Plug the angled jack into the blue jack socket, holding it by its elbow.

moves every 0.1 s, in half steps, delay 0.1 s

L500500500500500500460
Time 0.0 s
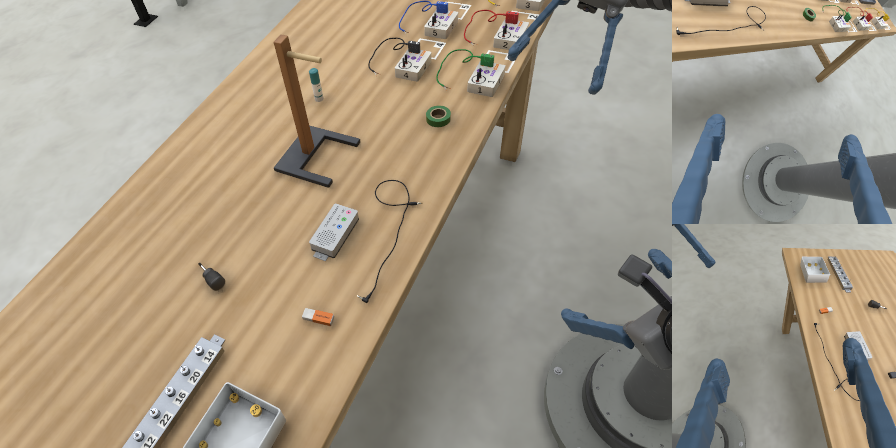C550 R564645433447561440417477551124e618664529 L566670347490568573586469540124e618687266

L491506504497494492460
L475514514492484483460
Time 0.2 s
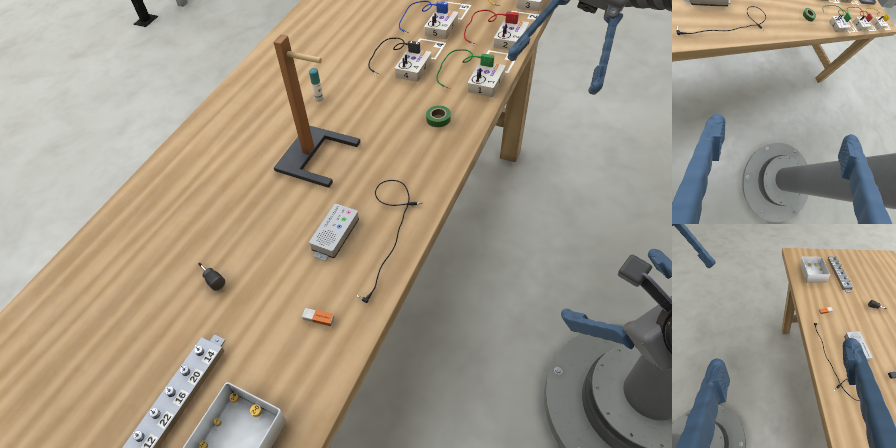C550 R564645433447561440417477551124e618664529 L566670347490568573586469540124e618687266

L454524525488474474500
L436532535487468470460
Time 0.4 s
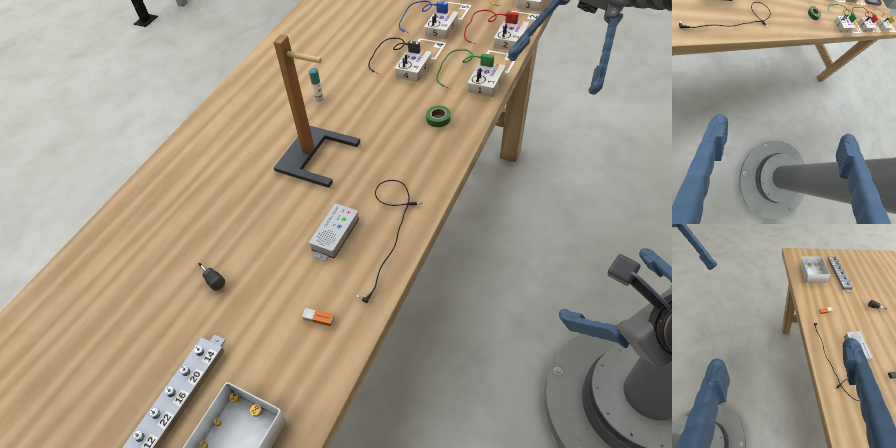C550 R564645433447561441417477551124e618664529 L564671348491570571583466545108e617686266

L426536541487466470460e421478522
L421540545487466470471e417484533
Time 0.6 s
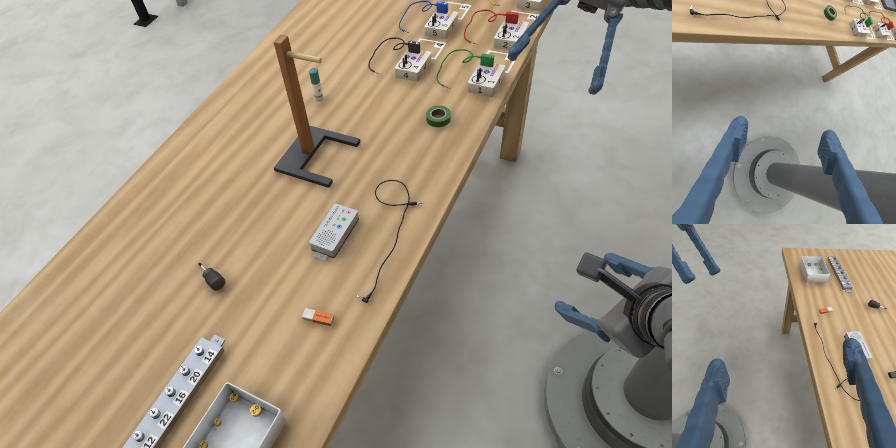C550 R564646433447561441417477551124e618663529 L557675352491575566573460556063e608682267

L419542546486464471500e416488541
L419542546486464471500e416490545
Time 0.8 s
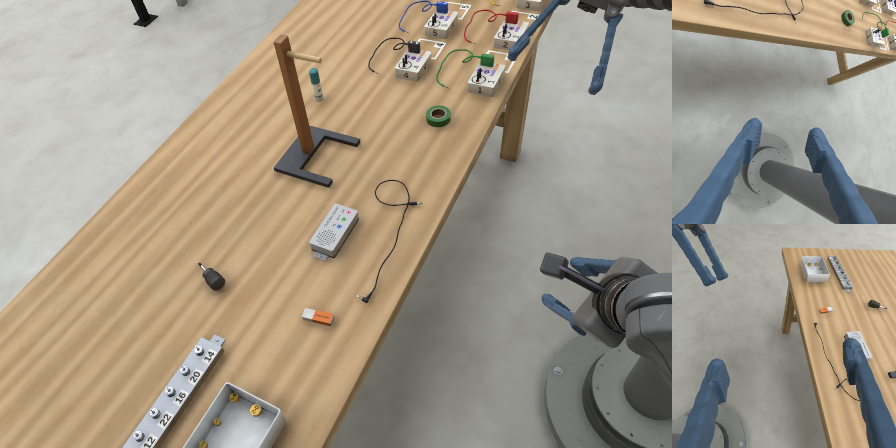C550 R564646433447561441417477551124e618663529 L551678355492578562563456564050e601681270

L419542546485462474500e420492553
L418544544485462474500
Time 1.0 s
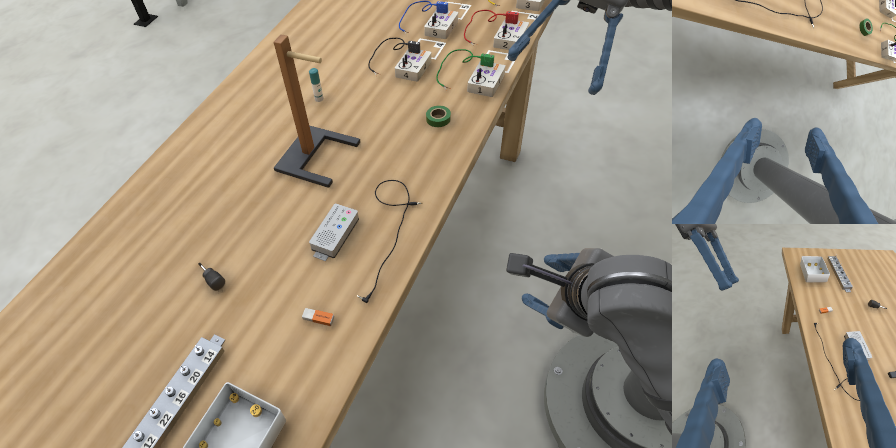C550 R564646433447561441417477551124e618663529 L544682359493581558553454572050e594680274

L419544546486460475500
L419544546486460475500
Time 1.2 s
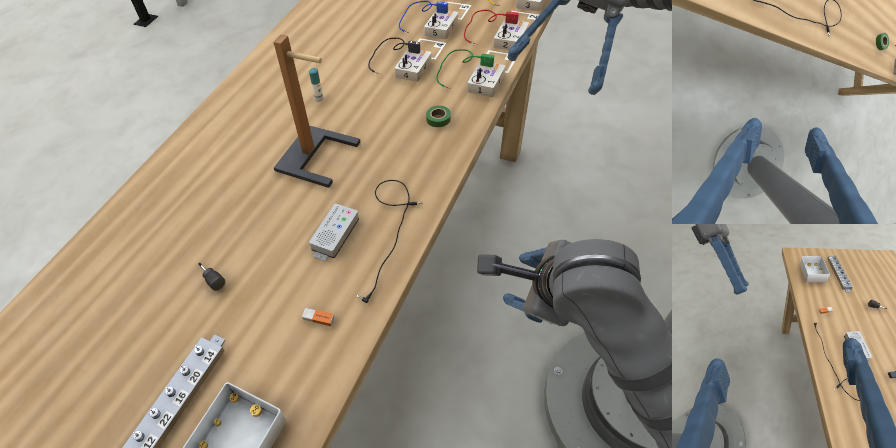C550 R564646433447561441417477551124e618663529 L538685363493584553541454579050e588680279

L419544546485460476500
L419544546483460478500
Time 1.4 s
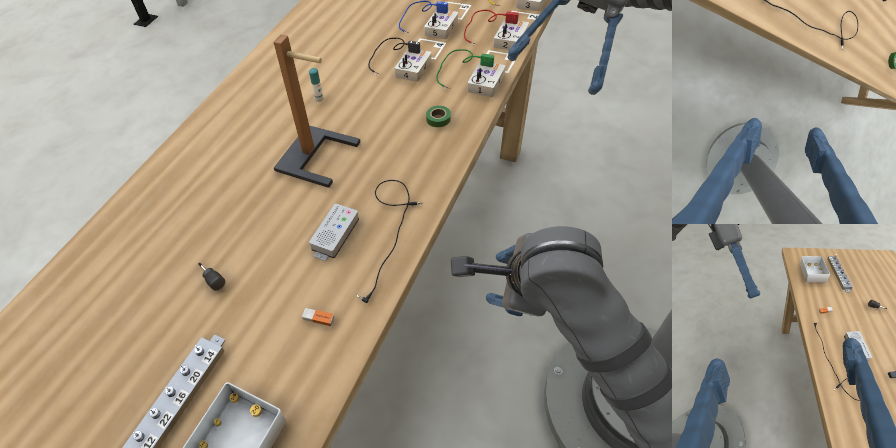C550 R564646433447561441417477551124e618663529 L531689367494587549529455584050e583679284

L419546546484458479500e436472558
L419546546483458480500e440464553
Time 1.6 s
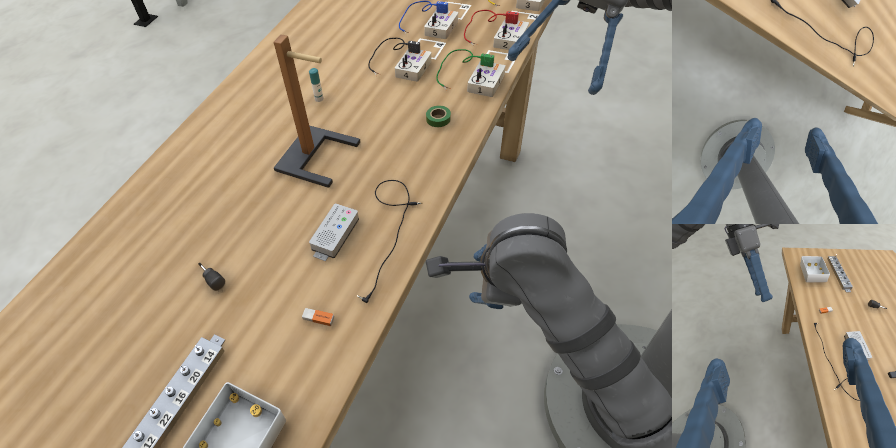C550 R564646433447561441417477551124e618663529 L525693370494590544516457589050e577678289

L421546545484458482500e442456549
L421546545485458484500e444456555
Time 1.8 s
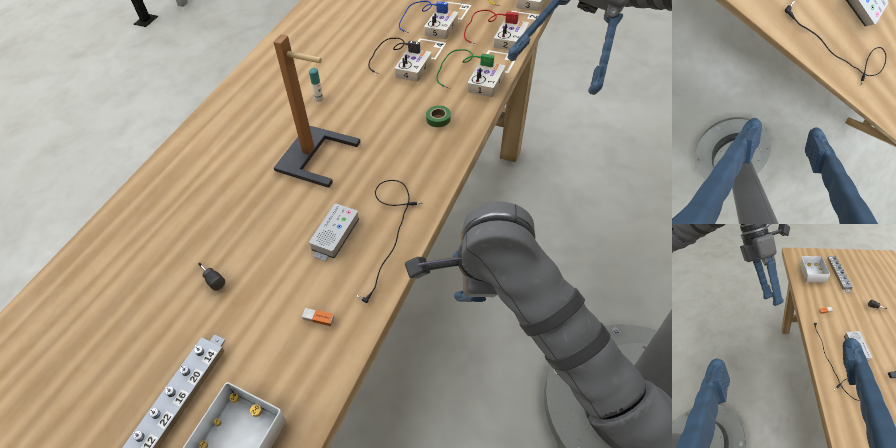C550 R564646433447561441417477551124e618663529 L518697374495592539503461592050e572674294

L421548545485456484500e445456559
L421548545484456485500e447456565
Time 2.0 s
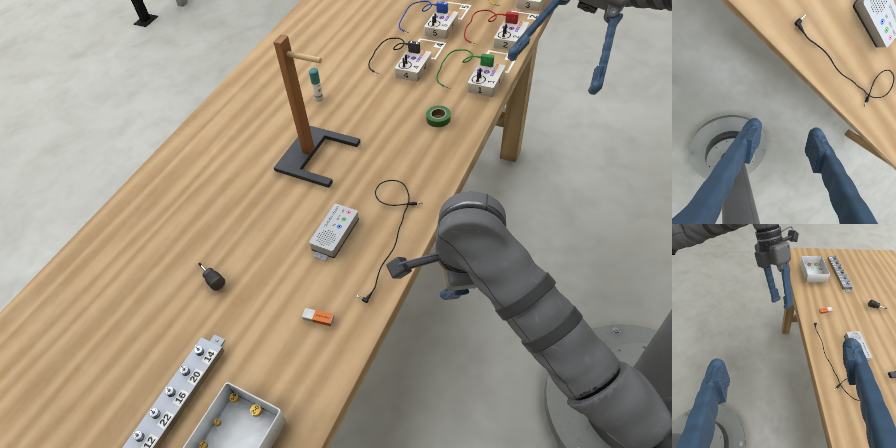C550 R564646433447561441417477551124e618663529 L512700378495594534490466593050e568670298

L421550545485456486500e449454571
L422550543483456488500e452454579
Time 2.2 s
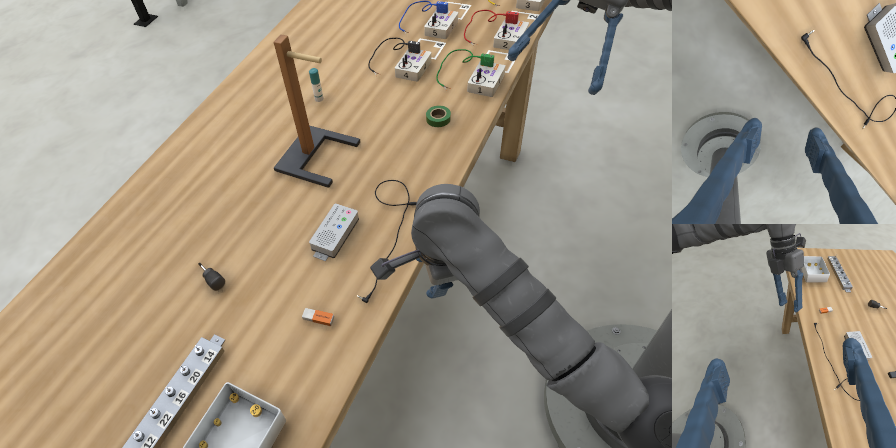C550 R564646433447561441417477551124e618663529 L507703381496595530480470593050e565668301

L424552542484456489500e456462588
L424552542484456489500e459464598
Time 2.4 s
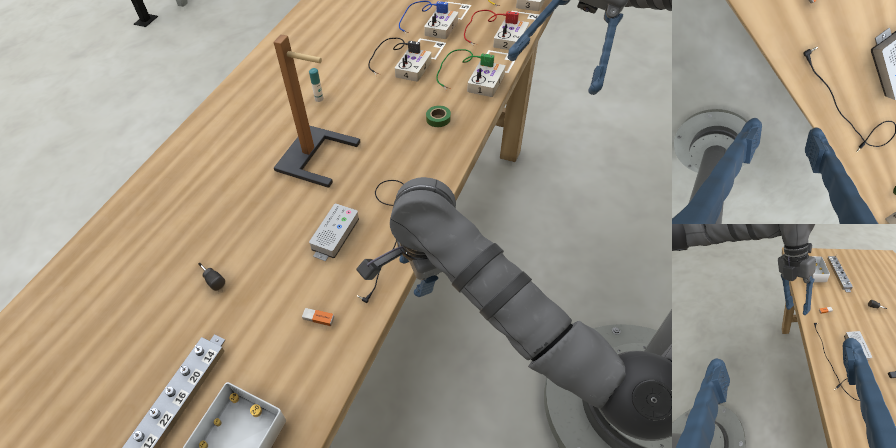C550 R564646433447561441417477551124e618663529 L501708384496597525468475591050e561664308

L424556542483454490500e465470609
L427558543484454492500e470468620
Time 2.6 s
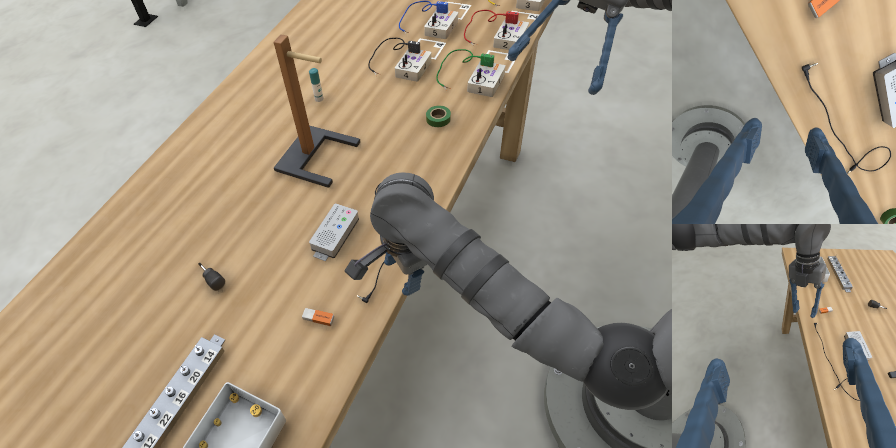C550 R564646433447561441417477551124e618663529 L495712387497598520456481588050e558661315

L433560538482454493500e478472624
L442558533482454496500
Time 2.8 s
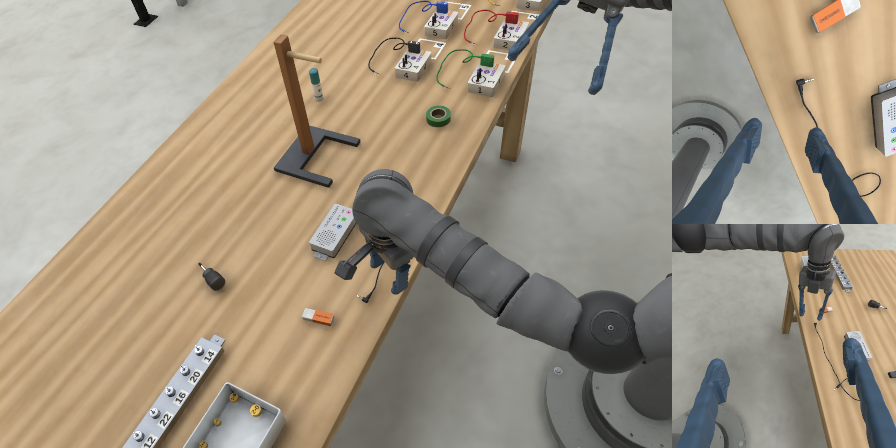C550 R564646433447561441417477551124e618663529 L489717391498599515444486582050e555658325

L458554524482456496500
L473546518482456496500
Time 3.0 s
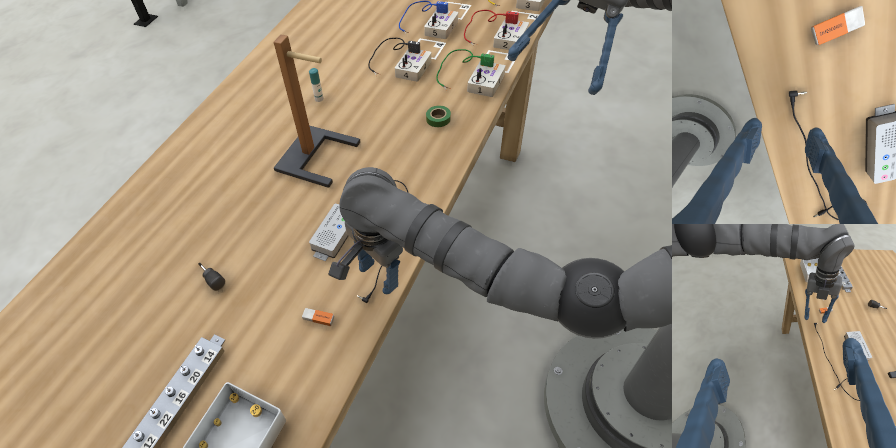C550 R564646433447561441417477551124e618663529 L483723394498600508431493572050e554655341

L486532508486464498500
L494518505
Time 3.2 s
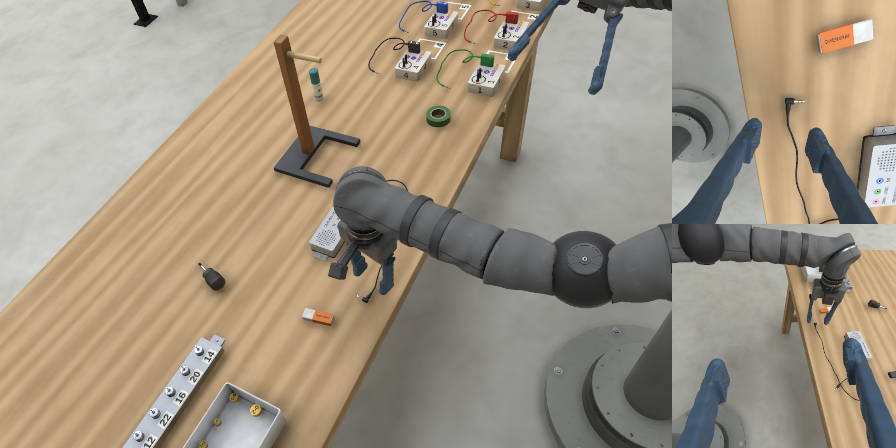C550 R564646433447561441417477551124e618663529 L482726395499600504423497564050e554654349

hold
hold
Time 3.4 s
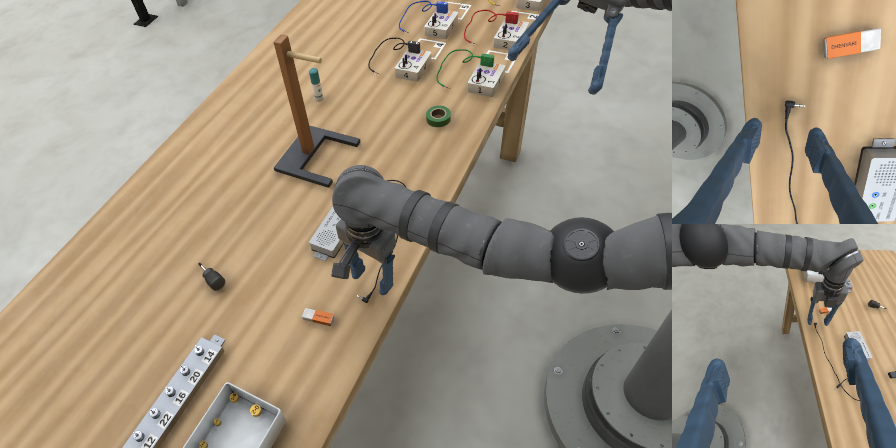C550 R564645433447561441417477551124e618663529 L482726395499600502421498561050e554654351

hold
hold
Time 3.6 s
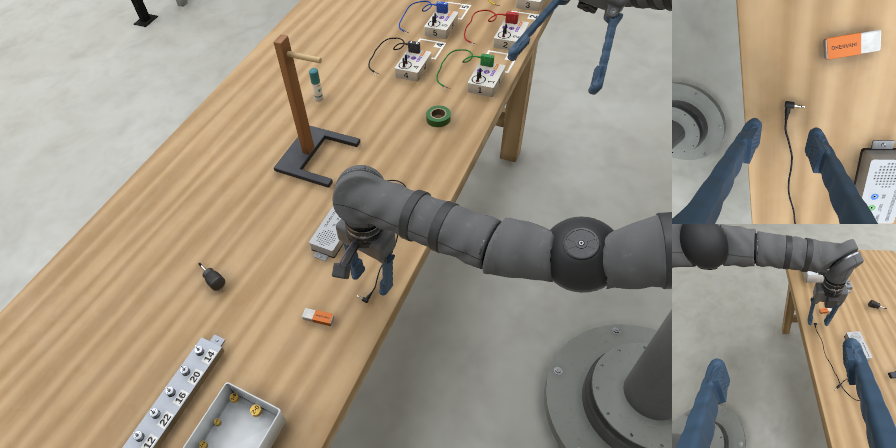C550 R564645433447561440417477551124e618664529 L482727395498600502421497561050e554654351

L498514501500498500465
L497528500
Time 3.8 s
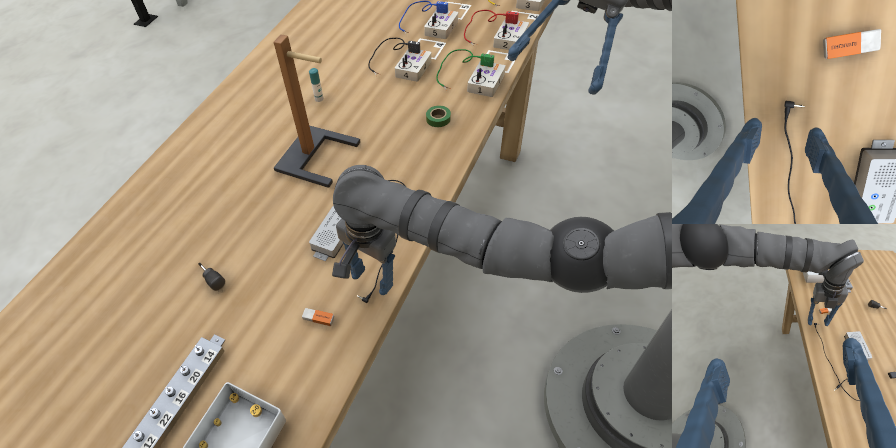C550 R564645433447561440417477551124e618664529 L482727395498600502421497561050e554655351

L496546501501498502500
L493556500
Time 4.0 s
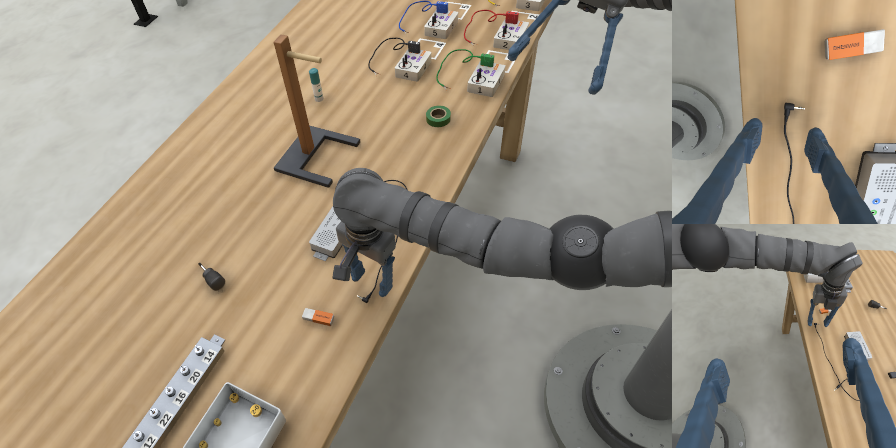C550 R564646433447561440417477551124e618664529 L481730395498600502420497560029e555656353

L494552499
L497540500
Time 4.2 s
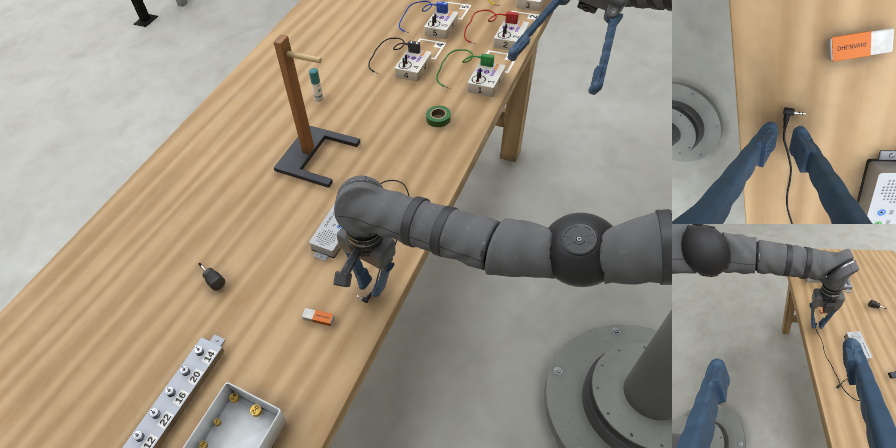C550 R564646433447561441417477551124e618664529 L481735395498600502420497560015e556657357

L500526500
L500518500
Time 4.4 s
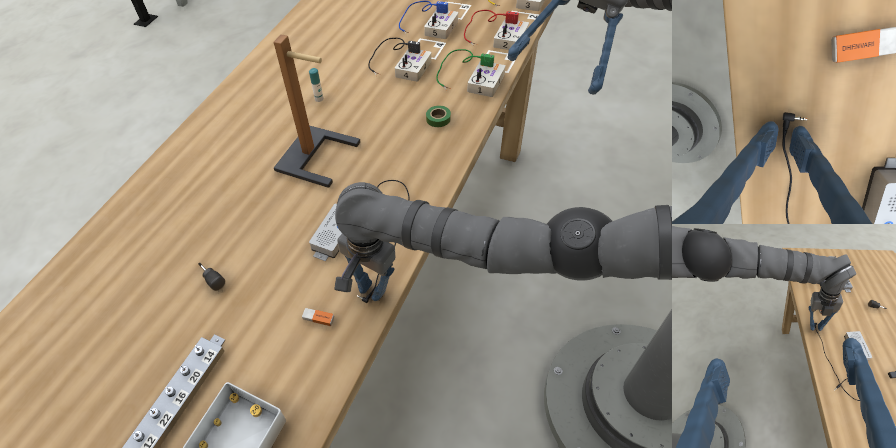C550 R564645433447561441417477551124e618664529 L481738395498600502420497560015e557658358

L498510501
hold
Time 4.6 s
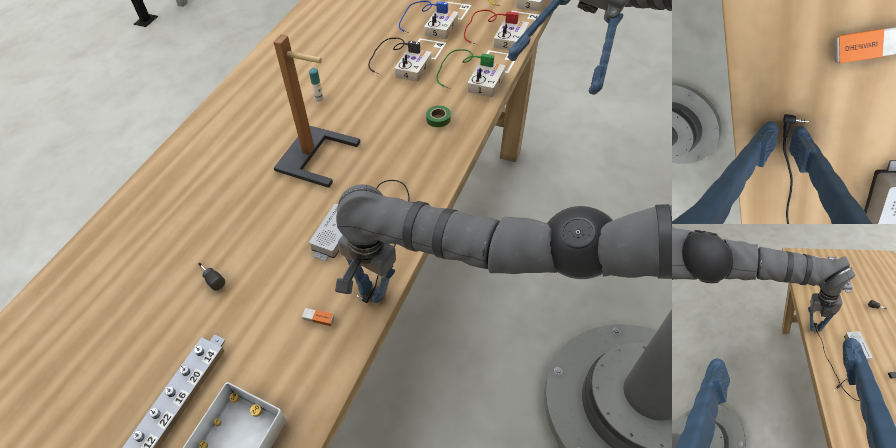C550 R564645433447561440417477550124e618664529 L481738395498600502420497560015e557658358

hold
hold
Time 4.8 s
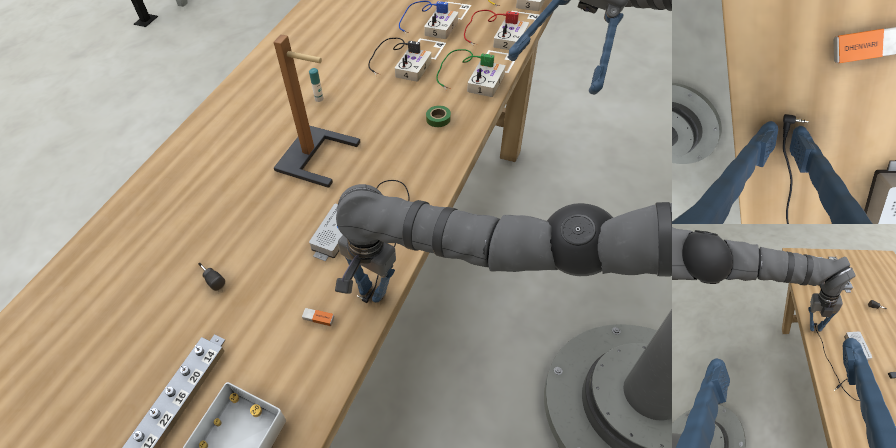C550 R564645433447561440417477550124e618664529 L481738395498600502420497560015e557657359

hold
L497504500
L496502501
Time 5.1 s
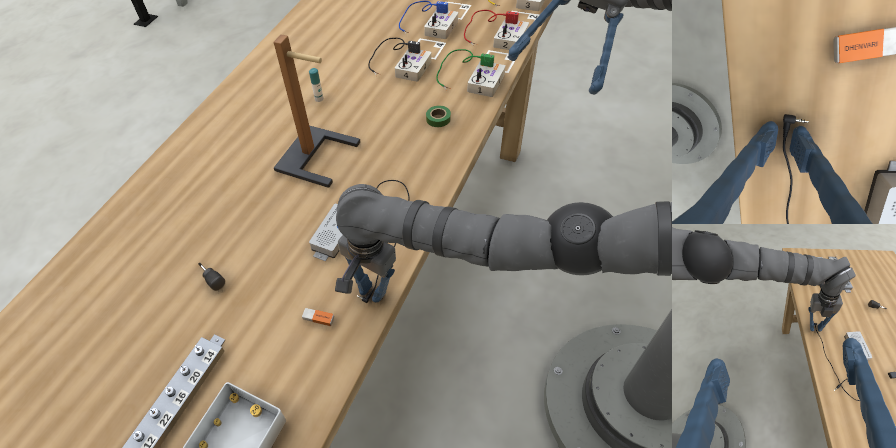C550 R564645433447561440417477551124e618664529 L481738395498600502420497560015e557657360

hold
L494504499
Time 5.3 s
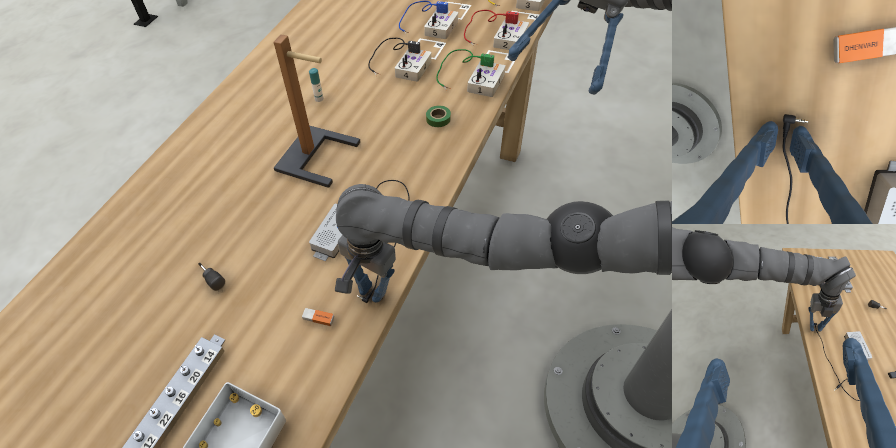C550 R564645433447561440417477551124e618664529 L480738395498600502420497560015e557657361

hold
hold
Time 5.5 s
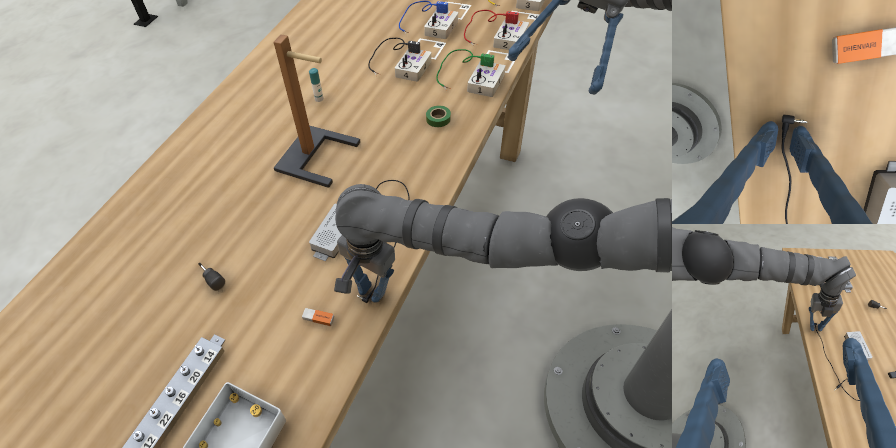C550 R564645433447561440417477551124e618664529 L480738395498600502420497560015e557657361

L499504498
L499504498500500500492
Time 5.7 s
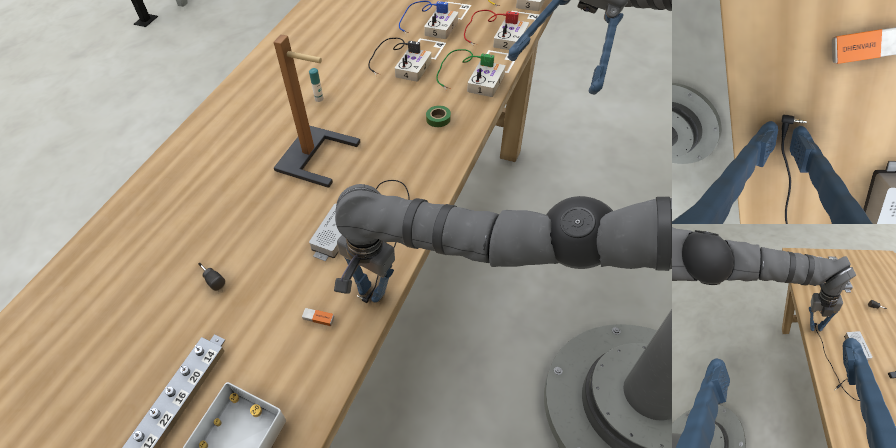C550 R564645433447561440417477551124e618664529 L480738395498600502420497560015e557657361

hold
hold
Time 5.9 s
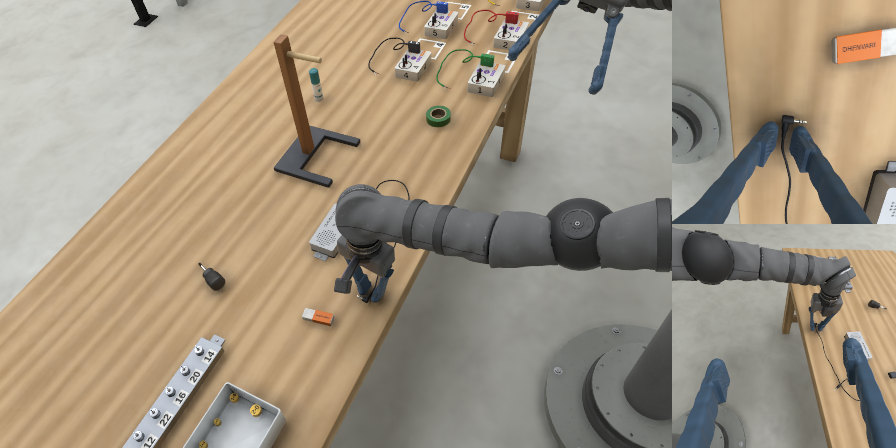C550 R564645433447561440417477551124e618664529 L480738395498600502420497560015e557656362

hold
hold
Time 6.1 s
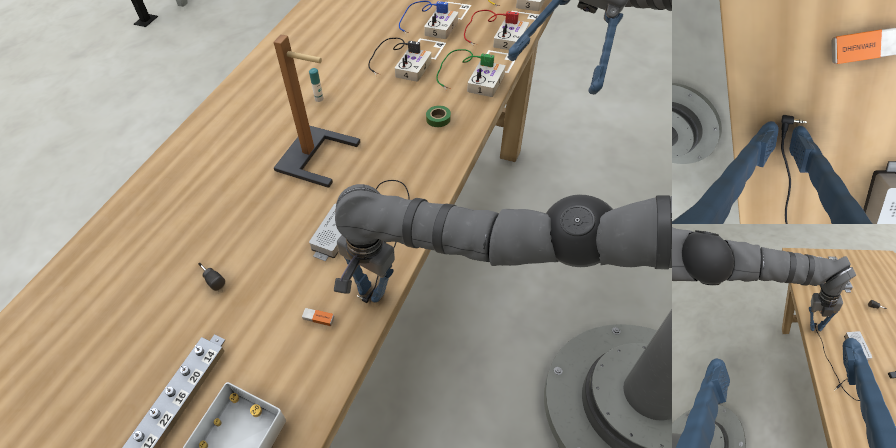C550 R564645433447561440417477551124e618664529 L480738395498600502420497560015e557656362

hold
hold
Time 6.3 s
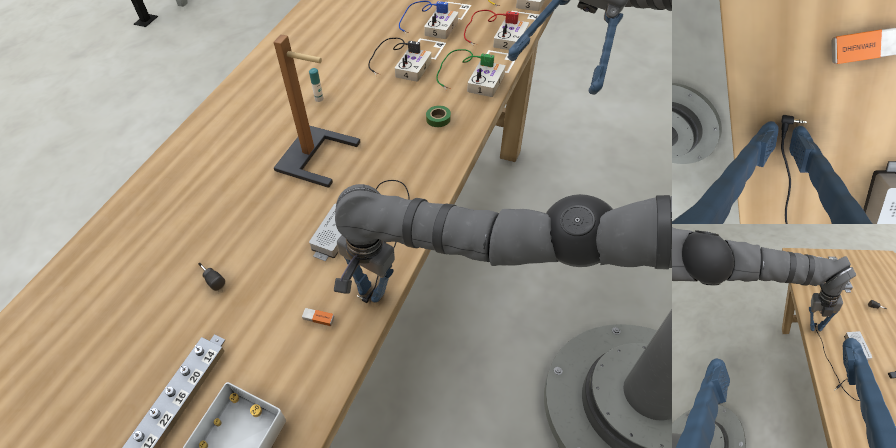C550 R564645433447561440417477550124e618664529 L480738395498600502420497560006e557656362

hold
L500502500500500500497
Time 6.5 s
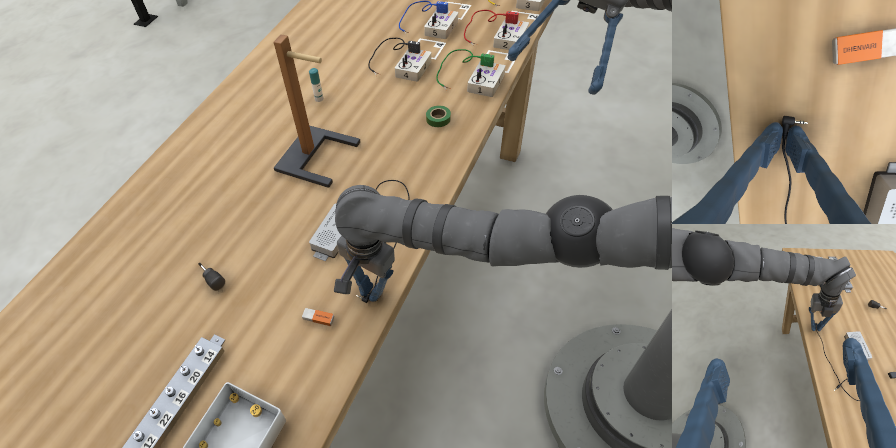C550 R564645433447561440417477550124e618664529 L480738395498600502420497560006e557656362

hold
R497502500500500500460 L498500501
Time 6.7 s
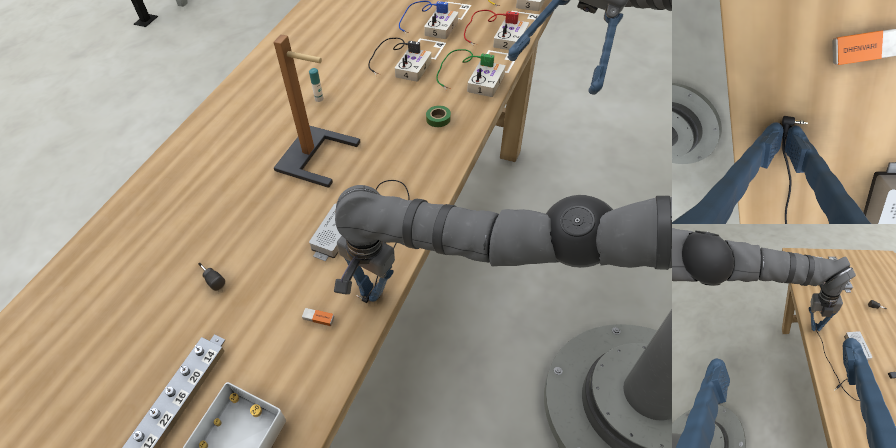C550 R564645433447561440417477550124e618664529 L480738394498600502420497560004e557656362

R489510498496504501460 L498490501
R478520494491508502460 L498480501501498502500
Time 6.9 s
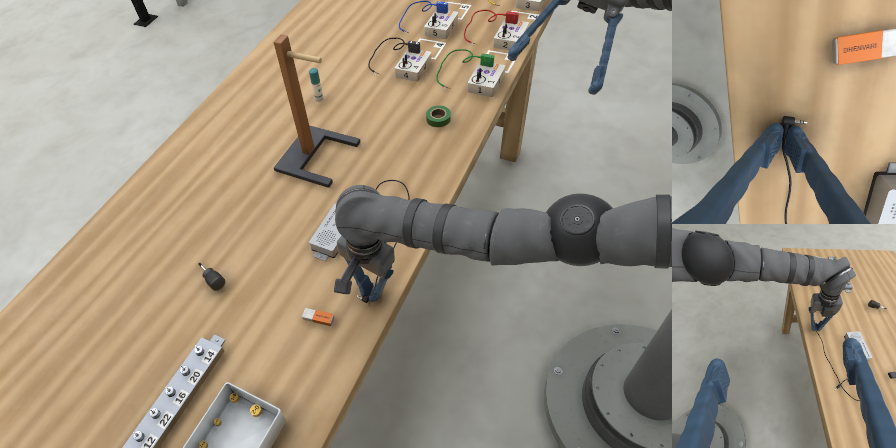C550 R563646433447560440417477551124e618664529 L480738395498600502420497560004e557656363

R466532491488512504500 L500476500507486502500
R456542488486514505500 L500480500514472502500
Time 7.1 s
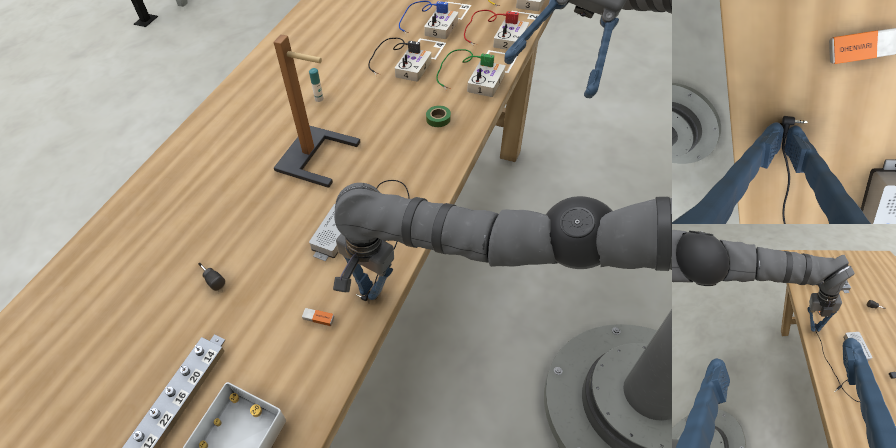C550 R561648432445558440419478554111e619667528 L480736395497600503419496559004e556657358

R449548488485514504460 L501482502521462502500
R446550488485514504460 L498482504524458499500
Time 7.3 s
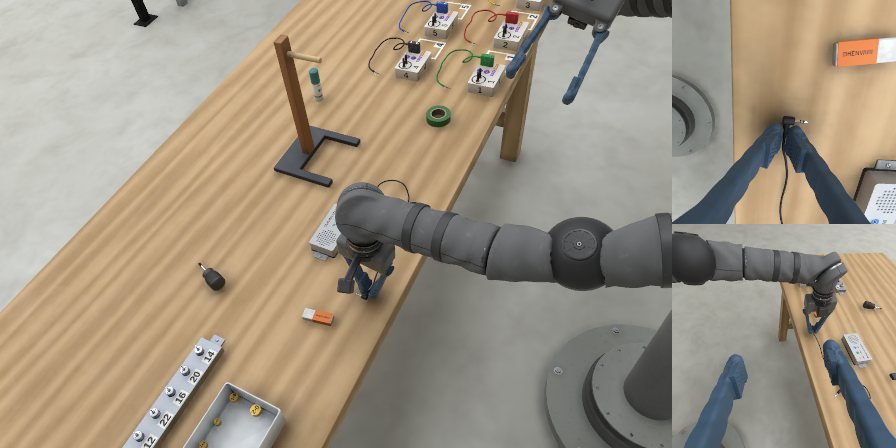C550 R558651431442556440421479557084e620670527 L480735395496600506415494552004e556658354

R446548488485514504460 L496480505524458499500
R445550486485514504460 L496480505526458498500
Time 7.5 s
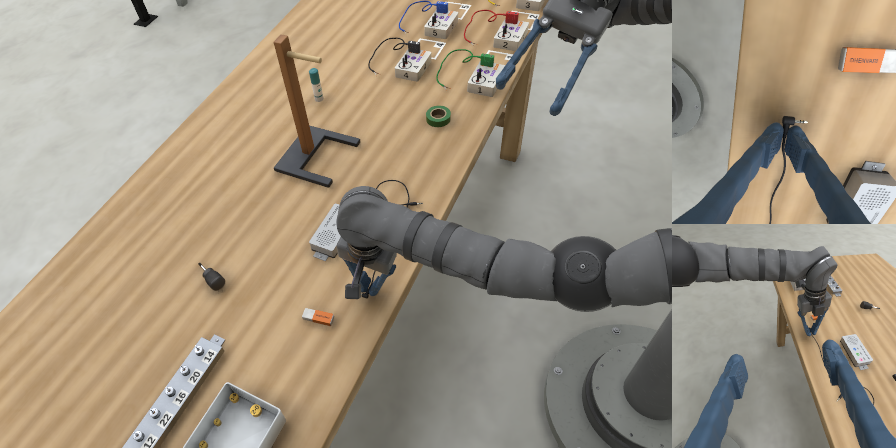C550 R552656430439552440424482562084e622677525 L480733395495599513408490538004e555661345

R445550486485514504460 L496480508525458496500
R445550486485514504460 L495480506526456495500
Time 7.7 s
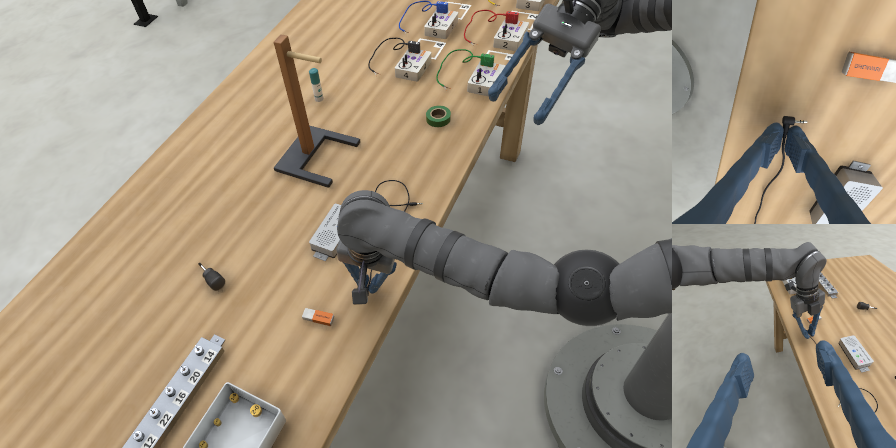C550 R548660429436549440426484565046e623682522 L479731396493598520404488526004e556663340

R445548486486514505477 L493480508525458494500
R444548489485514504500 L493480508525458494500
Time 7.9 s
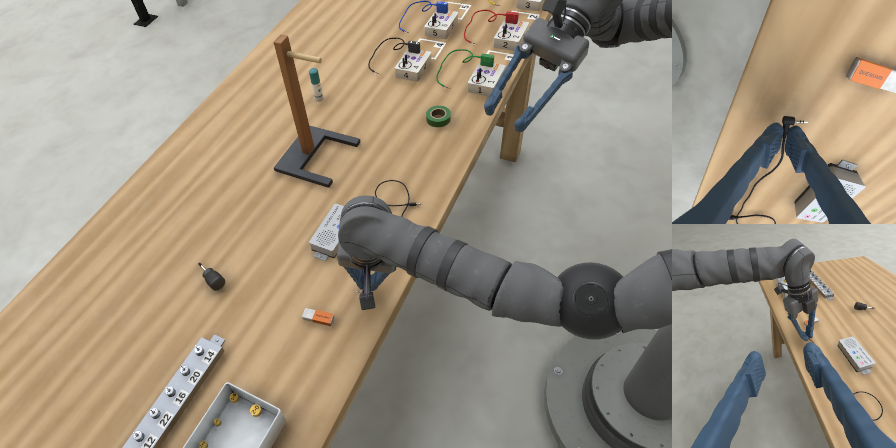C550 R544663428434546440428485568044e624685521 L479730396493597524402488517004e556663339

R445548486485514504500e518566451 L493482508526460491500
R445550486484514505500e520566447 L493482510527460490500
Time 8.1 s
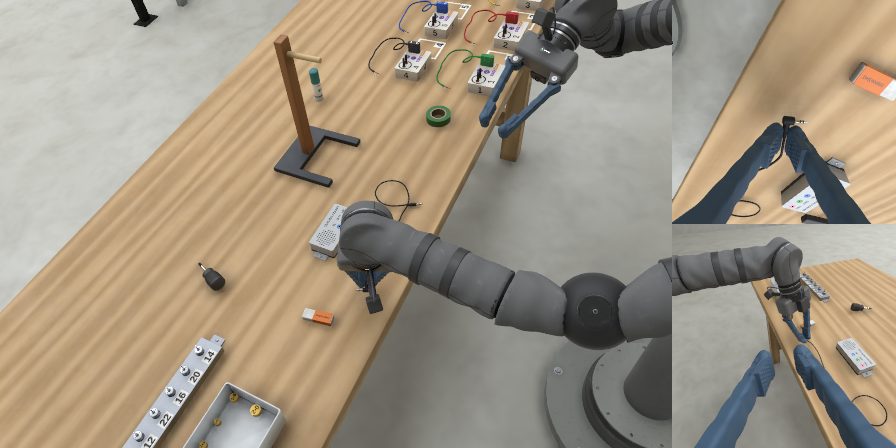C550 R539667427432543441431487571023e625689518 L478728397491595530401490504004e556665336

R445550486484512505500e521564444 L494482509527460490500
R445548486484512505500 L492482509526460488500
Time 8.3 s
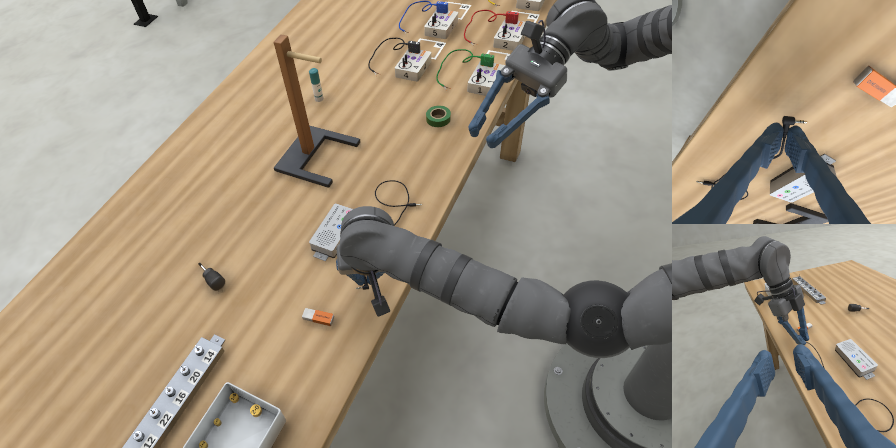C550 R534672426429539442434491575023e627697511 L478727398490592538401494489004e557668333

R443548488484512505500 L492482509526460488500
R445548486484512505500 L490482510526462485500
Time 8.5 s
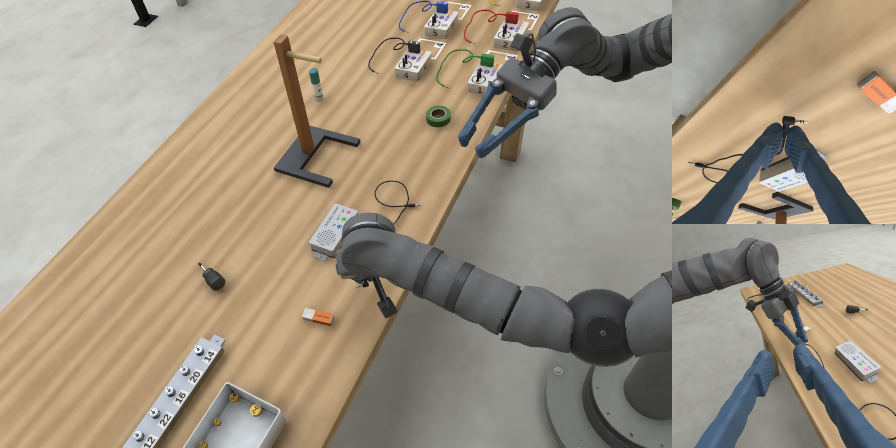C550 R530675425427536442436493576023e628700509 L477725398489590541402497480004e558669332

R445548486484512505500 L492482509528462484500
R444546485484512505500 L492482509530462483500
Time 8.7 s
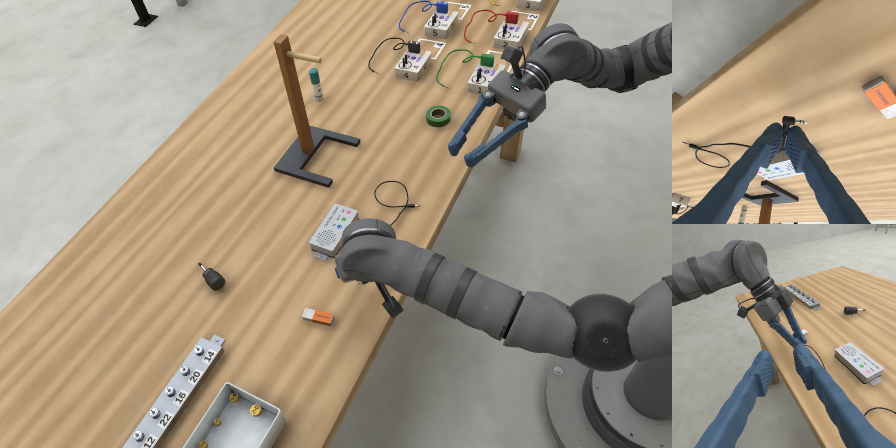C550 R525680424424532443439496579023e630706502 L476724400488587548406505467004e559671331

R444546485484512505500 L492482509530464483500
R444546485484512505500 L491482512528464481500
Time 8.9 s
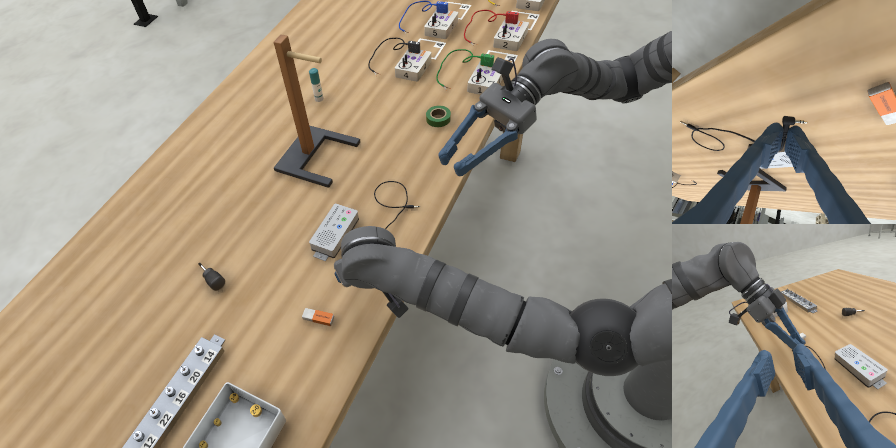C550 R521682423423529444441498581023e631707500 L476722400487584552409511460004e559672330

R444546485484510505500 L491482512527466480500
R442546486482510503500 L491484512529466478500
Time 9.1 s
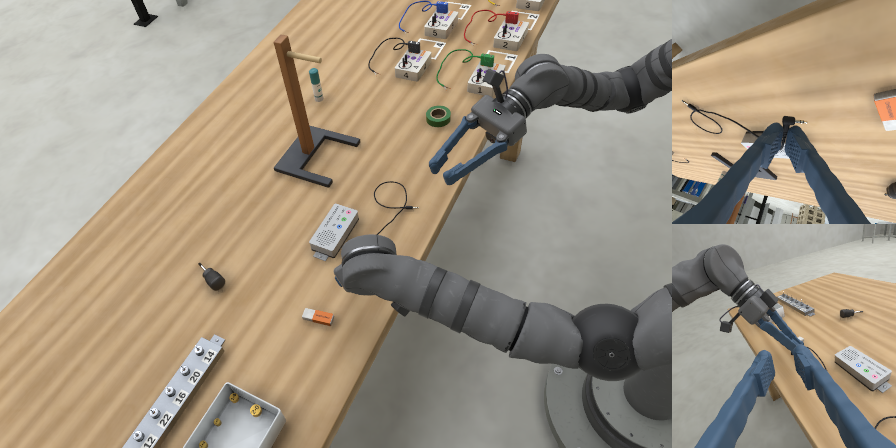C550 R516686422420525445443501582023e631711495 L475721401486580558414519452004e560674329

R442544486484510505500 L490484510529468478500
R442544486484510505500 L488484511529468478500
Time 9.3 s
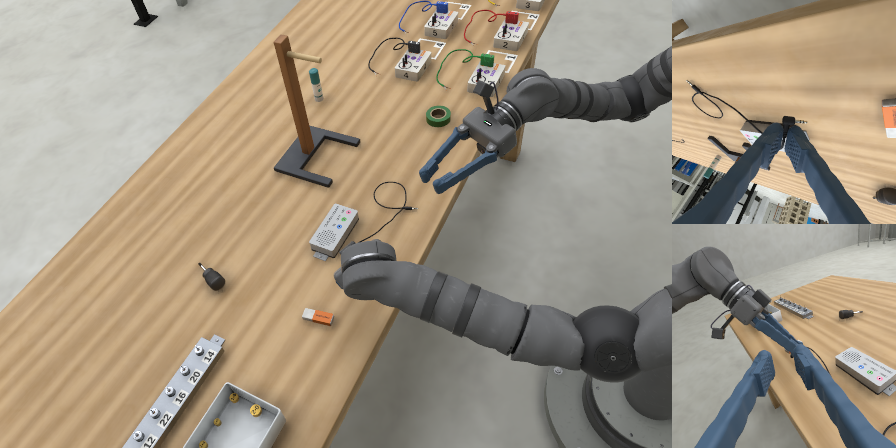C550 R510691420419521446446506584023e632714487 L474719402485576564422531445004e561676329

R444544485482510506500 L490482513529468476500
R441544485481510504500 L491484512529470476500
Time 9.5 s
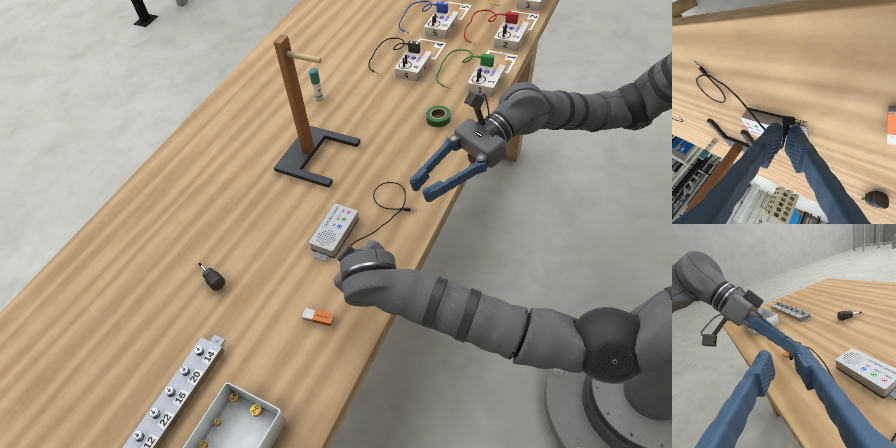C550 R506694419417517447448509585023e631715483 L474718403484571568430540441004e562677330

R441542485481510504500 L490482510531470474500
R440542483484510505500 L490484510530472473500
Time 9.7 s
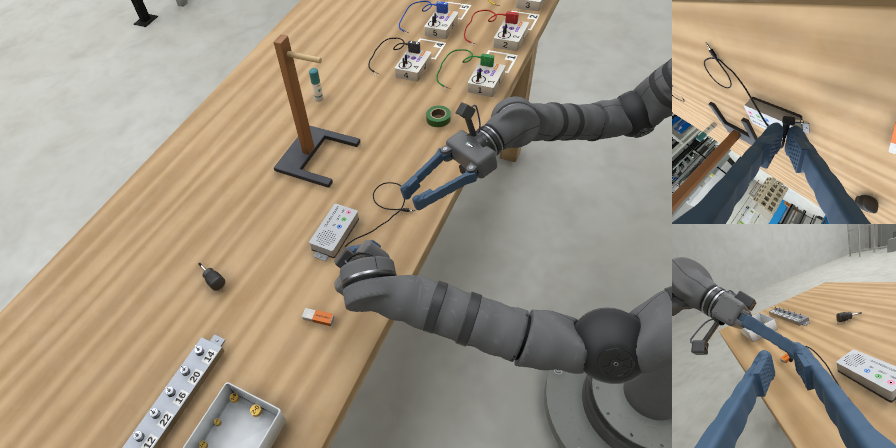C550 R501698418415513448450513585023e630716478 L473716404483567572438550439004e563679330

R440540483484508505500 L490484513531472472500
R440538480484508505500 L490484513531474472500
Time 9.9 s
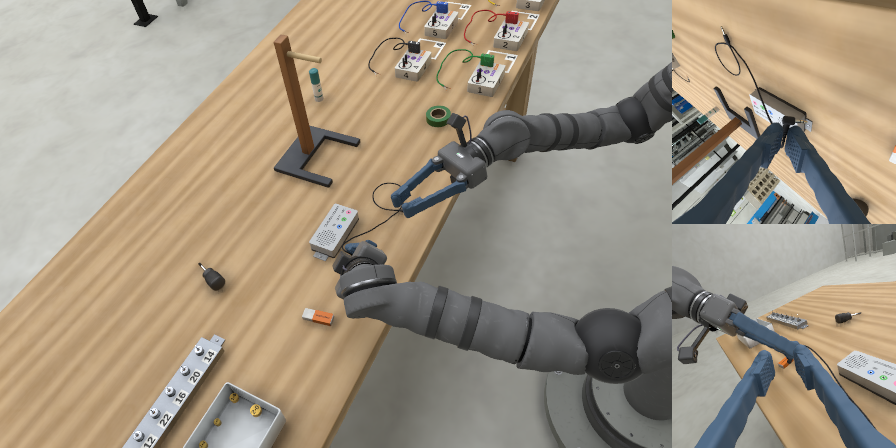C550 R496701416414509450452516586023e628717475 L472715405483562577448560440004e563680331

R438536481482508506500 L488482511530474470500
R439534479481508504500 L490484510530476470500
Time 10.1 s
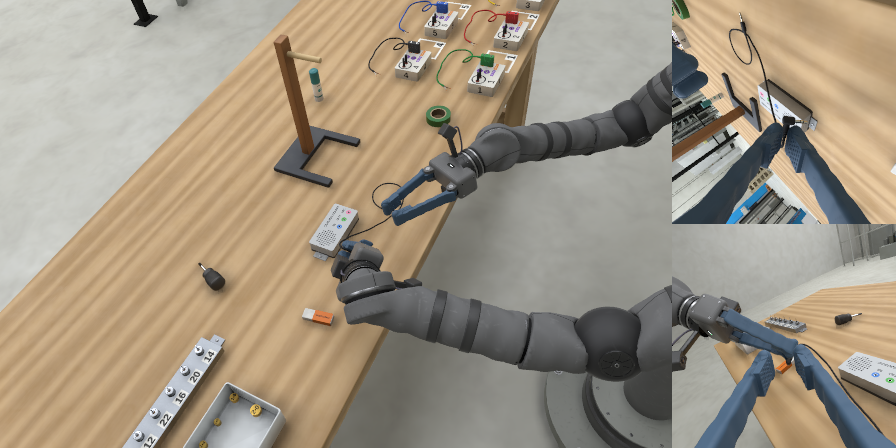C550 R492704415413507451453519586023e627716474 L471714406482558580455567441004e563680331

R442528479481508504500 L490484510530478470500
R447520480481506504500 L493488510530478470500
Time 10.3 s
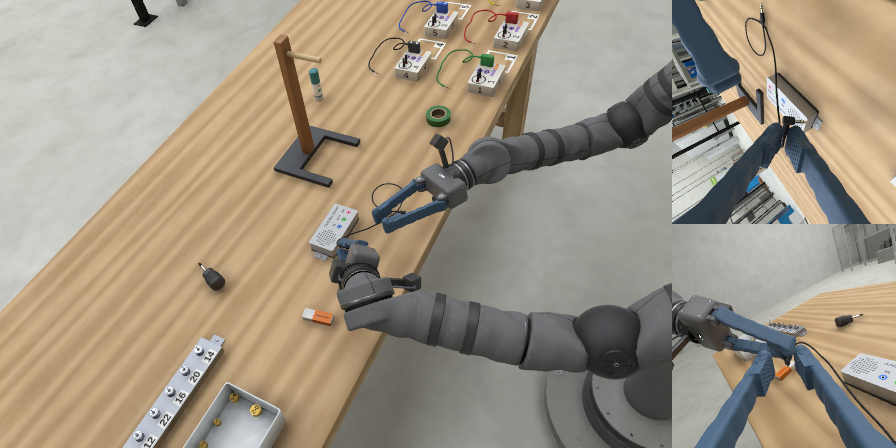C550 R486707413412502453454524586023e622714471 L470712407481551584468577445004e564681333

R457510482482506506500 L493488508530480467500
R466506491484506505500 L495492506529482468500
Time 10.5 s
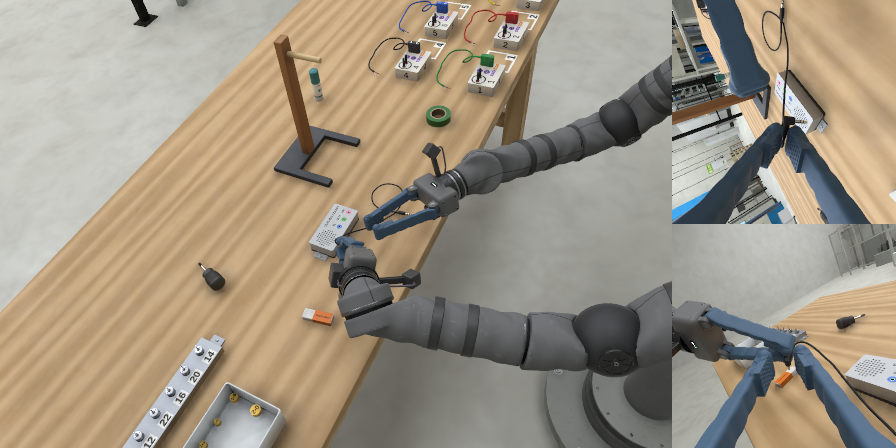C550 R482708411412498453455527585023e620713471 L470712407481547586475582449004e564681333

R479506498 L495494504520486477500
R490504500494504502500
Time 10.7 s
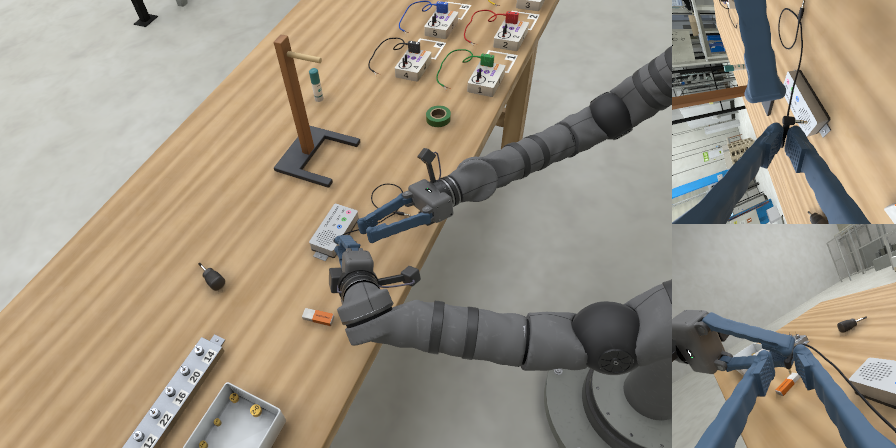C550 R479708411411494456456531584023e614708475 L469711408480541589488589456004e564682335

hold
R500500500 L500498500502500499500
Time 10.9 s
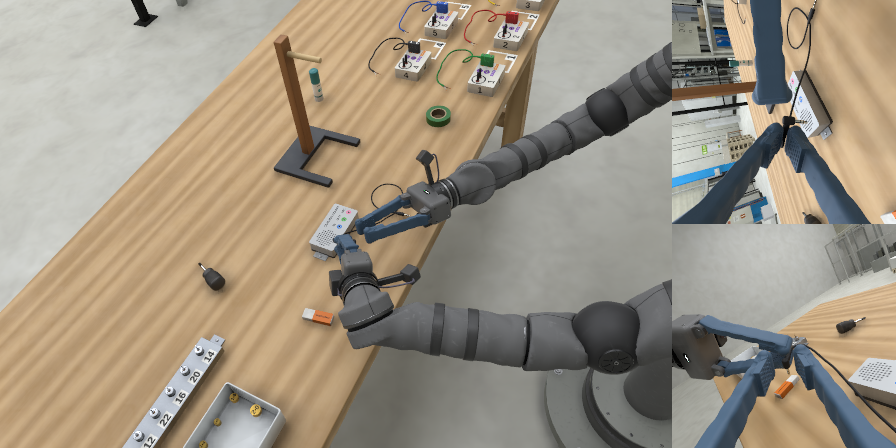C550 R479708411410494456457531584023e613708475 L469711408480540589490590457004e565682335

L500500500
hold
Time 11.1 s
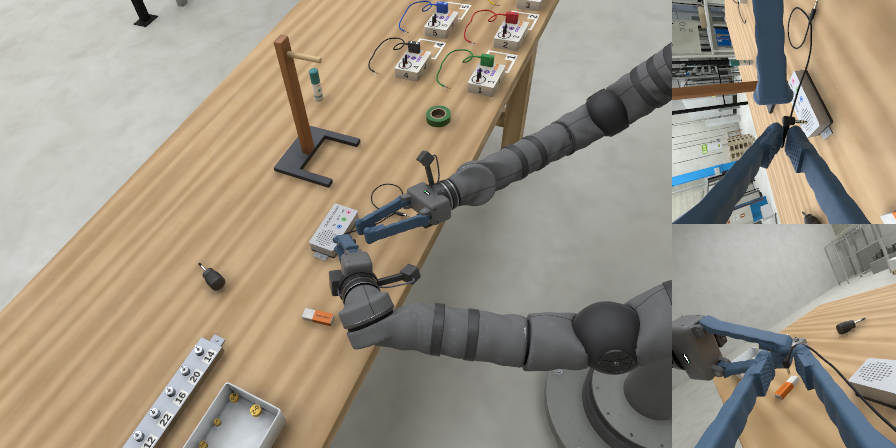C550 R479708411410493457457531585023e613708475 L469711408480540589490590457004e565682335

hold
hold
R489500496503500498500
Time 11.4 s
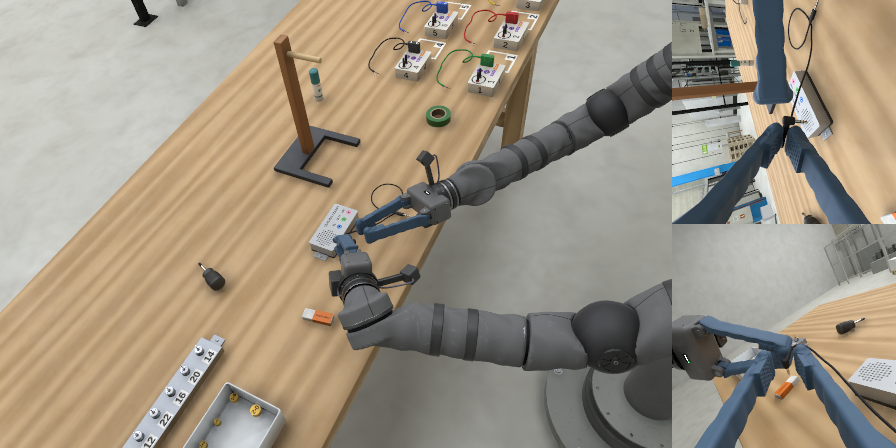C550 R479708411410494457457531585023e613708475 L469711408480540589490590457004e564682335

R480500490504500495500
R474498485
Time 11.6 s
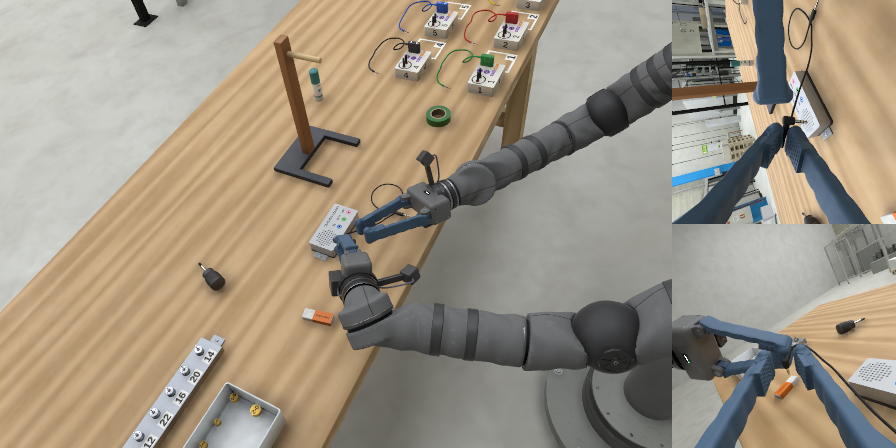C550 R478708411410494456457531585023e613708473 L469711408480540589490590457004e564682335

R472500486
R477500490
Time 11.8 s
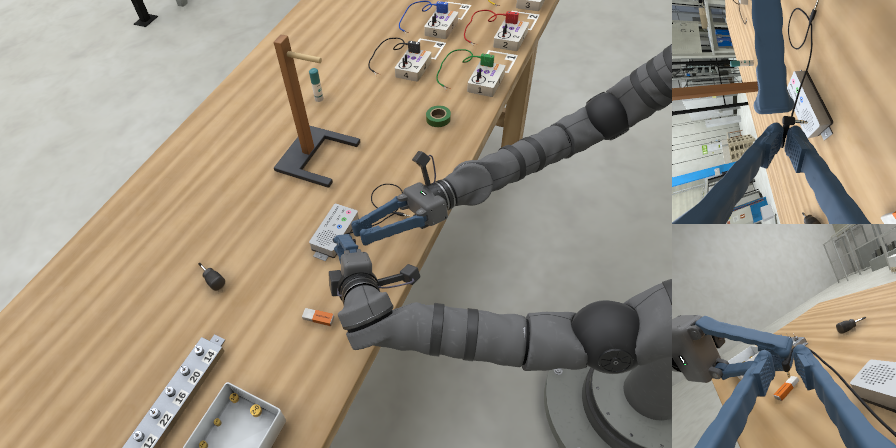C550 R476708409410496456457531585023e611707471 L469711408480540589490590457004e564682335

R481500492
hold
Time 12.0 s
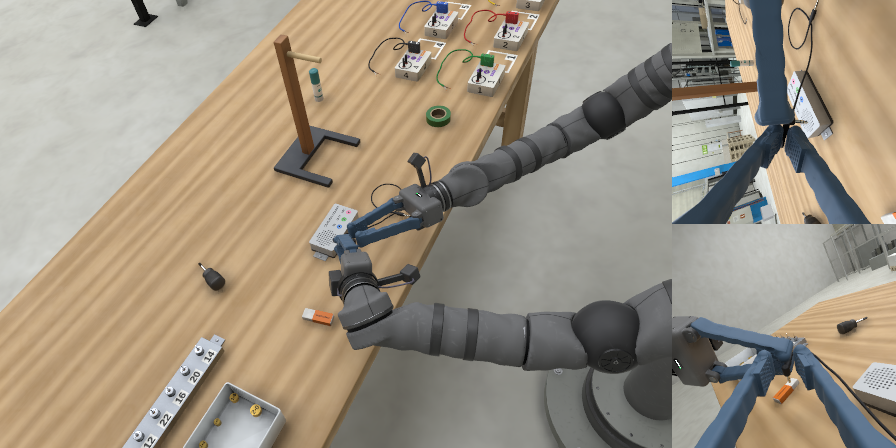C550 R474708408410496456457531585023e608705472 L469711408480540589490590457004e564682335

R493502498
hold
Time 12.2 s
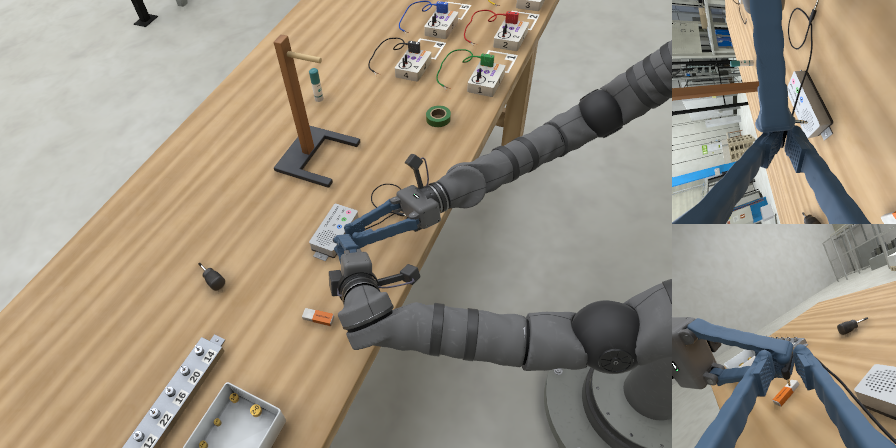C550 R473708408410496456457531585023e608704472 L469711408480540589490590457004e564682335

hold
R500500500
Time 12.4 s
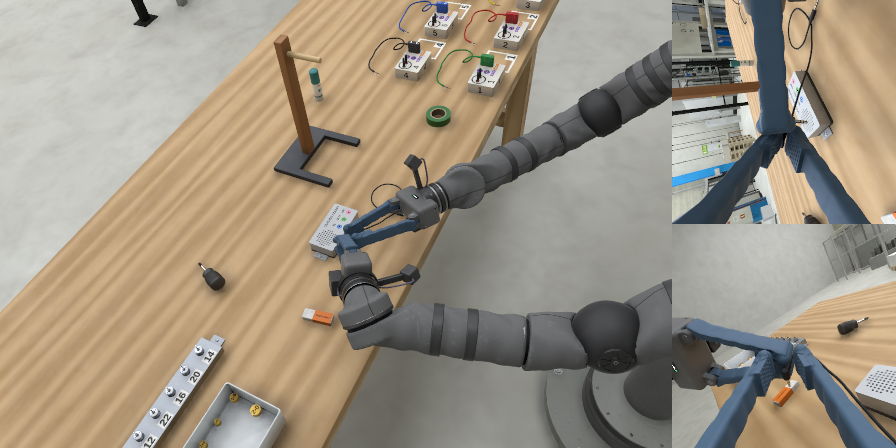C550 R473708408410496456457531585023e607704472 L469711408480540589490590457004e564682335

R500500500500500500478
hold
hold
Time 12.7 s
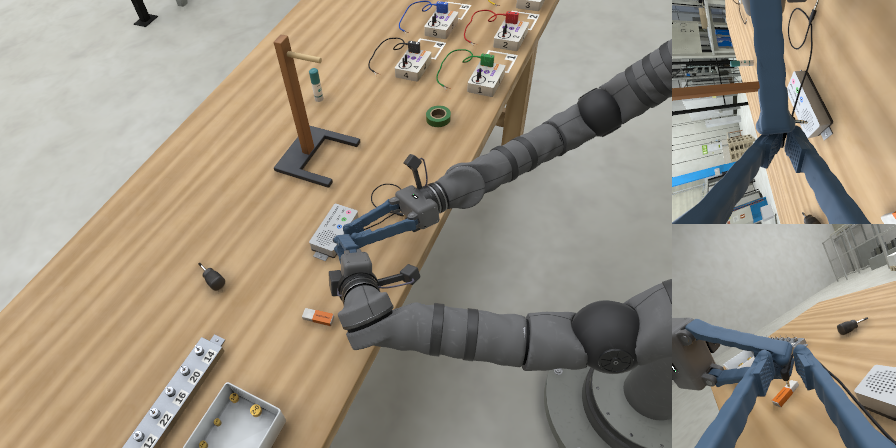C550 R473708408410496456457531585023e607704472 L469711408480540589490590457004e564682335

R500500500
hold
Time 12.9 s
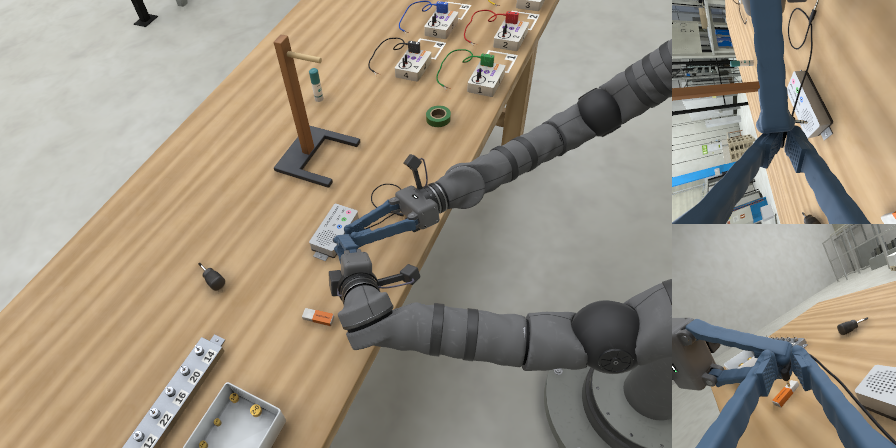C550 R473708408410496457458531585008e607704472 L469711408480540589490590457000e564682335

L501500502500500500504
L501500502500500500497
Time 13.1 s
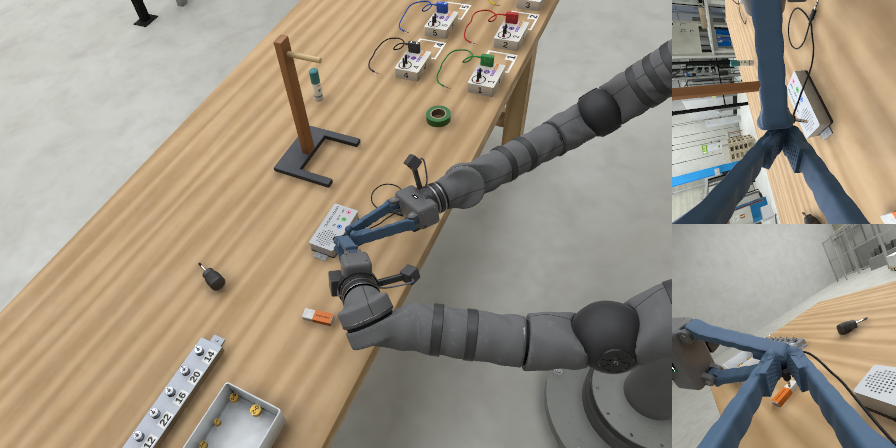C550 R473708408410496457458531585007e607704472 L469711408480540589490590457000e564682335

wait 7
L498500501500500500508
hold
hold
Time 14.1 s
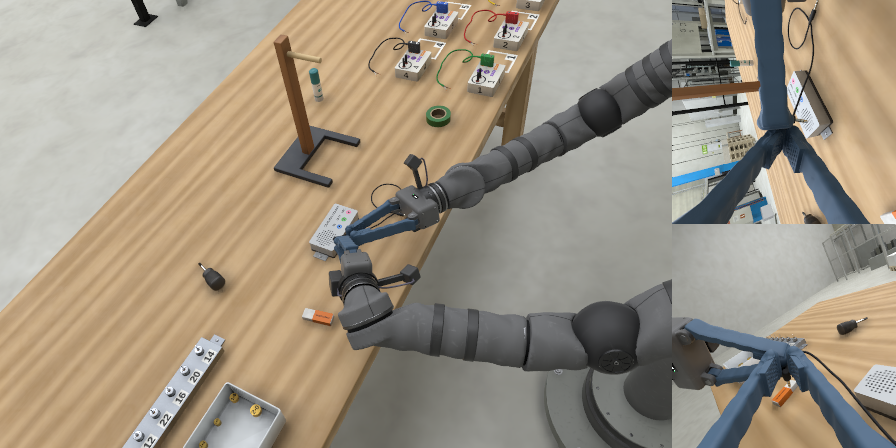C550 R473708408410496457458531585007e607704472 L469711408480540589490590457000e564682335

hold
L501500502
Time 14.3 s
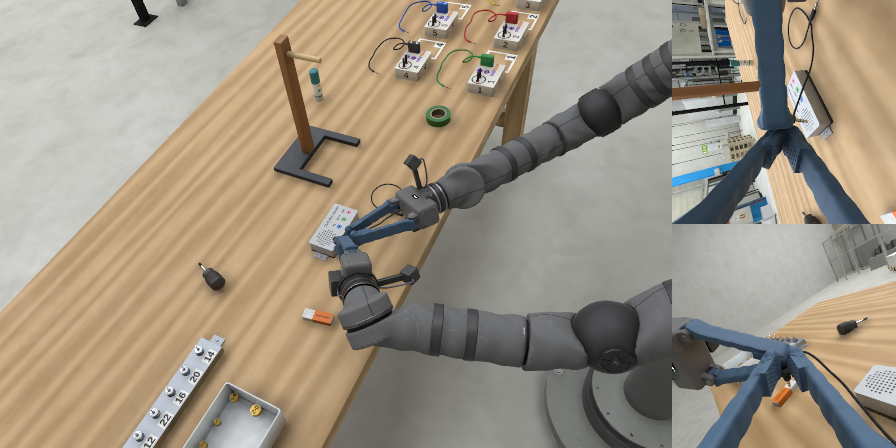C550 R473708408410496457458531585007e607704472 L469710408480540589490590457000e564682335

L501500502
L501496494
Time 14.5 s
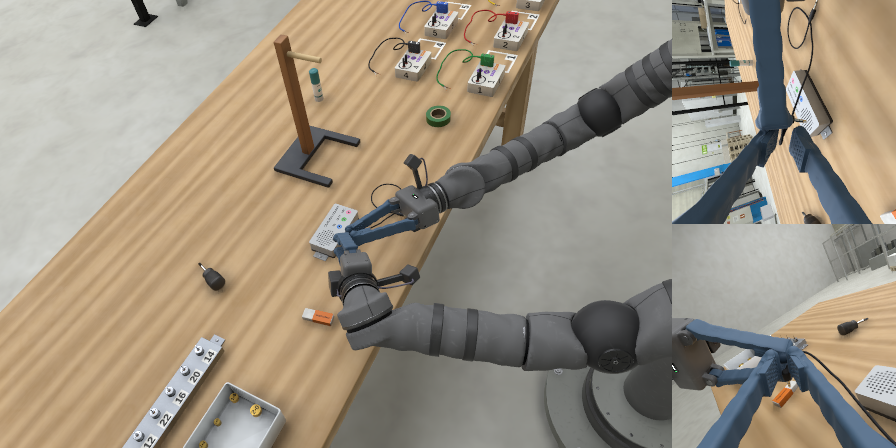C550 R473708408410496456457531585007e607704472 L469711408480540589490590457013e564682335

L500490483
R495500506504502499500 L504482465
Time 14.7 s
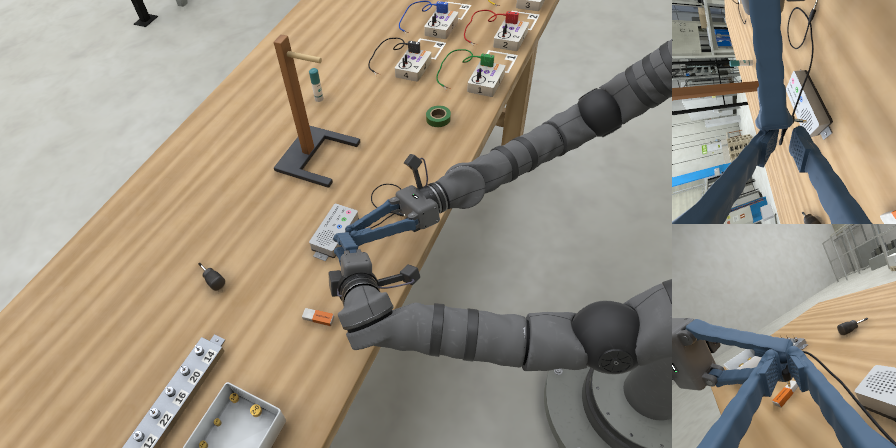C550 R473708408410496456457531585007e607704472 L469710408480540589490590457014e564682334

R488502527513506498500 L510476447
R477514562521512494500 L518464424500500500536
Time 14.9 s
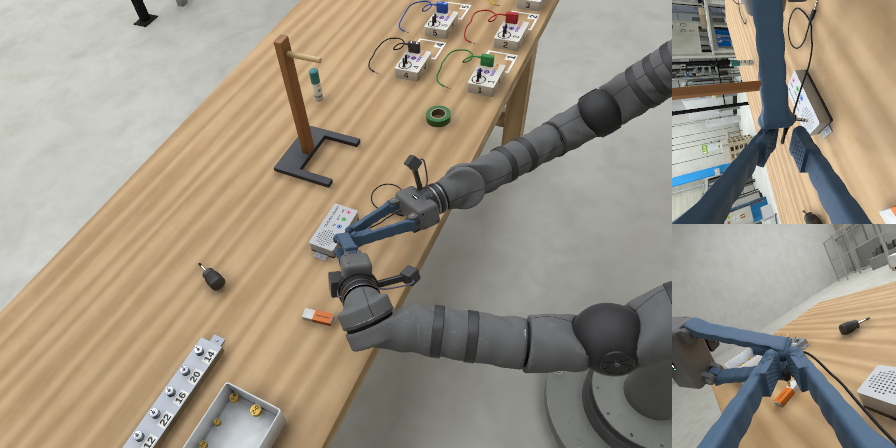C550 R473708407410496456457531585008e607704471 L469710406480540589490590457014e564682333

R464528602527518492500 L527450400
R450544640530524490500 L535436371502502499500
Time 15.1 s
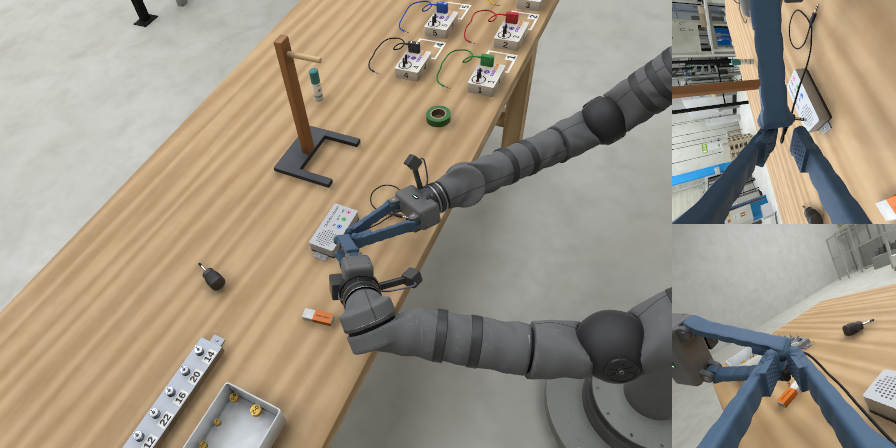C550 R474706405411499454455526586011e610707465 L470708403479541589490589456017e566684330

R499502498500500500500 L501498502500502500500
hold
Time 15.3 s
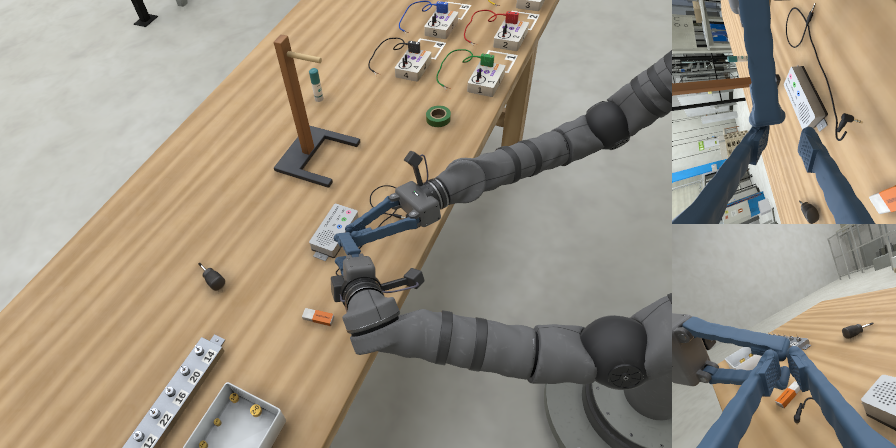C550 R474704406411498454455525586006e610707465 L469709403478543588491589454044e566685330

hold
L504488502
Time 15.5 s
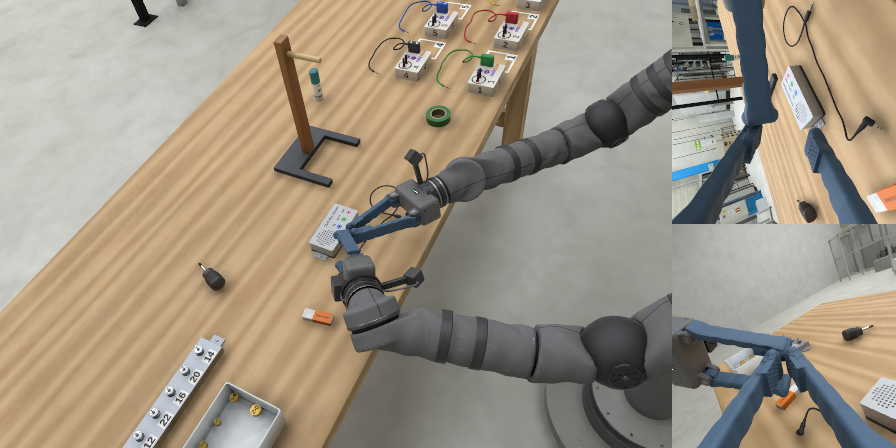C550 R474704406411498454455525586004e609707466 L470709403477544587491588454048e566684330

R499514496
hold
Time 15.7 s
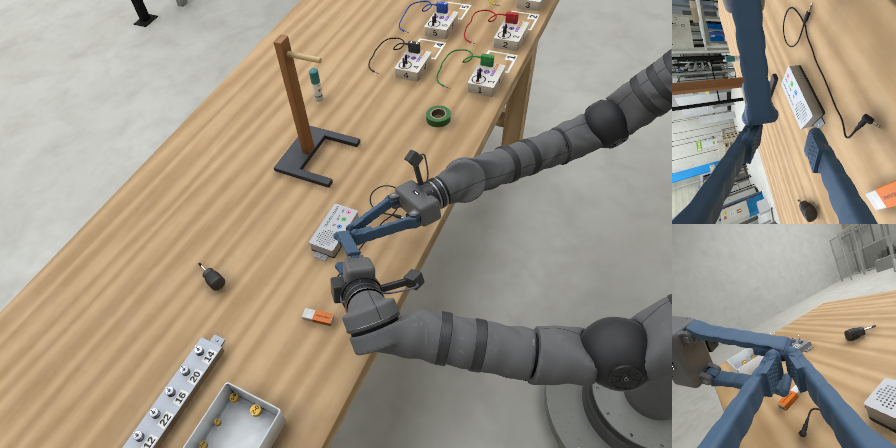C550 R474704405411498454455524586004e610707465 L470709402478543587491588454048e566684330

hold
hold
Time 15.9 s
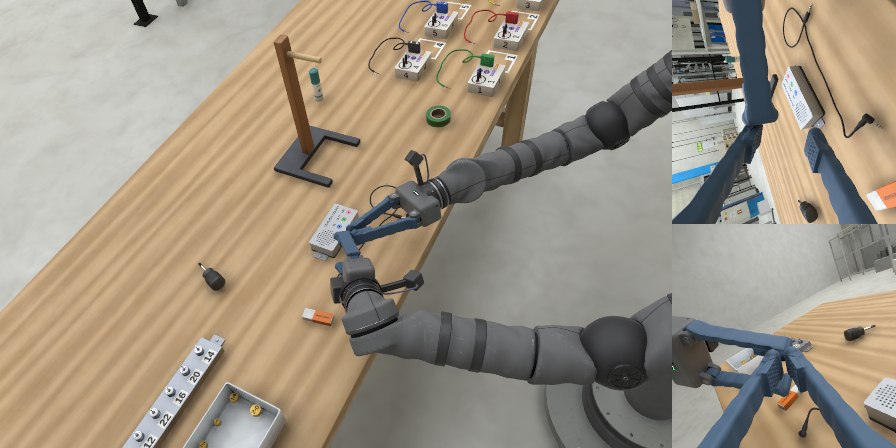C550 R474704405411498454455525586004e610707465 L470709402478543588491588454048e566684330

hold
hold
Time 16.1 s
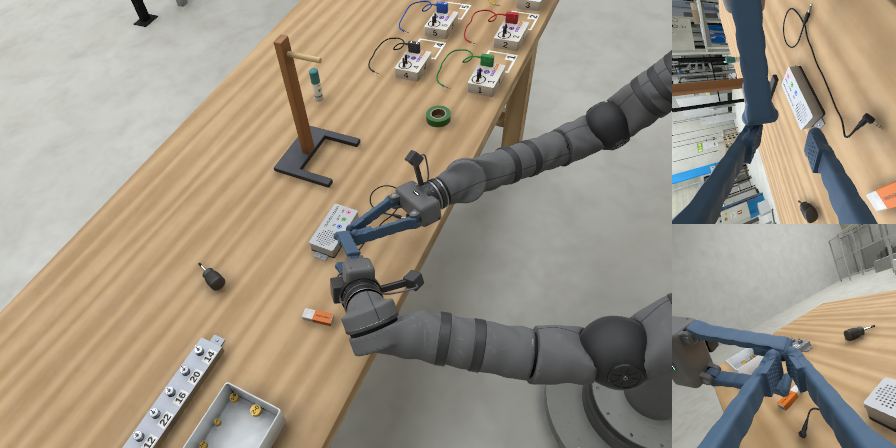C550 R474704405411498454455525586004e610707465 L470709402478543588490588454048e566684330

hold
hold
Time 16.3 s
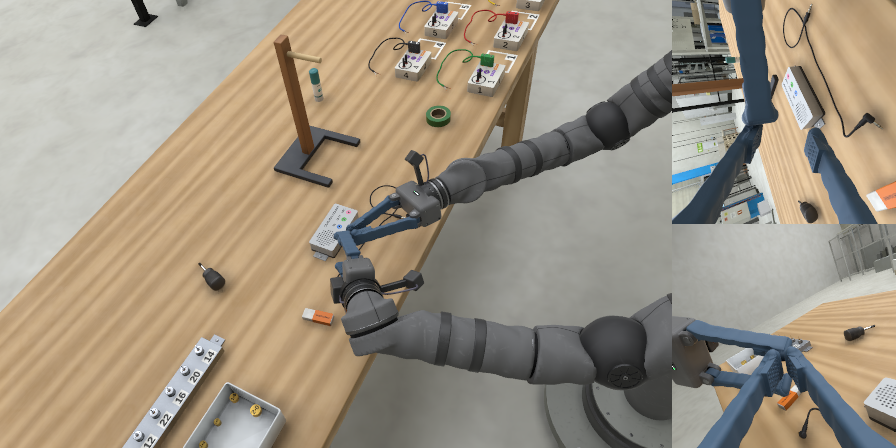C550 R474704405411498454455525586004e610707465 L470709402478543588490588454048e566684330

hold
hold
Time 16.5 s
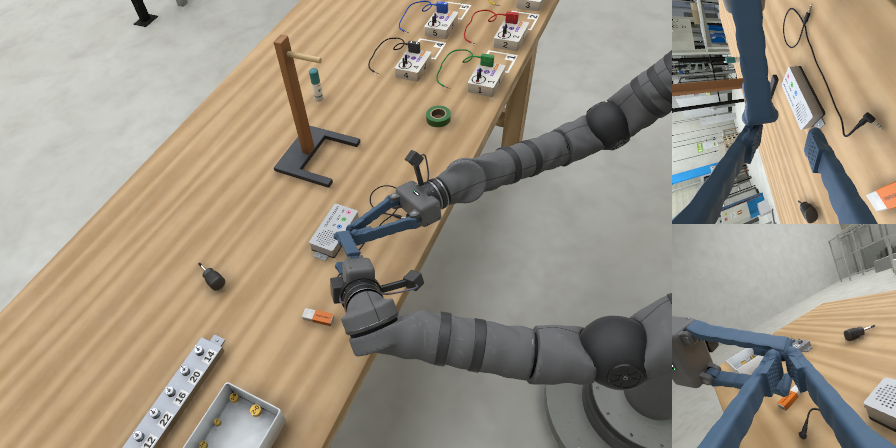C550 R474704405411498454455525586004e610707465 L470709402478543588490588454048e566684330

hold
hold
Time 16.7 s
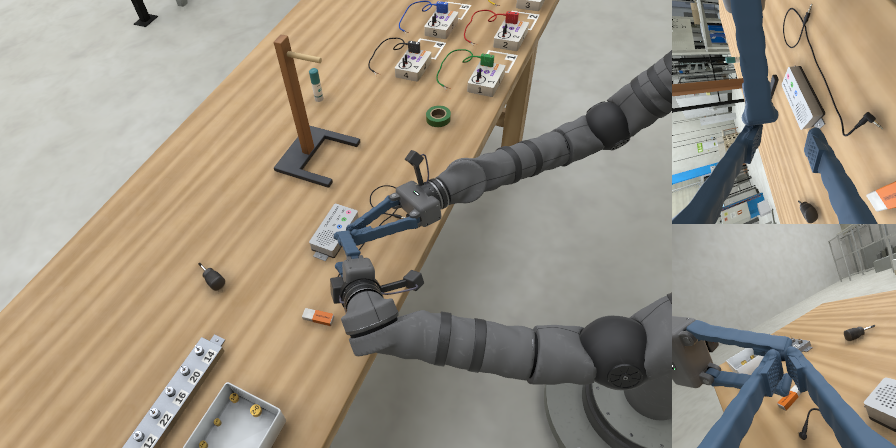C550 R474704405411498454455525586004e610707465 L470709402478543588490588454048e566684330

hold
hold
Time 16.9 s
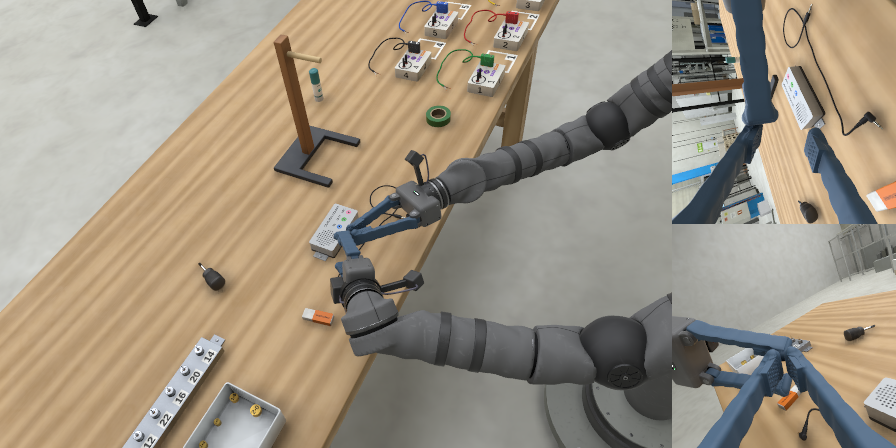C550 R474704405411498454455525586004e610707465 L470709402478543588491588454048e566684330

hold
hold
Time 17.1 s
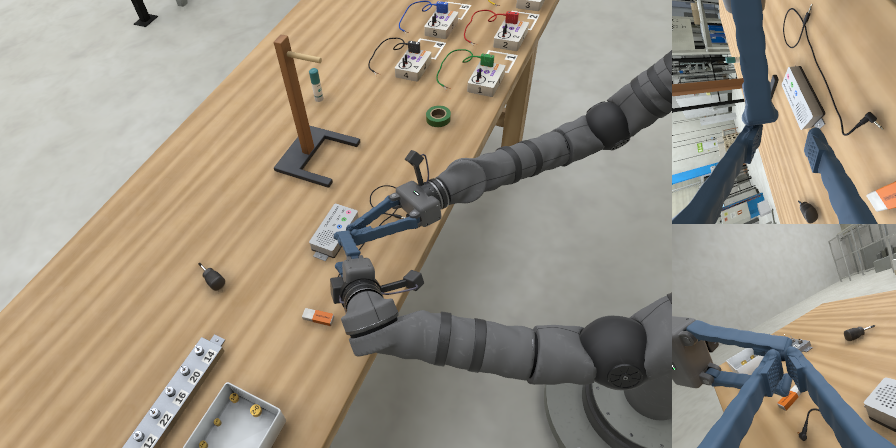C550 R474704405411498454455525586004e610707465 L470709402478543588491588454048e566684330

hold
hold
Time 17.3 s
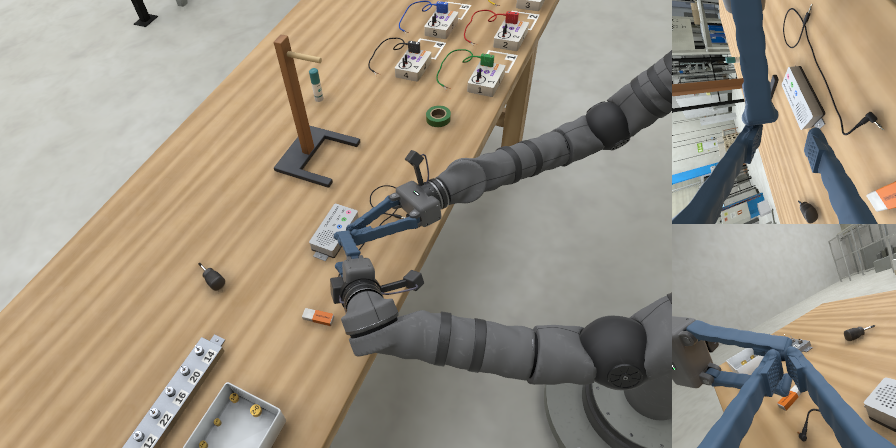C550 R474704405411498454455525586004e610707465 L470709402478543588491588454048e566684330

hold
hold
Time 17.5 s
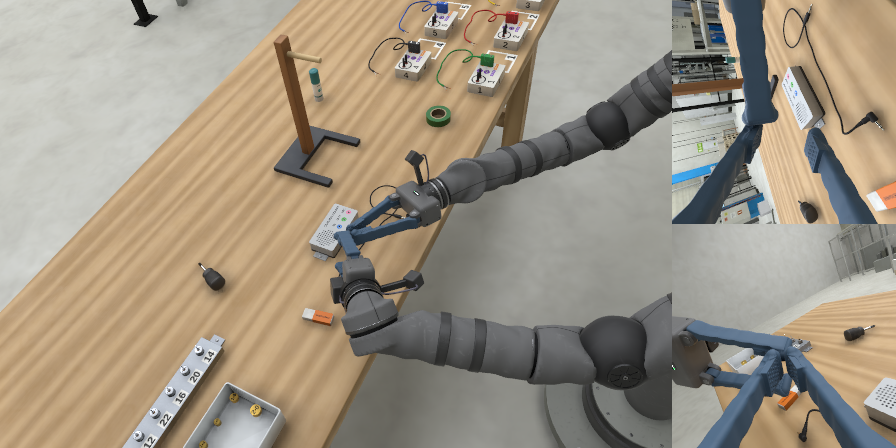C550 R474704405411498454455525586004e610707465 L470709402478543588491588454048e566684330

hold
hold
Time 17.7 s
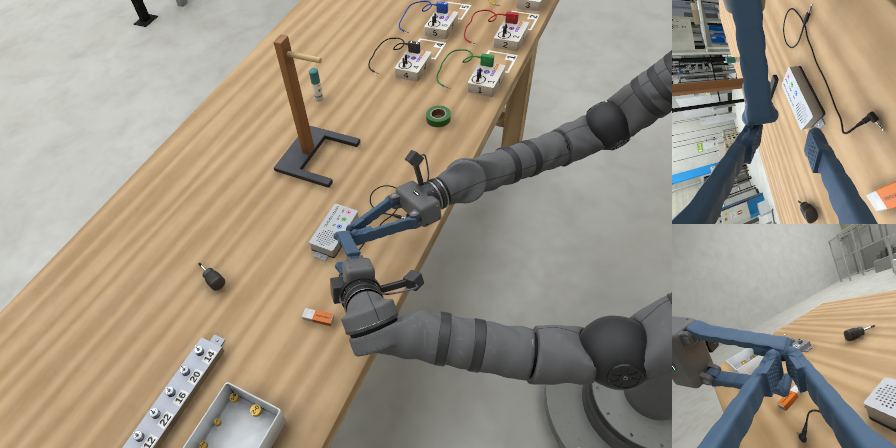C550 R474704405411498454455525586004e610707465 L470709402478543588491588454048e566684330

hold
hold
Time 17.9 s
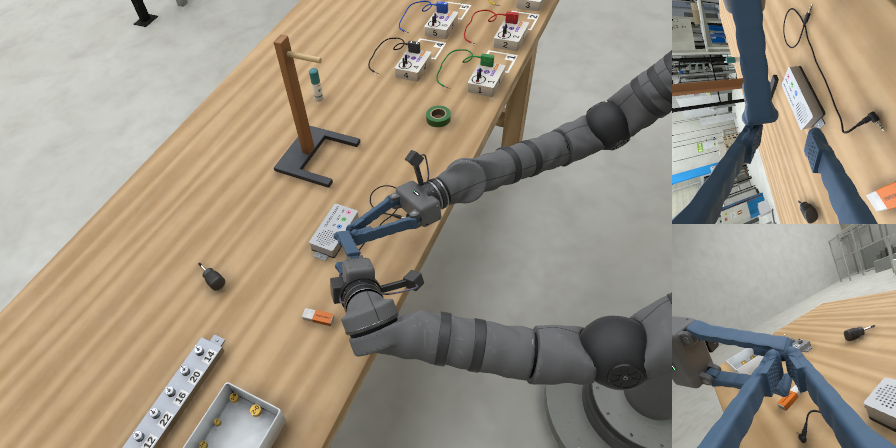C550 R474704405411498454455525586004e610707465 L470709402478543588491588454048e566684330

hold
hold
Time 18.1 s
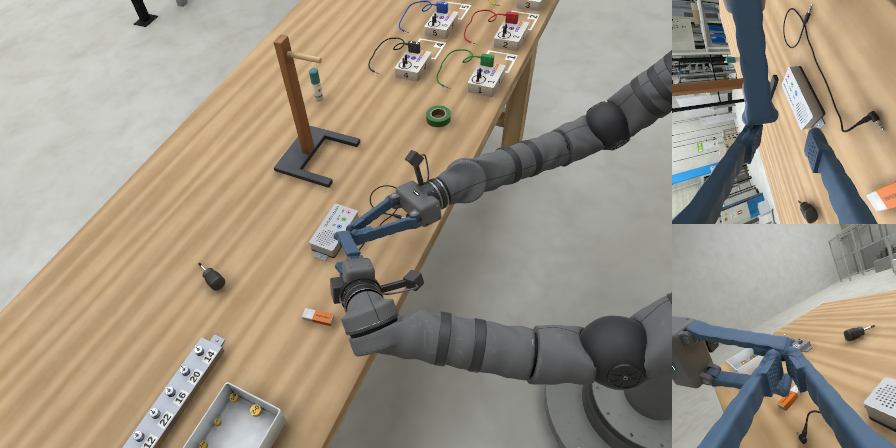C550 R474704405411498454455525586004e610707465 L470709402478543588491588454048e566684330

R499514498499500496518
hold
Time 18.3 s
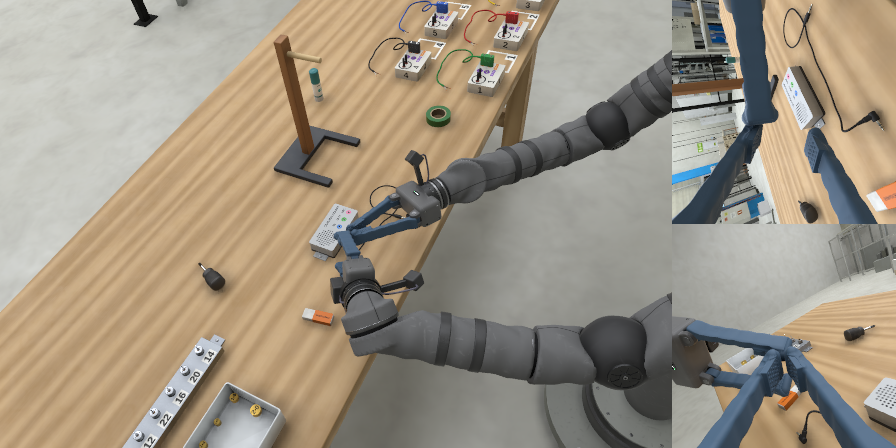C550 R474704405411498454455525586004e610707465 L470709402478543588491588454048e566684330

hold
hold
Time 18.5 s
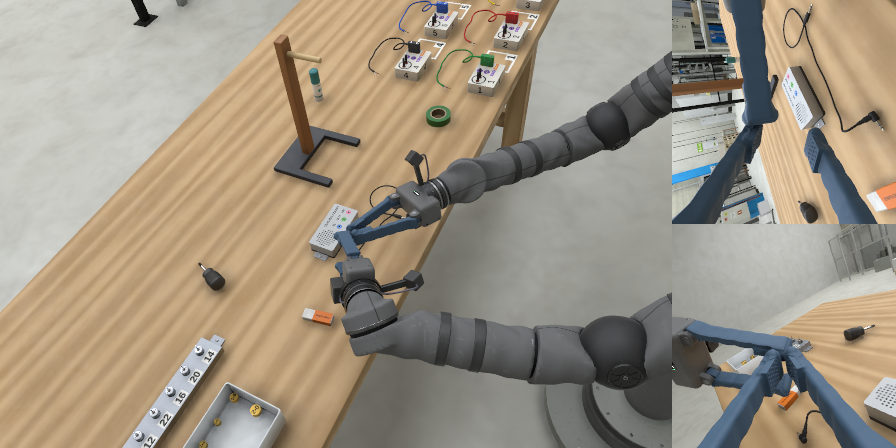C550 R474705405411499454455525586015e610708464 L470708403479542588490589455050e566684330

hold
R507500502
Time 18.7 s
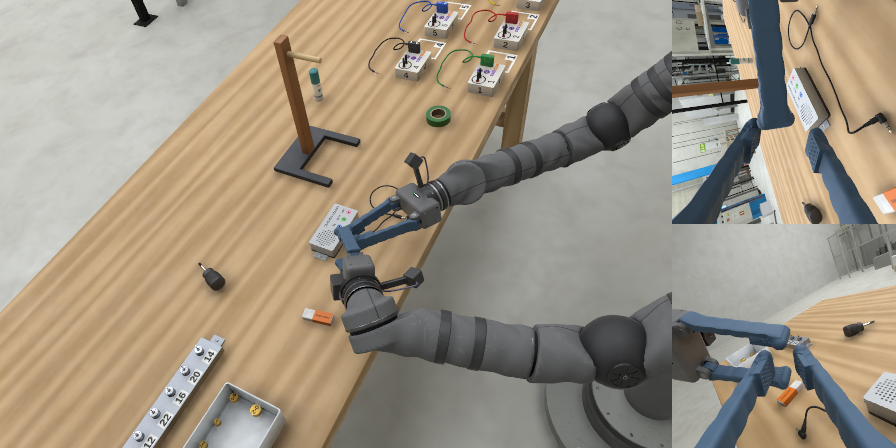C550 R474705405411499454456526586022e610708464 L470707403479542588490589456050e566684330

R518500511500500500508
R532500519
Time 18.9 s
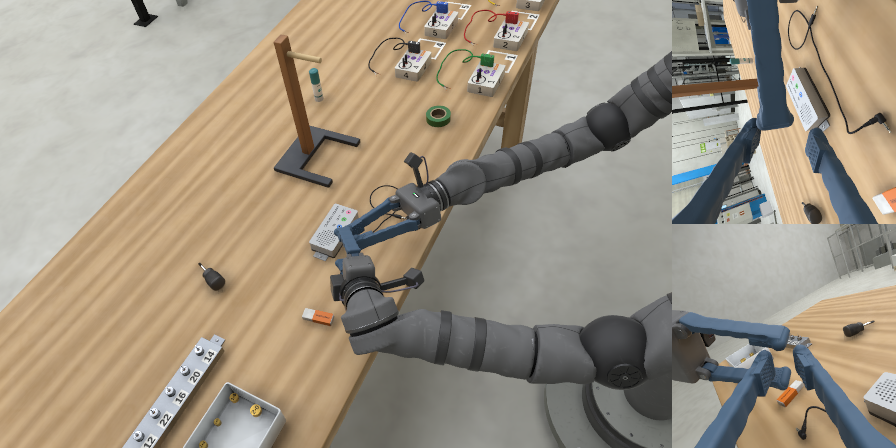C550 R474705405411499454456526586027e611708464 L470708403479541589490589456050e566684330

R539502528500500500520
R537502530
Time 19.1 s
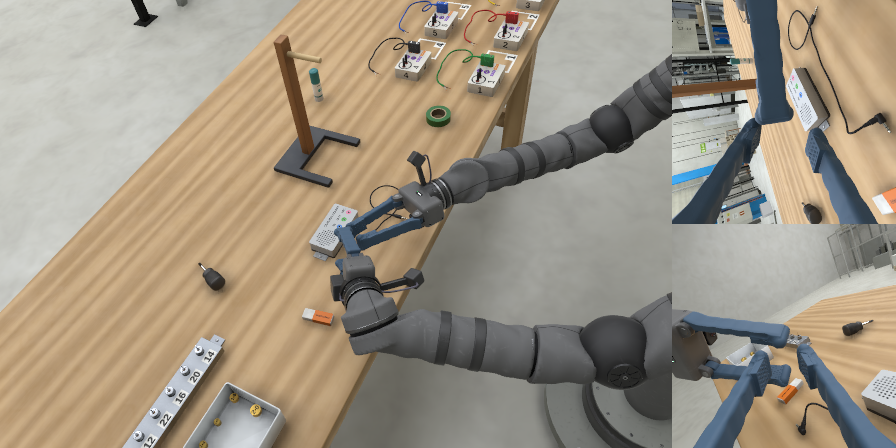C550 R476705406411499454456526586030e613710464 L470708403479541589490589456050e566684330

R529502526
R519502518
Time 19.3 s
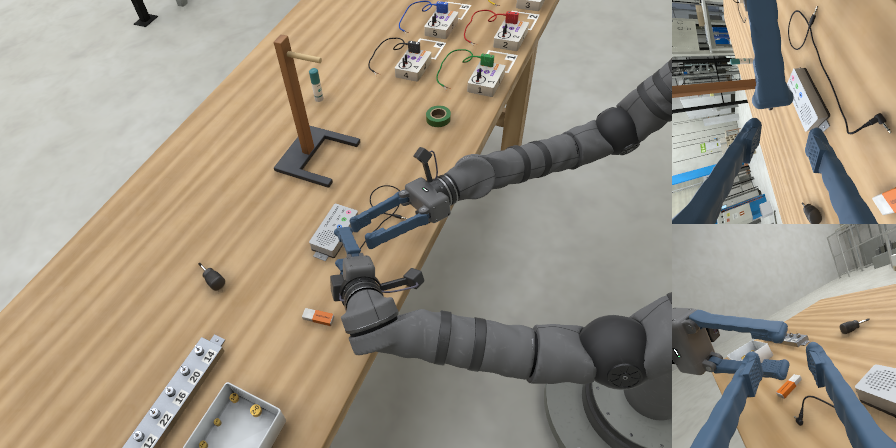C550 R480706409411499454456526586050e618713465 L470708403479541589490589456050e566684330

hold
hold
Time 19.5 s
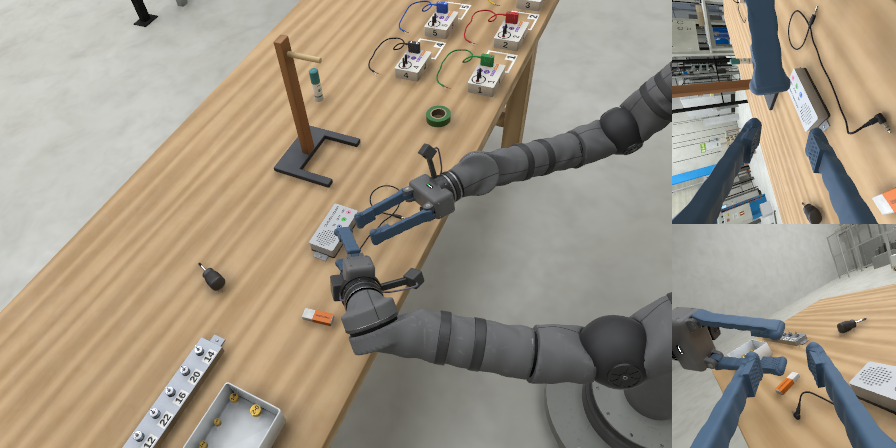C550 R481706411411499454456526586050e619713466 L470708403479541589490589456050e566684330

R503500500
hold
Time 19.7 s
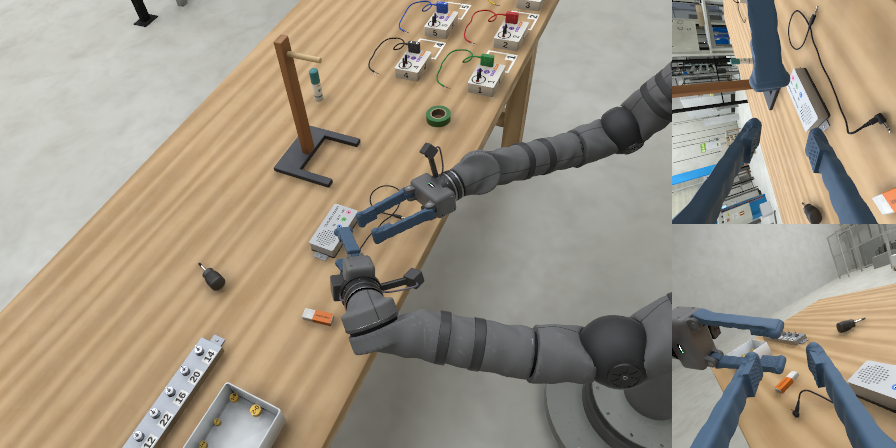C550 R482706411411499454456526586050e619713466 L470708403479541589490589456050e566684330

hold
L501506492491500512476
L505512484484500522500
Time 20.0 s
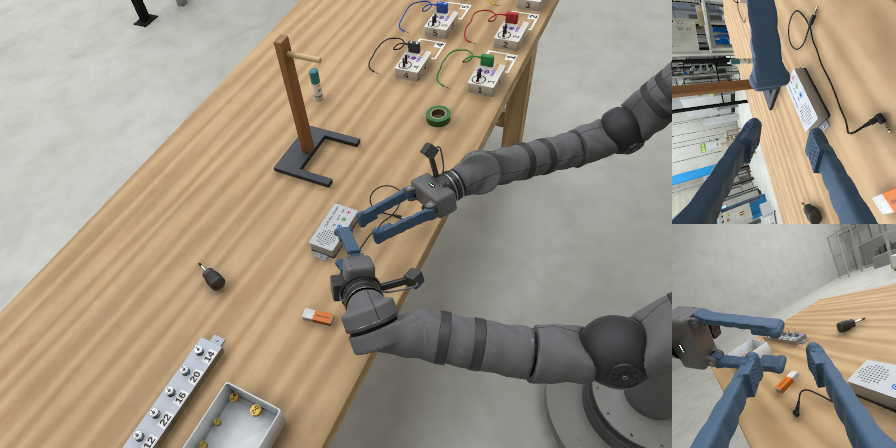C550 R482706411411499454456526586050e619713466 L470708403479541589490589456050e566684330

L509526478476502531500
L510536477472502533500
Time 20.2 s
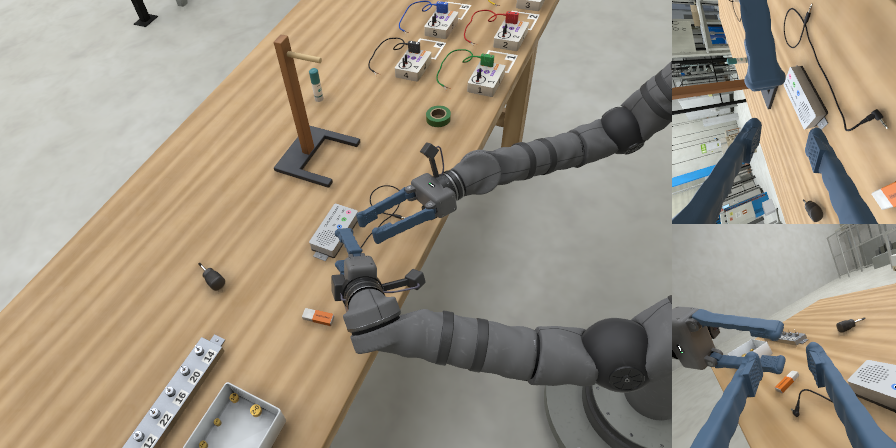C550 R482706411411499454456526586050e619713466 L470708402477544587486587453050e567685329

L510544480471504534500
L508548481470506533500
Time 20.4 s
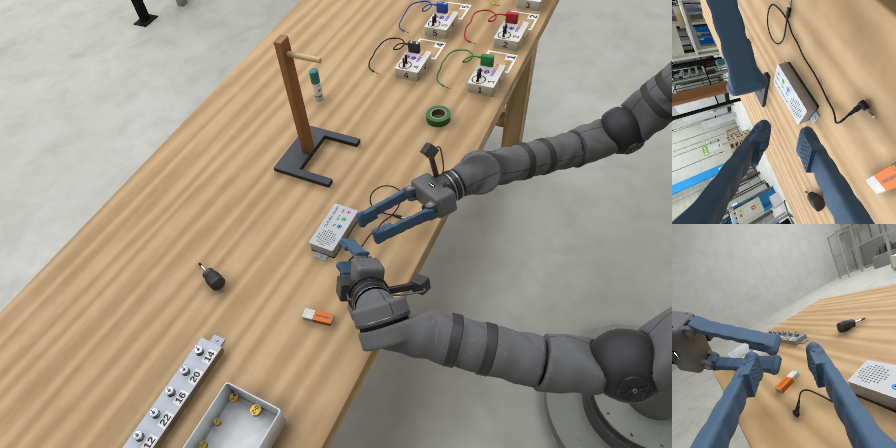C550 R482706411411499454455526586050e619713466 L471712400472549583476580445026e571690325

L507550482470506530500
L505552486470506530500
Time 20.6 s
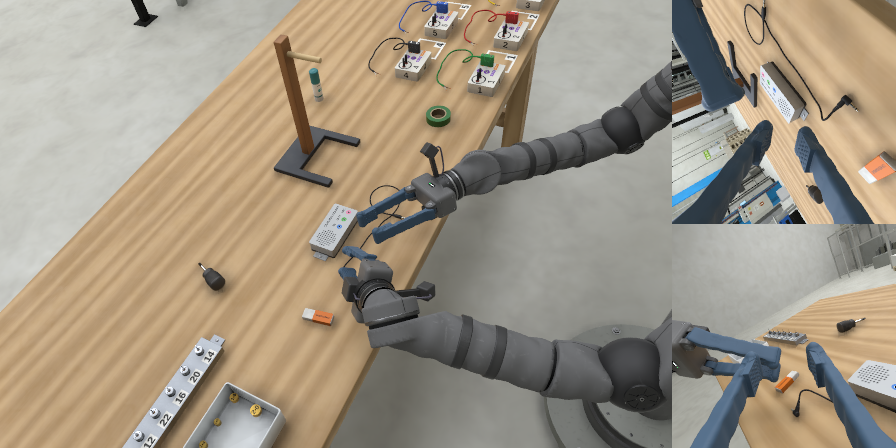C550 R482706411411499454455526586050e619713466 L472716398468553579467572439026e572692323

L506552488468508531500
L506552491467508530500
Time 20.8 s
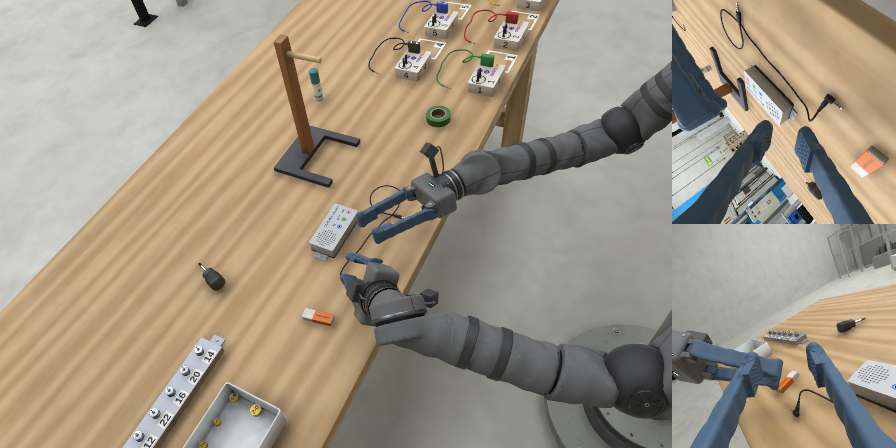C550 R482706411411499454455526586050e619713466 L472720397465556575460564434026e574693322

L502548493466508528500
L500544497468508527500
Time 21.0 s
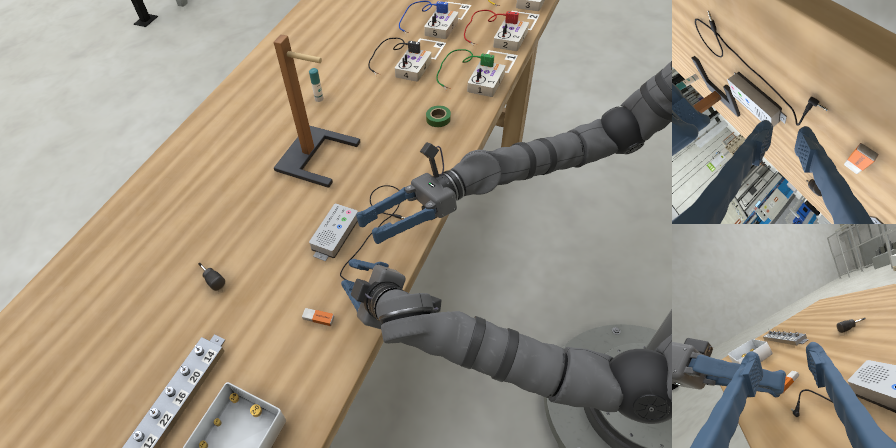C550 R482706411411499454455526586050e619713466 L473723396463559572455556430026e575694321

L497534500466510525500
L496526501468510524500
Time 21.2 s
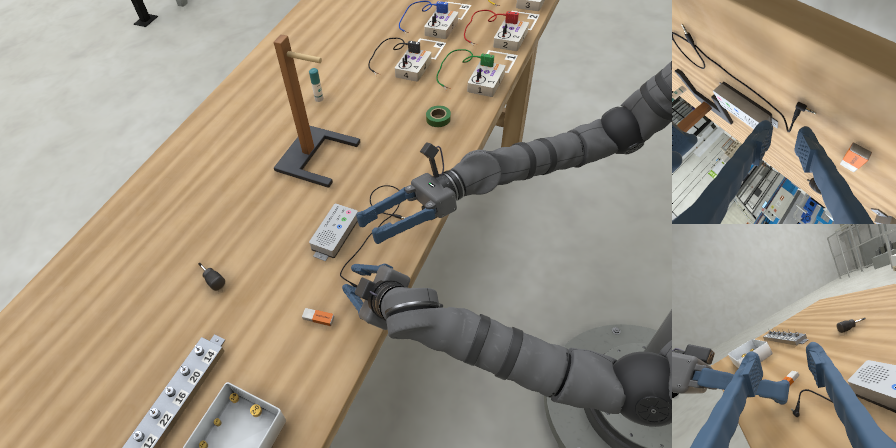C550 R482706411411499454456526586050e619713466 L473728396459563566448543426026e576695321

L496514501476506518500
hold
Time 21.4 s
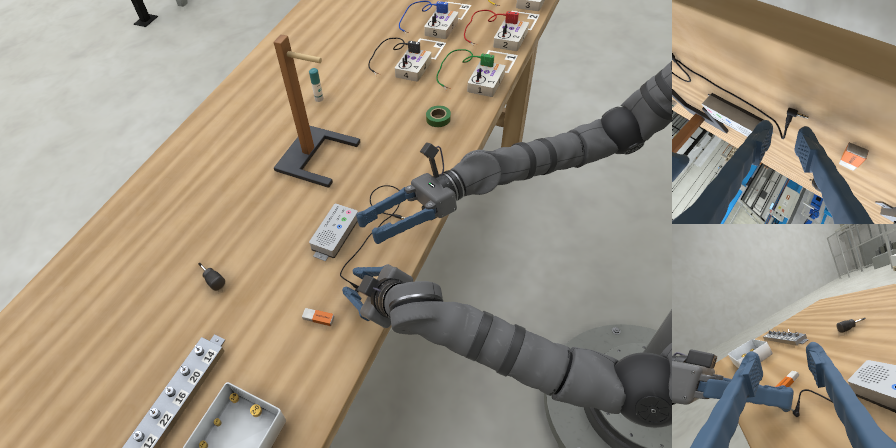C550 R482706411411499454456526586050e619713466 L472730396456566561443532424026e576695320

hold
L500500500498500501500
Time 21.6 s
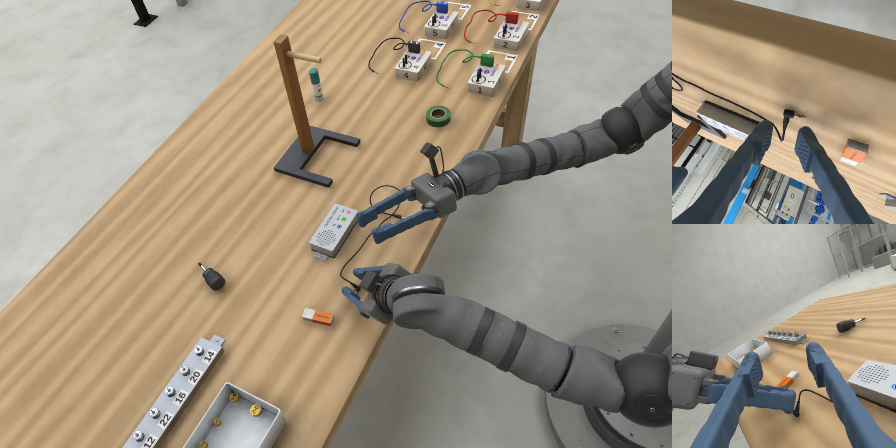C550 R482706411411499454456526586050e619713466 L472730396455567559442528424026e576695320

hold
hold
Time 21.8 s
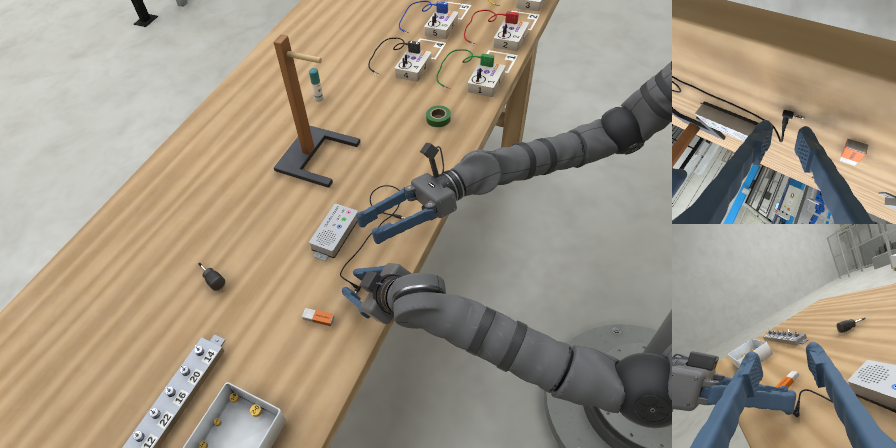C550 R482706411411499454456526586050e619713466 L472730396454567559442528423026e576695320

L495506506497496502490
L491512512494492505500
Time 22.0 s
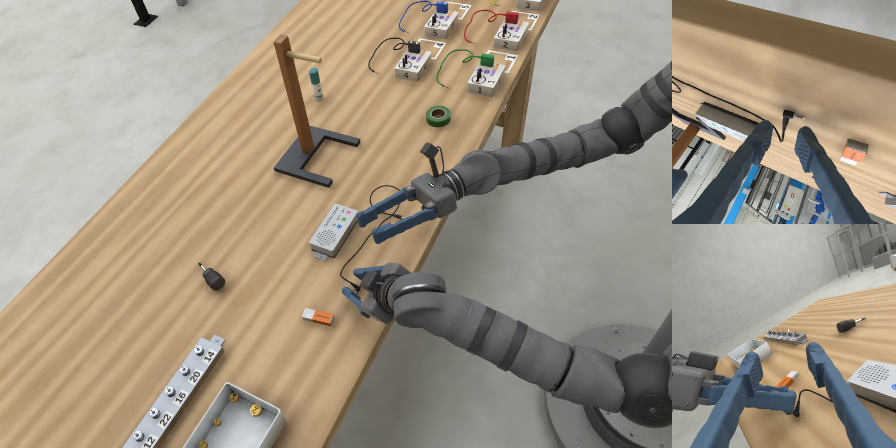C550 R482706411411499454456526586050e619713466 L472730396454567559442528423026e576695321

L488516517492490506500
L489518516494490505500
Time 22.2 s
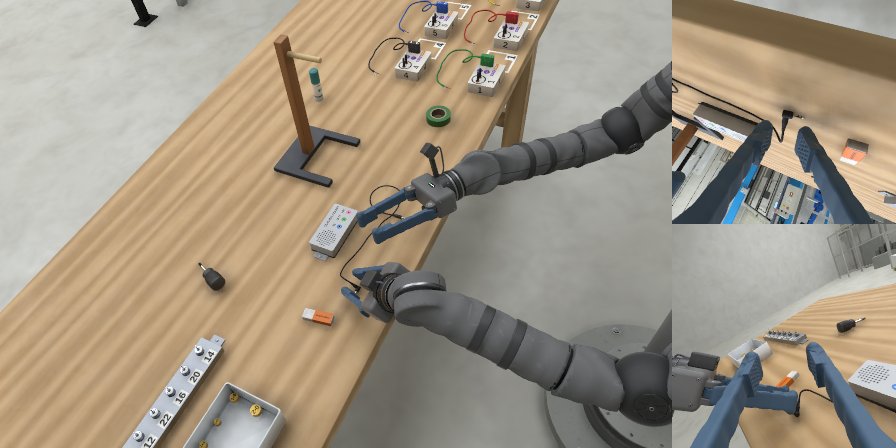C550 R482706411411499454456526586050e619713466 L472731397453567557443526422026e576696321

L490514513
L492512509
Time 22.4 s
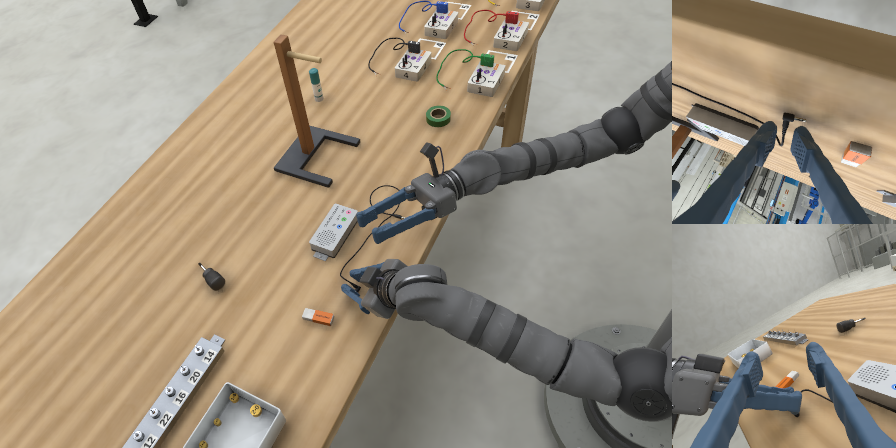C550 R482706411411499454456526586050e619713466 L470733399450567554445523420016e576697324

hold
hold
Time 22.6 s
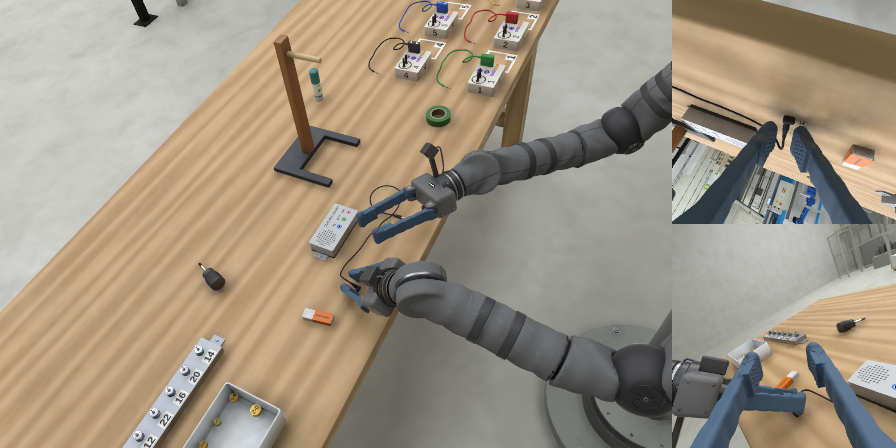C550 R482706411411499454456526586050e619713466 L470734399449568553446523419016e576696325

hold
hold
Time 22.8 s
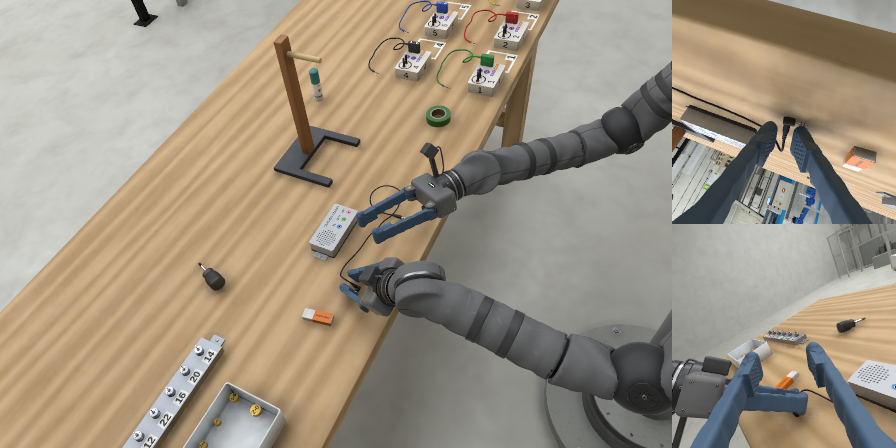C550 R482706411411499454456526586050e619713466 L470734399449567553446523419016e576696325

L500500500500500500491
hold
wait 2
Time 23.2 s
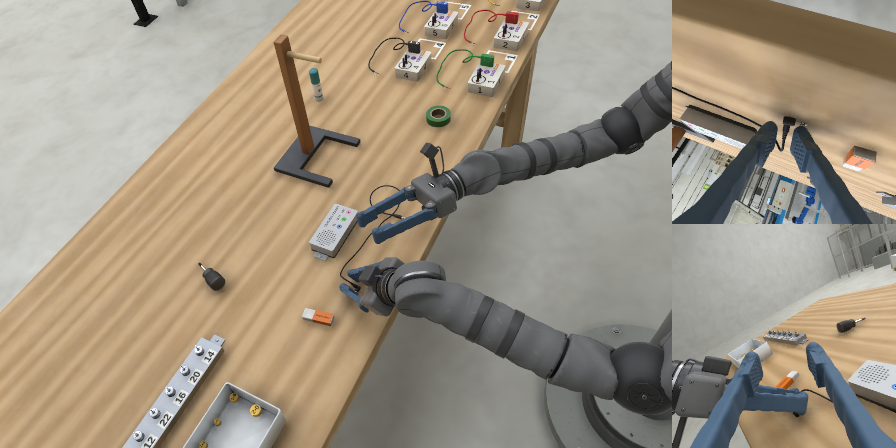C550 R482706411411499454456526586050e619713466 L470734399449568553446523419011e576696325

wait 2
R498502501500500500472 L500494500
R498504501499500498500 L500482500
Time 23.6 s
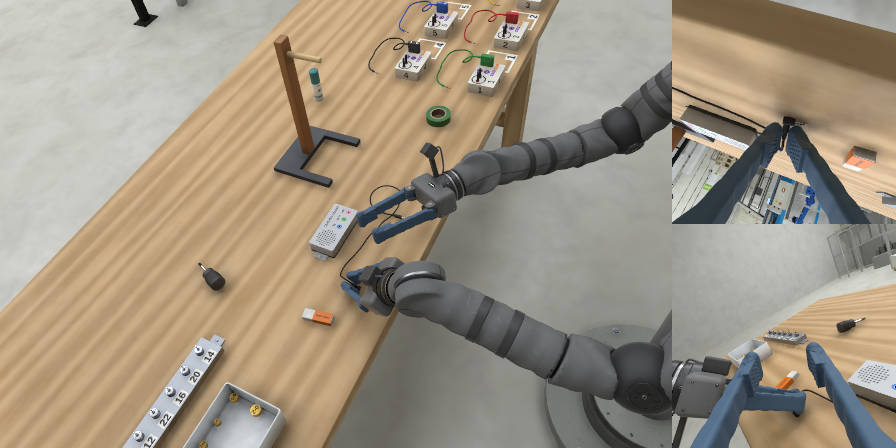C550 R482706411411499454456526586050e619713466 L470734399449568553446523419006e576696325

R498506504498500497500 L500474500505498496500
R498508507496500495500 L500472503516496488500
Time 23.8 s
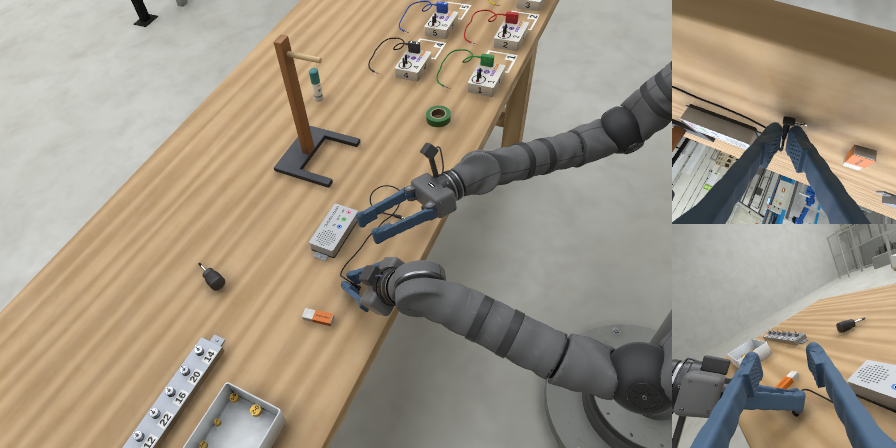C550 R482706411411499454456526586050e619713466 L470733399449567553446523419006e576696325

R496510508496500495500 L499474506527494480500
R494510509496500495500 L498472511534492475500
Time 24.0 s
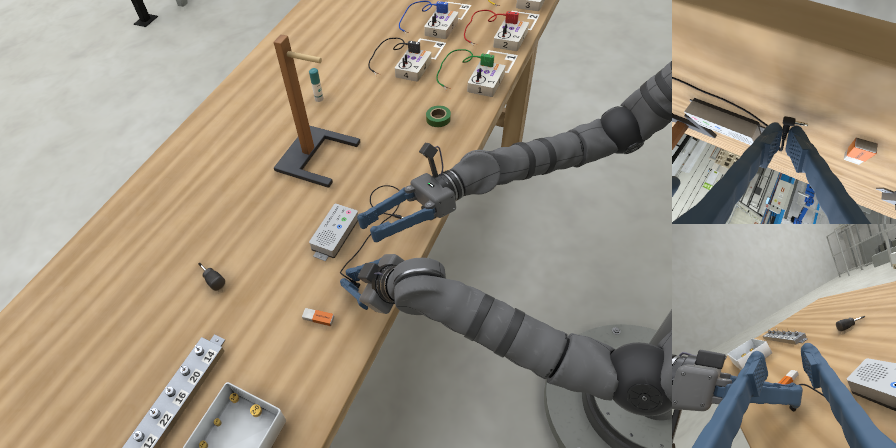C550 R482707412411500454456528585022e619713467 L470730400450567555448528419006e575695325

R494510509496500495500 L498470514537492472500
R494510509496500495500 L498468517537492472500
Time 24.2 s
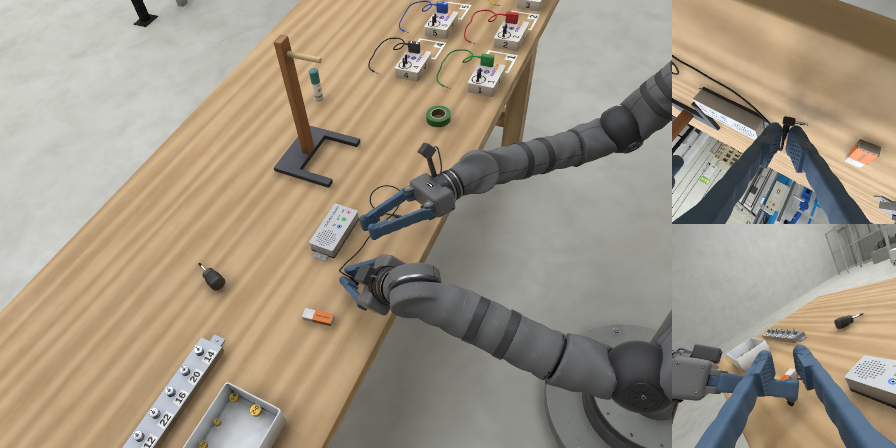C550 R481708412411501454456529585022e619713467 L470728401454565561452540422006e574695326

R496510508496500495500 L497468520536492471500
R494510509496500495500 L497470522533492470500
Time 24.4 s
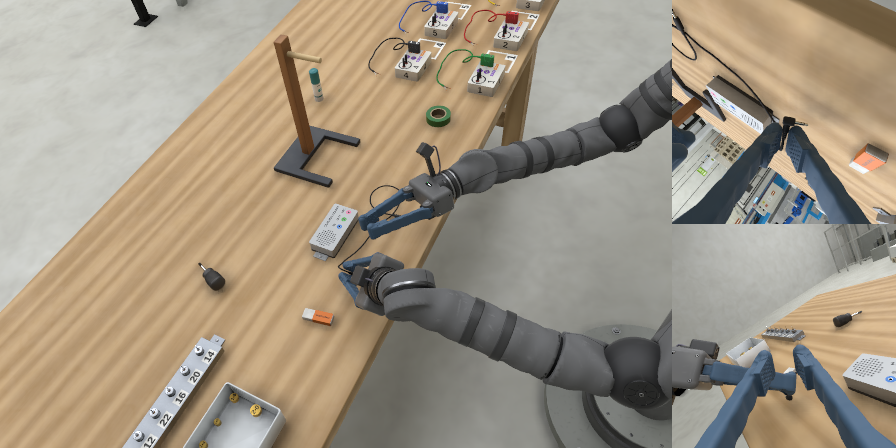C550 R481708413411501454457531585022e618713468 L469725402458562566458551425006e573694327

R493510508496500495500 L497472522532494469500
R493510508494500495500 L495472524532494469500
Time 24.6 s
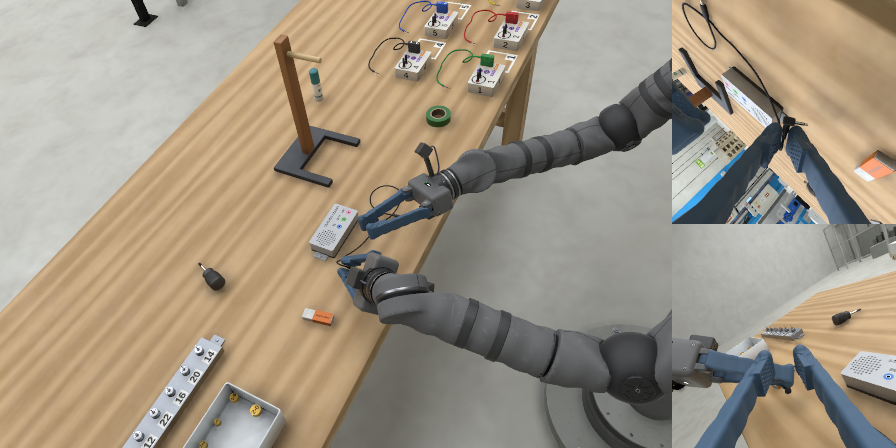C550 R480709414411502454457532584022e618712468 L469723404461559571464561430006e572692329

R492510506 L495472524532496469500
R491510504495500496500 L495474526530496467500
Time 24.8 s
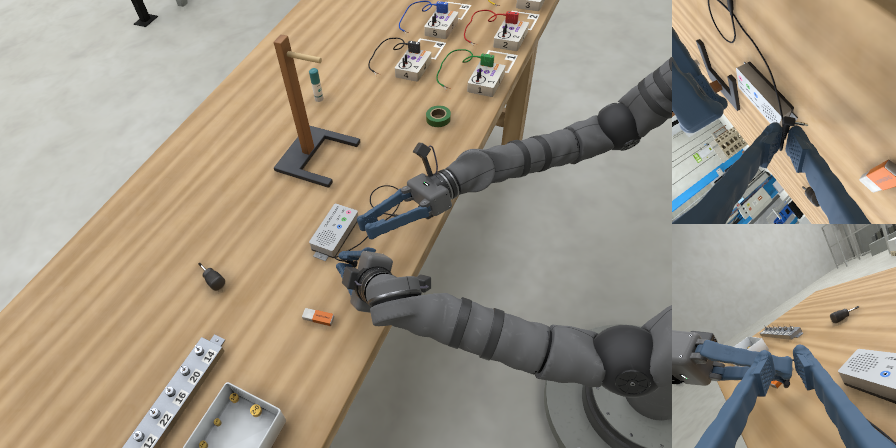C550 R480710414411502454457534584022e618712468 L469721405465557574470568433006e571691330

R490508503496500495500 L495476524529496466500
R490508500496500495500 L495478524528496464500
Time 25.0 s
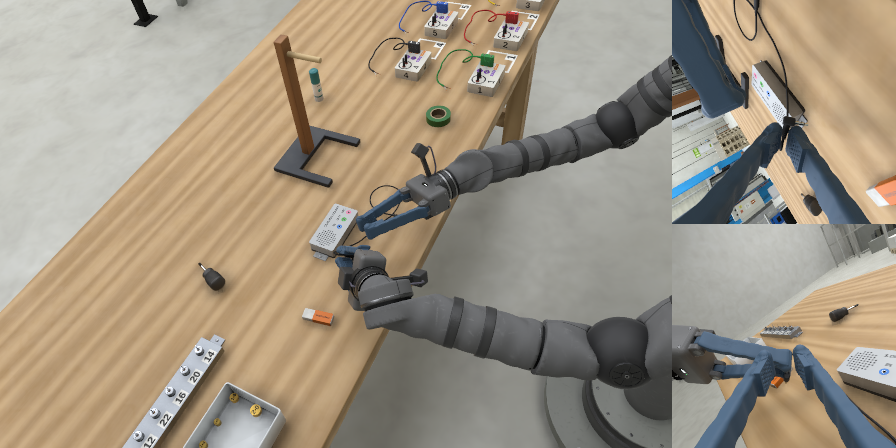C550 R479711415411503454458536583022e617711469 L468719408470552580479578441006e568687334

R492504499496500495500 L497482520528496464500
R493504500496502495500 L496484515528498464500
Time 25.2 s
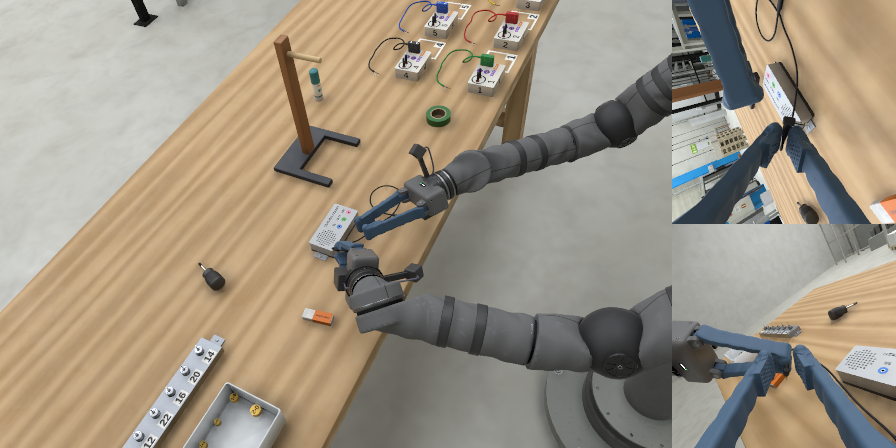C550 R478711415411503454458537583022e616711469 L468717410474549584488584447006e566684336

R494502499496502495500 L498488511523500470500
L499492506513500480500
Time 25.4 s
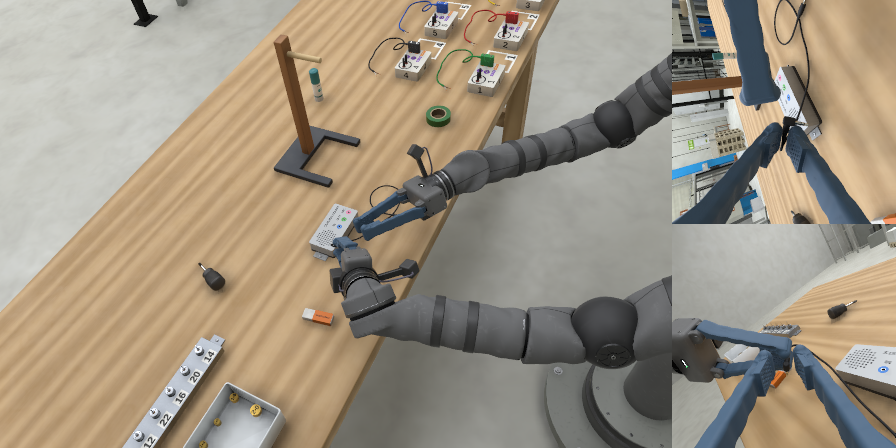C550 R478712415411504454459538583022e616711468 L468716411479544587497589454006e563680339

R498502501499500498500 L502498503506500491500
L501500502
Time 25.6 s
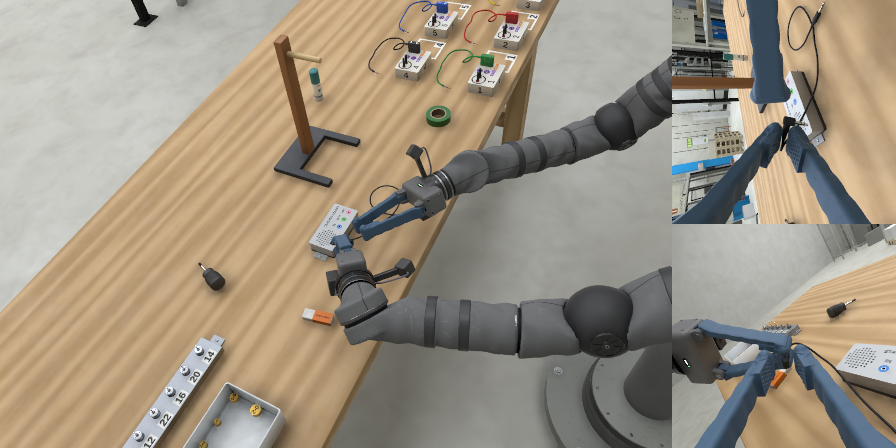C550 R477712415411505455460539583022e616711467 L468715411481542589502590458006e562678340

hold
hold
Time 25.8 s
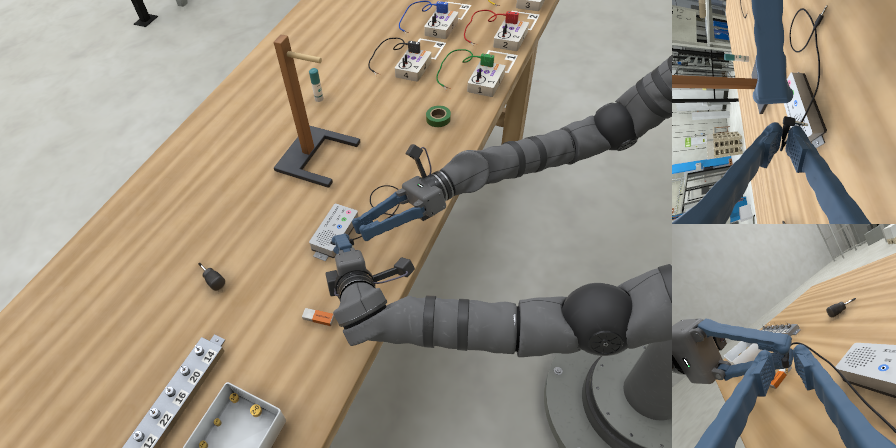C550 R477712415411505454460540583022e616711467 L468715411481542589503591458006e562678340

R491502494493508500500
R482502489487514502500
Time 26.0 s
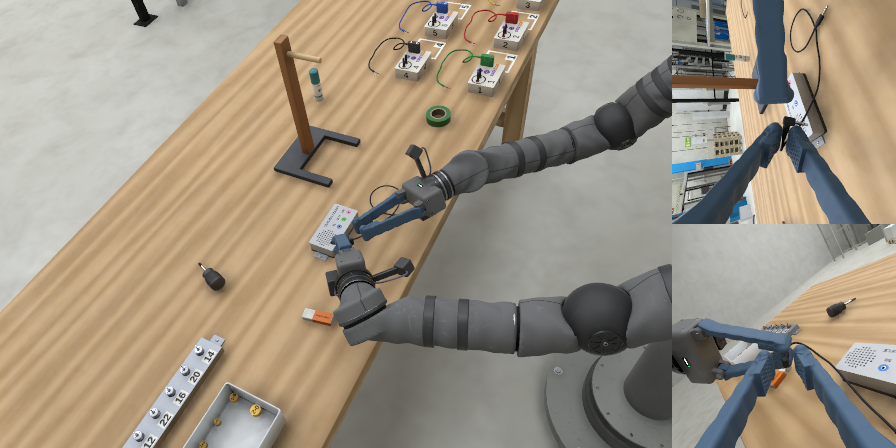C550 R477712415411505454460540582022e616711467 L468715411481542589503591458006e562678340

R475504484
R473502488
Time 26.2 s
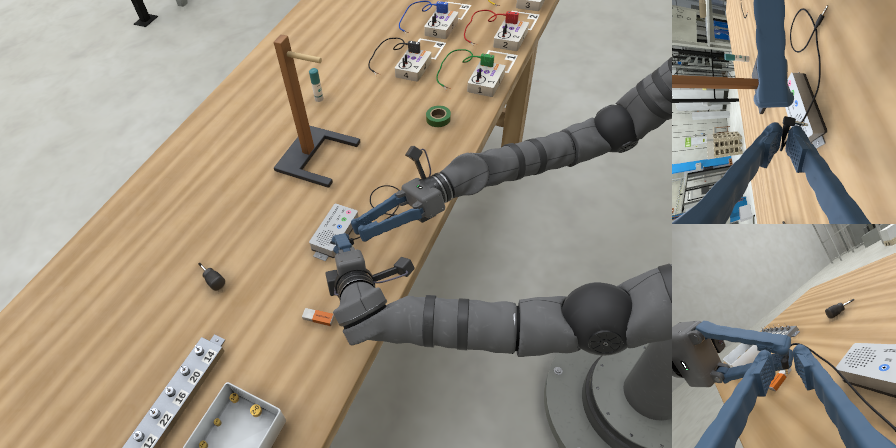C550 R476712414410503457462542582022e616711465 L468715411481542589503591458006e562678340

R476500491
R482500493
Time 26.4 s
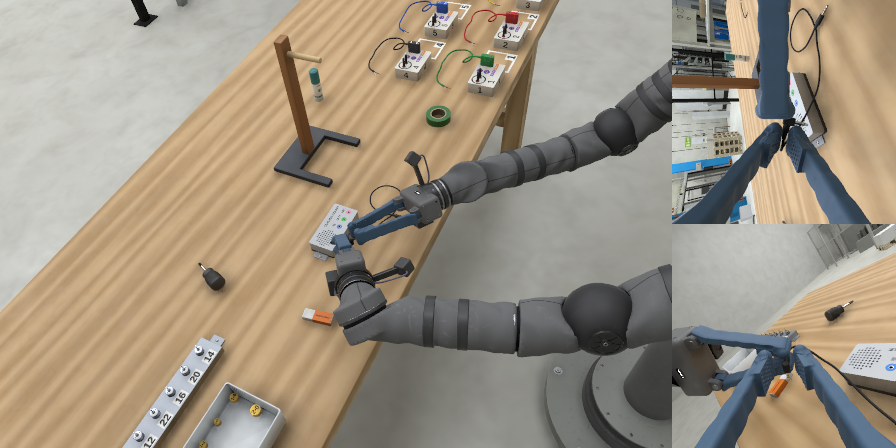C550 R474712413409501459464544582022e614710463 L468715411481542589503591458006e562678340

R488502497
hold
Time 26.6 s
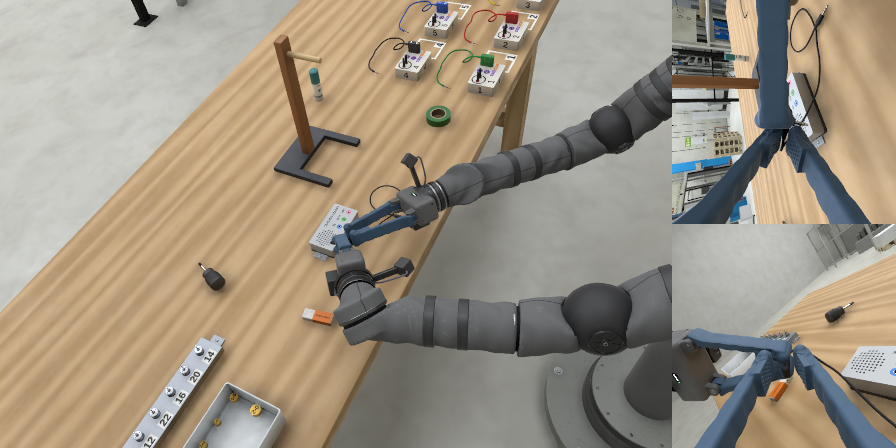C550 R472712412408501460464544582022e612709463 L468715411481542589503591458006e562678340

hold
hold
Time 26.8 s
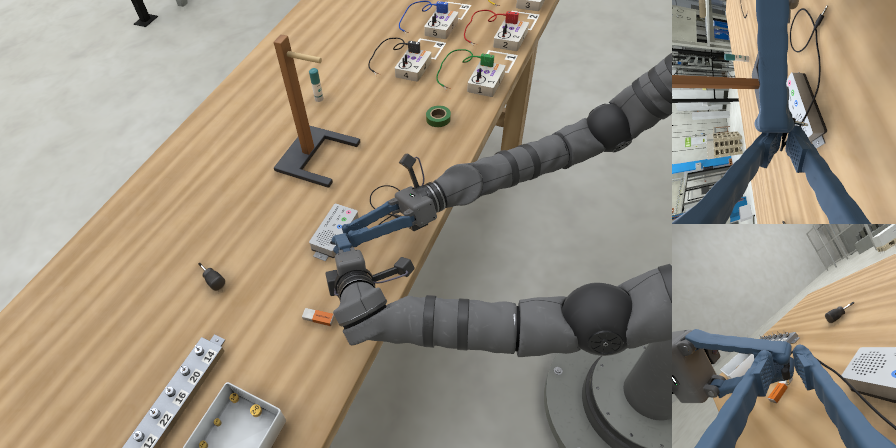C550 R471712412408501460464544582022e611708464 L468715411481542589503591458006e562678340

hold
R499500498500500500478
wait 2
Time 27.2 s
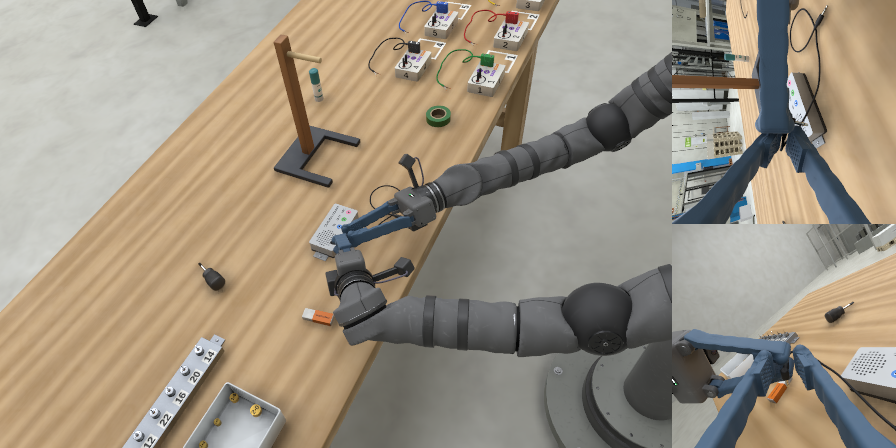C550 R471712412408501460464544582022e611708464 L468715411481542589503591458006e562678340

hold
hold
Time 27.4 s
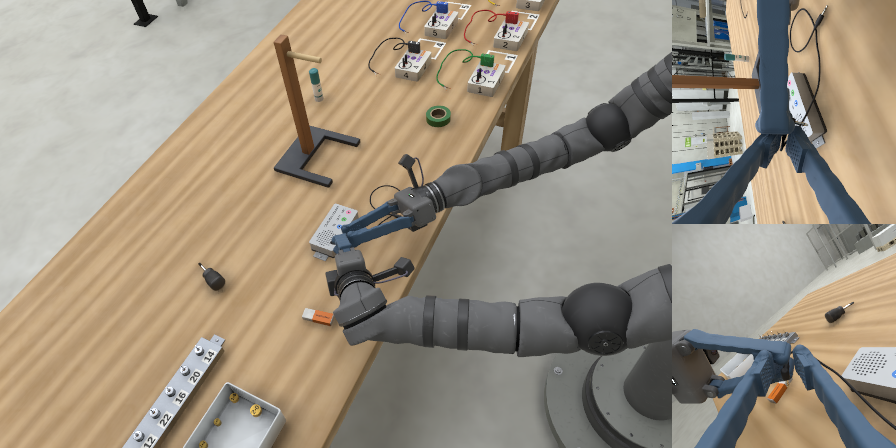C550 R471712412408501460464544582008e610708464 L468715411481542589503591458006e562678340

hold
hold
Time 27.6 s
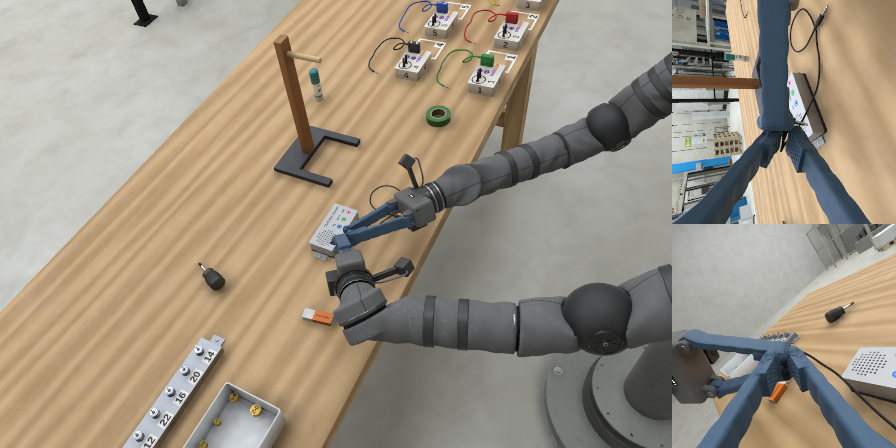C550 R471712412408501460464544582007e610708464 L468715411481542589503591458006e562678340

hold
hold
hold
L500500500500500500507
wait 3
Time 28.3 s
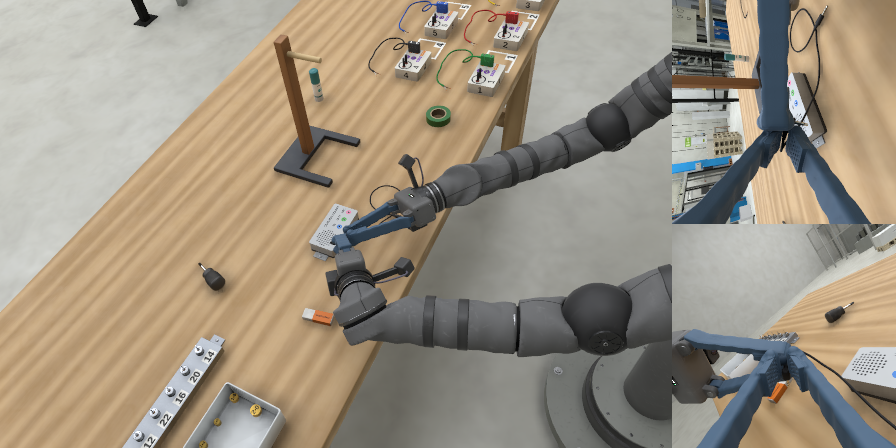C550 R471712412408501460464544582007e610708464 L468715411481542589503591458008e562678340

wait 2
L496500498
L488500494
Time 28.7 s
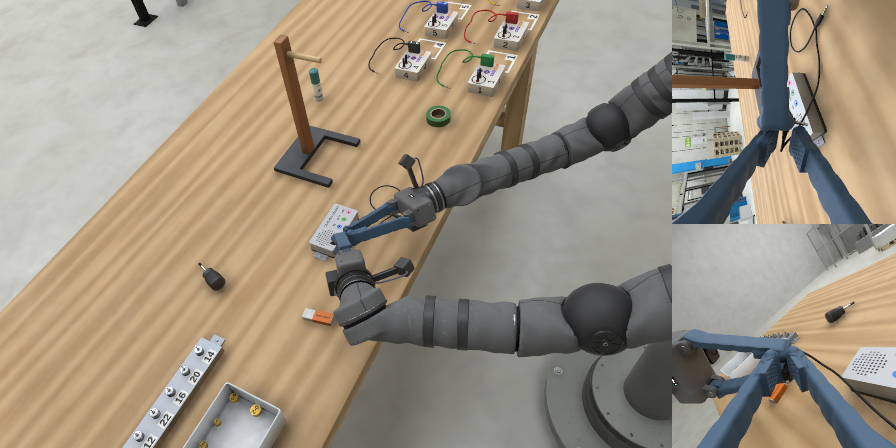C550 R471712412408501460464544582007e610708464 L468715411481542589503591458013e562677340

R500500507504502502500 L485496484
R500502520513504500500 L490490470
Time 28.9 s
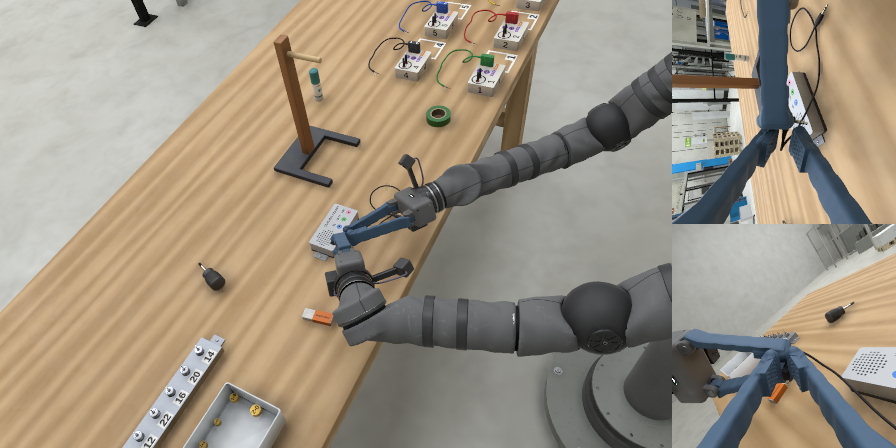C550 R471712412408501460464544582007e611708464 L467715411481542589503591458013e560675340

R495504536523506500500 L496482455
R487506552527508500500 L503476448
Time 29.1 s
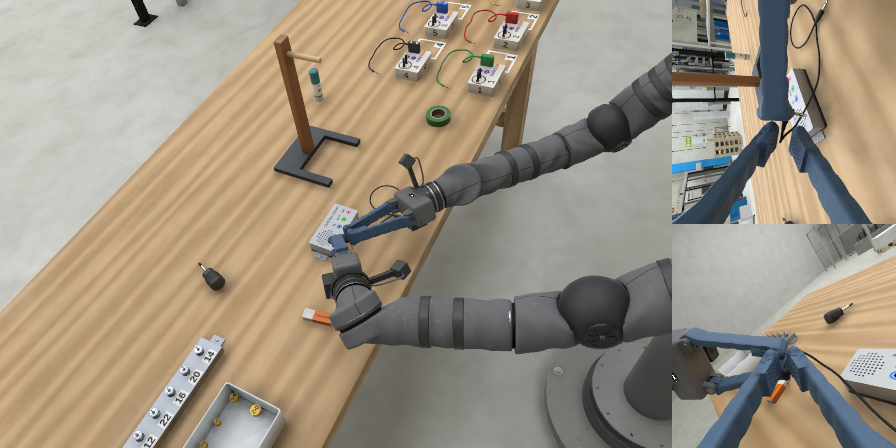C550 R471712413408501460465542584007e611708463 L466714409481542589503591458013e560674340

R480508563530508500500 L513470440
R475508566529508498500 L521460432
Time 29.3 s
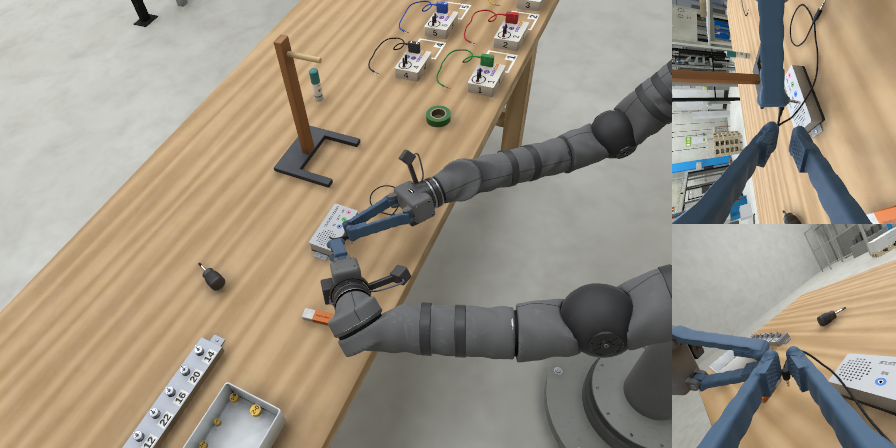C550 R470713418407505463467534588007e612710460 L466712404481542589503591458013e561676334

R471510564529506498500 L528454421500500500537
R470516563529506498500 L530448417
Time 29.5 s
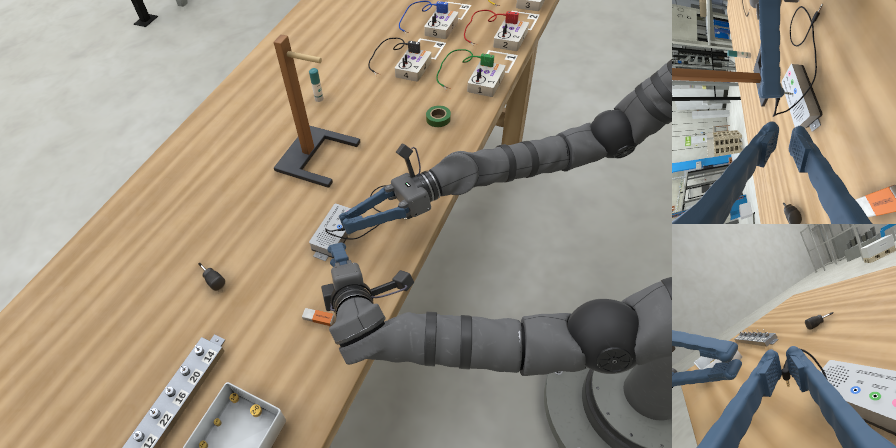C550 R469713422407508465468528590007e612709460 L467710400481542589503590457013e562678331

R470524557530506500500 L531448422e525522434
R476532548532506499500 L529450428e521514444
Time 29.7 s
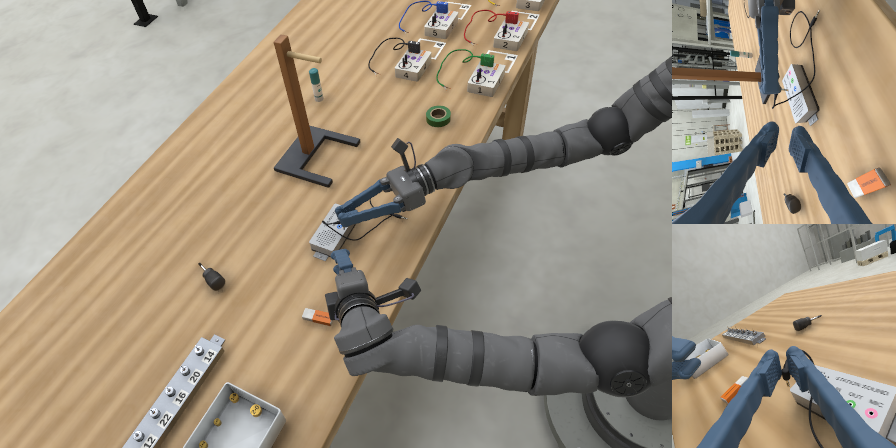C550 R466715428406512467470519593007e609707463 L470705391480542588503590457013e566682322

R482534533532506499500 L523458440
R490532520530506497500 L518466454
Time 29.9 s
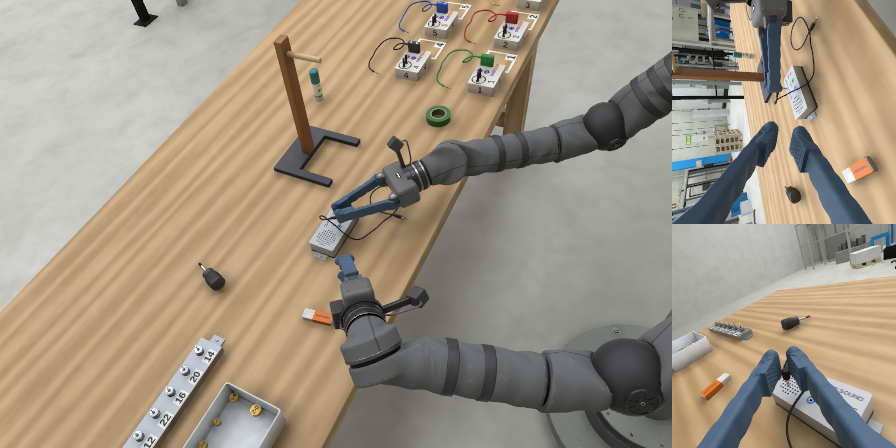C550 R464717432406514470471510595007e608706464 L472700386481542589503590457034e568683318

R494526509525504496500 L513478470
L507488482
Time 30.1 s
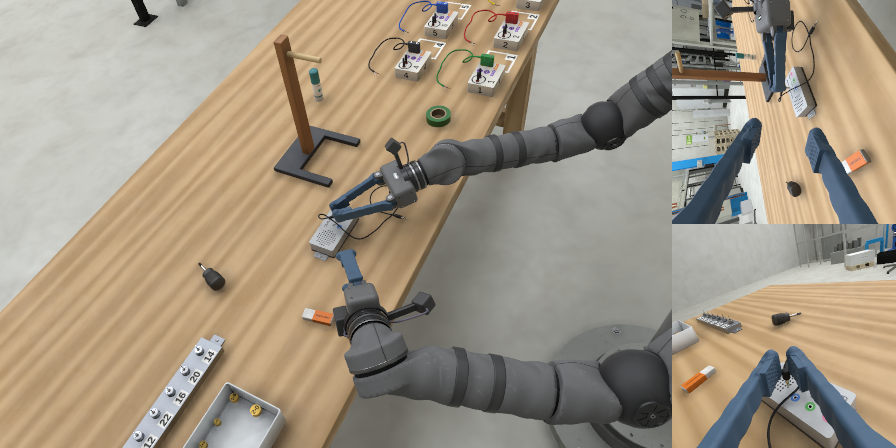C550 R463720434405518473473502596007e608706462 L474698382481542589503590457050e569684315

hold
hold
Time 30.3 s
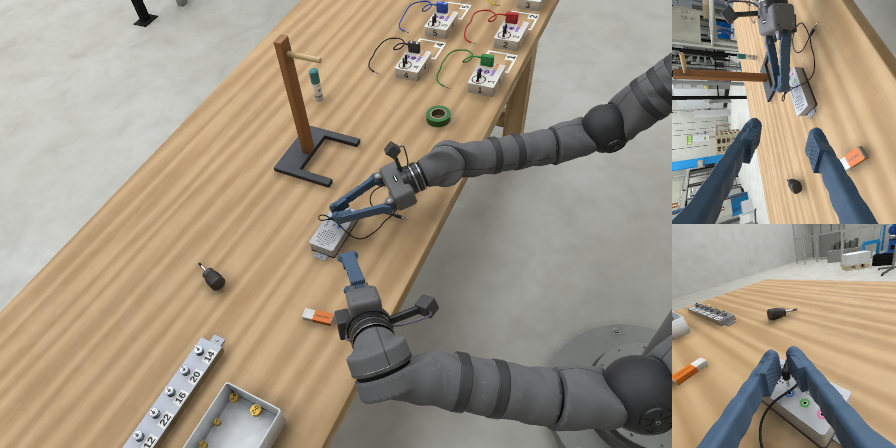C550 R463721434405519474473499596007e608706461 L474697381481542589503591458050e569684315

hold
hold
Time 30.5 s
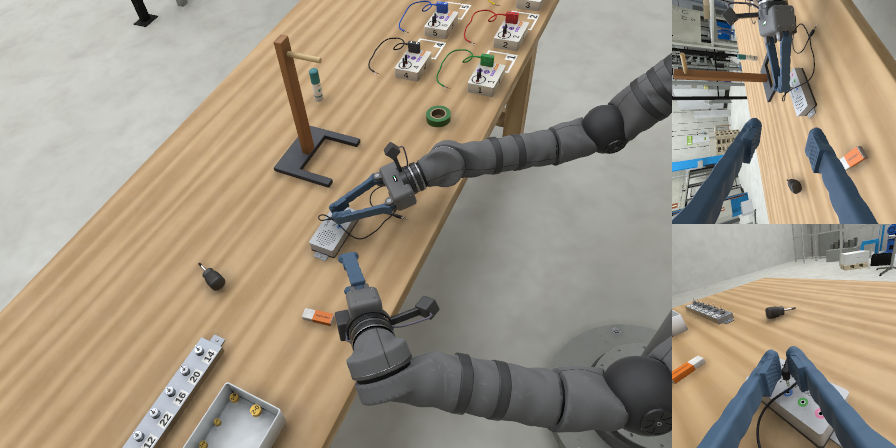C550 R463721434405520474473498596007e608706461 L474697380481542589503591458050e569684314

hold
R499478476500488500500
R499458448500476500500
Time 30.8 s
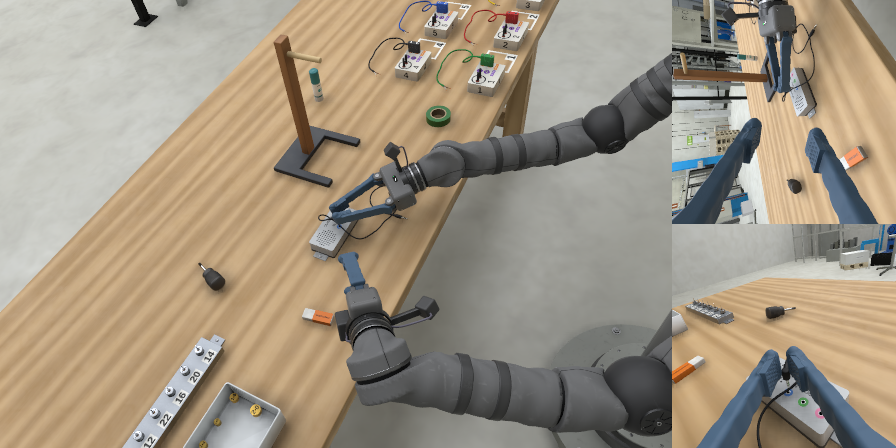C550 R463721433406520473472499596007e607706461 L474697380481542589503591458050e569683314

R495446421500466500500
R495456411500464500500
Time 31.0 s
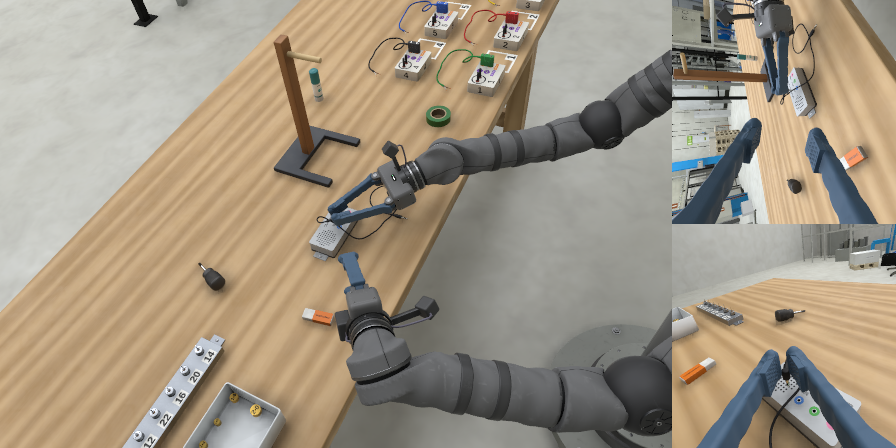C550 R462716427408520465464498593007e605703465 L474697380481542589503591458050e569683314

R499488438500466500500
R503518480500470500500e467458542
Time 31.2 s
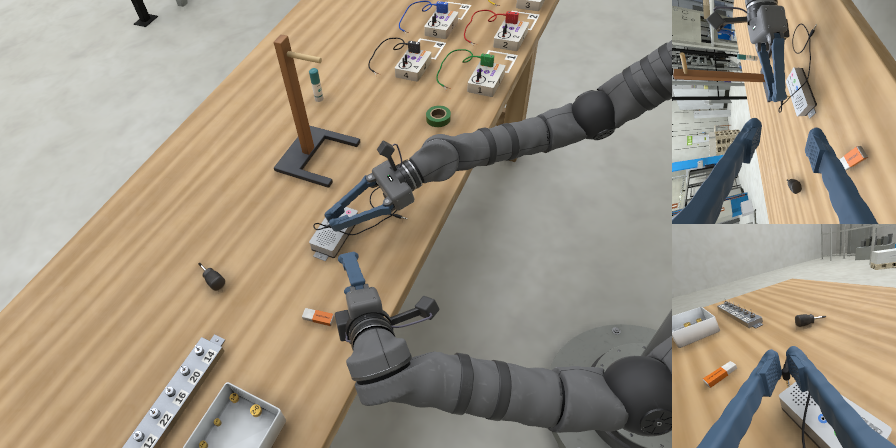C550 R462714421411520459458498591007e603701467 L474697380481542589503591458050e569683314

R504536532500478500500
R506534561500486500500
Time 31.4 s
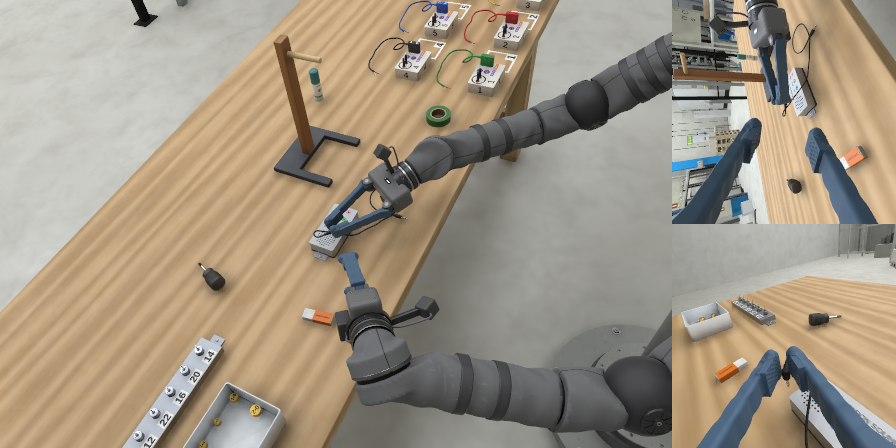C550 R462716420415520452450498587007e599697470 L474697380481542589503591458050e569683314

R505526569500492500500
R505518564
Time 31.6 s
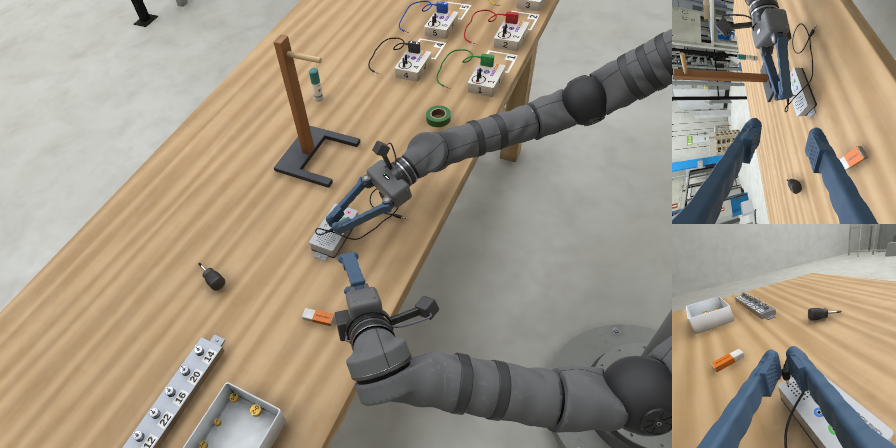C550 R463718425417520448447498585007e599696473 L474697380481542589503591458050e569683314

R502514546
R502510526
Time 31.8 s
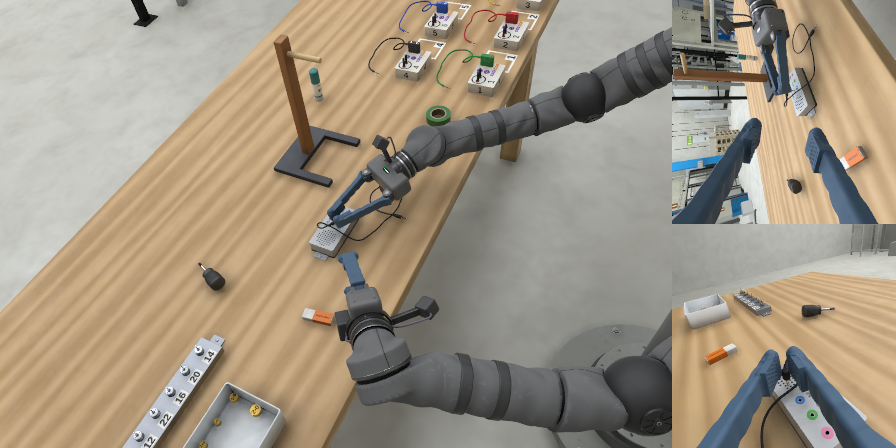C550 R463720430417520447446498584007e599696475 L474697380481542589503591458050e569683314

R500506513
hold
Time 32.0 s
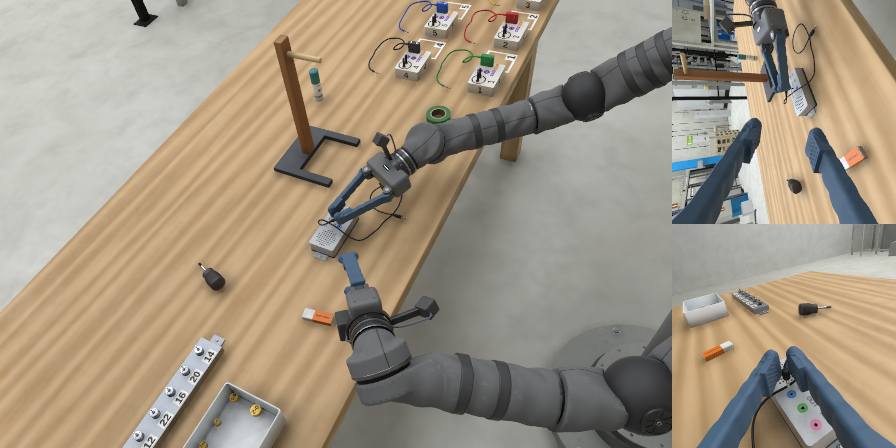C550 R463721433417520447446498584007e600696476 L474697380481542589503591458050e569683314

hold
R500500500498500501500
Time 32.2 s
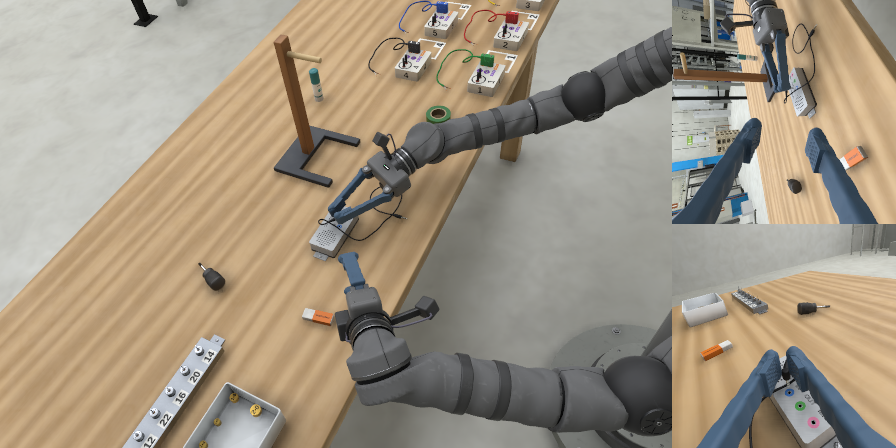C550 R463721433417520447446498584007e600696476 L474697380481542589503591458050e569683314

hold
hold
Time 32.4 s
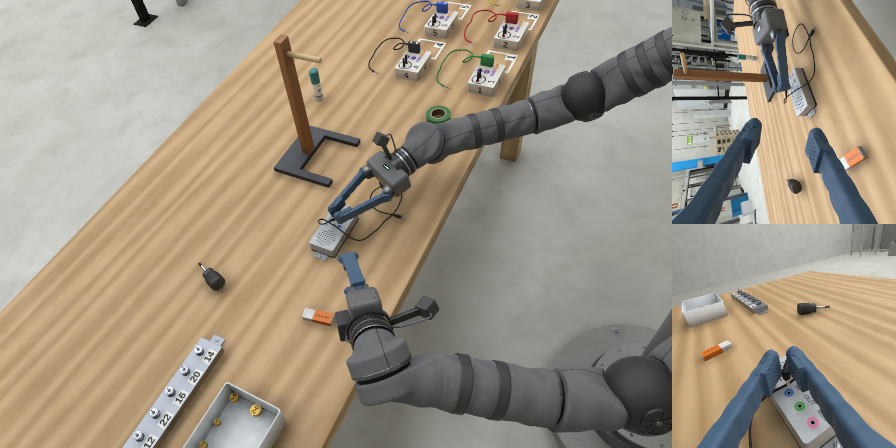C550 R463721433417519447446498584007e600696476 L474697380481542589503591458050e569683314

hold
hold
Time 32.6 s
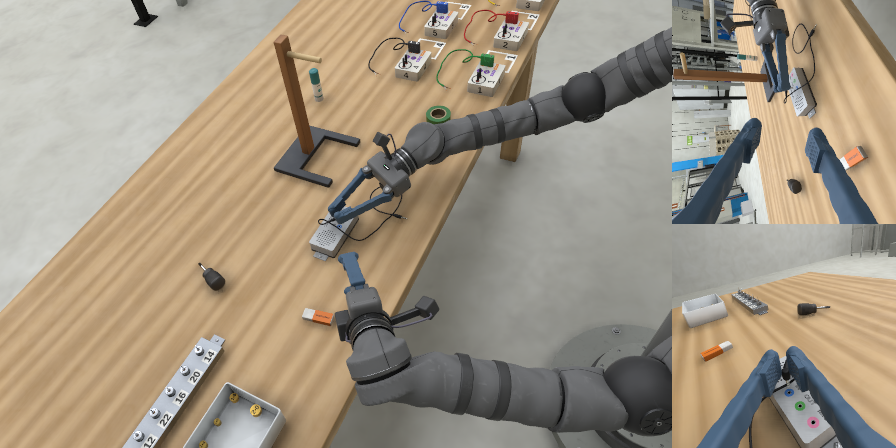C550 R463721433417519447446499584007e600696475 L474697380481542589503591458050e569683314

R500502500
R501506502500500497500
R504512502499500496500
R502512503
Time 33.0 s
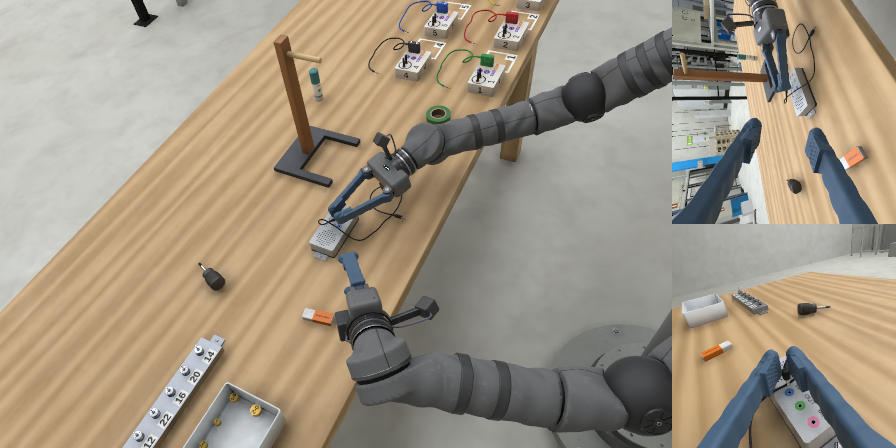C550 R463721433417519447446499584007e600696475 L474697380481542589503591458050e569683314

hold
R499506498
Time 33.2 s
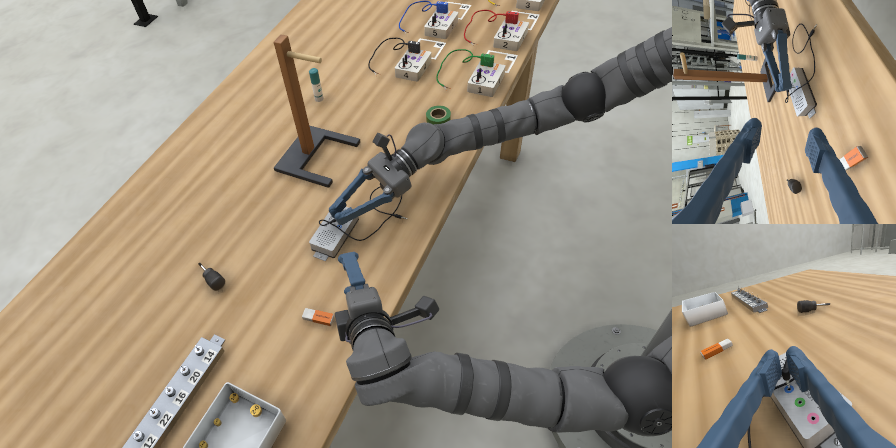C550 R464722433417520447446500584007e600696476 L474697380481542589503591458050e569683314

R498508497
R498512497
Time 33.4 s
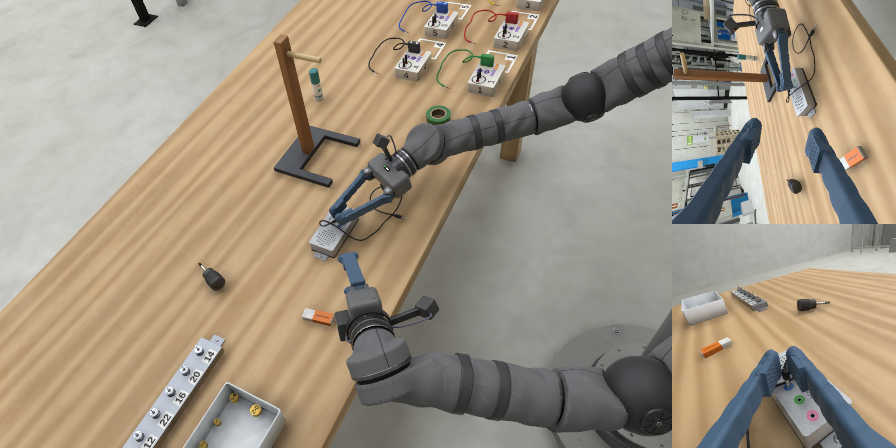C550 R464723433418520447446500584007e600696475 L474697380481542589503591458050e569683314

R499514498
R500514500
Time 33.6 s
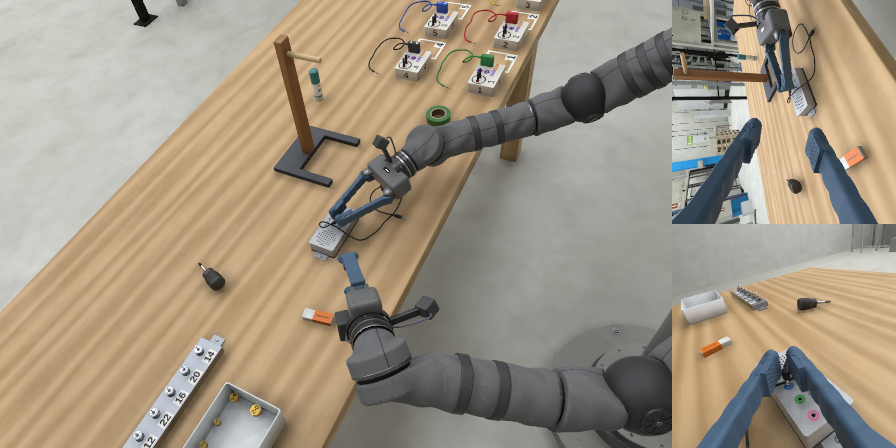C550 R463724433418520447446500584007e599696475 L474697380481542589503591458050e569683314

R500516500
R500518500 L500500500
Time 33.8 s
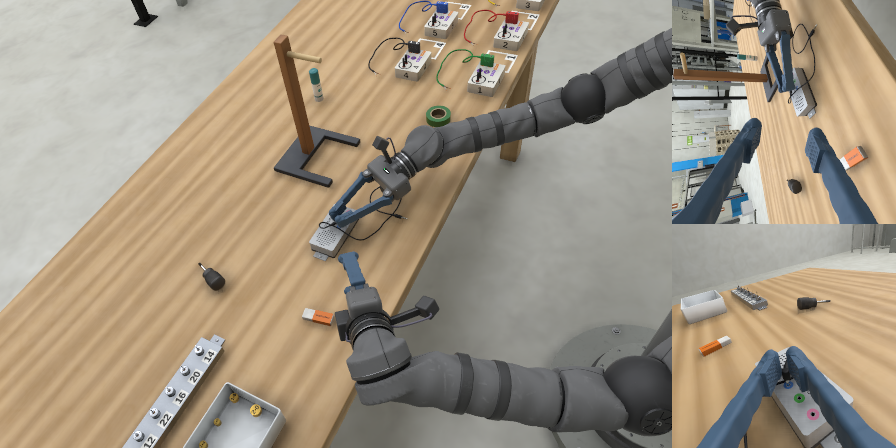C550 R463724433417520447446500584007e599696474 L474697380481542589503591458050e569683314

hold
hold
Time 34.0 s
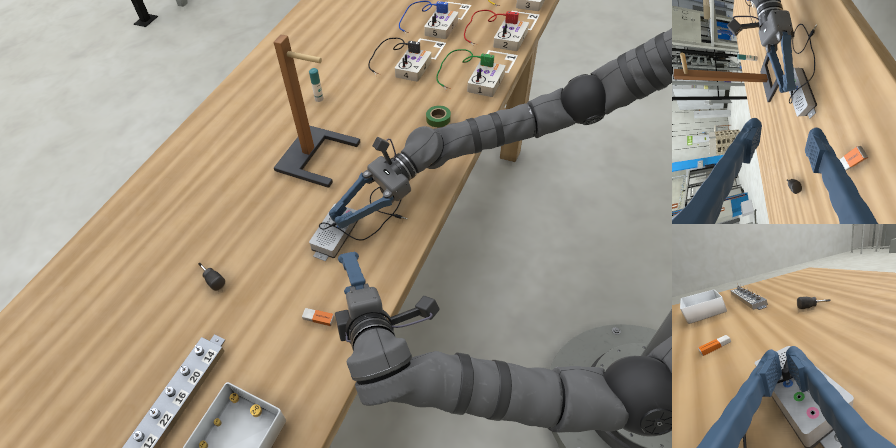C550 R463725433417520447446500584007e599696473 L474697380481542589503591458050e569683314

hold
hold
R500512500
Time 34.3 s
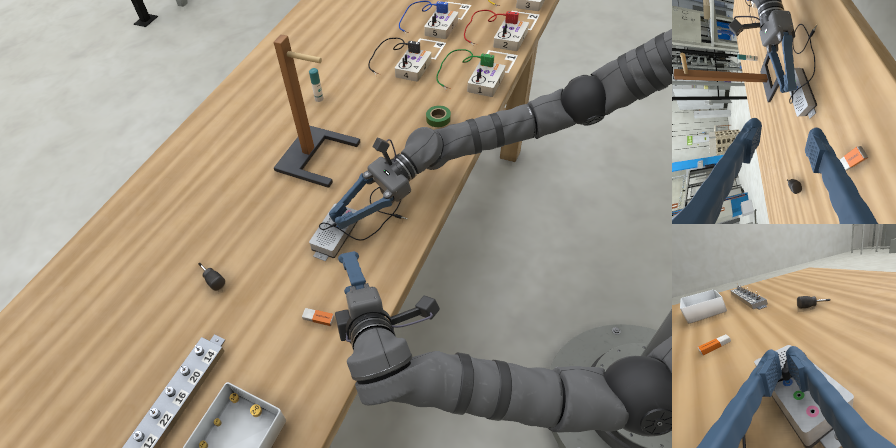C550 R463725433417520447446500584007e599696473 L474697380481542589503591458050e569684314

R500518500
R500522500
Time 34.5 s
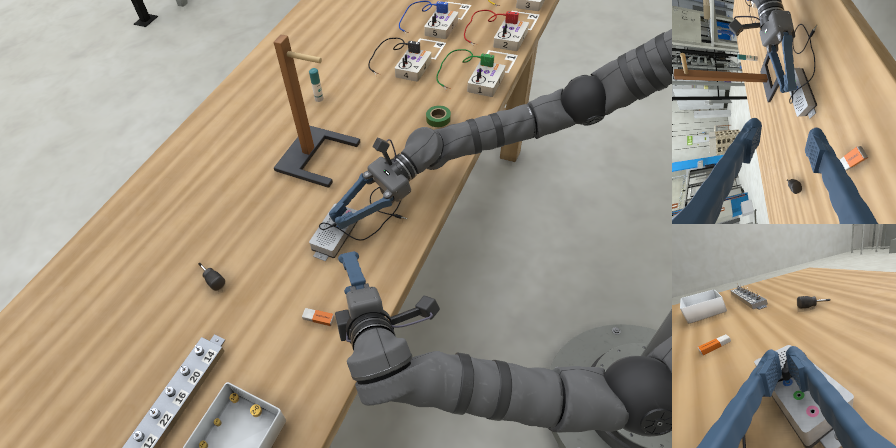C550 R463725433417520447446500584007e599696473 L474697380481542589503591458050e569684314

R500526500
R500528500
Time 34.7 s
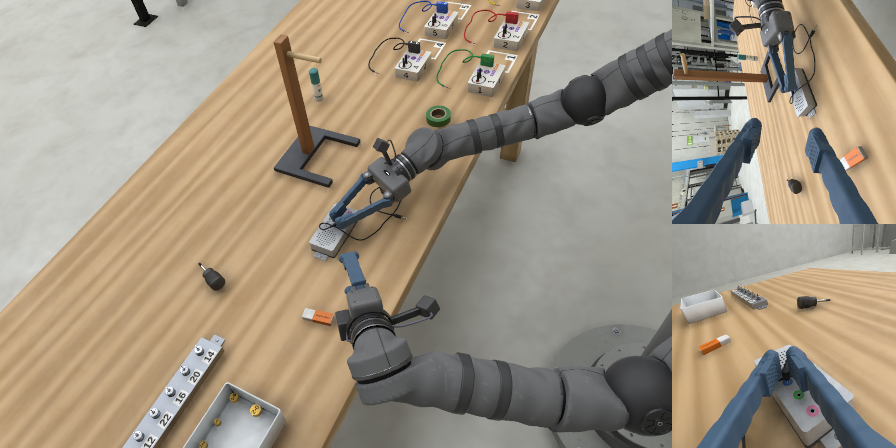C550 R463725433417519447446500584007e599696473 L474697380481542589503591458050e569684314

R500530500
hold
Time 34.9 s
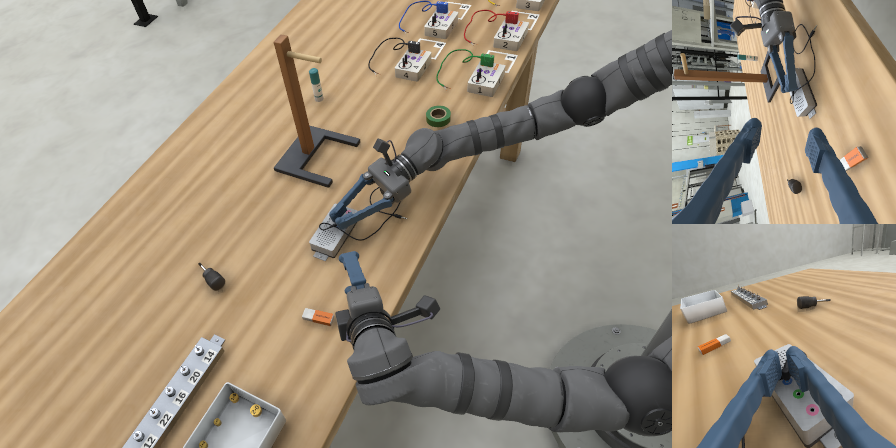C550 R463726433417519447446500584007e599696472 L475697380481542589503591458050e569684314

R500528500
hold
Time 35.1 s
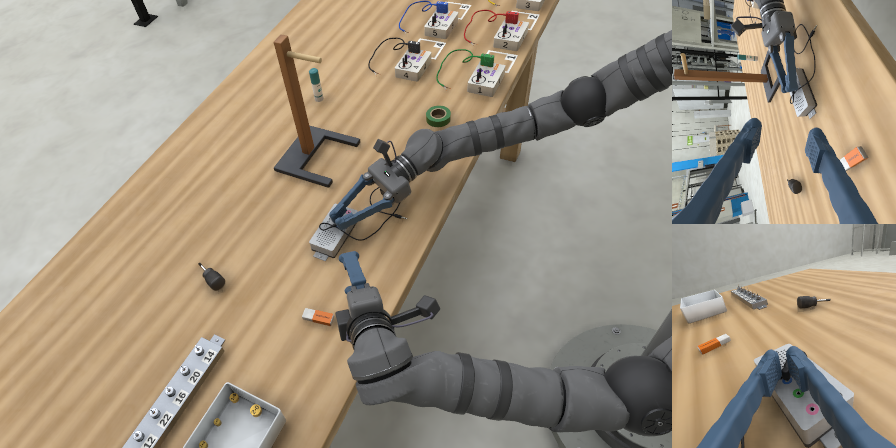C550 R463727433417519447446500584008e598696472 L474697380481542589503591458050e569684314

hold
hold
R500508500
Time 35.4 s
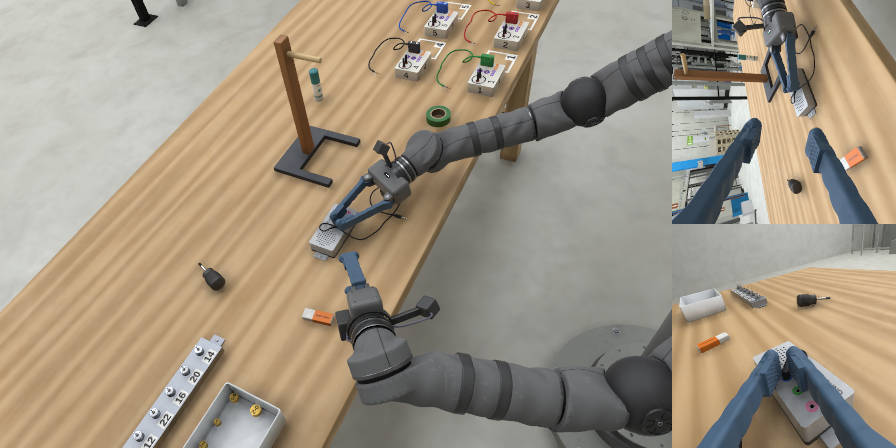C550 R463727433417519447446500584007e598695471 L474697380481542589503591458050e569684314

R500500500
R500498500
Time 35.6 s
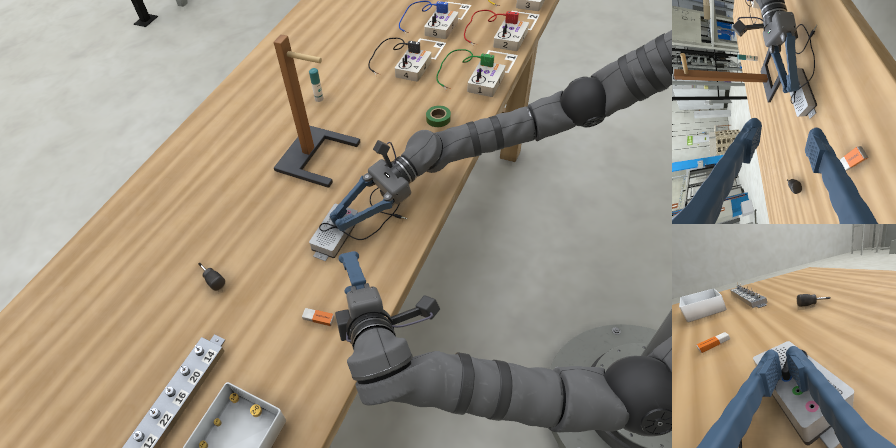C550 R463727433417519447446500584007e599696472 L474697380481542589503591458050e569684314

hold
hold
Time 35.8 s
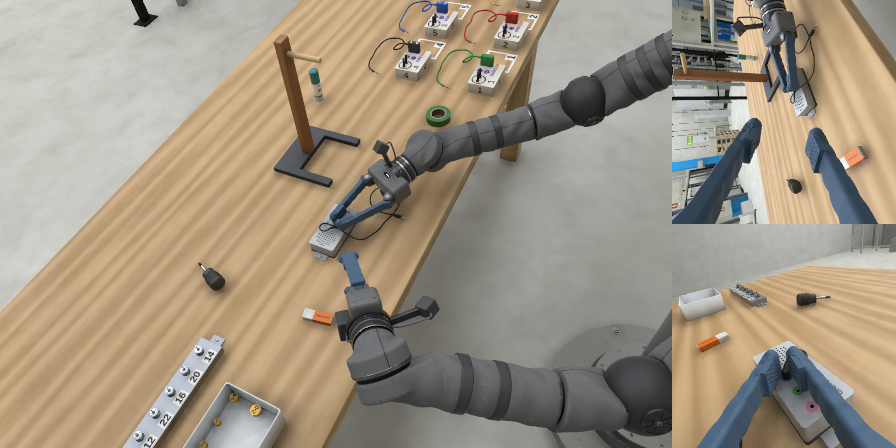C550 R463727433417520447446500584007e599696472 L474697380481542589503591458050e569684314

hold
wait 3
R500496500
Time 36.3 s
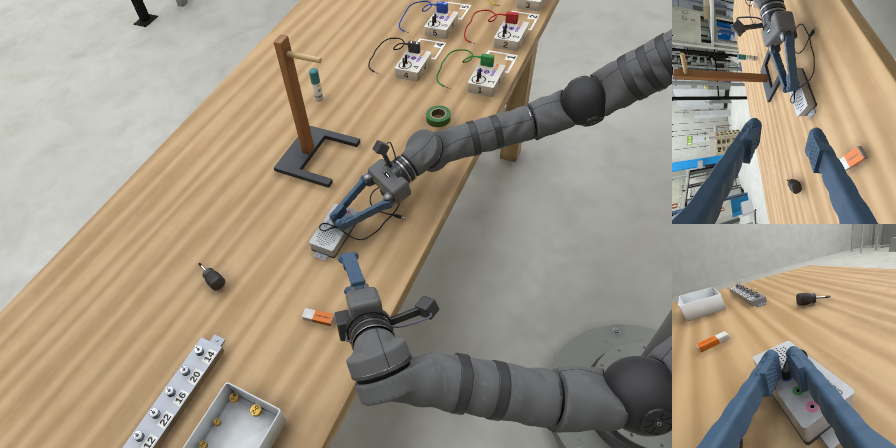C550 R463727433417520447446500584007e599696472 L474697380481542589503591458050e569683314

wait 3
R500496500500500500519
hold
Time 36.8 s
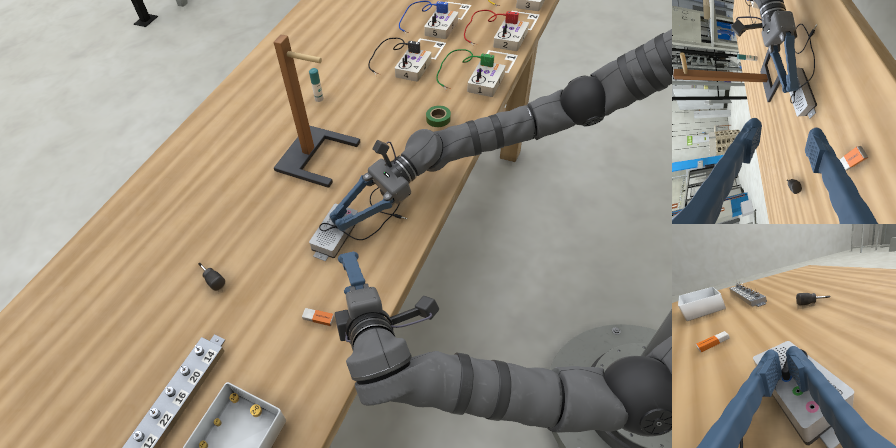C550 R463727433417520447446500584007e599696473 L474697380481542589503591458050e569683314

hold
hold
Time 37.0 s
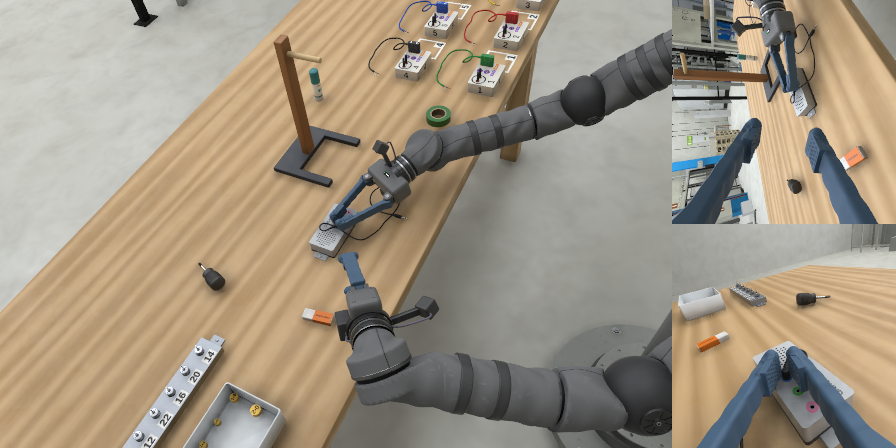C550 R463726433417520447446500584023e599696473 L474697380481542589503591458050e569683314

hold
hold
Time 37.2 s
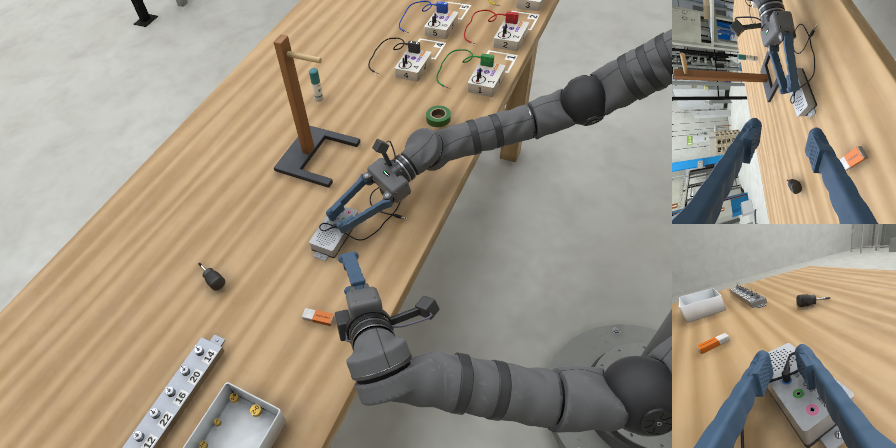C550 R463726433417520447446500584027e599696473 L474697380481542589503591458050e569683314

R506500505
R516494511
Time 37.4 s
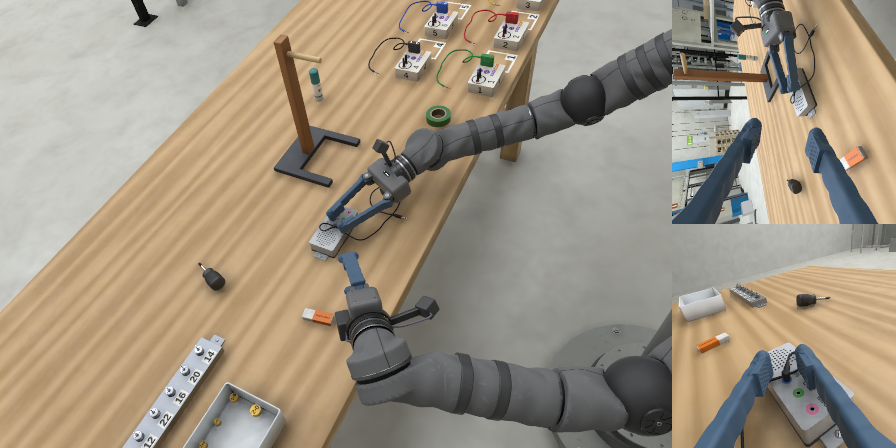C550 R463726433417520447446500584027e599696473 L474697380481542589503591458050e569683314

R527484520504500495500
R539474526509500488500
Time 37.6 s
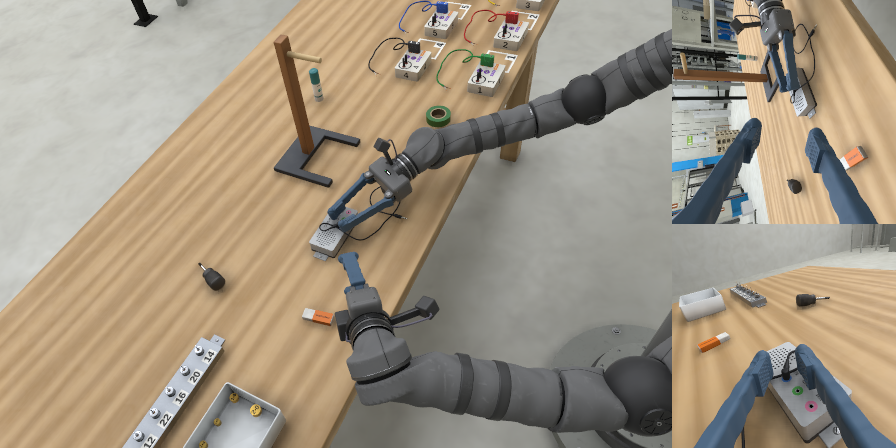C550 R465725434418521448446500584027e601697476 L474697380481542589503591458050e569683314

R551458532513500480500
R563444537515498476500e532464629
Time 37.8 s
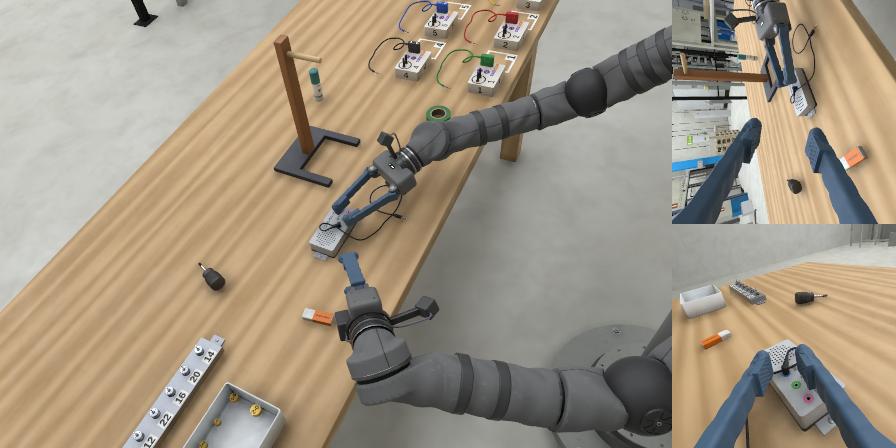C550 R468723436418525448447499585027e602697480 L474697380481542589503591458050e569683314

R567434539515498474500e528456617
R566432541517500472500
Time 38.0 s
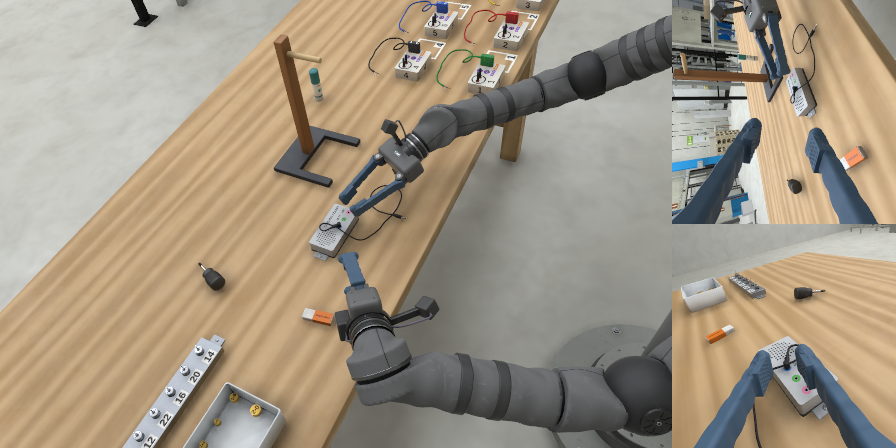C550 R474717440421534450446500584027e606693495 L474697380481542589503591458050e569683314

R554438535517500472500
R542452529517500472500
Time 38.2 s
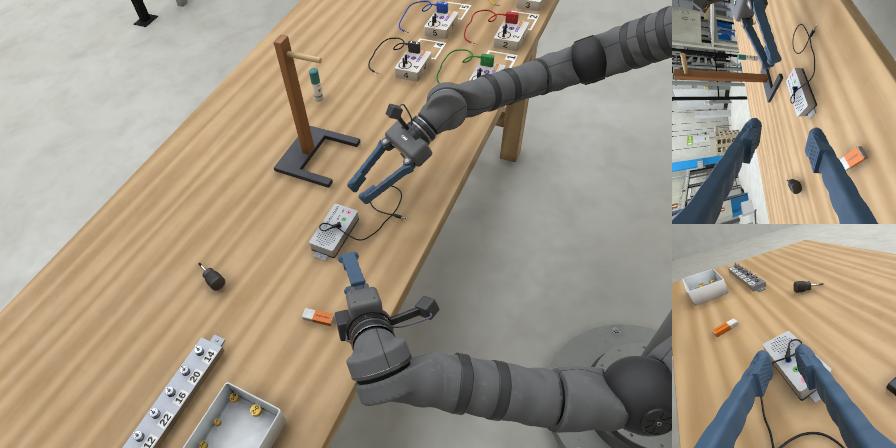C550 R479712443423543452446499584027e608689502 L474697380481542589503591458050e569683314

R527466520513500478500
R516482511509500486500
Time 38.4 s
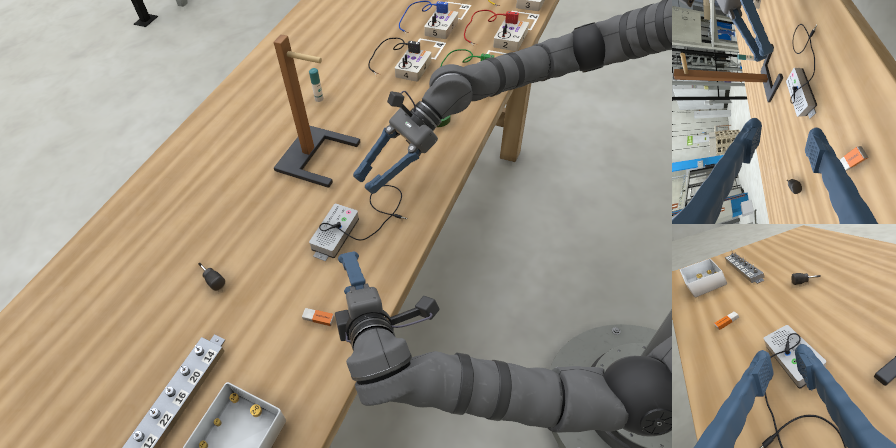C550 R482709444426548453446500584027e608687505 L474697380481542589503591458050e569683314

hold
R501498502
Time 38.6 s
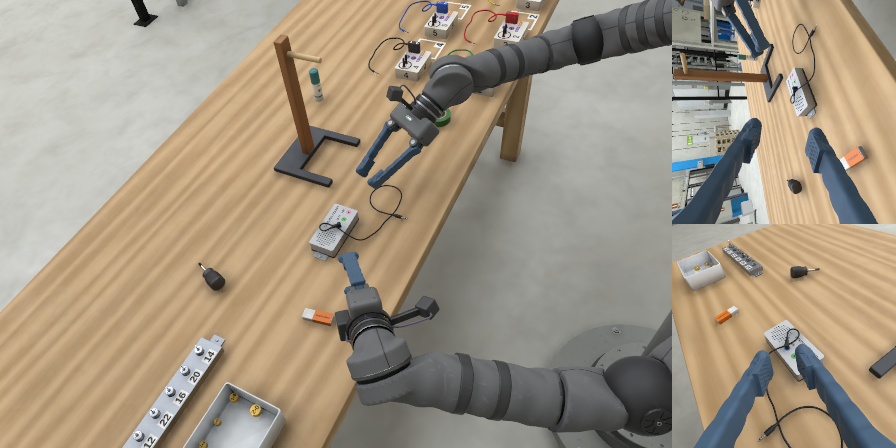C550 R483708445428552455447499585027e607683507 L474697380481542589503591458050e569683314

hold
hold
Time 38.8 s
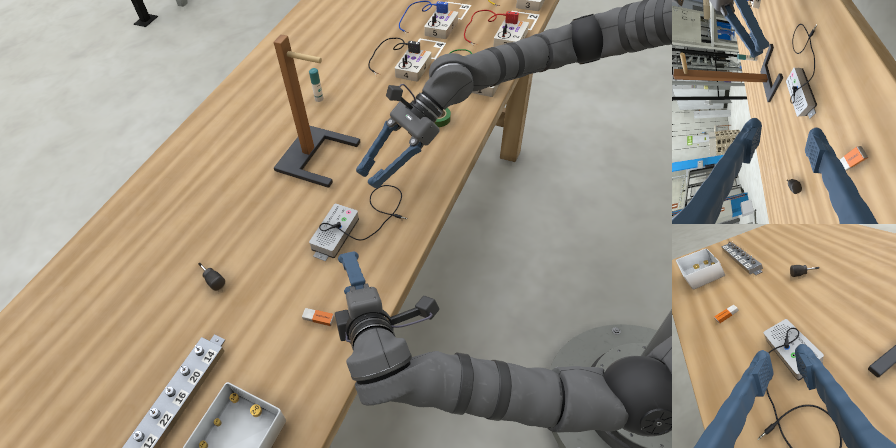C550 R483708445428553455447499585027e606683507 L474697380481542589503591458050e569684314

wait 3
R500502500
hold
hold
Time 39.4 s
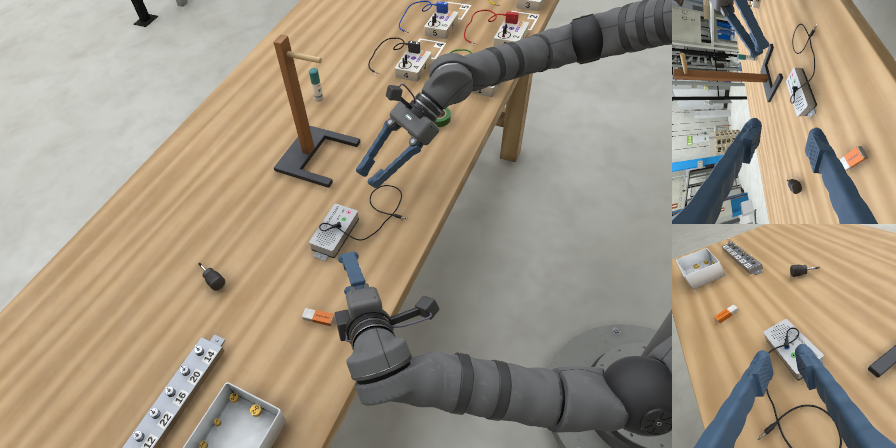C550 R483708445428553455447500585027e606683507 L474697380481542589503591458050e569683314

hold
hold
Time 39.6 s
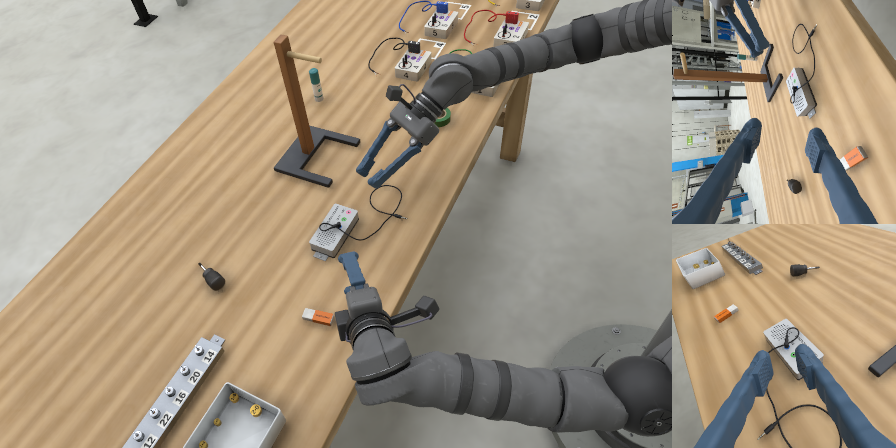C550 R483708445428553455447500585027e606683507 L474697380481542589503591458050e569683314

hold
hold
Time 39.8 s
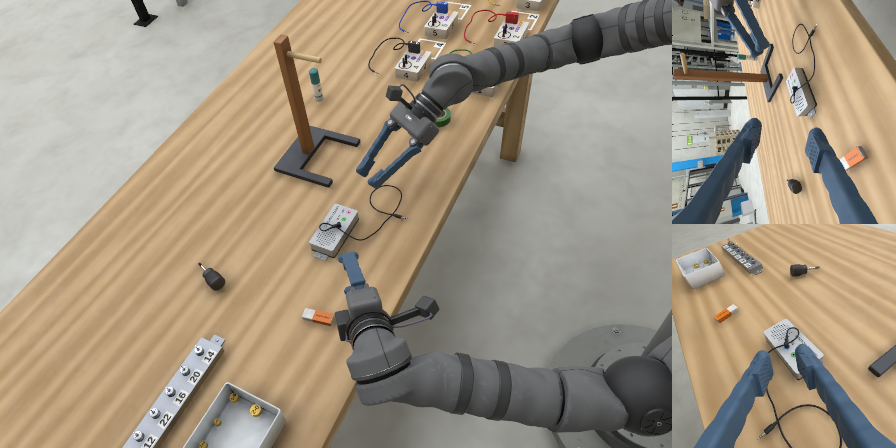C550 R483708445428553455447500585027e606683507 L474697380481542589503591458050e569683314

hold
hold
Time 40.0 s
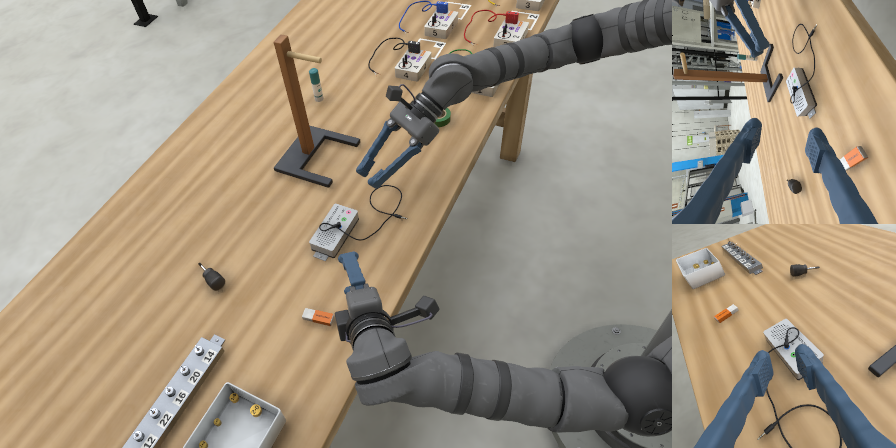C550 R483708445428553455447500585027e606683507 L474697380481542589503591458050e569684314

hold
hold
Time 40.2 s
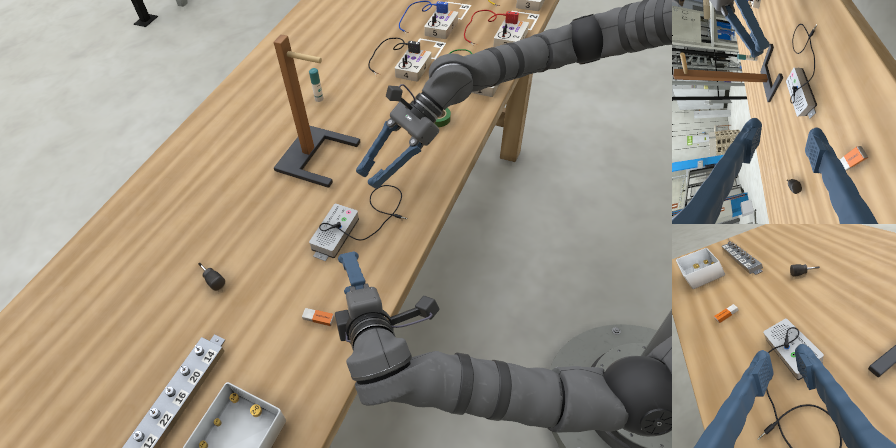C550 R483708445428553455447500585027e606683507 L474697380481542589503591458050e569684314

done
